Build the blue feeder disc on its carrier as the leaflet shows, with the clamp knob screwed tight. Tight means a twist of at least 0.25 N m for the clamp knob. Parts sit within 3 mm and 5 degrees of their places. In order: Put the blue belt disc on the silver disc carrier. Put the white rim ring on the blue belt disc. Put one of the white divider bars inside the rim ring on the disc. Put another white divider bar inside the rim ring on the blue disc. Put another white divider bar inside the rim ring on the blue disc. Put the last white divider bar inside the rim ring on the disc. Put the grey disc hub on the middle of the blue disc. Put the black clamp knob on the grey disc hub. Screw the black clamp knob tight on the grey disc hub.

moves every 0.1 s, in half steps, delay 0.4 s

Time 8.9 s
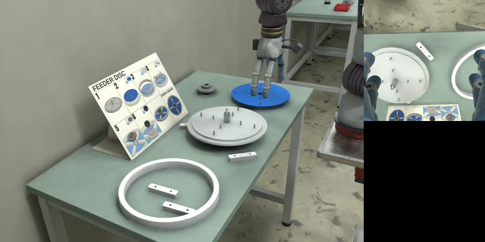C528 R562611509500600500449500414126t518426647i518574647m482574647r482426647e646522544

hold
B500497506
B500490521
B500480540
B499473554
B498470559
B498473554
B498481540
B498491520
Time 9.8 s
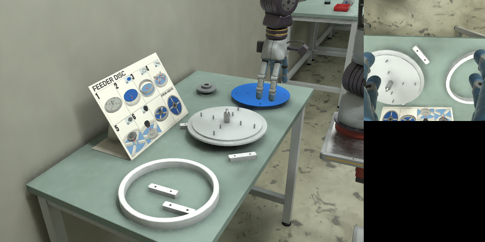C528 R566611500500600500457500410126t518426647i518574647m482574647r482426647e647522543

hold
hold
hold
hold
hold
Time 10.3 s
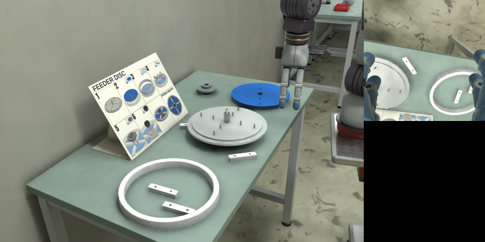C528 R574611489500600500468500405126t518426647i518574647m482574647r482426647e649522541

R489506517500510496500t500503500i500497500m500497500r500503500
R479512536498524490500t500506500i500494500m500494500r500506500
R460522565498542483500t500509500i500491500m500491500r500509500
R450526584498554479500t500510500i500490500m500490500r500510500
R440532600498564474500t500509500i500490500m500490500r500510500
R440532604497566471500t500507500i500496500m500496500r500504500
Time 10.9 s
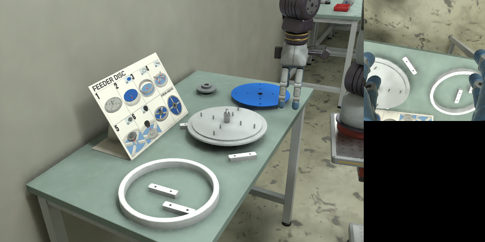C528 R574611490500600500466500406126t518427647i518573647m482573647r482427647e649522541

R442534609495568470500i500496500m500496500r500504500
R449534613495566470500t500501501i500490501m500490501r500510501
R456534617495566470500t500495500i500500499m500500499r500500499
R459534619492566471500t500499499i500501499m500501499r500499499
R466534624492566471500t500504500i500496500m500496500r500504500
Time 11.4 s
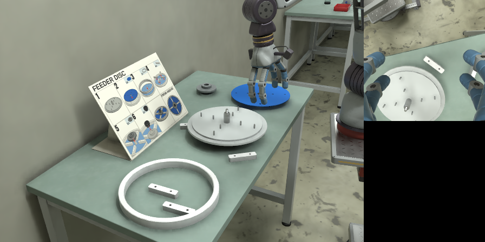C528 R560619513521597491425510435101t518442647i518559647m482559647r482441647e631526542

R472532629490566472500t500503500i500501500m500501500r500499500
R479534633488564471500t500501500
R487532635488564471500
R496532635485562472500
R506530638484562474500
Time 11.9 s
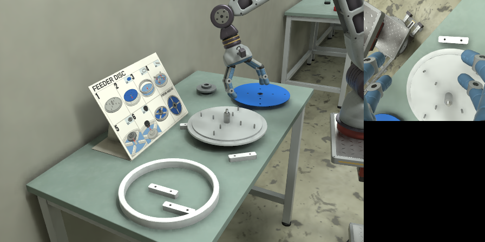C528 R551626540533590471406528480099t518442647i518556647m482556647r482444647e617531552

R515532638483560476500
R523532635482558475500
R531530633481556477500
R538528632478556477500
R546526629479554480500
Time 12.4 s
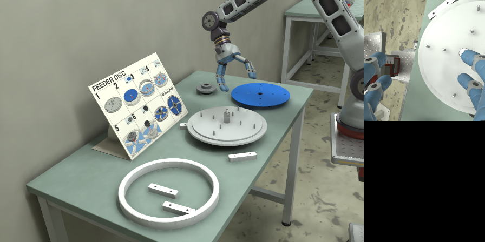C528 R548633573529576442418551525098t518443647i518557647m482557647r482443647e606540574

R551528628476552481500
R560528623475550483500
R567528620474550485500
R577528614476550485500
R581528609475548487500
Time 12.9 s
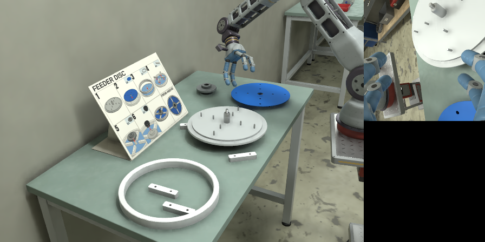C528 R557641609506558419453573549098t518443647i518557647m482557647r482443647e609553605

R588528604474546489500
R594526598473544491500
R601526592472542493500
R605526590471542494500
R606526586473542495500
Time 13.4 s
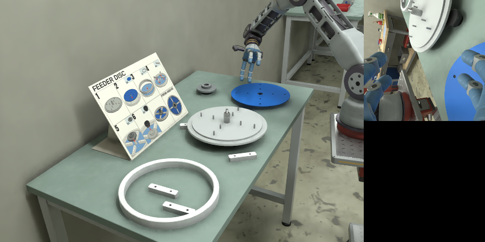C528 R572647635478541412482587545098t518443647i518557647m482557647r482443647e621563624

R606526583473542495500
R602526582475538496500
R592530574477536497500
R562536550484524496500
R531540523492512498500
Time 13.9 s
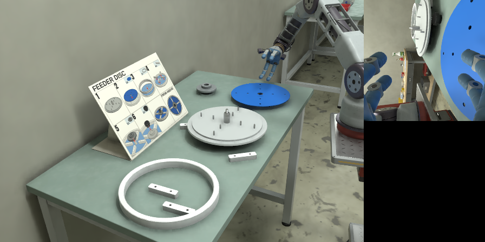C528 R599653661444521420503597524098t518443647i518557647m482557647r482443647e648578642

R506528505
R502510501
R499500502500500500500
R500500500
hold
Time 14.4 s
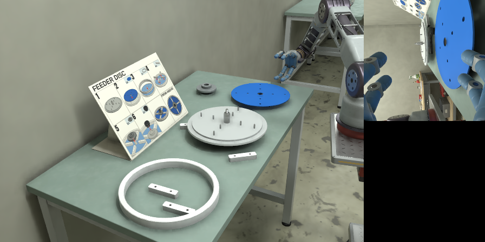C528 R614661674429512431509599508098t518443647i518557647m482557647r482443647e660588648

R496508494
R489522486
R482534475
R476540468
R472532463
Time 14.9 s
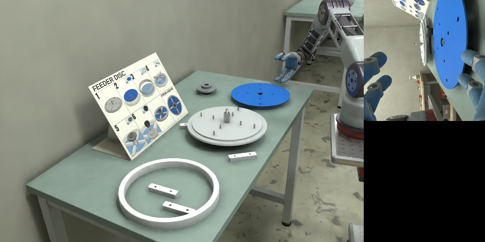C528 R615662674428512431509599508098t518443647i518557647m482557647r482443647e660589648

R467518463
R464508466
R465506468i500506499m500506499
R474504476i500507499m500507499
R485500486i500508498m500508498
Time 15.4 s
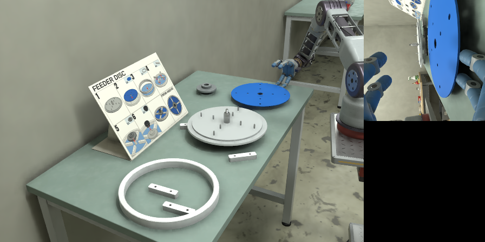C528 R609669666428512431509599509094t518443647i518553648m482553648r482443647e656589648

R494500495i500509498m500509498
Rm500509498
R498502499i500508498m500508498
Rm500508498
Rm500508498
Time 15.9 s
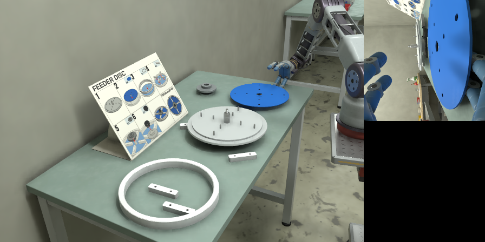C528 R604669662429513431509599509096t518443647i518555647m482554647r482443647e653586647

Rt500503500i500502499m500502499r500501500
Rt500506500i500496500m500496500r500504500
R500502500t500505500i500495500m500495500
Rt500503500i500501500m500501500r500505500
Ri500502500r500505500
Rt500501500r500505500
Rt500502500r500505500
Rt500503500m500501500r500505500
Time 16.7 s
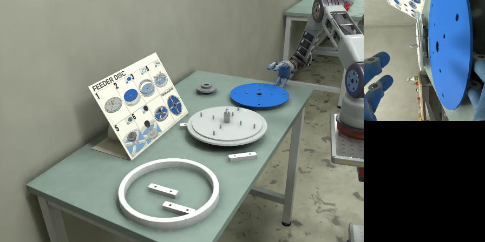C528 R604669661429513431509599509089t518448647i518553647m482553647r482446647e653586647

Rt500503500r500505500
Rr500505500
Rt500502500r500505500
Rr500505500
Rt500502500r500505500
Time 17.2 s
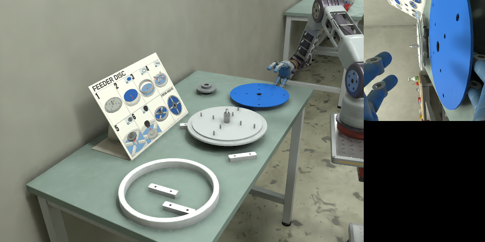C528 R604669661428512431509599508089t518450647i518555647m482555647r482453647e653586647

Rt500502500r500505500
Rt500502500r500505500
Rr500505500
Rt500502500r500505500
Rr500505500
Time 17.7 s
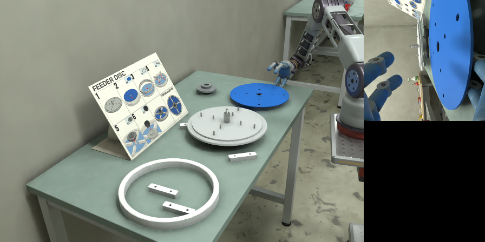C528 R604669661428512431509599508086t518453647i518555647m482555647r482460647e653586647

Rr500505500
Rt500502500r500505500
Rt500504500r500505500
Rt500504500r500505500
Rt500504500r500505500
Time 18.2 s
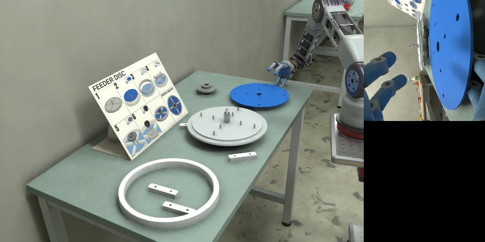C528 R604669661428512431509599508083t518456647i518555647m482555647r482467647e653586647

Rt500505500r500505500
Rt500505500r500505500
Rt500505500r500505500
Rt500505500r500505500
Rt500505500r500505500
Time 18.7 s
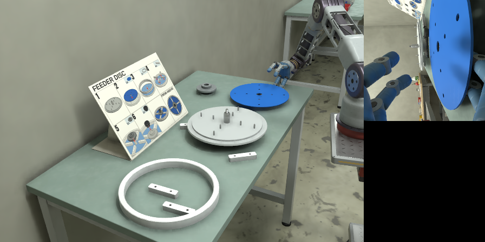C528 R604669661428512431509599508079t518460647i518555647m482555647r482474647e653586647

Rt500505500r500505500
Rt500505500r500505500
Rt500505500r500505500
Rt500505500r500505500
Rt500505500r500506500
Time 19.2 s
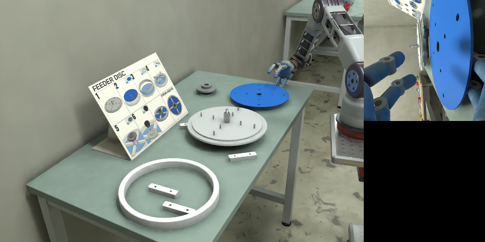C528 R604669661428512431509599508071t518468647i518555647m482555647r482481647e653586647

Rt500505500r500506500
Rt500505500r500506500
Rt500505500r500506500
Rt500505500
Rt500505500
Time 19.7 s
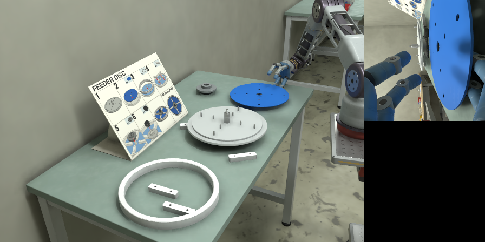C528 R604669661428512431509599508062t518476647i518555647m482555647r482489647e653586647

Rt500505500
Rt500505500
Rt500505500
Rt500505500
Rt500505500
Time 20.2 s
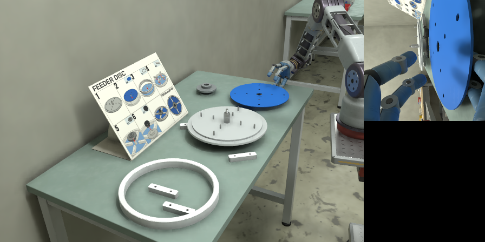C528 R604669661428512431509599508055t518483647i518555647m482555647r482495647e653586647

Rt500505500
Rt500501500i500499500m500499500r500502499
Rt500506497i500488501m500488501r500511495
Rt500514492i500473499m500473499r500523487
Rt500522486i500459494m500459494r500531477
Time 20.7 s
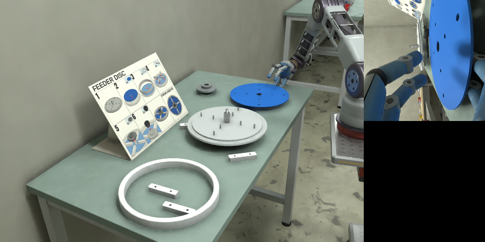C528 R604669661428512431509599508047t518491647i518555647m482555647r482496647e653586647

Ri500464492m500464492r500525480
Rt500514493i500471490m500471490r500516489
Rt500511497i500478492r500515491
Rr500515490
Rt500510494i500477491m500473490r500515488
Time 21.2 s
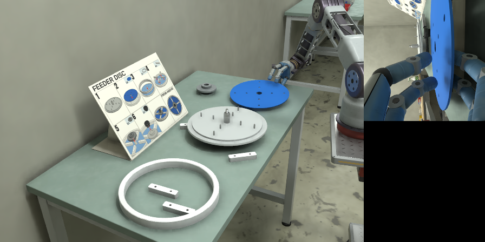C528 R604669661428512431509599508009t518507639i518531646m482532646r482516636e653586647

Ri500475490m500472490r500516487
Rt500509493
Ri500474490
R500498500
R500486500496502503500
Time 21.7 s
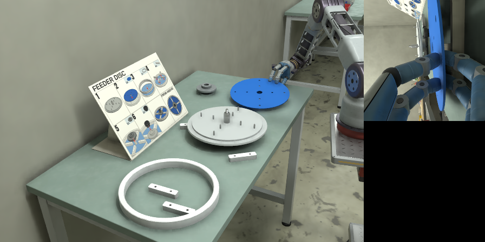C528 R604669661429513431509599509000t518514638i518527646m482530646r482517636e653586647

R500470500495502506500
R502460501494500508500
R502460501494498508500
R502474501
R500488500496500503500
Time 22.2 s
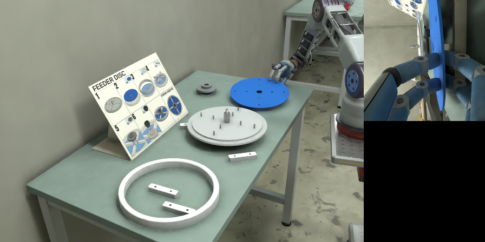C528 R604666661428511432508599507000t518514638i518527646m482530646r482517636e653584646

hold
R500500500t500510492
hold
R500490500
R500470500
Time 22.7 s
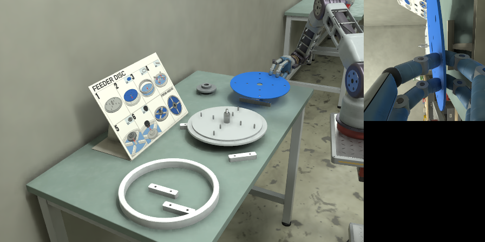C528 R604661662428507431505600505000t518514638i518527646m482530646r482517636e653582645

R498448495499498502500
R497436485499492502500
R491442466501480498500
R483466446503468495500
R478486430504460493500
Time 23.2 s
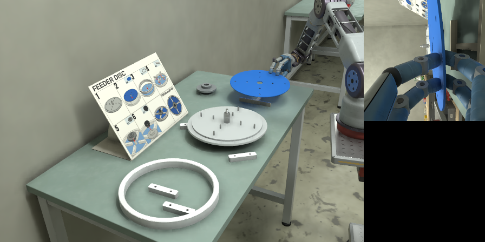C528 R604657662428507431505600505000t518514638i518527646m482530646r482517636e654581644

R476496425503456495500
R477496423505454494500
R475496422505454494500t500511492m500472491
R476494420505454494500
R475498422504456493500
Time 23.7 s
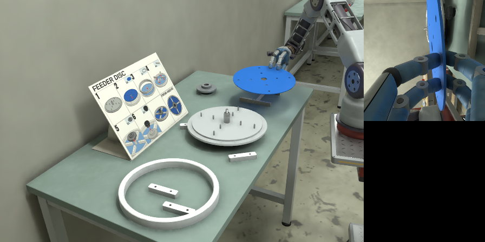C528 R601648649446511417508599509000t518515638i518527646m482530646r482517636e647571638

R475496422504456493500
R475496422504456493500
R478494426505454494500t500511490r500516486
R483496433505454494500
R486496439504454493500
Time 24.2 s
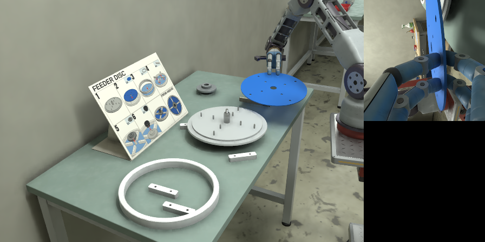C528 R596647629482518403509598517000t518515638i518528646m482530646r482518636e631566631

R491494448503456495500
R493494452503456495500
R496494455503456495500
R497494458503454495500i500475491
R501494462504454497500
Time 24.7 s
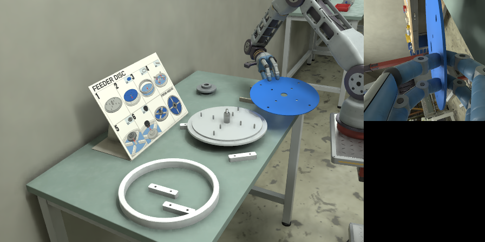C528 R593646612522523405506597525000t518515637i518528646m482530646r482518636e616562620

R502494465504454497500
R503494468502456496500
R503494468502456496500
R503494468502454496500
R500494469502454496500
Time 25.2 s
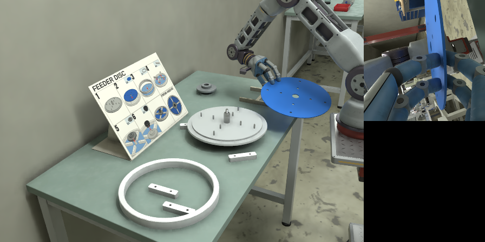C528 R593645602557525422499596530000t518515638i518527646m482530646r482518636e604559608

R499494472503454495500
R496494473503456495500
R494494472503454495500
R493496474502454496500
R490496475502454496500
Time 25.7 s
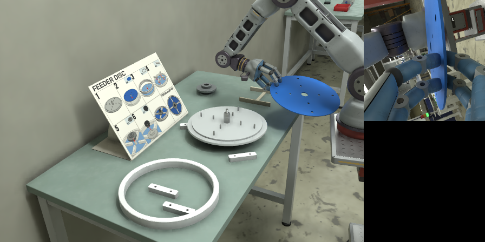C528 R595643595585525454488595530000t518515637i518527645m482530646r482518636e594556591

R490496477501456494500t500512490
R485496477501456494500
R484496478501456494500
R481496479501454494500
R481496481501454494500
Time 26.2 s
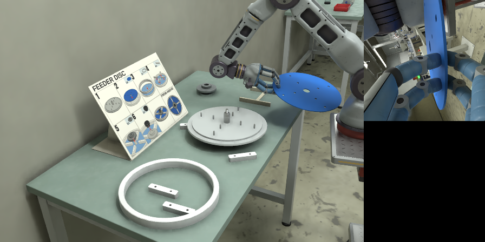C528 R593642589597523491480595526000t518515637i518528646m482530646r482518636e588554575

R478496482503454495500
R478496482503456495500
R476496481501456494500
R476498481501456494500
R475498478502454492500
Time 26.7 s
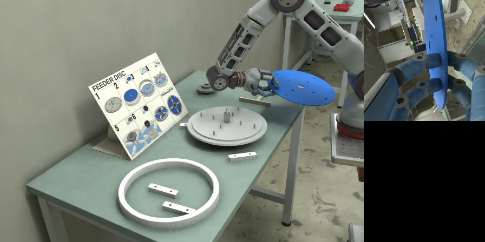C528 R589641586595519526476595518000t518515637i518528645m482530646r482518636e585554562

R474498476504454493500
R474498471503454495500
R472500467503456495500
R471502465502456492500
R469504459504454493500
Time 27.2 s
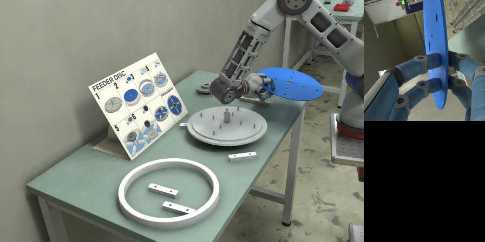C528 R582641582578514560475596510000t518516637i518528646m482530646r482518636e585553548

R470502453504454493500
R467504447504456493500t500512489m500473491r500517485
R464506443505456491500
R464508439506456492500
R464508439505454494500
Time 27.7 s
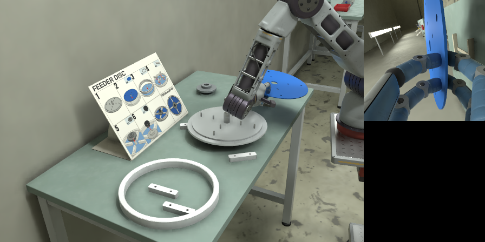C528 R574641574550510586477597502000t518516637i518528645m482530646r482518636e588552532

R464508439504454493500
R463506441505456491500
R463506441506456492500
R465506441505456494500
R467506442505456494500
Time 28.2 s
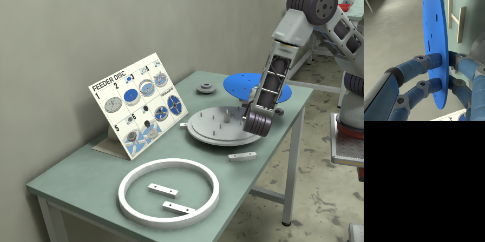C528 R564643559513505599483599497000t518516637i518528645m482530646r482518636e591554516

R466506444504458493500
R470506453505464494500
R479502467505474496500
R488502480504484497500
hold
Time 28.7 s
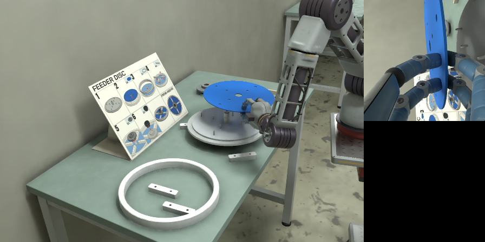C528 R554644544476502597491599496000t518515637i518528645m482530646r482518636e597555505

hold
hold
R499506502498498499500
R497514501495496497500
R496520503493494496500
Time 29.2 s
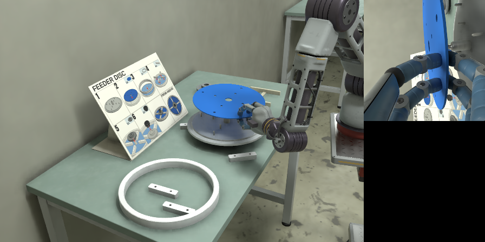C528 R549645538460501592495600496000t518516637i518528645m482530646r482518636e600555500

R496526503492494494500t500513488i500475492r500517484
R498534504492496494500
R499540502493498496500
R499542502
R498538499498500499500
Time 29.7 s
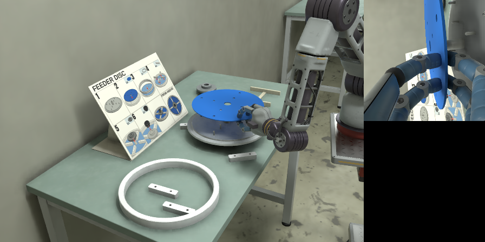C528 R549648538458506590497600492000t518515637i518528645m482530646r482518636e600555501

R498524499
R500508500
R502500501500500500500
hold
hold
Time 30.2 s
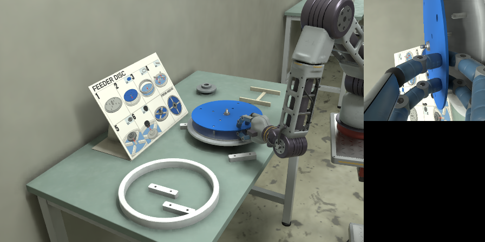C528 R548658538457512589500599487000t518516637i518528646m482530646r482518636e596560498

R500500500501500498500
hold
R500500500497500496500
R500500500496500495500
R499500502493500496500
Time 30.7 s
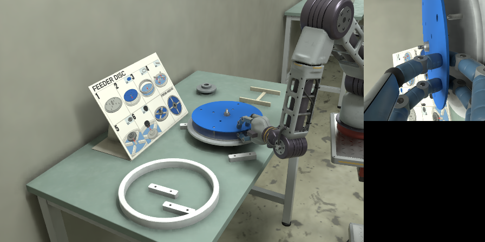C528 R549659538457513589501599486000t518516637i518528646m482530646r482518636e597560498

R498502504493500496500
R499500502495500497500
R499500502496500498500
hold
hold
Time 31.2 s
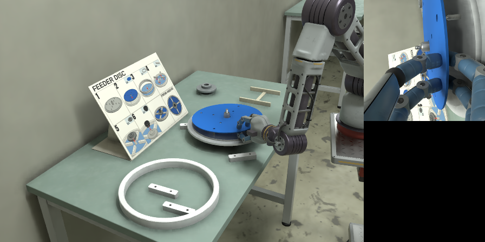C528 R548659539457518589504598482000t518516637i518528646m482530646r482518636e598558500

hold
R500498500500500500500t500510492i500480494m500479494r500514488
Rt500503498i500493499m500493499r500505497
R501496498t500499500i500500501m500501500r500499500
Ri500499500
R500496500498500499500t500499500i500500499r500499500
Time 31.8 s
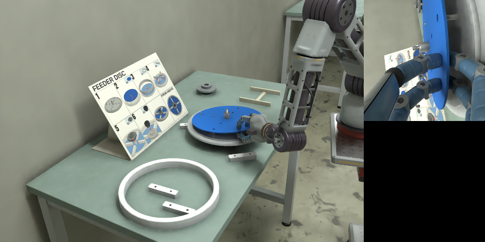C528 R548659539458521588506598479000t518517636i518529646m482530646r482518636e598556501

R498494504495500497500t500499500m500499500r500499500
R499490506489500495500t500491504i500503500m500502500r500489505
R498490508481500493500t500479508i500507501m500506500r500474509
R496492512476500490500t500477507i500510501m500509500r500470509
R495494511475500487500t500478505i500509500m500508499r500475505
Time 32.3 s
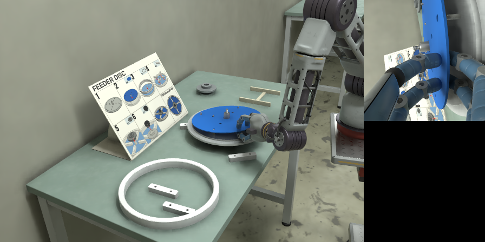C528 R548658539458523588506597477001t518515637i518531646m482533647r482516636e599554502

R496496507484500492500t500482503m500505499r500485502
Rt500490501i500503500r500492501
Ri500501500
Ri500499500m500498501
Rt500499500i500498500m500497501
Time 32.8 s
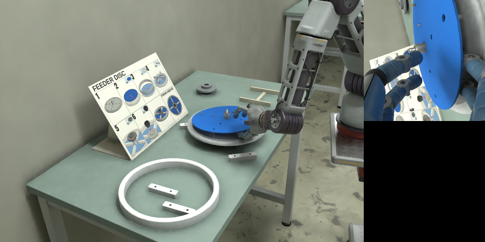C528 R547657541460540583514592462038t518488646i518542647m482543646r482486645e604547510

Ri500497500m500496501
Ri500497500m500495500r500499500
Ri500496500
Rm500496500
Rm500496500
Rm500496500
hold
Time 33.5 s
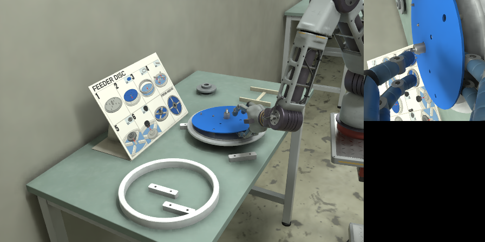C528 R547657541460541582514591461046t518480647i518542647m482543647r482481646e605545511

R500502496496500498500
R505510487492498494500i500498500
R507514479488498489500i500499500m500497499
R508512475485496486500
R507508477486498488500
R506506483
R504506488496500498500m500499500
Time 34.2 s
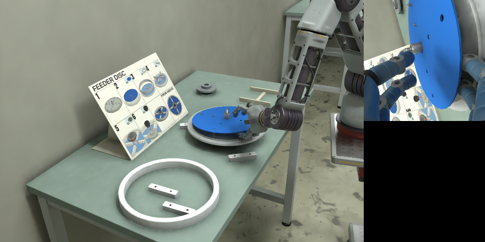C528 R548658539461545581517589459044t518480647i518540647m482540647r482480646e606545511

R505506491
R505506491m500500501
R504504493
R504504488
R508506480m500501500
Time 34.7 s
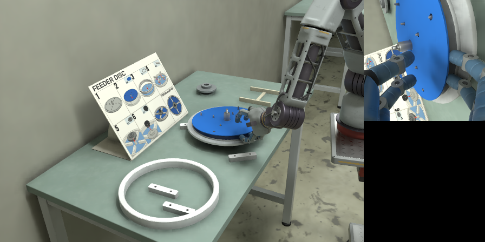C528 R550661535463553576523585452044t518480647i518540647m482539646r482480646e608543512

R510508476i500499500m500500499
R507504486i500498500m500499500
Ri500497500m500498500
Ri500497500m500498500
Ri500497500m500497500
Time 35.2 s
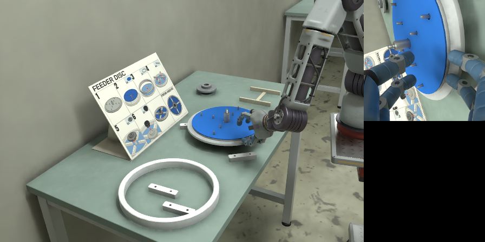C528 R551662531463553576523585452043t518480647i518539647m482539647r482480646e608544509

Ri500497500m500497500
Ri500497500m500497500
Ri500497500m500497500
Ri500497500m500497500
Ri500496500m500496500
hold
Ri500496500m500496500
hold
Ri500497500m500497500
Ri500497500m500497500
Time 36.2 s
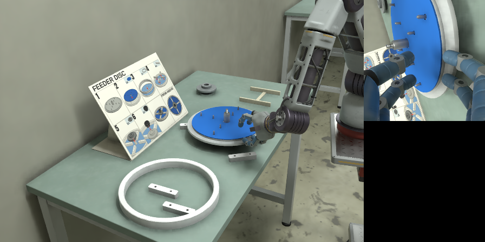C528 R552663530463553576523585452034t518480647i518530647m482530647r482480646e608544508

Rt500497500i500500499m500500499r500497500
R493502487497494496500t500495500i500502500m500502500r500495500
R482504468494482490500t500496500i500501500m500501500
R466508440489466483500
R451512412483450476500i500498500m500498500
R439514392480440469500i500497500m500497500
R433514385479434467500i500497500m500497500
R430514383477434466500i500497500m500497500
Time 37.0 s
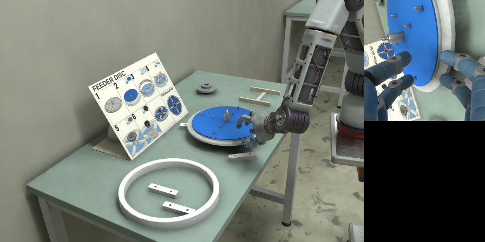C528 R549663526460557572530582452037t518476647i518529647m482529647r482476646e609544508

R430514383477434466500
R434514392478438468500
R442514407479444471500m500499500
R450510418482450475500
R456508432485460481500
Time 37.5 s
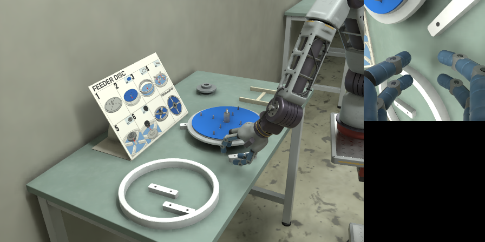C528 R532668495451581532576558470034t518475647i518525647m482526647r482475646e610543510

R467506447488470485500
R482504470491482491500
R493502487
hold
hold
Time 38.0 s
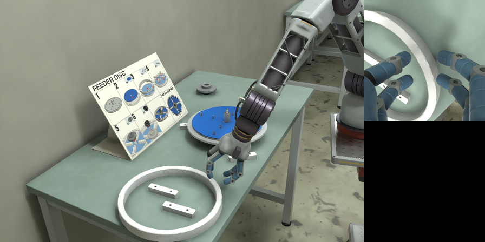C528 R521671476460591505591540495033t518475647i518524647m482525647r482475646e604547510

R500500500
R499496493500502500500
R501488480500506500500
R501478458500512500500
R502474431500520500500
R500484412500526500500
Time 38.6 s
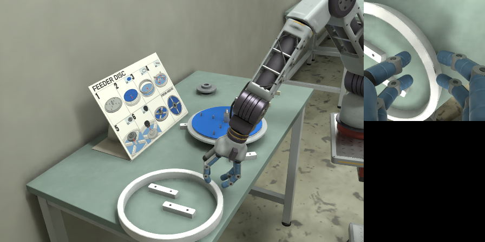C528 R520671473462593500593538499033t518475647i518524647m482525647r482475646e601548510

R501506406501528498500
R500522417500524500500
R502526440500516500500
R501518467500510500500
hold
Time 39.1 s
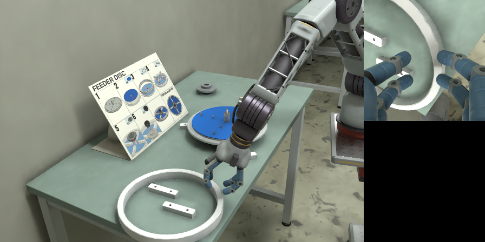C528 R520667456463593507591537483033t518475647i518524647m482525647r482475646e602553500

R500502496
hold
hold
R498512499t500502500i500499500m500499500r500501500
R497526501t500505500i500495500m500495500r500504500
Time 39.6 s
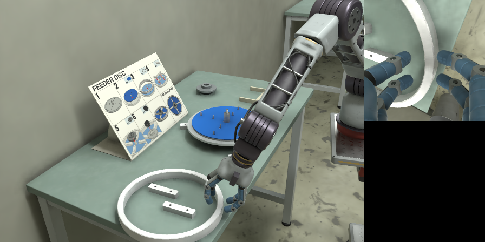C528 R520671448464593510589537475033t518475647i518524647m482525647r482475646e600560494

R499538502t500505500
R502538501t500505500i500495500m500495500r500504500
R500530500t500505500i500495500m500495500r500504500
R498518499t500505500i500495500m500495500r500504500
Rt500505500i500495500m500495500r500504500
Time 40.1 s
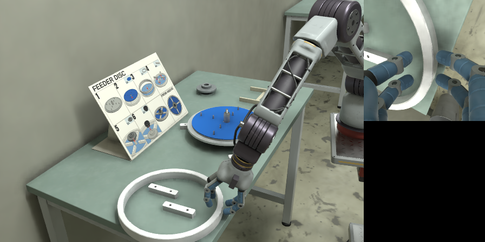C528 R520674448464593510589537475028t518479647i518522647m482522647r482477646e600561493

Rt500501500i500495500m500495500r500504500
Ri500501500m500501500r500504500
Rt500506497i500493497m500493497r500506498
Rt500517493i500478490m500479490r500520491
Rt500526487i500466481m500466481r500532482
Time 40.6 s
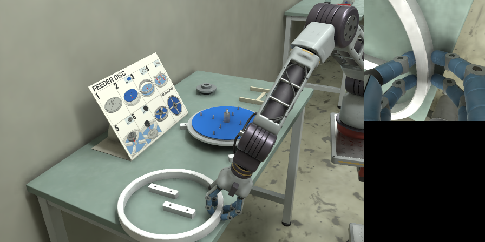C528 R520680448464593510589537475016t518484647i518516647m482516647r482482646e598564492

Rt500528485i500463478m500464479r500535479
R500498500501500503500m500465479
R500496500i500465479
R500488500
R500472500
R500452500
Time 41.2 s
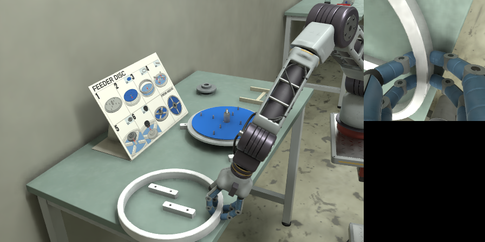C528 R520680448465593510590537475012t518486646i518514646m482513646r482485646e598564492

R500436500
R501434498
R501442498i500466480m500466480r500537477
R500460500
R500480500
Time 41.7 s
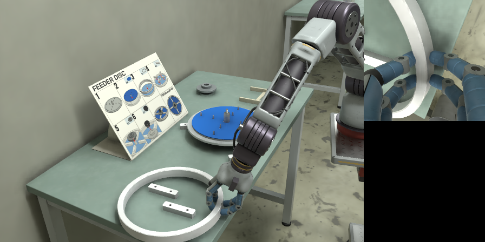C528 R520672448465593510590536475013t518485647i518514646m482513645r482484647e600560494

R500492500502500505500
hold
hold
R500496500503500508500
R500496500503500511500
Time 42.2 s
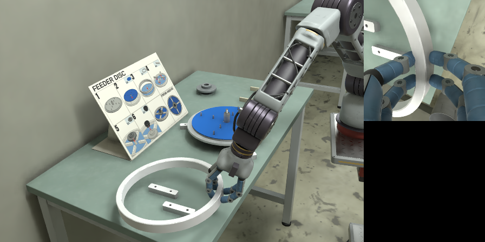C528 R520665448466593510590535475013t518485647i518513645m482513645r482484647e602557496

R503490508503504511500
R508480524503508508500
R517464549503518508500
R527448575504530509500
R533436593504538509500
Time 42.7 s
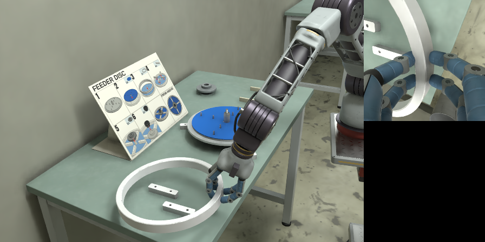C528 R520665448464593510589537475013t518485647i518513645m482513645r482484647e602557496

R535432603504540509500i500467481m500467481
R535436608506542510500
R536442609507544508500
R537456611507544508500
R539470612507544508500
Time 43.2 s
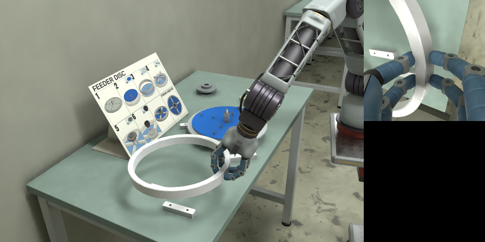C528 R526653467466592520580539454013t518485647i518513645m482513645r482484647e610545506

R538488614508544506500
R536502613508544506500
R536514613508544506500
R537520611508544506500
R535532606508542506500
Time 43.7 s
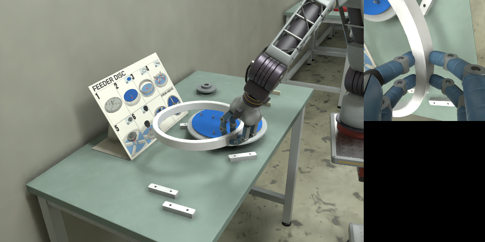C528 R536643495473590533556543429013t518485647i518513645m482513645r482484647e618535519

R532546595509538505500t500529484i500467482m500467482r500538476
R522554570509528505500
R513552536
R504534509
R502516501506500501500
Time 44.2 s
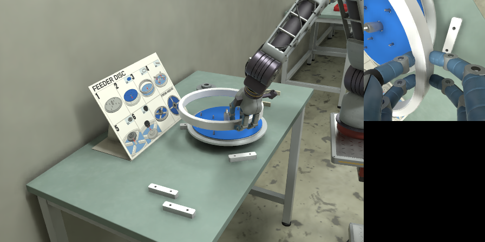C528 R545651522484589542526545415013t518485647i518514646m482513645r482484647e618532528

R500500500
hold
R501496498509500500500
hold
R501496498509500500500
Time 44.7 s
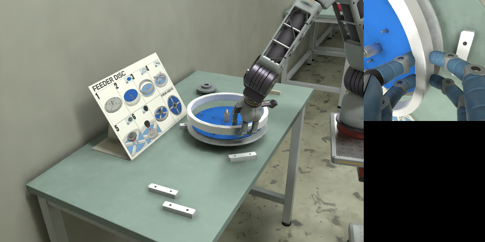C528 R546659527486589544521546413013t518485647i518514646m482513646r482484647e614534527

R500496500507500499500
hold
hold
R498508499505500498500
R496518500t501529483r500538474
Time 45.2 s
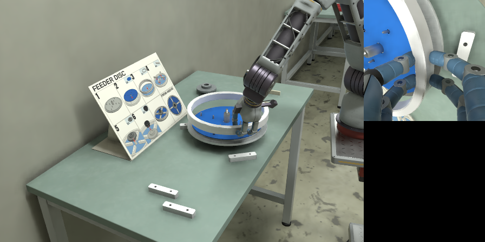C528 R546659527487588545521547414013t518485647i518514646m482513646r482484647e614535527

R496526500
R498522499
R501520498504500500500
R501516498
R500516500
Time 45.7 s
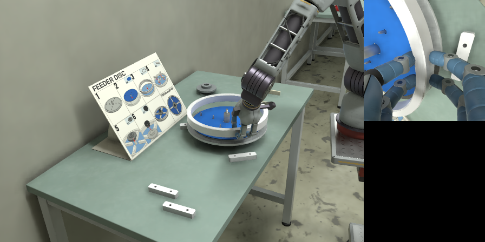C528 R546662527489589545522546414013t518485647i518514646m482514646r482484647e612536526

R500514500
R502510501
R503502499
Rt500529483i500468483m500468483
hold
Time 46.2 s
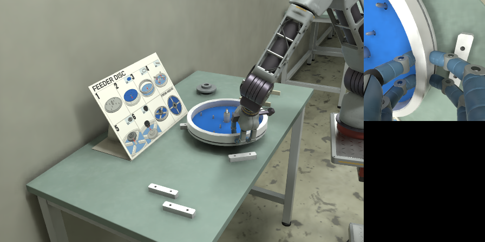C528 R545668527489589544522545414013t519485647i518514646m482514645r482484647e607539525

hold
R502504501500500500500t500516493i500483493m500483493r500522490
Rt501500500i500499500m500499500r500501500
R500502500t500499500i500501500m500501500r500499500
hold
Rt500500499i500501500m500501500r500500499
R501498498t500500499i500501500m500502500r500500499
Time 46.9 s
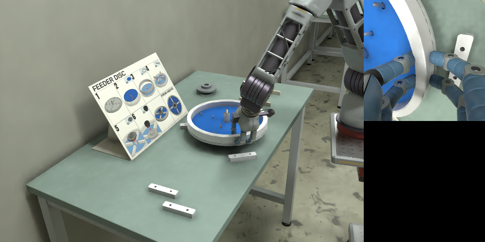C528 R546668527489590543522544413013t519485647i518514646m482513645r482484647e608539525

R496484494t500496499i500505500m500506500r500496499
R487470482497504501500t500491499i500511500m500511500r500492499
R466472453493512501500t500488499i500512501m500512501r500488499
R445482424486520502500t500493500m500508501r500493500
R430490405482526500500r500498501
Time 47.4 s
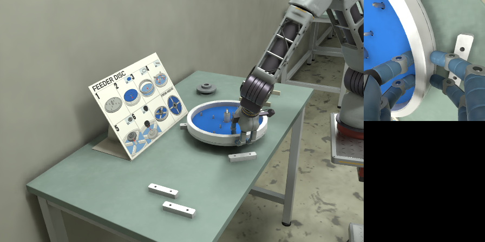C528 R546667527489589544522545413018t519482647i518516646m482516646r482481647e608538525

R424490398481526502500t500501500
R422496397481526502500r500501500
R424498398480526503500
R424506398480528503500
R424510398480528503500
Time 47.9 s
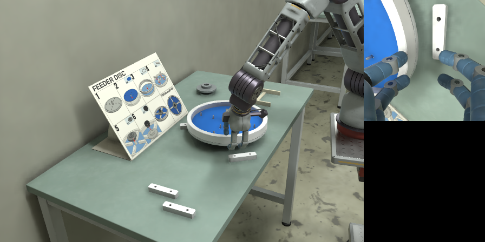C528 R536662513493593537511538408041t519471646i518528647m482527646r482471646e604542521

R424520398480526503500
R425524401480526503500
R427532402480526503500
R428534404480526503500
R431536406480524503500
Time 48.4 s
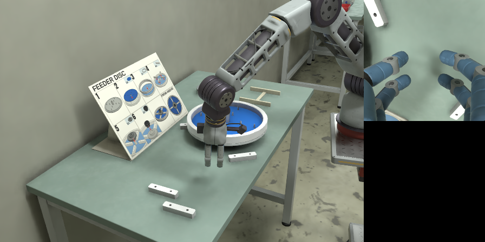C528 R517663487499597523488523403040t519472646i518528647m482527646r482472646e591556512

R435534413483522502500
R449528433486518502500
R467520456490512502500
R483508480
hold
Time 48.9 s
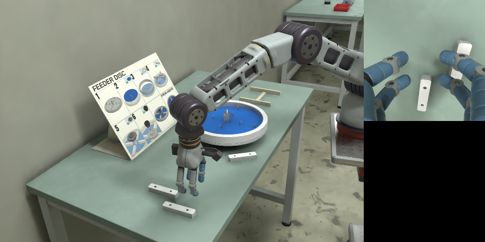C528 R499670462501600507466507406040t519472646i518528647m482527646r482472646e578581502

hold
hold
hold
R497508501499502502500t500501500i500498500m500499500r500501500
R496516503t500504500i500495500m500495500r500505500
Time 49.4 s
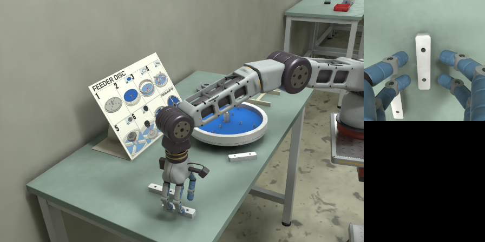C528 R492674452500600501457501410040t519472646i518528647m482527646r482472646e573597498

R496526503
R497530501t500504500i500495500m500495500
R500528500t500504500i500495500m500495500r500504500
R500518500t500504500i500495500m500495500r500504500
R500510500t500504500i500495500m500495500r500504500
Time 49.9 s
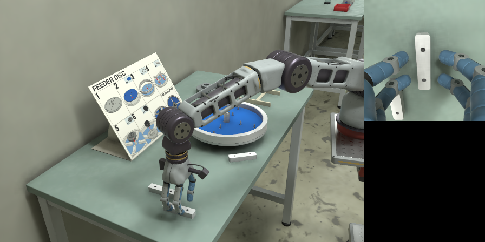C528 R491676452499600500456500410037t519473646i518526647m482526646r482473646e573597498

Rt500504500i500495500m500495500r500504500
Rt500504500i500495500m500495500r500504500
Rt500504500i500495500m500498500r500504500
Rt500504499i500493498m500493498r500507498
R500500500t500514494i500478490m500478490r500521491
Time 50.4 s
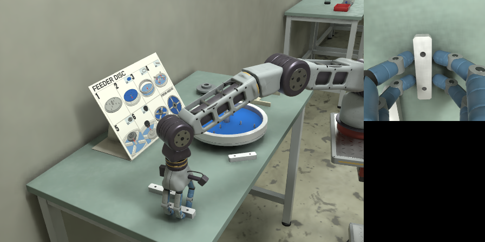C528 R491681452499600500457500410024t519480646i518519647m482518646r482480646e572599498

R500498500t500523488i500466480m500466481r500533482
R500488500t500526487i500464478m500464478r500536479
R500474500t500525487
R500456500m500465479r500535480
R500440500
R500436500
R500450500
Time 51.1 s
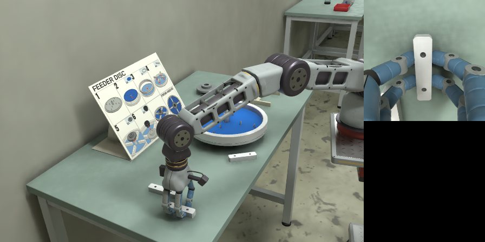C528 R491680452499600500457500410015t519483646i518515646m482515646r482483646e572598498

R500470500
hold
R500496500
hold
hold
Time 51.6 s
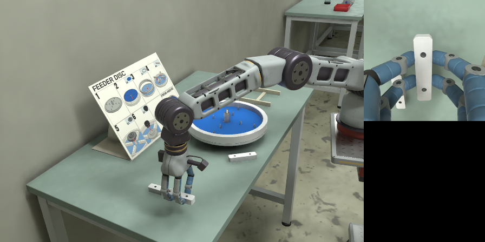C528 R491668452499600500457500410015t519484646i518515646m482515646r482483646e573595499

R508494520500510500500
R517486542500522500500
R529474575500538500500
R537472598501552498500
R545464618500560500500
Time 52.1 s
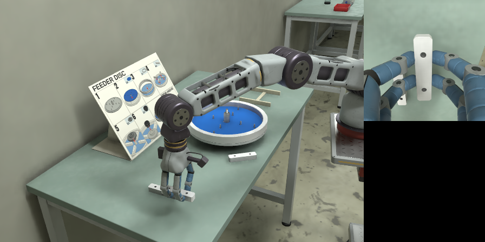C528 R491666452499600500456500410015t519484646i518515646m482515646r482483646e573594499

R546464620500562500500
R547466623500564500500
R546474625499566497500
R548480626501566498500
R548486626501564498500
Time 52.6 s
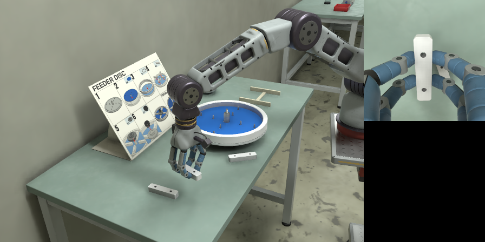C528 R501659477499600500421499438015t519484646i518515646m482515646r482483645e583564514

R550492627501564498500
R550498627501566498500
R548504626501566498500
R546508625501564498500
R545512622500562500500
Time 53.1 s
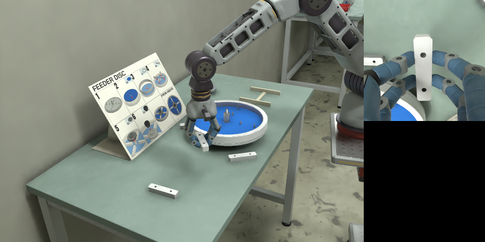C528 R511654505499600499401499484015t519484646i518515646m482515646r482483645e592550527

R543516610502556501500
R528526573503538499500
R513534536501520498500
R502528510
hold
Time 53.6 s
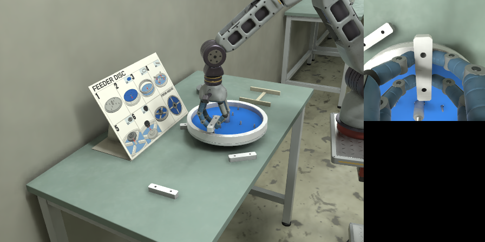C528 R524657539499600499410500544015t519484646i518515646m482515646r482483645e602539545

hold
hold
R502502501502498501500
R501506503502496501500
R501510503500496500500
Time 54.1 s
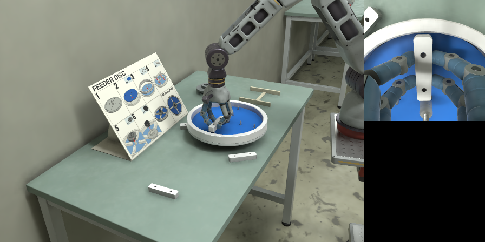C528 R526661544500600500414500551015t519484646i518515646m482515646r482483645e600540547

R499514502
R500518500
R500520500
R500518500
R500514500
R500510500
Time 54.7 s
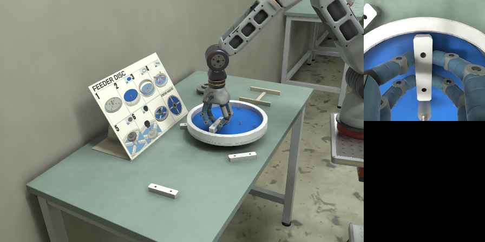C528 R526664544500600500413500550015t519484646i518515646m482515646r482483645e599541547

hold
hold
R500500500t500513495i500480492m500481492r500519493
Rt500499500i500499500m500499500r500501500
Ri500501500m500501500r500499500
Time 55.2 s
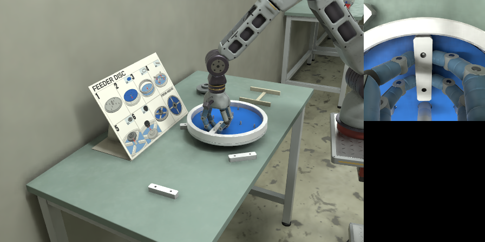C528 R526667544500600500413500550015t519484646i518515646m482515646r482483645e597542547

R500500500
Rt500500499
R500496500i500500499m500500499r500500499
R500480500t500496500i500505500m500504500r500496500
R496462494500496500500t500490501i500512500m500512500r500490500
R481452472500482500500
R463458445500464500500t500495500i500507500m500507500r500495500
R445474420500448500500t500499500i500502500
R434490405500438500500
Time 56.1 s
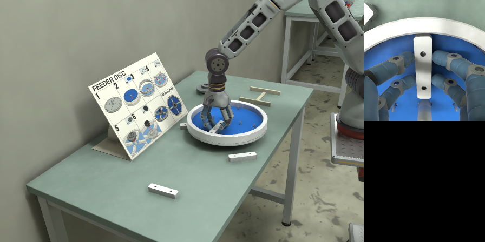C528 R526663544500600500413500549028t519477646i518521646m482521646r482477646e599541547

R429500398500432500500
R430504396500430500500
R429510398499432502500
R429518398499432502500
R430526399499432502500
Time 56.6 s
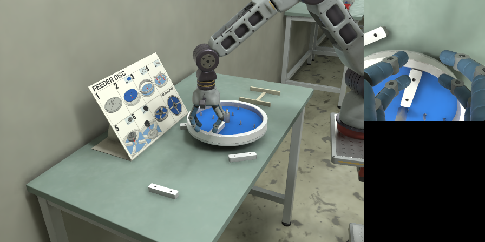C528 R514658527500600500401500513040t519472646i518528646m482528646r482472646e595544540

R430532399500432500500
R430538401500434500500
R431544402499436502500
R436544406497438501500
R439542413497444501500
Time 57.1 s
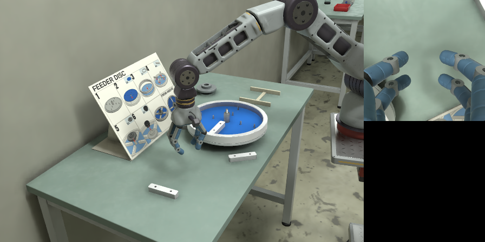C528 R495662499500600500414500449040t519472646i518528646m482528646r482472646e579564524

R452532435499456502500
R469522455499470502500
R483508480499486502500
hold
R498498499
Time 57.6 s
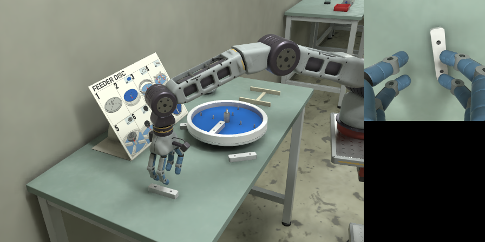C528 R480673477500600500449500414040t519472646i518528646m482528646r482472646e567596511

R500500500500500500500
R500500500
hold
hold
R502510501t500503500i500497500m500497500r500502500
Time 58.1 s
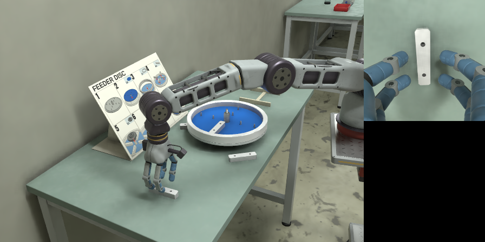C528 R477674474500600500454500411040t519472646i518528646m482528646r482472646e565603510

R502518501t500504500i500495500m500496500r500504500
R502528501t500504500
R500532500t500504500i500495500m500496500r500504500
R500530500t500504500i500495500m500496500r500504500
R500520500t500504500i500495500m500496500
Rt500504500i500495500m500496500r500503500
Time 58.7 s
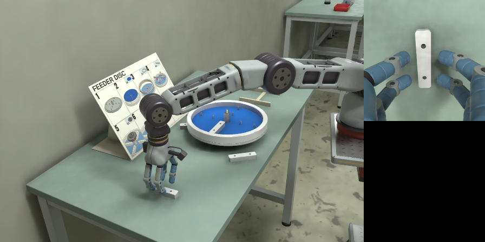C528 R478677475500600500454500411033t519476646i518524646m482525646r482475646e565603510

R498504499t500504500i500495500m500496500r500503500
Rt500504500i500495500m500496500r500503500
R500500500t500499500i500499500m500496501r500503501
Ri500501500m500496501r500503501
Rm500501500r500504501
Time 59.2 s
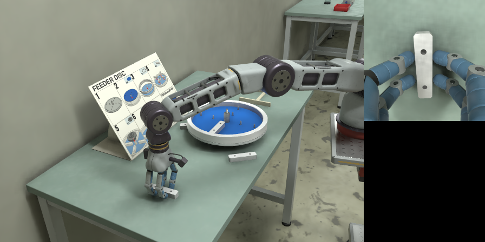C528 R478681475500600500454500411021t519481646i518518646m482520646r482479646e565604510

Rt500511496i500485494m500487494r500513495
R500498500t500521492i500471486m500473486r500527487
R500490500t500527487i500462478m500463478r500536478
R500474500r500535479
R500456500r500534480
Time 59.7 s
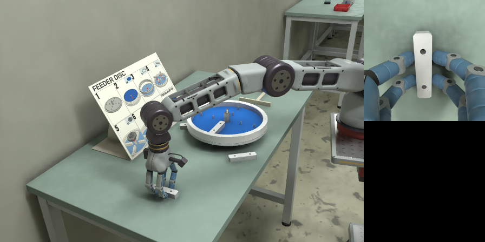C528 R478681475500600500454500411019t519482646i518517646m482517647r482483647e565604510

R500440500m500465480
R500438500
R500450500
R500470500
R502486501
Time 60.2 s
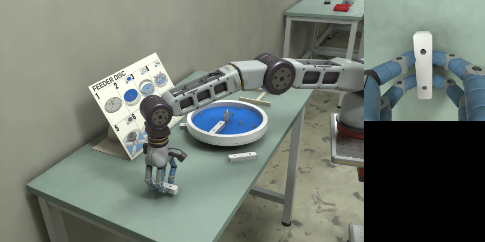C528 R478673475500600500454500411015t519484646i518515646m482515646r482484646e565602510

hold
R500500500
hold
hold
R513492514
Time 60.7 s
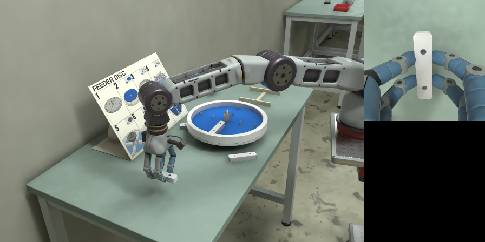C528 R478666475500600500454500411015t519484646i518515646m482515646r482484646e566600510

R528484528
R549470550
R563470562500502500500
R578462576
R586464582500502500500
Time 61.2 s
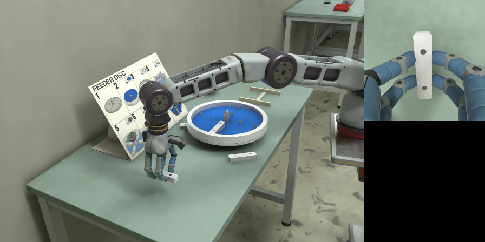C528 R479666476500600500454500411015t519484646i518515646m482515646r482484646e566598511

R589468589501502498500
R590472591501502498500
R592480592501502498500
R594484593501502498500
R593492590501504498500
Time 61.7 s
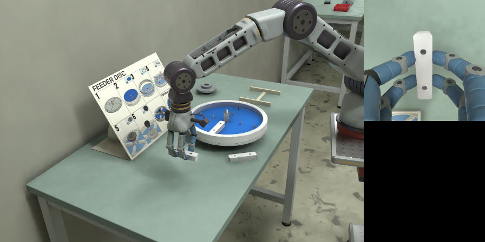C528 R497657493499600499453499412015t519484646i518515646m482515646r482484646e580565521

R593496590
R592502592
R592508592501502498500
R592516592
R590520591501502498500
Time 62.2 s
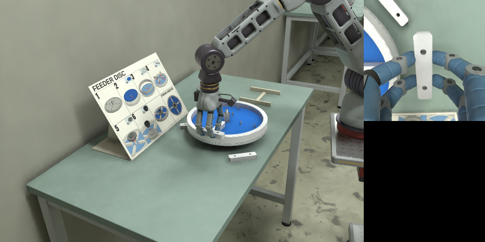C528 R522653519499600499451499413015t519484646i518515646m482515646r482484646e601540536

R588524588501502498500
R584528581
R567526566502502501500
R548518547
R525508526t500526486r500533481
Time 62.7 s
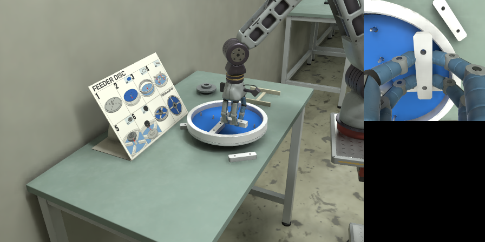C528 R545657542500600499450499413015t519484646i518515646m482515646r482484646e616531546

R511504510501500498500
hold
hold
hold
R497502501499500497500
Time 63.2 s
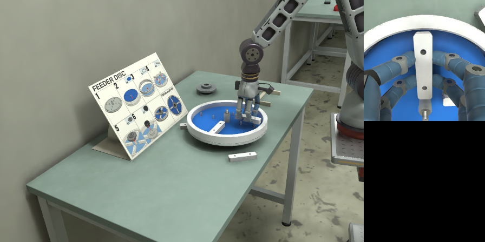C528 R556661552499600500449499414015t519484645i518515646m482515646r482484646e621529550

R497504501
R497510501499500497500
R500514500
R497518501
R500518500
R500518500
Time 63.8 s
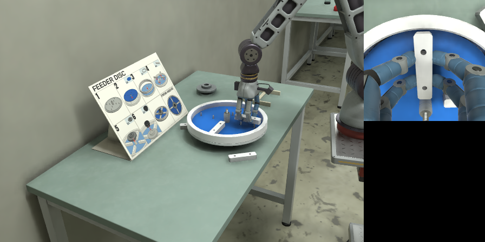C528 R555662552501600499449500414015t519484645i518515646m482515646r482484646e619530550

R500516500
R500510500
hold
hold
Rt499520491i500471485m500473487r500526488
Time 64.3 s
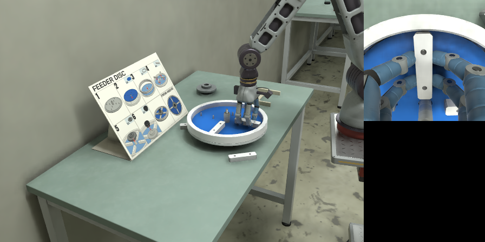C528 R555666552501600499449500414015t519484645i518515646m482515646r482484646e616531551

R500500500t500507498i500489497m500490497r500509497
Rt500499500i500500501m500500501r500500501
Ri500501500m500501500r500499500
R500500500t500500499
R500496500500502500500t500500499i500500499m500500499r500500499
R498482495500504500500t500498499i500502499m500502499r500498499
R496464482500512500500t500493501i500508500m500508500r500493500
R489450452500530500500t500487501i500512500m500513500r500488500
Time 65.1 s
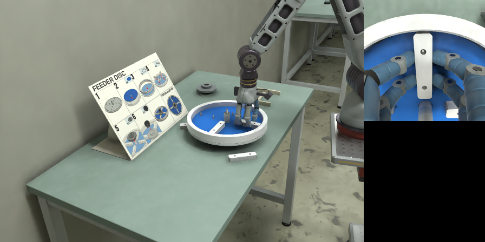C528 R555667552501600499449500414020t519482646i518517647m482517647r482482647e615531551

R482448421500552500500t500483501i500513501m500513501r500484500
R478458399500564500500i500513500m500512500r500487500
R476474393500568500500t500490500i500512500m500511500r500489500
R476498393500570500500t500492500i500512500m500512500r500490500
R479522397500570500500t500491500i500512500m500512500r500490500
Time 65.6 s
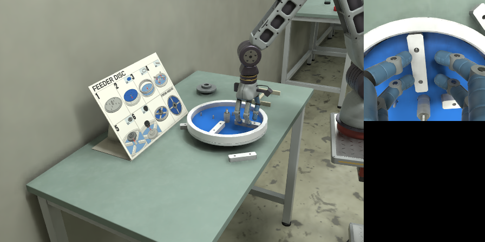C528 R554661548501600499441500419033t519475646i518524646m482524646r482476646e619530549

R480556411500560500500t500489500i500512500m500512500r500489500
R485578434499544502500t500489500i500512500m500512500r500488500
R491576464499524502500t500489500i500512500m500512500r500488500
R498556486499510502500t500489500i500512500m500512500r500488500
R499530497t500488500i500512500m500512500r500488500
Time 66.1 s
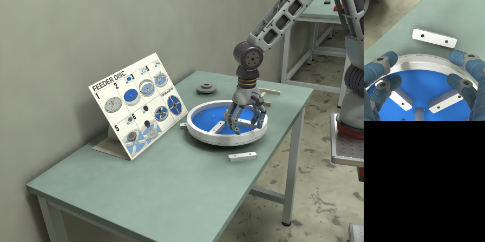C528 R548658520500600500405500470073t519455647i518544647m482544647r482456646e615533536

Ri500509500m500509500r500491500
Rt500496500
hold
hold
R499512502t499509500i500497500m500497500r500504500
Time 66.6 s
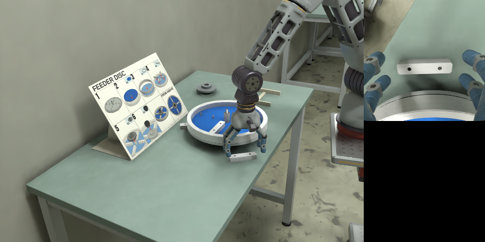C528 R547672513500600500401500485110t519436647i518562647m482562647r482438647e606538532

R499524502t499513500i500494500m500493500r500507500
R499538502t500512500i500491500m500490500r500510500
R502540501i500489500m500489500r500511500
R500532500t500503500i500496500m500495500r500505500
R500518500i500496500m500495500r500501500
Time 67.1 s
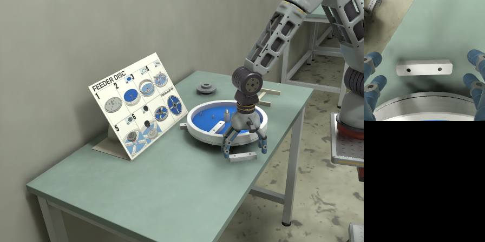C528 R546673513500600500401500485109t518439647i518564647m482564647r482437647e606538532

R500510500t500494500i500497500r500506501
Rt500504501i500483500m500481501r500520501
Rt500516500i500468497m500465497r500536497
R500502500t500525499i500462494m500456494r500544494
Rt500514499i500478497m500462496r500538496
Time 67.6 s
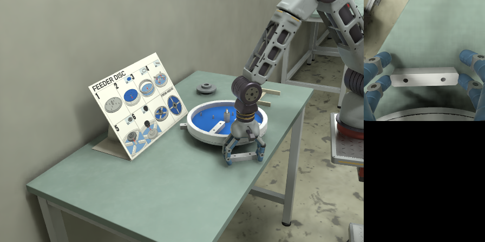C528 R546680513500600500401500485089t518449647i518554647m482556646r482443646e601541530

Rt500487499i500525501m500496500r500504500
Ri500533503r500505500
Ri500528502m500494501
Rm500493501r500508501
R502500492t500499500m500492501
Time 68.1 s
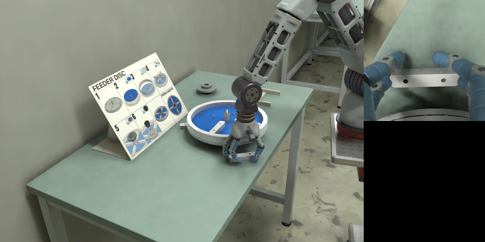C528 R547680513499600500401499485043t518464647i518523645m482555646r482445646e601542530

R504500479m500491501r500509501
R508500463m500490501r500510501
R509500451m500489501r500511501
R510498446m500488501r500512501
R507500456r500513500
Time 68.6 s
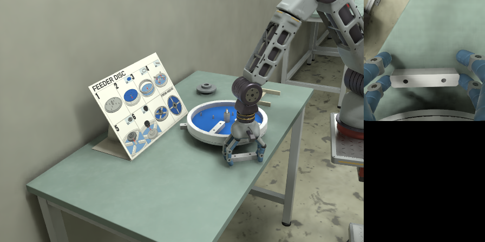C528 R547680513499600500401499485085t518449646i518550647m482556646r482444646e601542530

R505500473m500487500
R502500487m500486500r500514500
Rm500485500r500515500
R500500500m500484501
Rm500483501r500516501
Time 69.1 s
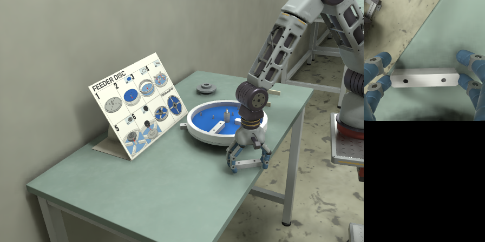C528 R549680502499600500401499485085t518449646i518550647m482555646r482445646e602542524

Rt500497500i500504500m500486501r500514501
R500498500t500493500i500508500m500490502r500510502
Rt500490500i500510499m500494502r500506502
R500498500t500489500i500511500m500499503r500501503
R500498500t500492500i500509500m500501503r500498503
Rm500503502r500497502
Rm500504500r500496501
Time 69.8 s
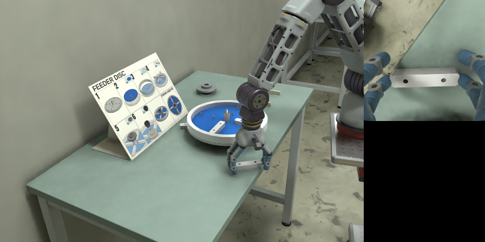C528 R549680501500600500401500485092t518446647i518554647m482555646r482445646e602542524

R500498500m500506498r500494498
R500496500m500506497r500494497
R500484500m500505498
R500474500
R500466500
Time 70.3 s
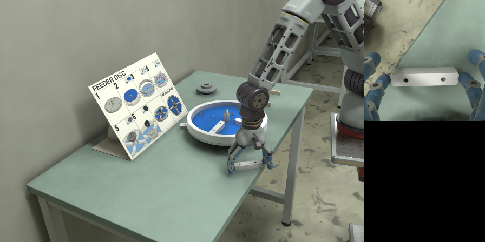C528 R549680501499600500401499485115t518435647i518566647m482559649r482440649e603542524

R500470500
R500480500
hold
hold
hold
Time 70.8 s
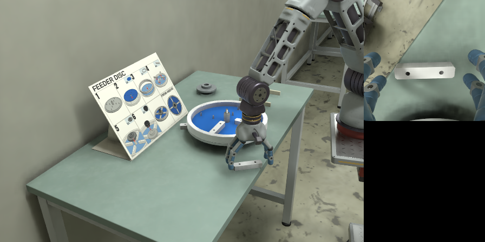C528 R549674501499600500401499485116t518434647i518566647m482565647r482435646e606539525

R500500500500510500500t500505500i500497500m500497500r500504500
R501498503500522500500t500509500i500494500m500494500r500507500
R500496504500540500500t500511500i500491500m500491500r500510500
R499494506500554500500t500509500i500489500m500489500r500511500
R499494506500564500500t500506500i500489500m500489500r500512500
R498494508500568500500t500504500i500489500m500489500r500512500
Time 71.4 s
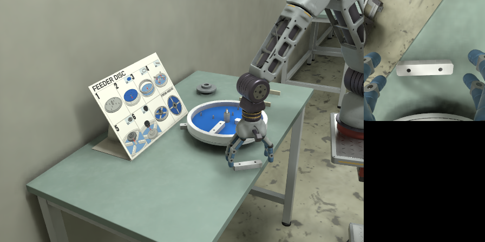C528 R549673501499600500401499487114t518435647i518565647m482564647r482436646e607539526

R498494508498570499500t500504500i500489500m500489500r500512500
R499492506498572499500t500506500i500488500m500489500r500511500
R499492506501572498500t500507500i500488500m500488500r500511500
R499494506501570498500t500508500i500488500m500488500r500512500
R498494508500570500500t500508500i500489500m500488500r500510500
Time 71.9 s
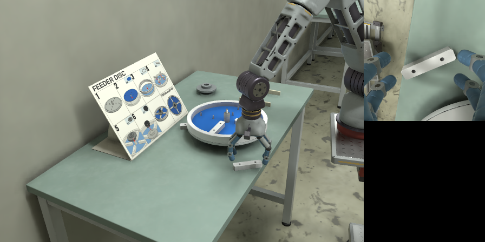C528 R549672502499600500406499533086t518448647i518550647m482549647r482452646e608538527

R501494507500570500500t500509500i500495500m500495500r500505500
R499496506500568500500t500510500i500495500m500496500r500504500
R499502506500564500500t500511500r500502500
R499516506500546500500t500505499i500489498m500488498r500511498
R498530504500526500500t500501500i500498500m500499500r500501500
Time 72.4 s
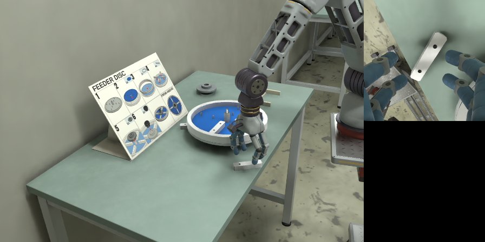C528 R549670504500600499447500585056t518460647i518532647m482531647r482470646e609537528

R500526500t500501500m500501500
hold
Rt500502500
hold
Rr500499500
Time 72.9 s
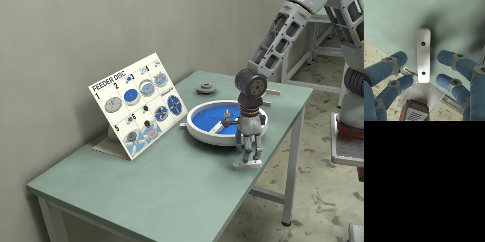C528 R548673505500600499485501599039t518470646i518525646m482525646r482476646e606539528

R500504500t500503500i500496500m500496500r500503500
R500512500502500501500t500504500i500495500m500495500r500505500
R500524500t500504500i500495500m500495500
R501532498t500504500i500494500m500495500r500505500
R500532500t500504500i500495500m500495500r500505500
R500524500t500504500i500494500m500495500
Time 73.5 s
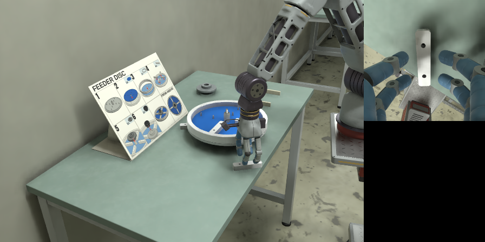C528 R548674505500600499485501599037t518473646i518526647m482526647r482474646e606539528

R500514500t500504500i500494500m500495500r500505500
Rt500504500i500494500m500495500r500505500
Rt500504500i500499500m500495500r500505500
Rt500504498i500491496m500492497r500507497
Rt500514494i500477489m500478490r500522490
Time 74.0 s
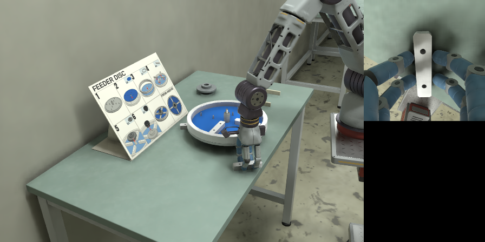C528 R548681505499600500485500599022t518480646i518518647m482519647r482481646e602542526

Rt500523488i500464479m500466480r500534481
R500498500t500525487i500463478m500464478r500536479
R500494500i500464479m500465480
R500482500
R500468500t500524488
R500448500
R500436500
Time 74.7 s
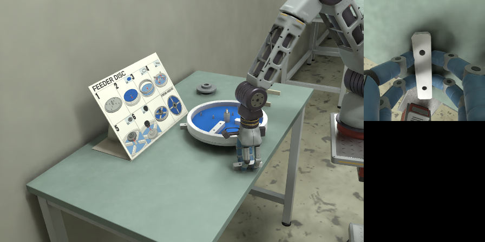C528 R549681505499600500485500599015t518483645i518514646m482515646r482484646e602542526

R500442500
R500458500
R500480500501500498500
hold
hold
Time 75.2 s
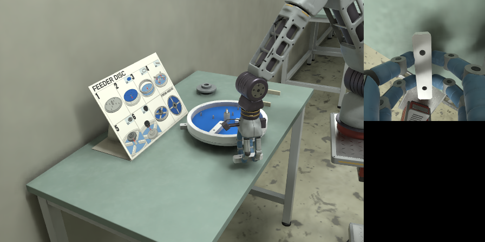C528 R548670505499600500485500599015t518483645i518514646m482515646r482484646e609537529

hold
R489486512500504500500
R479472527500510500500
R464450549500518500500
R451438565500522500500
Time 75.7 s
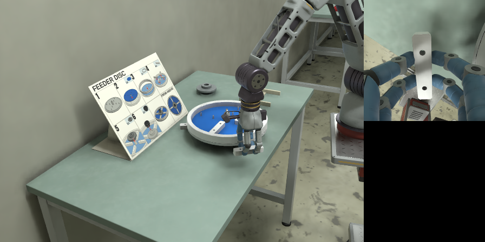C528 R549666505500600500485500599015t518483645i518514646m482515646r482484646e611536529

R442434583500526500500
R441440593500530500500
R442454603500532500500
R444468608500532500500
R448488615500532500500
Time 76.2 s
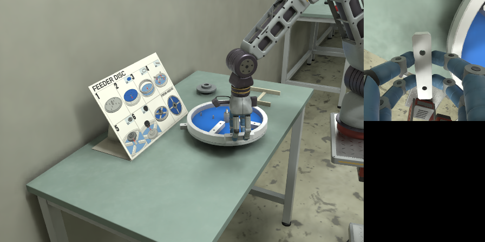C528 R540656516500600500498500600015t518483645i518514646m482515646r482484646e612534534

R453504618502532501500
R461524619502532501500
R467538616502530501500
R476550609502528501500
R481552598502524501500
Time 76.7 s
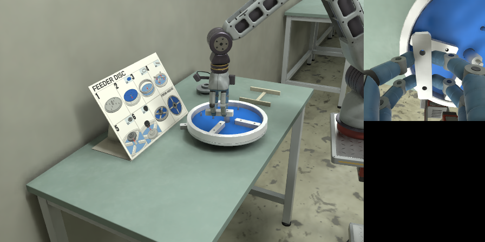C528 R527647542500600499525501597015t518483645i518514646m482515646r482484646e608535545

R488544575500518500500
R492530550500512500500
R497514523502506501500
R498504508
hold
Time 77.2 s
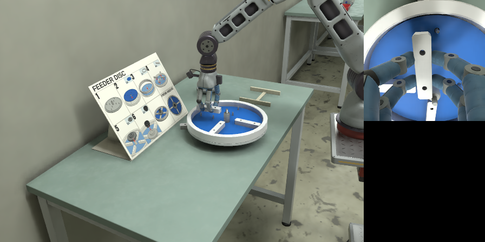C528 R520658570500600500548500588015t518483645i518514646m482515646r482484646e599542557

hold
hold
R500504500500504500500
R500510500
R500516500500504500500
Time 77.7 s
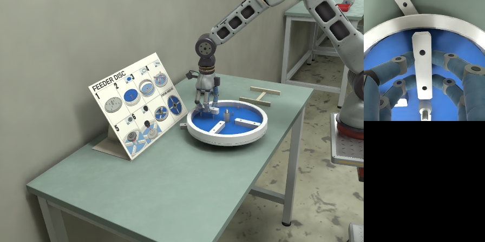C528 R519661574500600500551500586015t518483645i518514646m482515646r482484646e596544560

R500516500
R502518501
R500518500
R500518500
R500516500
hold
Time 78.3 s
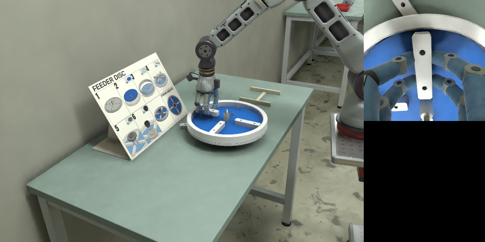C528 R519664574500600500553500585015t518483645i518514646m482515646r482484646e594545561

R500504500
hold
hold
Rt500519492i500472486m500473486r500528486
R500500500t500506498i500490497m500490497r500510497
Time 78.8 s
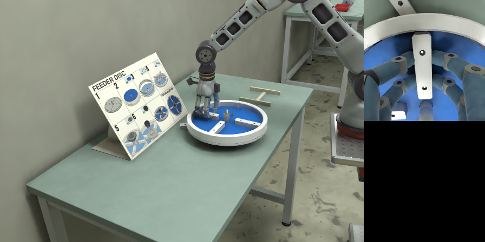C528 R519667574499600500553500585015t518483645i518514646m482515646r482484646e593546561

Rt500499500i500500501m500500501r500500501
R500500500i500501500m500501500r500499500
R500500500
R498496499t500500499i500500499m500500499r500500499
R495478502t500498499i500502499m500502499r500498499
R484456505500498500500t500492500i500509500m500508500r500493500
R453432512500494500500t500488501i500514500m500513500r500489500
R423426519500488500500t500492501i500511500m500510500r500491500
R394452527500486500500t500497501i500505500m500505500r500495500
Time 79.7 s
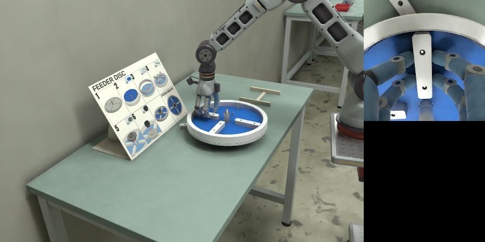C528 R519667574500600500553500585021t518480645i518517646m482518646r482481646e594546561

R389496528500484500500i500501500
R412556522500488500500
R451592513500494500500
R479594505500498500500
R494568504
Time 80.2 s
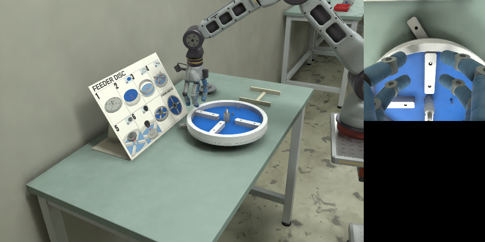C528 R505653578499600500547500588043t518470646i518529646m482529646r482471646e590549562

R500532500
R500514500
hold
hold
hold
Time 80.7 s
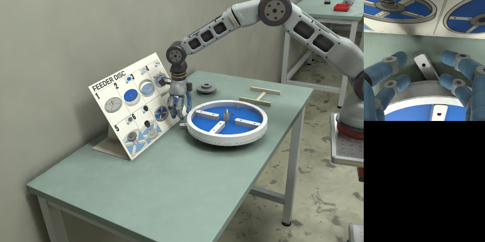C528 R493670581500600500542500591043t518471647i518529646m482529646r482471646e576565565

R500512500t500503500i500497500m500497500r500502500
R502526501t500507500i500494500m500494500r500506500
R503540499500498500500t500510500i500490500m500491500r500509500
R503542499t500511500i500489500m500489500r500511500
R501536498t500510500i500489500m500489500r500511500
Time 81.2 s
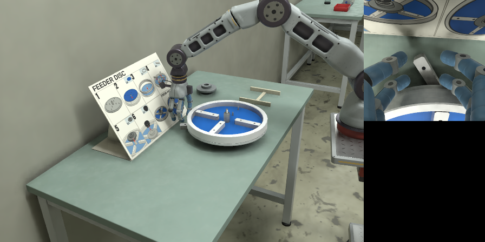C528 R493671581500600500542500591042t518471647i518529646m482529646r482471646e576566565

R500522500t500505500i500495500m500496500r500504500
Rt500503500i500496500m500501500r500498500
R500504500t500504498i500494497m500493497r500507497
Rt500510496i500486494m500483494r500516494
Rt500515492i500479489m500475489r500525489
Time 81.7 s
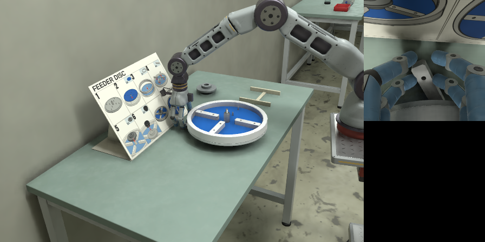C528 R493680581500600500541500591015t518485647i518516646m482518647r482482647e574569565

Ri500482491m500475489r500525489
Rt500508496i500488494m500477490r500524490
Rt500507497i500489495m500478490r500522491
R494500490t500506497i500490496m500479491r500521491
R484500474i500491496
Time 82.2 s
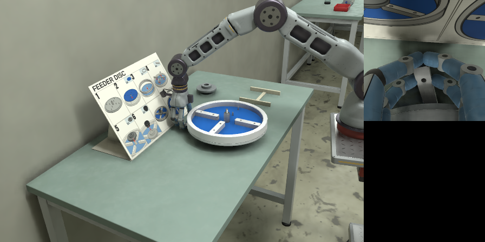C528 R493681581500600500541500591000t518494643i518505642m482516646r482483646e573570565

R475500456t500506497m500480492r500520492
R468498443i500492496
R464498439t500505497m500481492r500519492
R461500435i500493496
R463500436
R462500433
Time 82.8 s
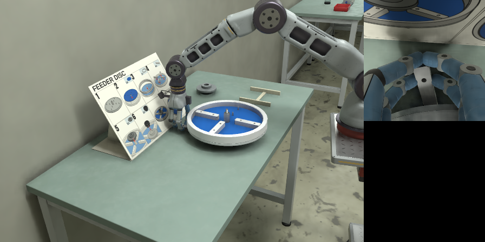C528 R490681575500600500541500591000t518493643i518504642m482516646r482483646e571572561

R466500440t500506497i500492496m500480491r500520492
R471500451t500507497i500491496m500479491r500521491
R481500468
R490500484
Ri500491495
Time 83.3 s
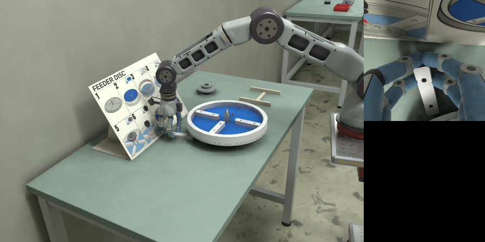C528 R481681560500600500541500591000t518493643i518504642m482516646r482483646e567578555

Rt500506497r500520491
Ri500492496m500480491r500520492
Rm500481492r500519492
R500498500t500499499i500500499m500487495r500512495
Rt500488502i500513503m500501499r500499499
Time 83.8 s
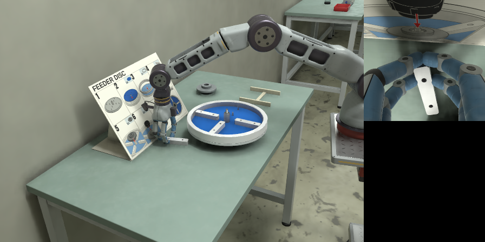C528 R477681553500600500541500591000t518493643i518504642m482516646r482483646e565582551

R500498500t500481504i500522505m500510501r500490501
R500498500t500482504i500521505m500512501r500489501
Rt500490501i500514502m500511501r500490501
R500496500t500496500m500505500r500495500
R503486499r500499500
R510474498500496500500
R530472490500484500500
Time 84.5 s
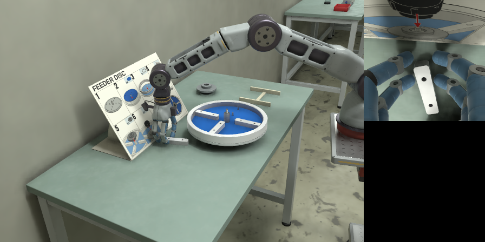C528 R477680553500600500541500591034t518474647i518524647m482525647r482475646e565582551

R547478484500474500500
R547484484500474500500
R535490489500482500500
R519496494
R506498496500496500500
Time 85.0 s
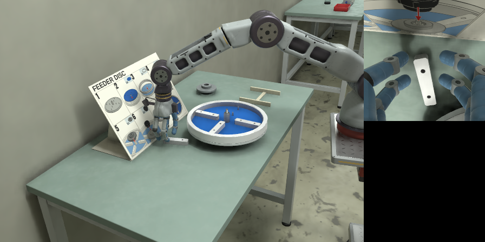C528 R479676552500600500538500593040t518472647i518528646m482528647r482472646e567577551

R500502500
hold
hold
R497508501t500504500i500497500m500497500r500503500
R495518502t500505500i500495500m500495500r500505500
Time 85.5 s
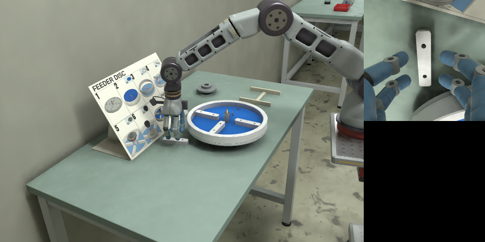C528 R487674550499600500524500597040t518472647i518528646m482528647r482472646e572569549

R496528503t500505500
R499532502t500505500i500495500m500495500r500505500
R500526500t500505500i500496500m500495500r500505500
R500520500t500505500i500496500m500495500
R500508500t500505500i500496500m500495500r500505500
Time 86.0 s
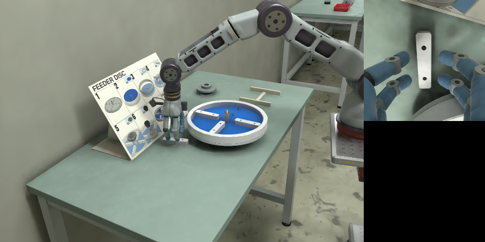C528 R486676550499600500524500597035t518475647i518526646m482526646r482474646e571570549

R500504500t500505500i500496500m500495500r500505500
Rt500502500i500495500m500495500
Ri500498499m500498499r500501499
Rt500511495i500484494m500484494r500515494
R500500500t500521490i500471486m500471486r500529486
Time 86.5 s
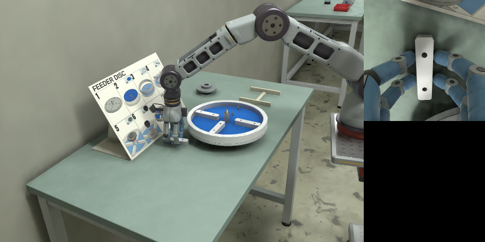C528 R486681550499600500524500597020t518483647i518519646m482519647r482482646e569573549

R500498500t500527485i500463479m500464479r500537479
R494488499t500526486
R486476497r500535480
R484458496
R490434497
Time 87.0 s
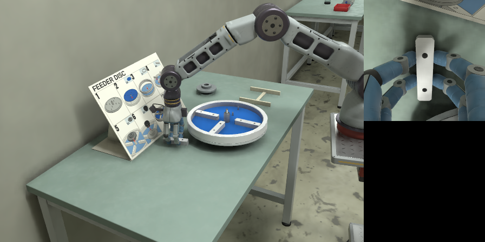C528 R486681550499600500524500597016t518485646i518517646m482516646r482484646e569573549

R496426498
R500438500
R500464500499500497500
hold
hold
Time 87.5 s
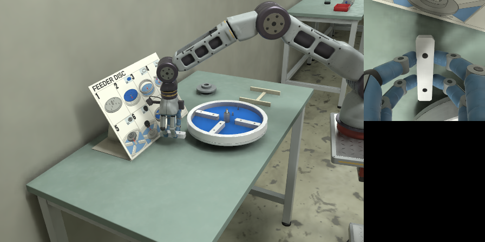C528 R483669549499600500524500597015t518486646i518517646m482516646r482485646e571570549

hold
hold
R502480501
R509460505500496500500
R536442517500480500500
R565444531500462500500
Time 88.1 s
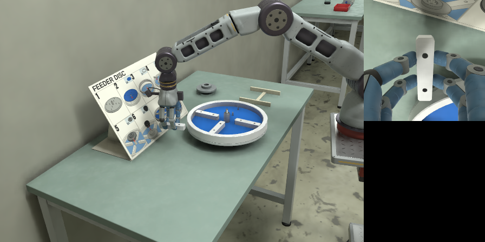C528 R483664549500600500524500597015t518486646i518517646m482516646r482485646e572569549

R592450545500448500500
R604464551500440500500
R611476555500436500500
R613484556500436500500
R615496557501436498500
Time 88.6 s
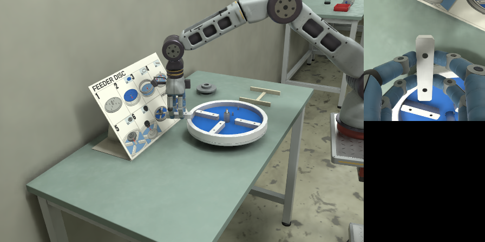C528 R492654554500600500507500600015t518486646i518517646m482516646r482485646e579560551

R616506555501434498500
R614516554501434498500
R611524555500436500500
R604530551500440500500
R592534545501446498500
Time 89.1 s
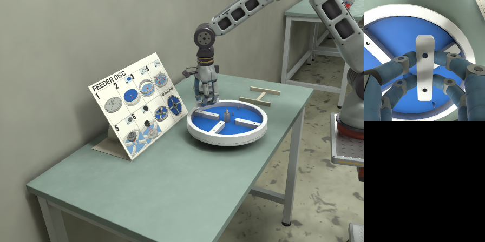C528 R523650569500600500449500586015t518486646i518517646m482516646r482485646e604538557

R561538529501464498500
R528538515501484498500
R507526504
hold
R500500500500500500500
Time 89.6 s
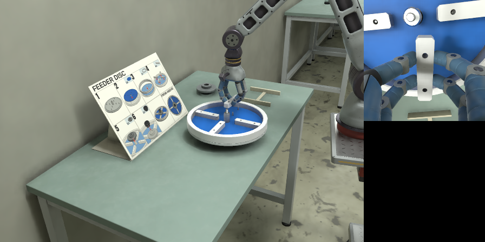C528 R546657580500600500416500554015t518486646i518517646m482516646r482485646e615532561

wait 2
R498502499500496500500
R498508499499492502500
R499512497
R501516498
R500518500
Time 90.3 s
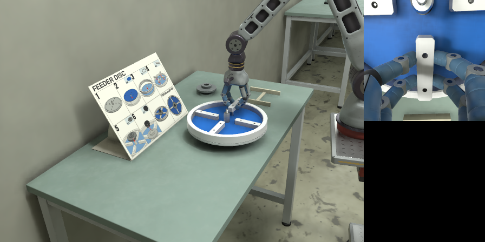C528 R548661581500600500414500551015t518486646i518517646m482516646r482485646e614533562

R499520502
R500518500
R500516500
hold
hold
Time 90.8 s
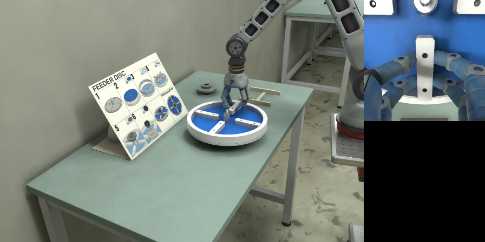C528 R548665581499600500412500548015t518486646i518517646m482516646r482485646e612534563

R500502500
hold
hold
R500500500t500513495i500481492m500481492r500519492
Rt500499500i500499500m500499500r500501500
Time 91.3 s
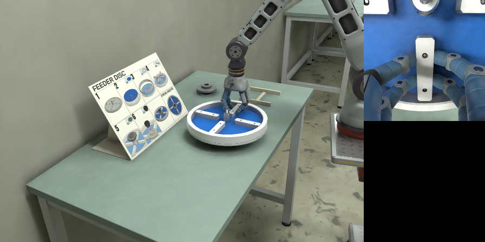C528 R548667581499600500412499548015t518486646i518517646m482516646r482485646e610535563

Ri500501500m500501500r500499500
R500500500
R500500500t500500499
R500496500t500499500i500500499m500500499r500500499
R500478500t500495500i500504500m500504500r500496500
R499458506t500490500i500510500m500509500r500490500
R491450536500496500500t500488500i500512500m500512500r500487500
R480456573500494500500t500488500i500512500m500512500r500487500
R470470606498492499500t500489500i500512500m500512500r500489500
R467480620501492498500t500492500r500492500
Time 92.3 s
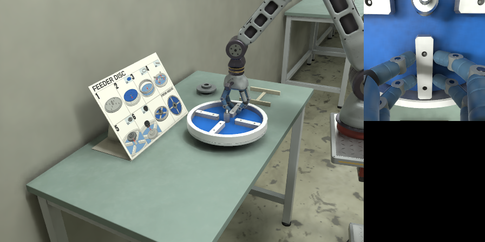C528 R548664581499600500412500548025t518480646i518521646m482520646r482480646e611534563

R465492628501490498500i500504500
R468496628502490501500
R467504629500490500500
R465508628502492501500
R465516628502492501500
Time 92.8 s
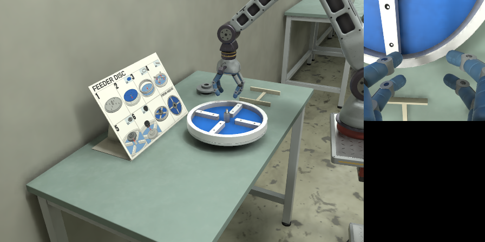C528 R541655606500600499409500542059t518463646i518538646m482537646r482463646e610537573

R466522627502490501500
R466530627502490501500
R467534625502490501500
R470536620502492501500
R471534609502492501500
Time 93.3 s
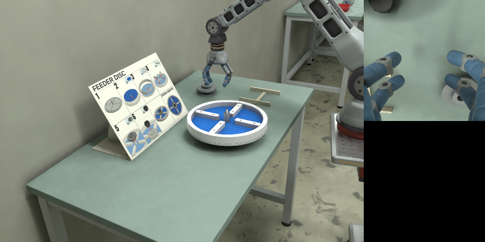C528 R533657635500600499407500536059t518462646i518538646m482537646r482463646e603547587

R477526585502494501500
R484518557502496501500
R493508528
R497504510
hold
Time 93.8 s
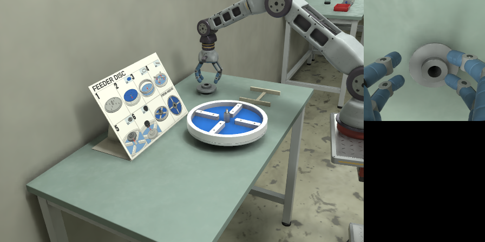C528 R526666664500600499404500528059t518462646i518538646m482537646r482463646e594567605

hold
hold
R498508499t500503500i500497500m500497500r500503500
R497520501t500505500i500495500m500495500r500505500
R497532501
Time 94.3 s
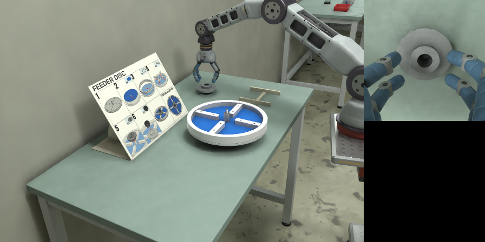C528 R524667670500600500404500527059t518462646i518538646m482537646r482463646e592575610

R500534500t500504500i500495500m500495500r500504500
R500528500t500504500i500495500m500495500r500504500
R500520500t500504500r500504500
Rt500504500i500496500m500496500r500504500
Rt500504500i500496500m500496500r500504500
Rt500504500i500496500m500496500r500504500
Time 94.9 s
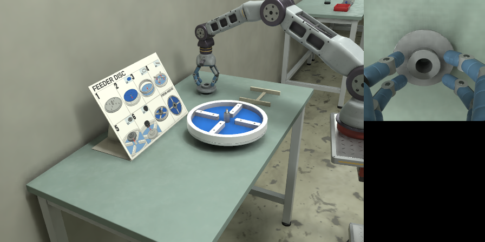C528 R524673670500600500404500527050t518467646i518533646m482533646r482467646e590577611

Rt500504500i500496500m500496500r500504500
Rt500501500i500496500m500496500r500504500
Rt500499500i500496500m500496500r500504500
R500498500t500501500i500499500m500499500r500501500
R500490500t500512497i500485496m500485496r500514496
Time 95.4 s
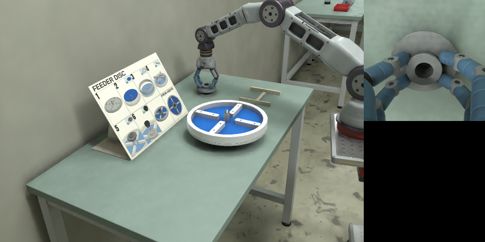C528 R524675670500600500404500527038t518473646i518527646m482526646r482472646e590578611

R500476500t500522492i500472489m500472489r500528489
R500456500t500521492i500471488m500471488r500529488
R500438500t500522491i500468486m500469486r500531487
R500434500t500523490i500467484m500467484r500532485
R500446500t499525489i500464482m500464482r500535483
R500468500
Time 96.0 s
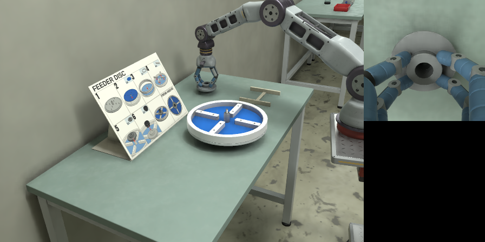C528 R524672669500600500404500527031t519476646i518523646m482523646r482477646e590577611

Rm500465482
R500498500
hold
hold
R503496481500498500500
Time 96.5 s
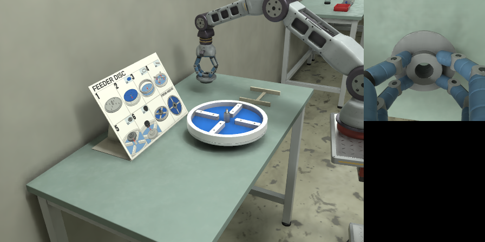C528 R524660670499600500404499527030t519477646i518523646m482522646r482477646e592572609

R507490456500496500500
R509482421500494500500
R510478397501492498500
R515476379501492498500
R516474373500492500500
R516474373498492499500
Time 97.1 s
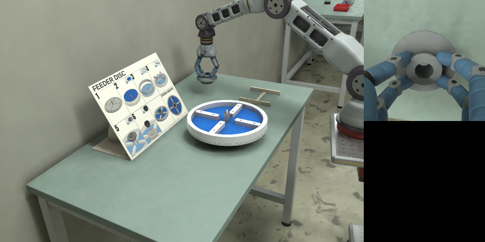C528 R525659664499600500403499526030t519477646i518523646m482522646r482477646e593569607

R516474373498490499500
R516476373498490499500
R517476371498490499500
R516476373498492499500
R516474373498492499500
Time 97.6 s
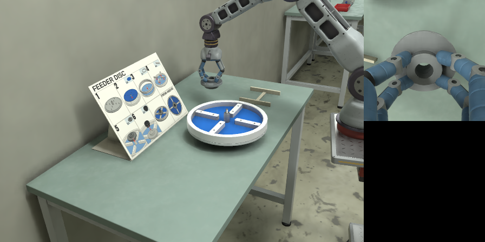C528 R528654634500600501402500519030t519477646i518523646m482522646r482477646e599551589

R516474373500492500500
R516476373500490500500
R516476373498490499500
R515476375498490499500
R515478379498492499500
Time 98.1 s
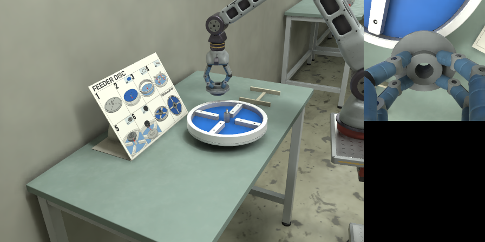C528 R533647599500600501400500510030t519477646i518523646m482522646r482477646e609537569

R516486391498492499500
R509506426
R504524462
R501524489
hold
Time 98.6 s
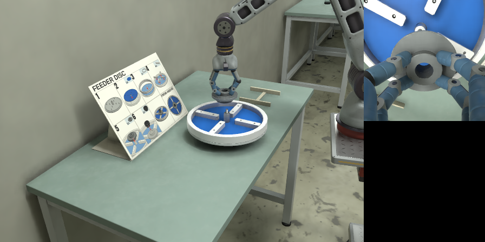C528 R536642571500600501400500503030t519477646i518523646m482522646r482477646e616532558

hold
hold
hold
R499508502499500502500
R498518504498500504500
R498524504
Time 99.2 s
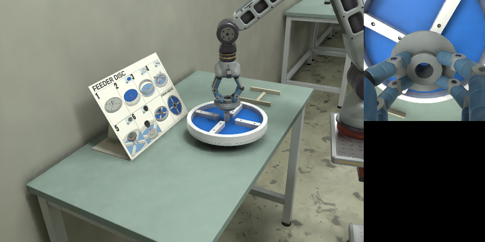C528 R537646563501600500400501501030t519477646i518523646m482522646r482477646e616531554

R500524500
R500524500
R500526500
R500530500t499524490i501464482m501465482r501535483
R500536500
R499538502
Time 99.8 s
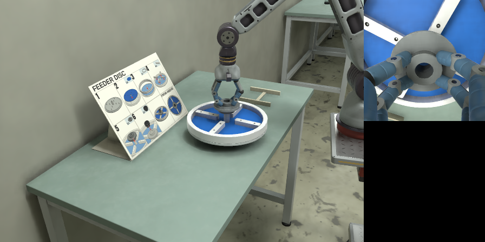C528 R537651563499600499400499501030t519477646i518523646m482522646r482477646e613532555

R499532502i501464482m501465482r501535483
R500518500i501464482m501465482r501535483
Ri501464482m501465482r501535483
Ri501464482m501465483r501535483
R499500502i501464482m501465483r501535483
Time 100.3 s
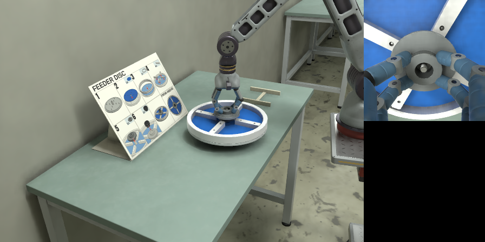C528 R537658563499600499400499501030t519477646i518523646m482522646r482477646e610535555

Ri501464482m501465483r501535483
Rt499513496i501481493m501481493r501519493
Rt500501500i500499500m500499500r500501500
Rt500499500i500501500m500501500r500499500
hold
R500500500t500500499
R500498500t500500499i500500499m500501500r500500499
R502488505497500501500t500496500i500504500m500505500r500496500
R502472514493500501500t499490500i500510500m500511500r500490500
R505460543477502502500t499485501i500515500m500514500r500487501
R511462580454506501500t499490500i500512500
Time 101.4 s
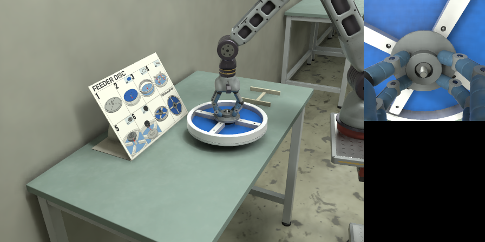C528 R537660564499600499400499501035t519474646i518525646m482524646r482475646e608535555

R517470612436508503500t500496500i500506500
R516482623427508505500
R514500626425508506500
R516524627425508506500
R517548621429508506500
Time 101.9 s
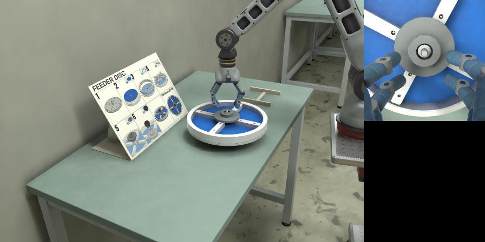C528 R539653574498598478400499504063t518460646i518539646m482538646r482462647e611535568

R517568608436508506500
R512574578452506502500
R507568539472502501500
R502546510
hold
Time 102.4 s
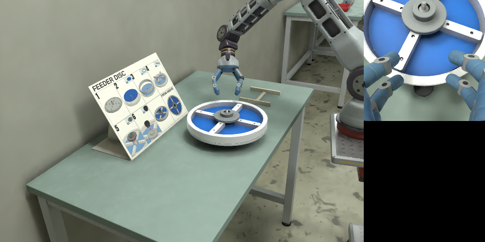C528 R542655600491571430401499511063t519461646i518540646m482539646r482461647e604551597

R500506500
hold
hold
Rt500485500i500514499
Rt500490501i500512500
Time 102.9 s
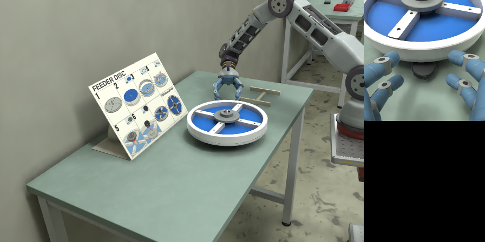C528 R543668610488553416401500514063t519461646i518540646m482539646r482461647e599570613

Rt500484499i500515499
Rt500481497i500515498
Rt500482497i500515497
Rt500487497i500515496
Rt500491498i500513496
Rt500492499i500510498
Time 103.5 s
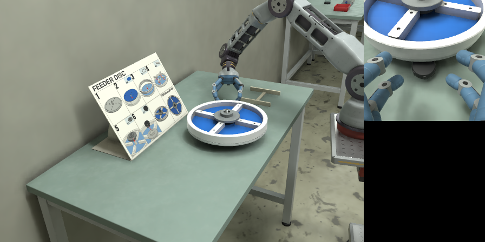C528 R543668610488553416401500514087t519448647i518552646m482539646r482461647e599570613

Ri500507498
Rt500494499i500505499
Rt500493498i500505499
Rt500493497i500505499
Rt500493497i500504499
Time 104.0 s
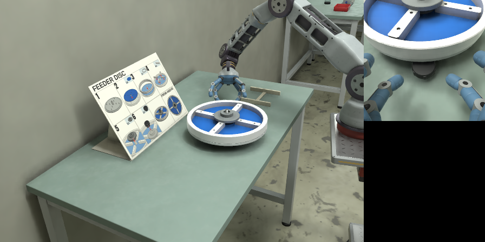C528 R543668610488553416401500514126t519426643i518572641m482539646r482461647e599570613

R499506493t500494498i500504499
R498514481i500504499
R498524470t500495498i500504499
R496528464t500494497i500504499
R496528464t500494496i500504499
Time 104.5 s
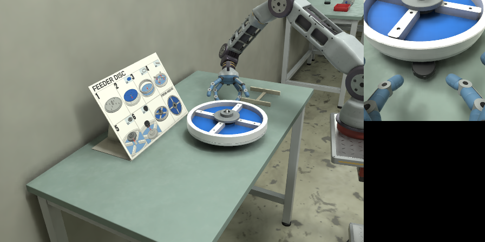C528 R543668610488553416401500514126t519415639i518580640m482539646r482461647e599570613

R497524467t500494496i500504499
R497518476t500495496i500504498
R499510488i500505498
Rt500497498i500505498
Ri500504498
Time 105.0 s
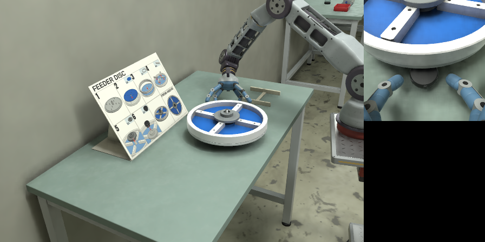C528 R543674603488553416401500514126t519406635i518587638m482539646r482461647e596570611

Ri500505497
Ri500505496m500491500r500509500
Ri500505497m500494503r500507503
Ri500504497m500488499r500513499
Ri500503498m500487498r500514498
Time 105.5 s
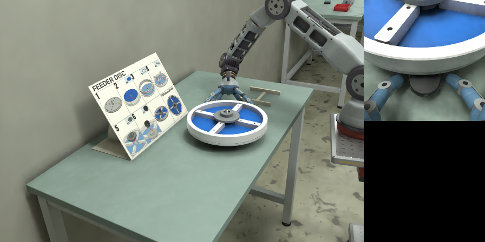C528 R543676600488553416401500514126t519400631i518594635m482539646r482461647e595571610

Rm500486497r500515497
Rm500485497r500515497
Rm500485496r500515496
Rr500514496
hold
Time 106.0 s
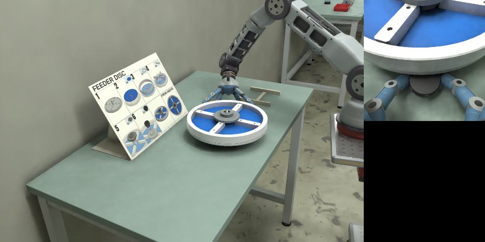C528 R543676600488553416401500514126t519400631i518600631m482530647r482471647e595571610

hold
R502500514
R503498529
R506498546
R507498551
R507500548
R506500537
R503500520
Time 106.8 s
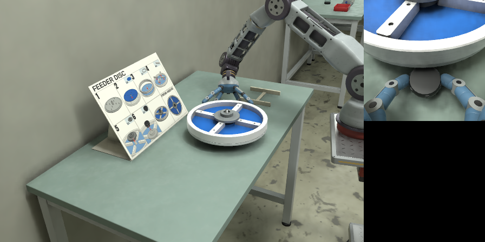C528 R543675605488553416401500514126t519400631i518601630m482529647r482472647e596572613

hold
hold
hold
Rt500529515i500469516m500499500r500501499
R500498500t500533515i500466516m500499500
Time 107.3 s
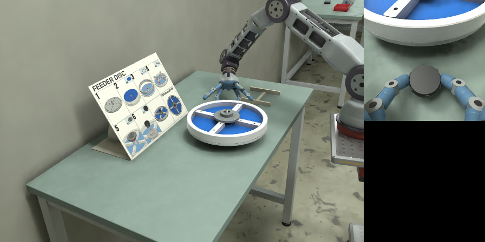C528 R544675613488553416401500514126t519400631i518601630m482529647r482472647e597575617

Rt500531511i500467512m500499500
Rt500517503i500481504m500499500r500501500
R499498502t500512501i500487501
Rt500511500i500488501
R500494500507500499500t500511500i500488500r500501500
R501490498516498499500t500511500i500488500
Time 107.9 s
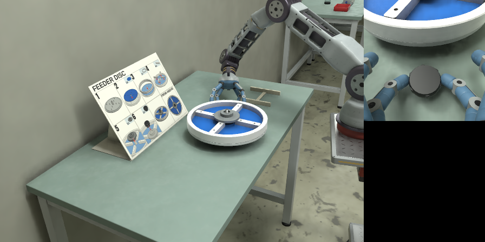C528 R544675613488553416401500514117t519434646i518567646m482531647r482470647e598575617

R499484497530496498500t500511500i500488500
R499482497540496496500t500511500i500489500
R499482497549494496500t500502500i500497500m500495499r500505499
R501490498554494496500t500504500i500492500m500487497r500513497
R499496497556494495500t500504500i500496500m500509500r500491500
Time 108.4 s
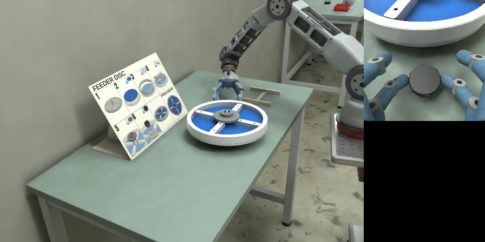C528 R544674613489559420401499513081t519452647i518549647m482531647r482470647e598572615

R500496496556494495500m500511500r500488500
R499496497557494493500m500512500r500487500
R501496498555494494500m500505500r500495500
R501498498552494495500m500500499r500501500
R501500498547494495500m500498500
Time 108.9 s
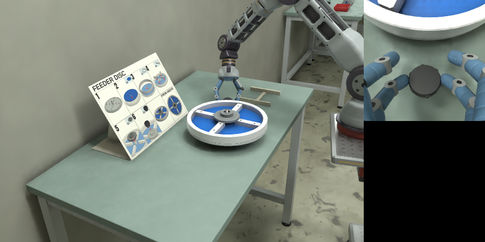C528 R544672614495588452400498508061t519461647i518538647m482532647r482468647e602555600

R499500497535496498500m500498500
R499500497521498498500
hold
R500500500
hold
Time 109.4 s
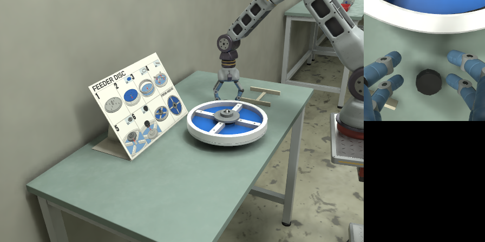C528 R544672614499600496400500502060t519462647i518538647m482539647r482461647e604544582

hold
hold
R497500510500492500500t500501500i500499500m500499500r500501500
R496500521502482501500t500505499i500493499m500493499r500507499
R494498538502472501500t500502500i500499500m500499500r500501500
R495498545500466500500t500503500i500497500m500497500r500504500
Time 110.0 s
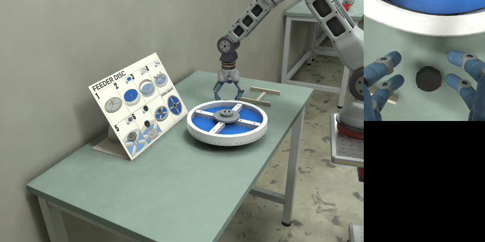C528 R544672615500600500400500501060t519462647i518538647m482538647r482462647e604543581

R494500542500470500500t500499500i500501500m500502500r500499500
R495500527500480500500t500499500i500501500m500501500
R498498513500490500500
R500500504
hold
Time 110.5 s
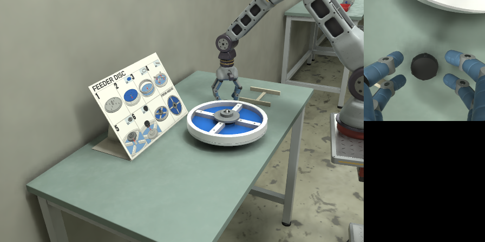C528 R543671623500600500402500479053t519466647i518535646m482535646r482465647e603546585

hold
R500508500t500504500i500497500m500497500r500503500
R498518499t500505500i500495500m500495500r500505500
R498530499t500505500
R500534500t500505500i500495500m500495500r500505500
R500528500t500505500i500495500m500495500r500505500
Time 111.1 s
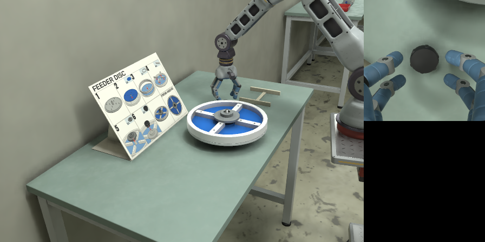C528 R543672625500600500403500475054t519465647i518536646m482536646r482465647e603546586

R500518500t500505500i500495500m500495500r500505500
R500510500t500505500i500495500m500495500r500505500
Rt500505500i500495500m500495500r500505500
Rt500505500i500495500m500495500r500505500
Rt500501500i500495500m500495500r500505500
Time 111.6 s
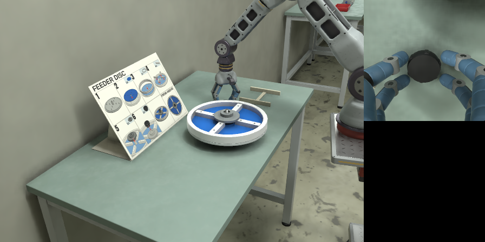C528 R543678624500600500403500475039t519473647i518528646m482528646r482472647e600549588

Ri500501500m500501500r500502500
R500498500t500512496i500485495m500485495r500515495
Rt500522491i500472488m500472488r500528488
R500488500i500471488m500471488
R500476500
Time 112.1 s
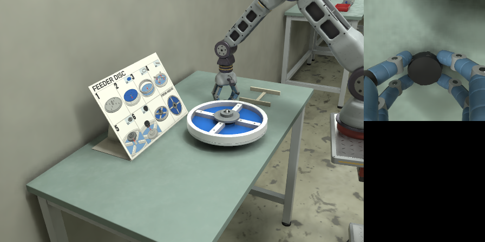C528 R543679625500600500403500475032t519476647i518524647m482525647r482477647e600550588

R500456500m500473489
R500442500i500473489
R500436500
R500450500
R500470500
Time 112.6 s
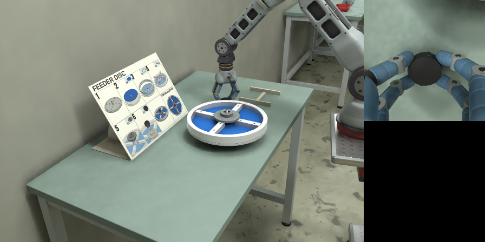C528 R543676625500600500403500475028t519479646i518523646m482523646r482479646e601549587

R500488500
hold
hold
R498494490500488500500
R498488479500476500500
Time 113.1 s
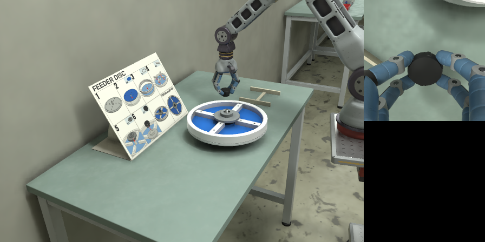C528 R543664625500600500403500475028t519479646i518523646m482523646r482479646e606543584

R498480461500456500500
R495474448500440500500
R494468438500430500500
R494470436500426500500t499521491i500469487m500469487r500529487
R494472436500424500500t499524490i500466484m500466484r500532484
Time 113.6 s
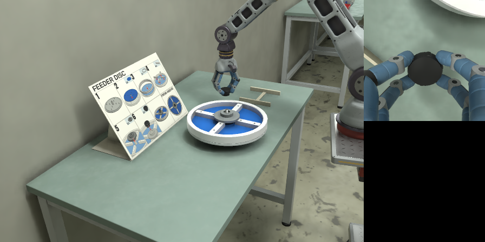C528 R542662622500600500406500465028t519479646i518523646m482523646r482479646e607542583

R494474436500424500500t499526488i500463482m500463482r500535482
R493476436500426500500
R493480436498426499500
R494482436498424499500
R494486436500424500500
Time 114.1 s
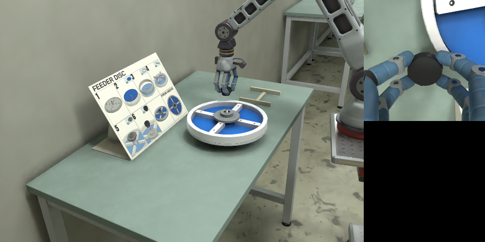C528 R541655607500600501445500417027t519479646i518523646m482522646r482479646e610537574

R494488436499426502500
R493490436499426502500
R494492436498426499500
R494494434500424500500
R494496436500424500500
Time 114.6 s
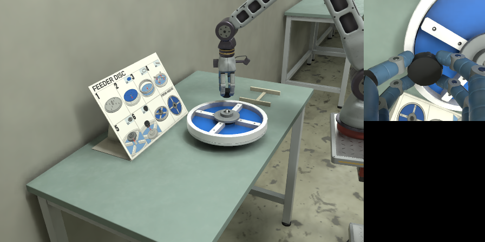C528 R540651590500600501507501400027t519480646i518522646m482522646r482479646e613534566

R494498436500426500500
R493502440500430500500
R495502444500434500500
R497502458498450499500
R498500474498468499500
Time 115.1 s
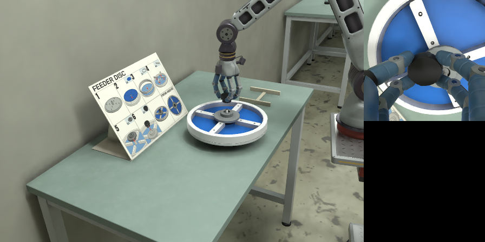C528 R538649574500600500566501425027t519480646i518522646m482522646r482479646e615532559

R497502487t499523489i501467484m501467484r501532484
R500500496499496502500t499518493i501474489m501474489r501525489
Ri501474489m501474489r501525489
R500498500500500500500i501473489m501474489r501525489
R500500500i501473489m501473489r501525489
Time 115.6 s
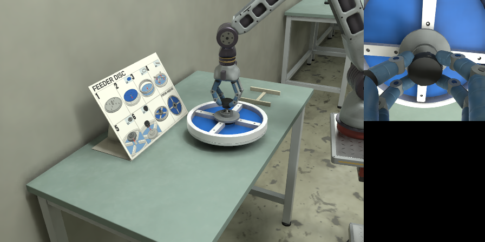C528 R537649564500600500592500460027t519480646i518522646m482522646r482479646e614532555

hold
R500504500
R498508499
R498512499
R500514500
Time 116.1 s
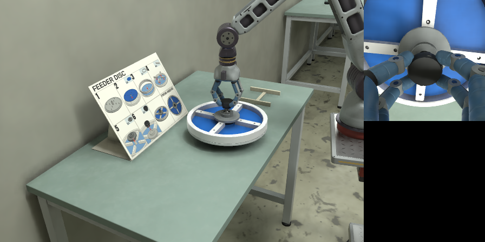C528 R537649563500600500592500461027t519479646i518522646m482522646r482479646e614532554

R500514500
R500512500
R500508500500508500500
R498504499500524500500t499520492i501471488m501472488r501527488
R498504499500552500500t499522490i501468485m501468485r501531485
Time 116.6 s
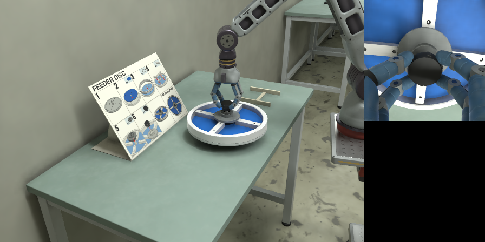C528 R537652563500600500592500461027t519479646i518522646m482522646r482479646e612533554

R498504499500586500500t499525489i501465483m501465483r501534483
R498504499500608500500t499526488i501463481m501463481r501535482
R498504499500616500500i501463481m501463481r501535482
R498504499500618500500i501463481m501463481r501535482
R498504499499620502500i501463482m501464482r501535482
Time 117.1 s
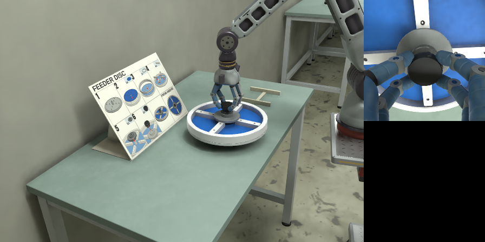C528 R537653563500600500574500433027t519479646i518522646m482522646r482479646e612533555

R498504499499620502500i501464482m501464482r501535482
R498504499500618500500
R496504498500618500500i501464482m501464482r501535482
R496504498500618500500i501464482m501464482r501535482
R496504498499618502500
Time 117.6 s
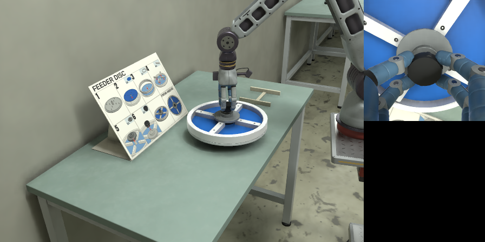C528 R537653563500600500493500400027t519479646i518522646m482522646r482479646e612533555

R496504498499618502500i501464482m501464482r501535482
R496504498500618500500i501464482m501464482r501536482
R496504500500618500500i501464482m501464482r501536482
R496504500500618500500i501464482m501464482r501536482
R496504500499620502500i501464482m501464482r501536482
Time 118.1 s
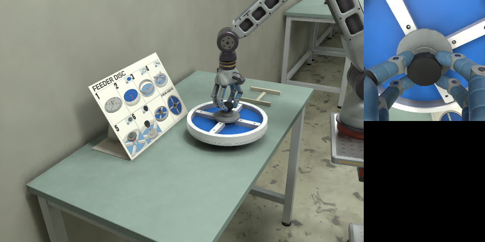C528 R537653563500600500408500462027t519479646i518522646m482522646r482479646e612533554

R496504500499620502500i501464482m501464482r501536482
R496504500500618500500i501464482m501464482r501536482
R496504500500618500500i501464482m501464482r501536482
R496504500500618500500i501464482m501464482r501536482
R497504501502618501500i501464482m501464482r501536482
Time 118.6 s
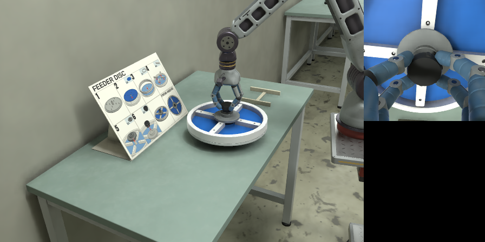C528 R537653563500600500419500558026t519479646i518522646m482522646r482479646e612533555

R497504501500618500500i502464482m502464482r502536482
R497504501500618500500i502464482m502464482r502536482
R497504501500618500500i502464482m502464482r502535482
R497504501500618500500i502464482m502464482r502535482
R497504501500620500500i502464482m502464482r502535482
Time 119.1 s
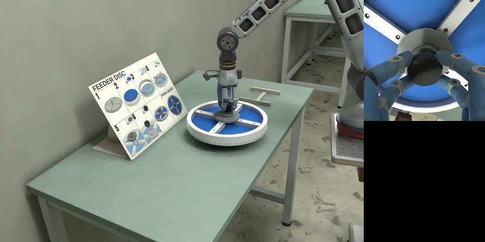C528 R537653563500600500495500600026t519479646i518522646m482522646r482479646e612533555

R497504501500596500500i502464482m502464482r502535482
R497504501500552500500i502464482m502464482r502535482
Ri502464482m502464482r502535482
Ri502464482m502464482r502535482
Ri502464482m502464482r502535482
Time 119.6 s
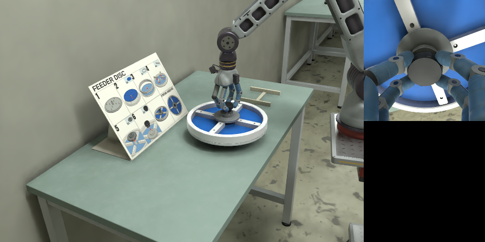C528 R537653563500600500582500557026t519480646i518522646m482522646r482479646e612533555

Rt499520492i501472488m501472488r501528488
Rt500507498i501490497m501490497r501510497
R497504501500502500500t500499500i500500501m500500501r500500501
R497504501500504500500i500500501m500500501r500499500
R500504500500504500500t500499500i500499500m500499500
R500504500500504500500i500500499m500499499r500499499
R500504500500496500500t500497500i500502499m500501499r500497500
R500504500500458500500t500493500i500506499m500505499r500493500
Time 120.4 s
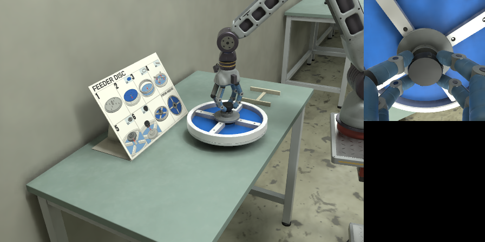C528 R537653563500600500589500546030t519478646i518524646m482524646r482478646e612533554

R500502500500414500500t499492500i500507500m500507500r500492500
R500500500500390500500t499495500i500505500m500505500r500495500
R500500500500384500500t499499500i500501501m500501501
R500500500500382500500r500500501
R500500500500382500500
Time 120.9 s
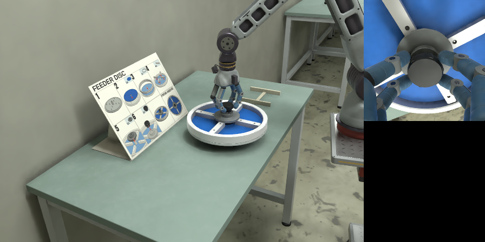C528 R537654563500600500580500560039t519473646i518528646m482528646r482473646e612533554

R500500500500384500500
R500500500500384500500
R500500500500382500500
R500500500500382500500
R500500500500382500500
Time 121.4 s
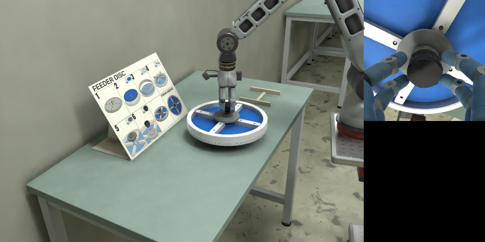C528 R537654563500600500493500600044t518470646i518530647m482530647r482470647e612533554

R500500500500382500500
R499500502500384500500
R499500502500384500500
R500500500500384500500
R500500500500382500500
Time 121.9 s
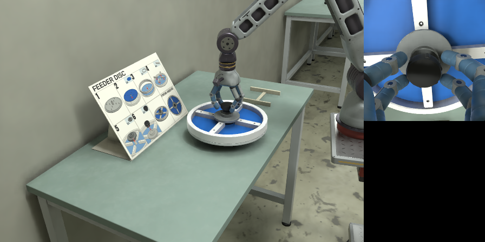C528 R537654563500600500411500546044t518470646i518530647m482530647r482470647e612533554

R500500500500382500500
R500500500500382500500
R500500500500382500500
R500500500500384500500
R500500500500384500500
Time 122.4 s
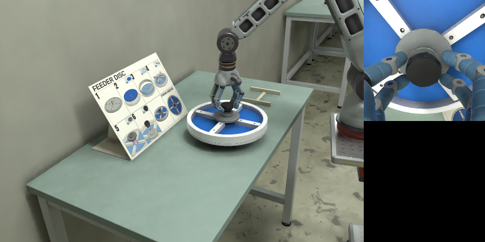C528 R537654563500600500414500449044t518470646i518530647m482530647r482470647e612533555

R500500500500382500500
R498500499500382500500
R500500500500382500500
R500500500500384500500
R500500500502390501500
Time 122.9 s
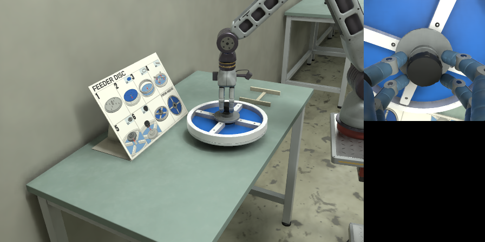C528 R537654563500600500497500400044t518470646i518530647m482530647r482470647e612533555

R500500500502428501500
R501500498500470500500
R500500500
hold
hold
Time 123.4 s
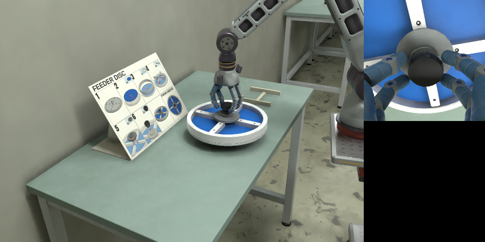C528 R537654563500600500581500442044t518470646i518530647m482530647r482470647e612533555

R500500500500502500500t500503500i500496500m500496500r500504500
R500500500500504500500t500504500i500495500m500495500r500506500
R500500500500506500500t500504500i500495500m500495500
R500500500500506500500t500504500i500495500m500495500r500506500
R500500500500506500500t500504500i500495500m500495500r500506500
R500500500500506500500t500504500i500500499m500499500r500506500
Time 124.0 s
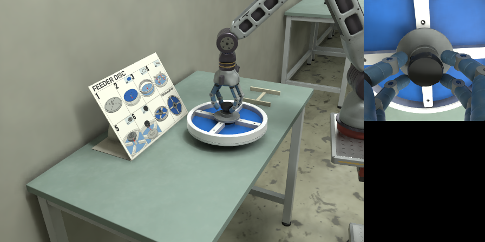C528 R537654563500600500584500446041t518472646i518529647m482528647r482471647e612533555

R500500500500506500500t500501500i500498499m500497499r500502499
R500500500500512500500t500510497i500483495m500482494r500516494
R500500500500548500500t500520492i500469487m500468486r500529486
R500500500500588500500t500527488i500461481m500460480r500537480
R500500500500610500500m500462481
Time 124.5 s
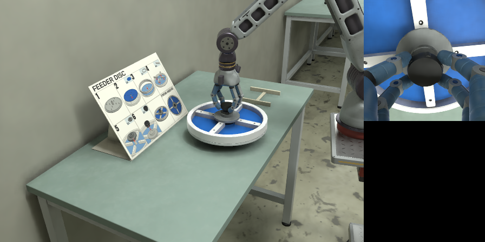C528 R537654563500600500581500441033t518476647i518526646m482525647r482478647e612533555

R500498500500614500500i500463482m500464481
R500498500500616500500i500464482
R500498500500616500500m500465482
R500498500500616500500
R500498500500616500500
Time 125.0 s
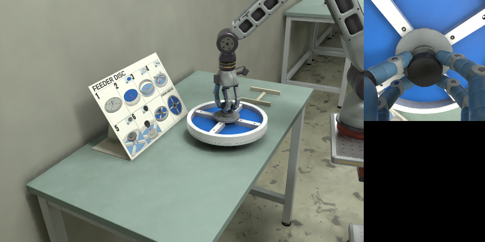C528 R537654563500600500534500406028t519478646i518522646m482521646r482480646e612533555

R498498499500616500500
R498498499500616500500
R498498499499616502500
R498498499499616502500
R498498499500616500500
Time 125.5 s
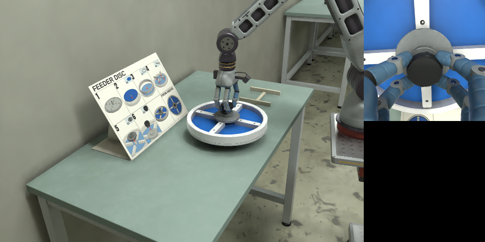C528 R537654563500600500439500421028t519478646i518522646m482521646r482480646e611533555

R496498498500616500500
R496498498500616500500
R496498498500616500500
R496498498500616500500
R496498498502616501500
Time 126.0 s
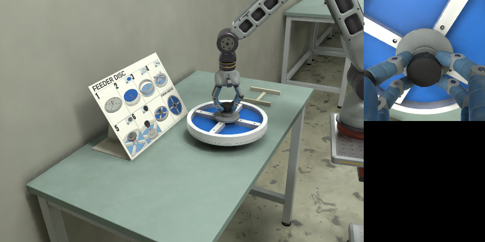C528 R537654563500600500400500508028t519478646i518522646m482521646r482480646e612533555

R496498498502616501500
R496498500500616500500
R496498500499616502500
R496498500500616500500
R496498500500616500500
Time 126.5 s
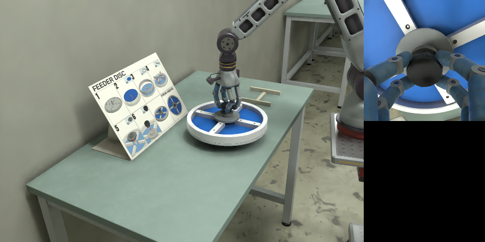C528 R537654563500600500462500593028t519478646i518522646m482521646r482480646e612533555

R496498500500616500500
R496498500502616501500
R496498500500610500500
R496498503500572500500
R496498503500530500500
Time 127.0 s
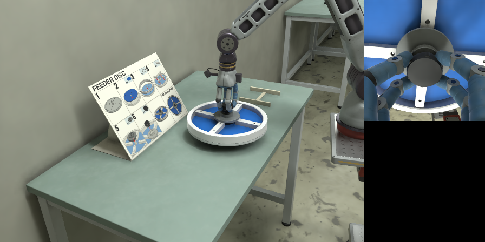C528 R537654563500600500558500582028t519478646i518522646m482521646r482480646e612533555

hold
hold
R497498501499500502500t500520492i500472488m500472488r500528488
R497498501499502502500t500507498i500490497m500490497r500510497
R496498503500502500500t500499500i500500501m500500501r500500501
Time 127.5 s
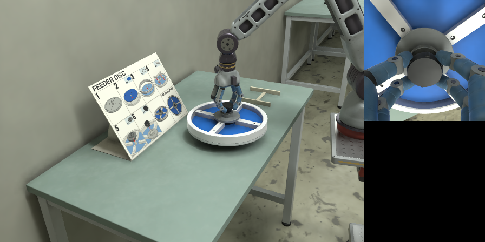C528 R537654563500600500591500542028t519478646i518522646m482521646r482480646e611533554

R496498503500502500500i500501500m500501500r500499500
R499500502500502500500t500499500
R499500502500496500500t500499500i500500499m500499499r500499499
R499500502502456501500t500497500i500501499m500501499r500498499
R499500502502412501500t500494500i500505500m500505500r500492500
R500500500500386500500i500506500m500506500r500492500
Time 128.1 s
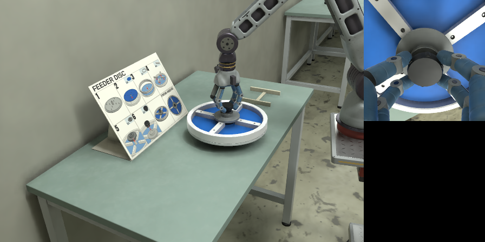C528 R537654563500600500592500540032t519476646i518525647m482524647r482478647e611533555

R500500500500382500500t500497500i500504501r500493500
R500500500500382500500m500502500r500498500
R500500500500382500500
R500502500500382500500i500499500
R500500500500382500500
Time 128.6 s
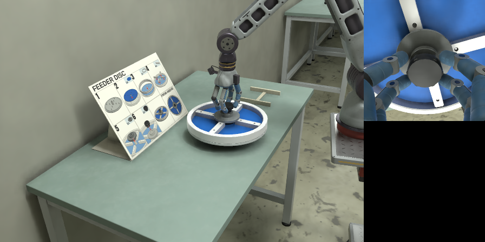C528 R537654563500600500555500584043t519470646i518530646m482529647r482471646e612533555

R500500500500382500500
R500500500500382500500
R500500500500382500500
R500500500500382500500
R500500500500382500500
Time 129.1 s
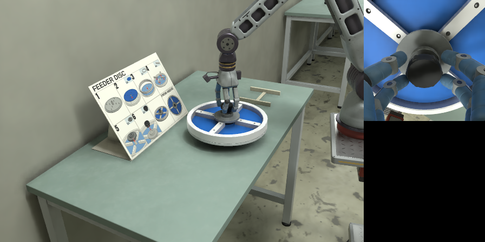C528 R537654563500600500467499594044t519470646i518530647m482530647r482469646e612533554

R500500500500380500500
R500500500500380500500
R500500500500382500500
R500500500500382500500
R500500500500382500500
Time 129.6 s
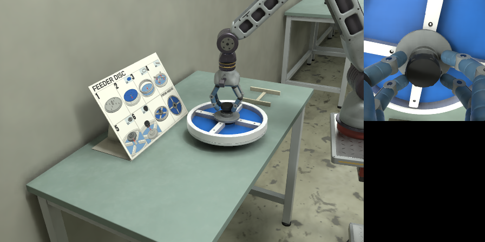C528 R537654563500600500402500521044t519470646i518530647m482530647r482469646e612533555

R500500500500382500500
R500500500500382500500
R500500500500382500500
R500500500500382500500
R500500500502382501500
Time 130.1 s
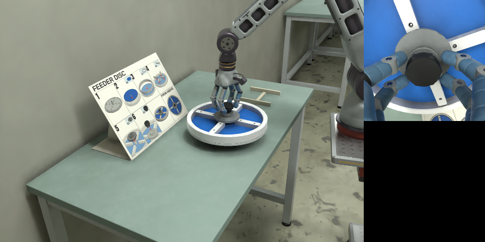C528 R537654563500600500432500427044t519470646i518530647m482530647r482469646e612533555

R500500500502382501500
R500500500500382500500
R500500500500388500500
R500500500500426500500
hold
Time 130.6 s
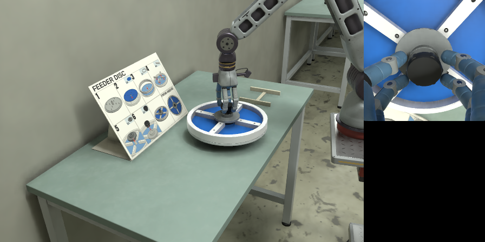C528 R537654563500600500527500404044t519470646i518530647m482530647r482469646e612533555

hold
R500500500500500500500
hold
hold
R500500500500502500500t500503500i500496500m500497500r500503500
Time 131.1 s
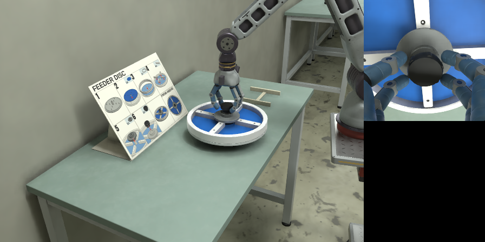C528 R537654563500600500585500447044t519470646i518530647m482530647r482469646e612533555

R500500500500504500500t500504500i500495500m500495500r500505500
R500500500500506500500t500504500i500495500m500495500
R500500500500506500500t500504500i500495500m500495500r500504500
R500500500500506500500t500504500i500498500m500495500r500504500
R500500500500506500500t500504500i500500499m500495500r500504500
R500500500500506500500t500501501m500500499r500504501
R500500500500512500500t500499500r500504500
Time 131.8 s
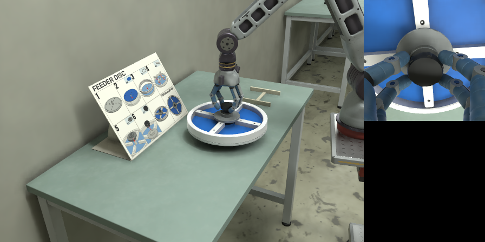C528 R537654563500600500583500444035t519475646i518526647m482526647r482474646e611533555

R500500500500548500500t500501500i500499500m500498499r500501500
R500500500500588500500t500512496i500485496m500482495r500514495
R500500500500610500500t500520493i500473491m500471490r500525489
R500500500500616500500t499523491i500468487m500469487r500530486
R500500500500616500500t499524489i500467484m500467484r500533483
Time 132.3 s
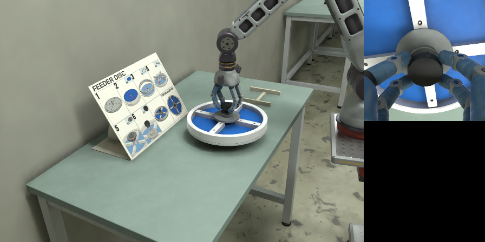C528 R537654563500600500578500437034t519475647i518526646m482526646r482478647e612533555

R500500500500616500500t499526487i500464482m500465482r500536480
R500500500500616500500t499526488r500536481
R498500499500616500500r500535481
R498500499500616500500
R498498499500616500500
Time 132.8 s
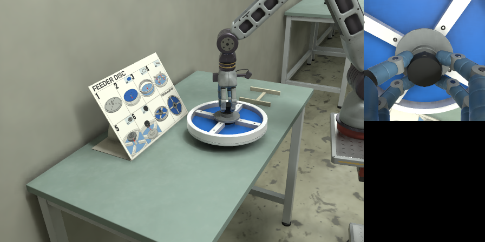C528 R537654563500600500495500400028t519479646i518522646m482520646r482480646e612533555

R498498499500616500500
R498500499500616500500
R498500499499616502500
R498498499499616502500
R496498498500616500500
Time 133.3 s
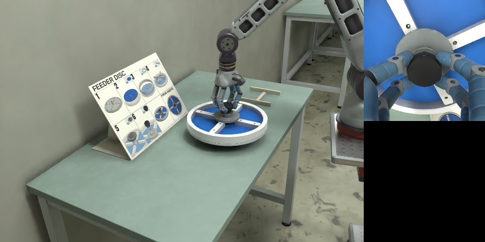C528 R537654563500600500413500451027t519479646i518522646m482520645r482480646e611534555

R496500498500616500500
R496500498500616500500
R496498498499616502500
R496498498500616500500
R496500500500616500500
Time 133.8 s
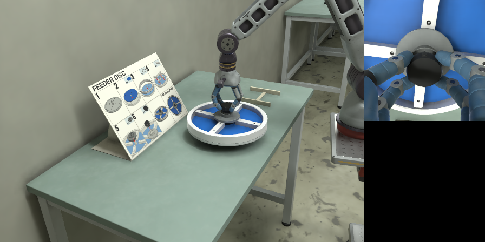C528 R537655563500600500417500555027t519479646i518522646m482520645r482480646e611533555

R496500500500616500500
R496498500499616502500
R496498500499616502500
R496500500500616500500
R496500500500616500500
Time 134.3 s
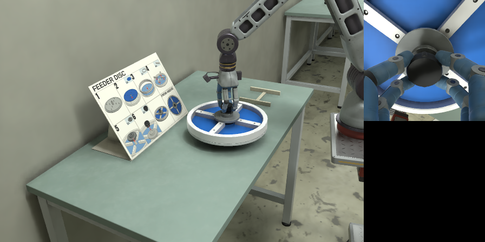C528 R537655563500600500492500600027t519479646i518522646m482520645r482480646e611534555

R496498500500610500500
R496498503500572500500
R496498503500530500500
hold
hold
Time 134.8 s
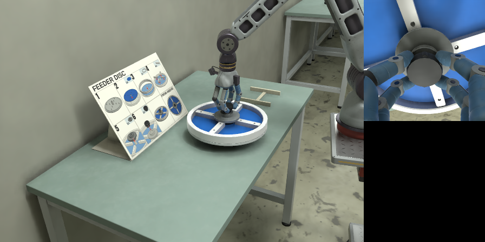C528 R537655563500600500579500561027t519479646i518522646m482520645r482480646e611534555

R497498501502500501500t499519492i501472488m500473488r501527488
R497498501502502501500t500507498i500490497m500490497r500510497
R496498503499502502500t500499500i500500501m500500501r500500501
R496500503499502502500i500501500m500501500r500499500
R496500503500502500500t500499500
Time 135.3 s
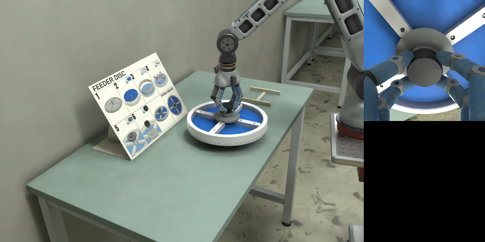C528 R537655563500600500591500542027t519479646i518522646m482520645r482480646e611534555

R497500501500496500500i500500499m500500499r500499499
R499500502500456500500t500497500i500501500m500501500r500497500
R499500502499412502500t499493500i500505500m500506500r500492500
R499500502500386500500t499492500i500506500m500507500r500491500
R499500502502380501500t499496500m500507500r500494500
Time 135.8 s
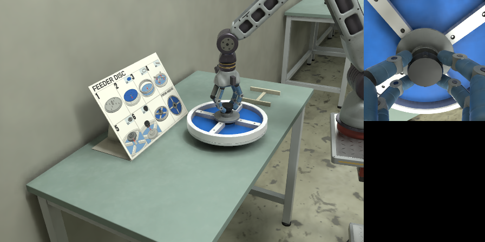C528 R537654563500600500592500539032t520477646i518525646m482523646r482478646e611534554

R500500500502380501500i500501500m500503500
R500500500500380500500m500500501
R500500500500382500500m500499500
R500500500500382500500m500499500
R500500500500382500500
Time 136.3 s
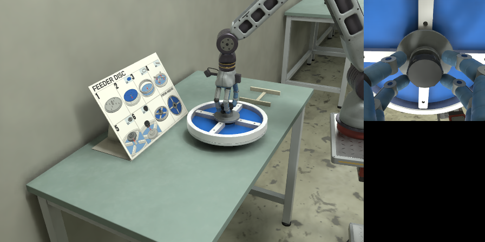C528 R537654563500600501537500593046t519470646i518531646m482531646r482470646e611534555

R500502500500382500500
R500500500500382500500
R500500500500382500500
R500500500500380500500
R500500500500380500500
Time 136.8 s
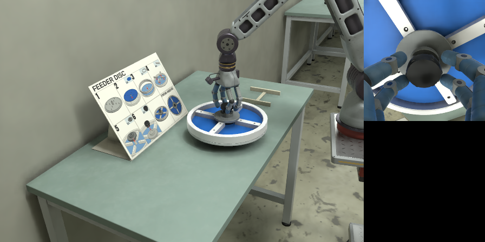C528 R537654563500600501440499580044t519470646i518530646m482530646r482470646e611533554

R500500500500382500500
R500500500500382500500
R500500500500382500500
R500500500500382500500
R500500500500382500500
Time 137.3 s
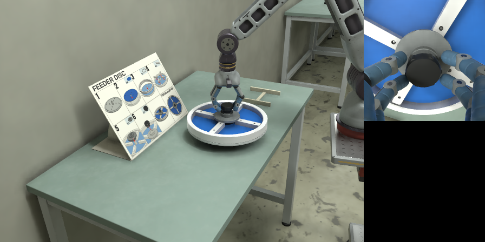C528 R537654563499600500401499489044t519470646i518530646m482530646r482470646e611533555

R500500500500382500500
R500500500500382500500
R500500500502382501500
R500500500502382501500
R500500500500382500500
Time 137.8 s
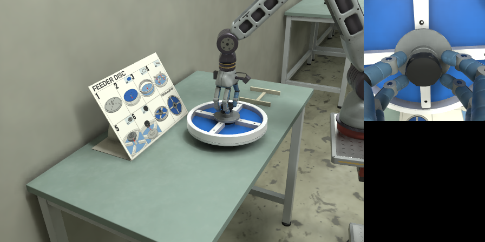C528 R537654563500600500457500410044t519470646i518530646m482530646r482470646e611533555

R500500500500382500500
R500500500500388500500
R500500500500426500500
hold
hold
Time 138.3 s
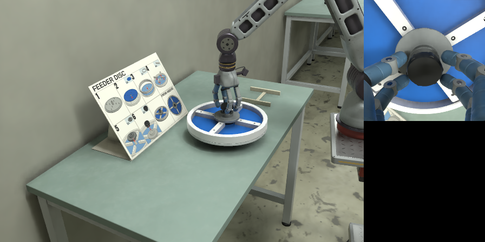C528 R537655563500600500555500416044t519470646i518530646m482530646r482470646e611534555

R500500500500500500500
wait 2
R500500500500502500500t500503500i500497500m500497500r500503500
R500500500500504500500t500504500i500496500m500495500r500504500
R500500500500506500500t500504500i500496500
R500500500500506500500t500504500i500496500m500495500r500504500
R500500500500506500500t500504500i500496500m500495500r500504500
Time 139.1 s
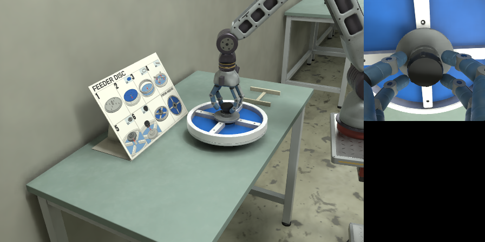C528 R537655563500600500584500446043t519471646i518530646m482530646r482470646e611534555

R500500500500506500500t500504500i500501500r500504500
R500500500500506500500t500504500m500501500r500504500
R500500500500512500500t500499500m500501500r500504500
R500500500500548500500t500505498i500492498m500491497r500506498
R500500500500588500500t500516494i500476492m500476491r500520492
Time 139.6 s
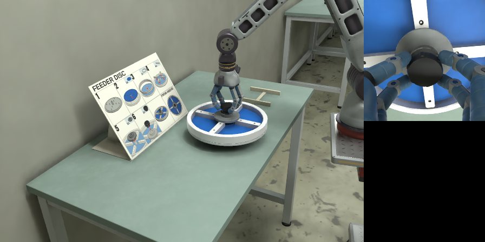C528 R537655563500600500582500442034t519476646i518526646m482524647r482476646e611534555

R500500500500610500500t500525490i500466486m500465485r500530486
R500500500500614500500t500526489i500465485m500464483r500533484
R500498500500616500500t499527488i500465484m500464483r500534483
R500498500500616500500
R500498500500616500500m500466483
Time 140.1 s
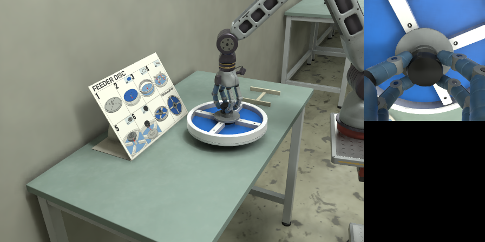C528 R537655563500600500552500414030t519478646i518524646m482522646r482479645e611534555

R501498498500616500500
R501498498500616500500
R501498498500616500500
R499498497500616500500
R499498497500616500500
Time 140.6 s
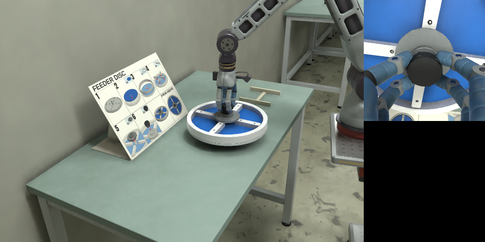C528 R537655563500600500456500410029t519478646i518523645m482521646r482480645e611534555

R499498497499616502500
R497498496499616502500
R497498496500618500500
R496498498500616500500
R496498498499616502500
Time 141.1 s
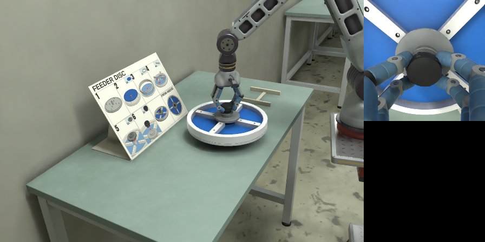C528 R537655564500600501401500488029t519478646i518523645m482521646r482480645e611534555

R495498497499616502500
R495498497500616500500
R494498499500616500500
R494498499500616500500
R494498499499616502500
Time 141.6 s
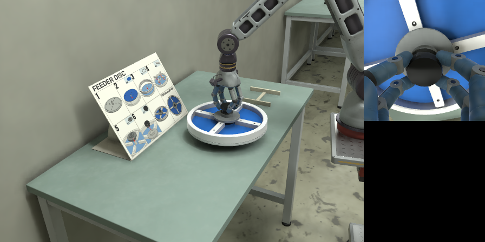C528 R537655563500600500437500577029t519478646i518523645m482521646r482480645e611534555

R494498499502616501500
R495498502502616501500
R495498502500616500500
R495498502499610502500
R495498502500572500500
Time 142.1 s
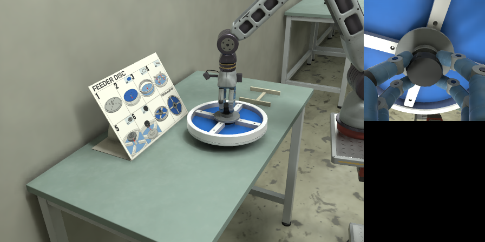C528 R537655563500600500531500595029t519478646i518523645m482521646r482480645e611534555

R496498503500530500500
hold
hold
R496498503501500503500t500521492i500473489m500473489r500526489
R496498503501502503500t500507497i500490497m500490497r500509497
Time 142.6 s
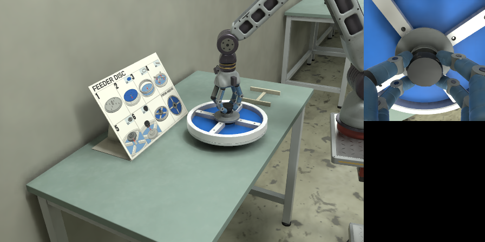C528 R537655563500600500591500542029t519478646i518523646m482521646r482480645e611534554

R496498503500502500500t500499500i500500501m500499500r500500501
R496500503500502500500i500501500m500501500r500499500
R496500503500502500500t500499500
R498500504500496500500i500500499r500500499
R499500502500458500500t500497500i500502500m500501500r500498500
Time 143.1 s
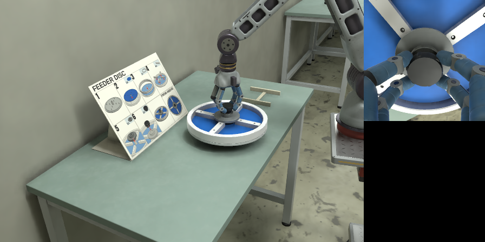C528 R537655563500600500592500540031t519477646i518524646m482523646r482479646e611534554

R499500502499416502500t500495500i500505500m500505499r500493500
R499500502499392502500i500506500m500506499r500492500
R499500502500386500500t499497500i500504500m500506499
R500500500502386501500i500501500m500503500r500498500
R500500500500386500500m500500501
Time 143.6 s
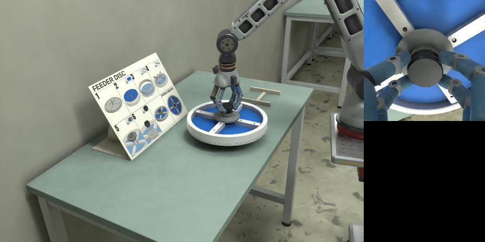C528 R537655563500600500578500562038t519474646i518527646m482526647r482475646e611534555

R500500500500388500500
R500500500500388500500
R501500498500386500500t500499500
R500500500500386500500
R500502500500386500500
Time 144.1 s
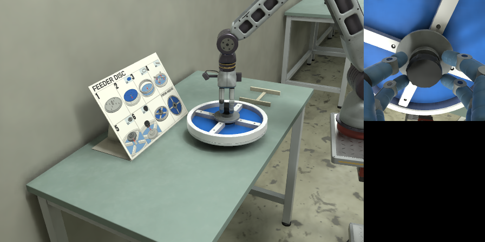C528 R537655563500600500501500600044t518471646i518531646m482531646r482470646e611534555

R500500500500388500500
R500500500500388500500
R500500500500386500500
R500500500500386500500
R500500500500388500500
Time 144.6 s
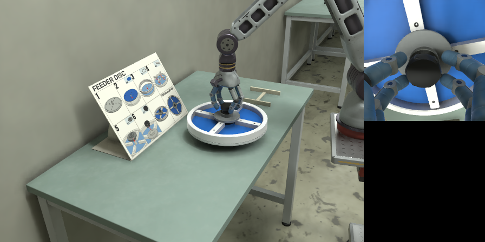C528 R537655563500600500418500557045t518470646i518531646m482530647r482470646e611534555

R500500500500388500500
R500500500500386500500
R500500500500386500500
R500500500500386500500
R500500500500388500500
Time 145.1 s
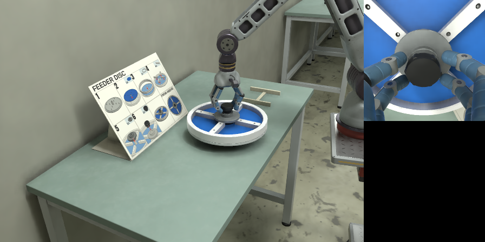C528 R537655563500600500407500464045t518470646i518531646m482530647r482470646e611534555

R500500500500388500500
R500500500500388500500
R500500500500386500500
R500500500500386500500
R500500500500386500500
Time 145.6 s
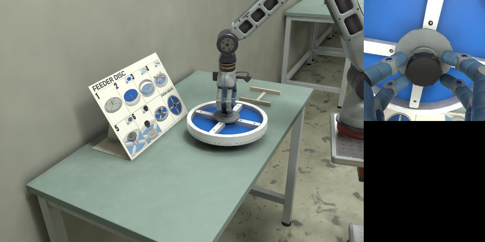C528 R537655563500600500478500402045t518470646i518531646m482530647r482470646e611534555

R500500500500388500500
R500500500500394500500
R500500500500430500500
hold
hold
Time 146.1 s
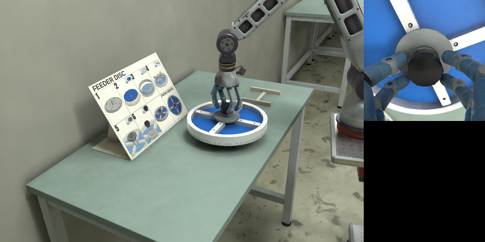C528 R537655563500600500569500428045t518470646i518531646m482530647r482470646e611534555

hold
Rt500503501i500497501m500496500r500502501
R500500500500504500500t500504501i500496501m500495500r500504501
R500500500500506500500t500505500i500496500m500495500r500504500
R500500500500506500500t500506500i500495500m500495500r500505500
R500500500500506500500t500506500i500494500m500495500r500505500
R500500500500506500500t500505500i500498500m500495500r500505500
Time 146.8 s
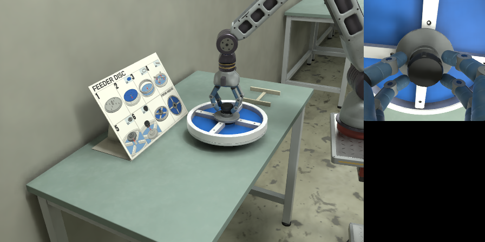C528 R537655563500600500592500460044t518470646i518530646m482529647r482470646e611534555

R500500500500506500500t500500499i500500499m500500499r500505500
R500500500500512500500t500507498i500491498m500491498r500507498
R500500500500548500500t500518494i500475492m500476491r500521492
R500500500500588500500t500522492i500469488m500470488r500527488
R500500500500610500500i500471488
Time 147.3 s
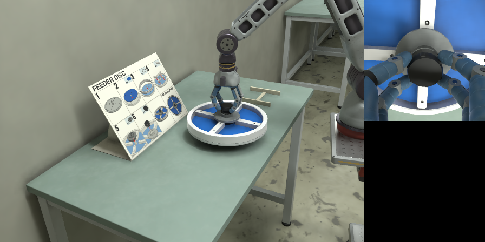C528 R537655563500600500590500455033t518477647i518526647m482524647r482477647e611534555

R498500499500616500500t500521491i500470487m500471487r500528488
R498500499500616500500t500524489i500467485m500468485r500531485
R498500499500616500500t499526488i500464482m500465482r500534483
R500498500500616500500t499527487i500462481m500464481r500535482
R498498499500616500500
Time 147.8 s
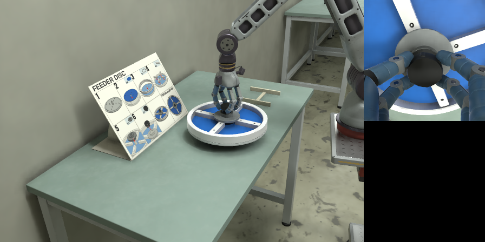C528 R537655563500600500549500413028t519479647i518523646m482521646r482479646e611534555

R498498499500616500500
R498498499500616500500
R498498499500616500500
R498498499500616500500
R498498499500616500500
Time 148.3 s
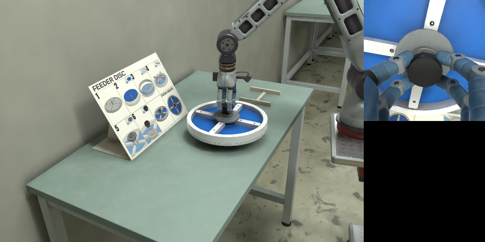C528 R537655563500600500453500412027t520479646i518523646m482520646r482480646e611534555

R498498499500616500500
R496498498500616500500
R496498498500616500500
R496498498499616502500
R496498498501616503500
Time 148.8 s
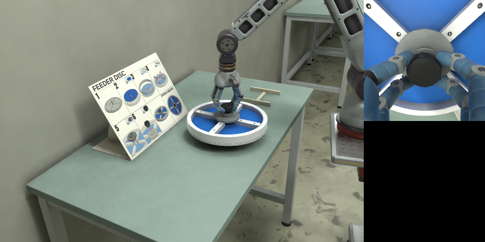C528 R537655563500600500400500492027t520479646i518522646m482520646r482480646e611534555

R496498498502616501500
R496498498500616500500
R496498500500616500500
R496498500500616500500i501463481m501465481r501535481
R496498500500616500500i501463481m501465481r501535481
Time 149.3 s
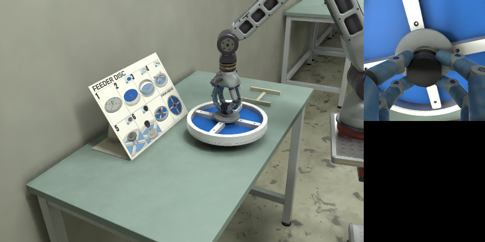C528 R537655563500600500432500574027t520479646i518522646m482520646r482480646e611534555

R496498500499616502500i501463481m501465481r501535481
R496498500500616500500t498527487i501463481m501465481r501535481
R496498500500610500500i501463481m501465481r501535481
R496498500500572500500i501463481m501465481r501535481
R497498501i502463481m501464481r501535482
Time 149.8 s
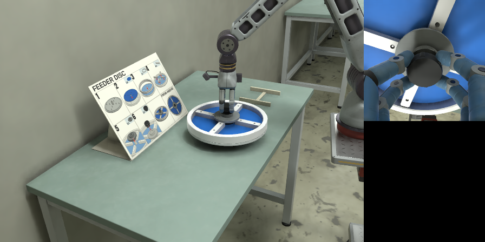C528 R537655563500600500535500594027t520480646i518523646m482520646r482480646e611534555

R497498501500506500500i502463481m502464481r502534482
Ri502463481m502464481r502534482
Ri502463481m502464481r502534482
Ri502463481m502464481r502534482
R497498501499510502500i502463481m502464481r502534482
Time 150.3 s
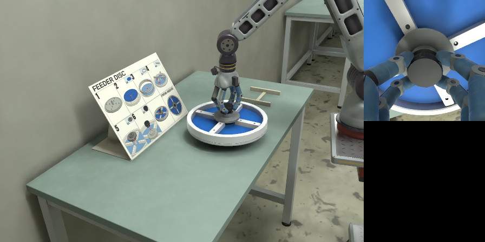C528 R537655563500600500582500557027t519480646i518523646m482521646r482480646e611534555

R497498501500526500500i502463481m502464481r502534482
R497498501500538500500i502463481m502464481r502534482
R497498501500544500500i502463481m502464481r502535482
R497498501499536502500i502463481m502464481r502534482
R497498501500520500500i502463481m502464481r502534482
R497498501500508500500i502463481m502464481r502534482
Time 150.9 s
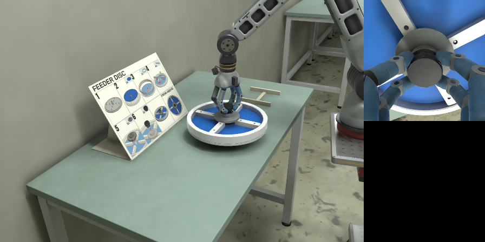C528 R537655563500600500588500547027t519480646i518523646m482521646r482480646e611534555

Ri502463481m502464481r502534482
Ri502463481m502464481r502534482
Rt499521492i502471488m502472488r502527488
Rt500507498i501489497m501490497r501510497
R497496501t500499500i500500501m500500501r500500501
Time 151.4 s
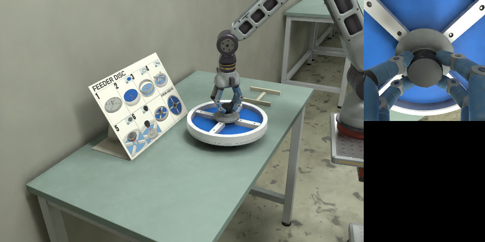C528 R537655563500600500595500530027t519480646i518523646m482521646r482480646e611534555

Ri500500499m500500499r500499500
Rt500499500i500500499m500500499
R499498502r500499499
R499494502t500498500i500501500m500501500r500497500
R499480502t500493500i500505500m500505500r500493500
R499462502t499489500i500510500m500510500r500488500
R500436500t499488500i500512500m500515500r500486500
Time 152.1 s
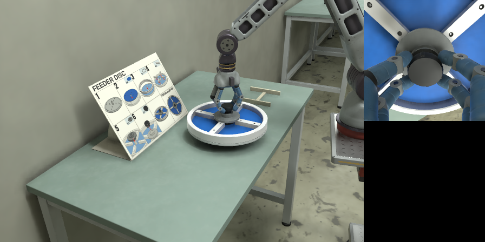C528 R537655563500600500596500529033t519477647i518526646m482524646r482478646e611534555

R500418500t500489500i500511500m500513500r500488500
R501408498t500489500i500511500m500511500r500489500
R500410500t500491500i500508500m500507500r500492500
R500428500t500495500i500504500
R502452501r500497500
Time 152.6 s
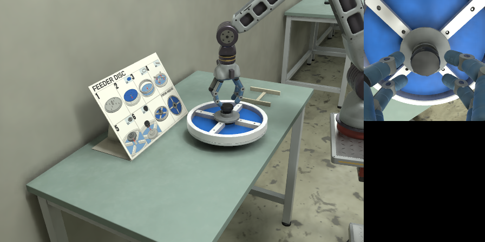C528 R537646563500600500596500529055t518465647i518536647m482536647r482465646e615532554

R500478500
R500492500
hold
hold
hold
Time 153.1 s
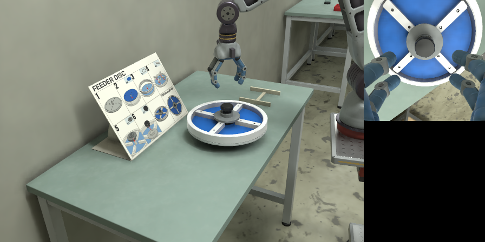C528 R537628563500600500596500529073t518455647i518545647m482544647r482455646e624528553

hold
hold
hold
hold
hold
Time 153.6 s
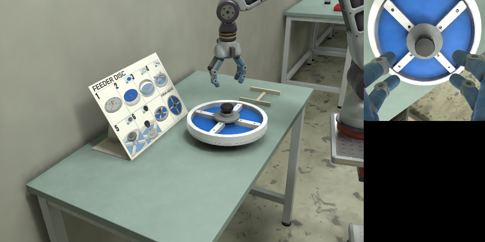C528 R537628563500600500596500529073t518455647i518545647m482545647r482455646e624528553

hold
hold
hold
hold
hold
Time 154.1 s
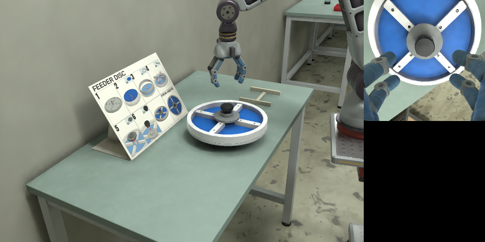C528 R537628563500600500596500529073t518455647i518545647m482545647r482455646e624528553

done
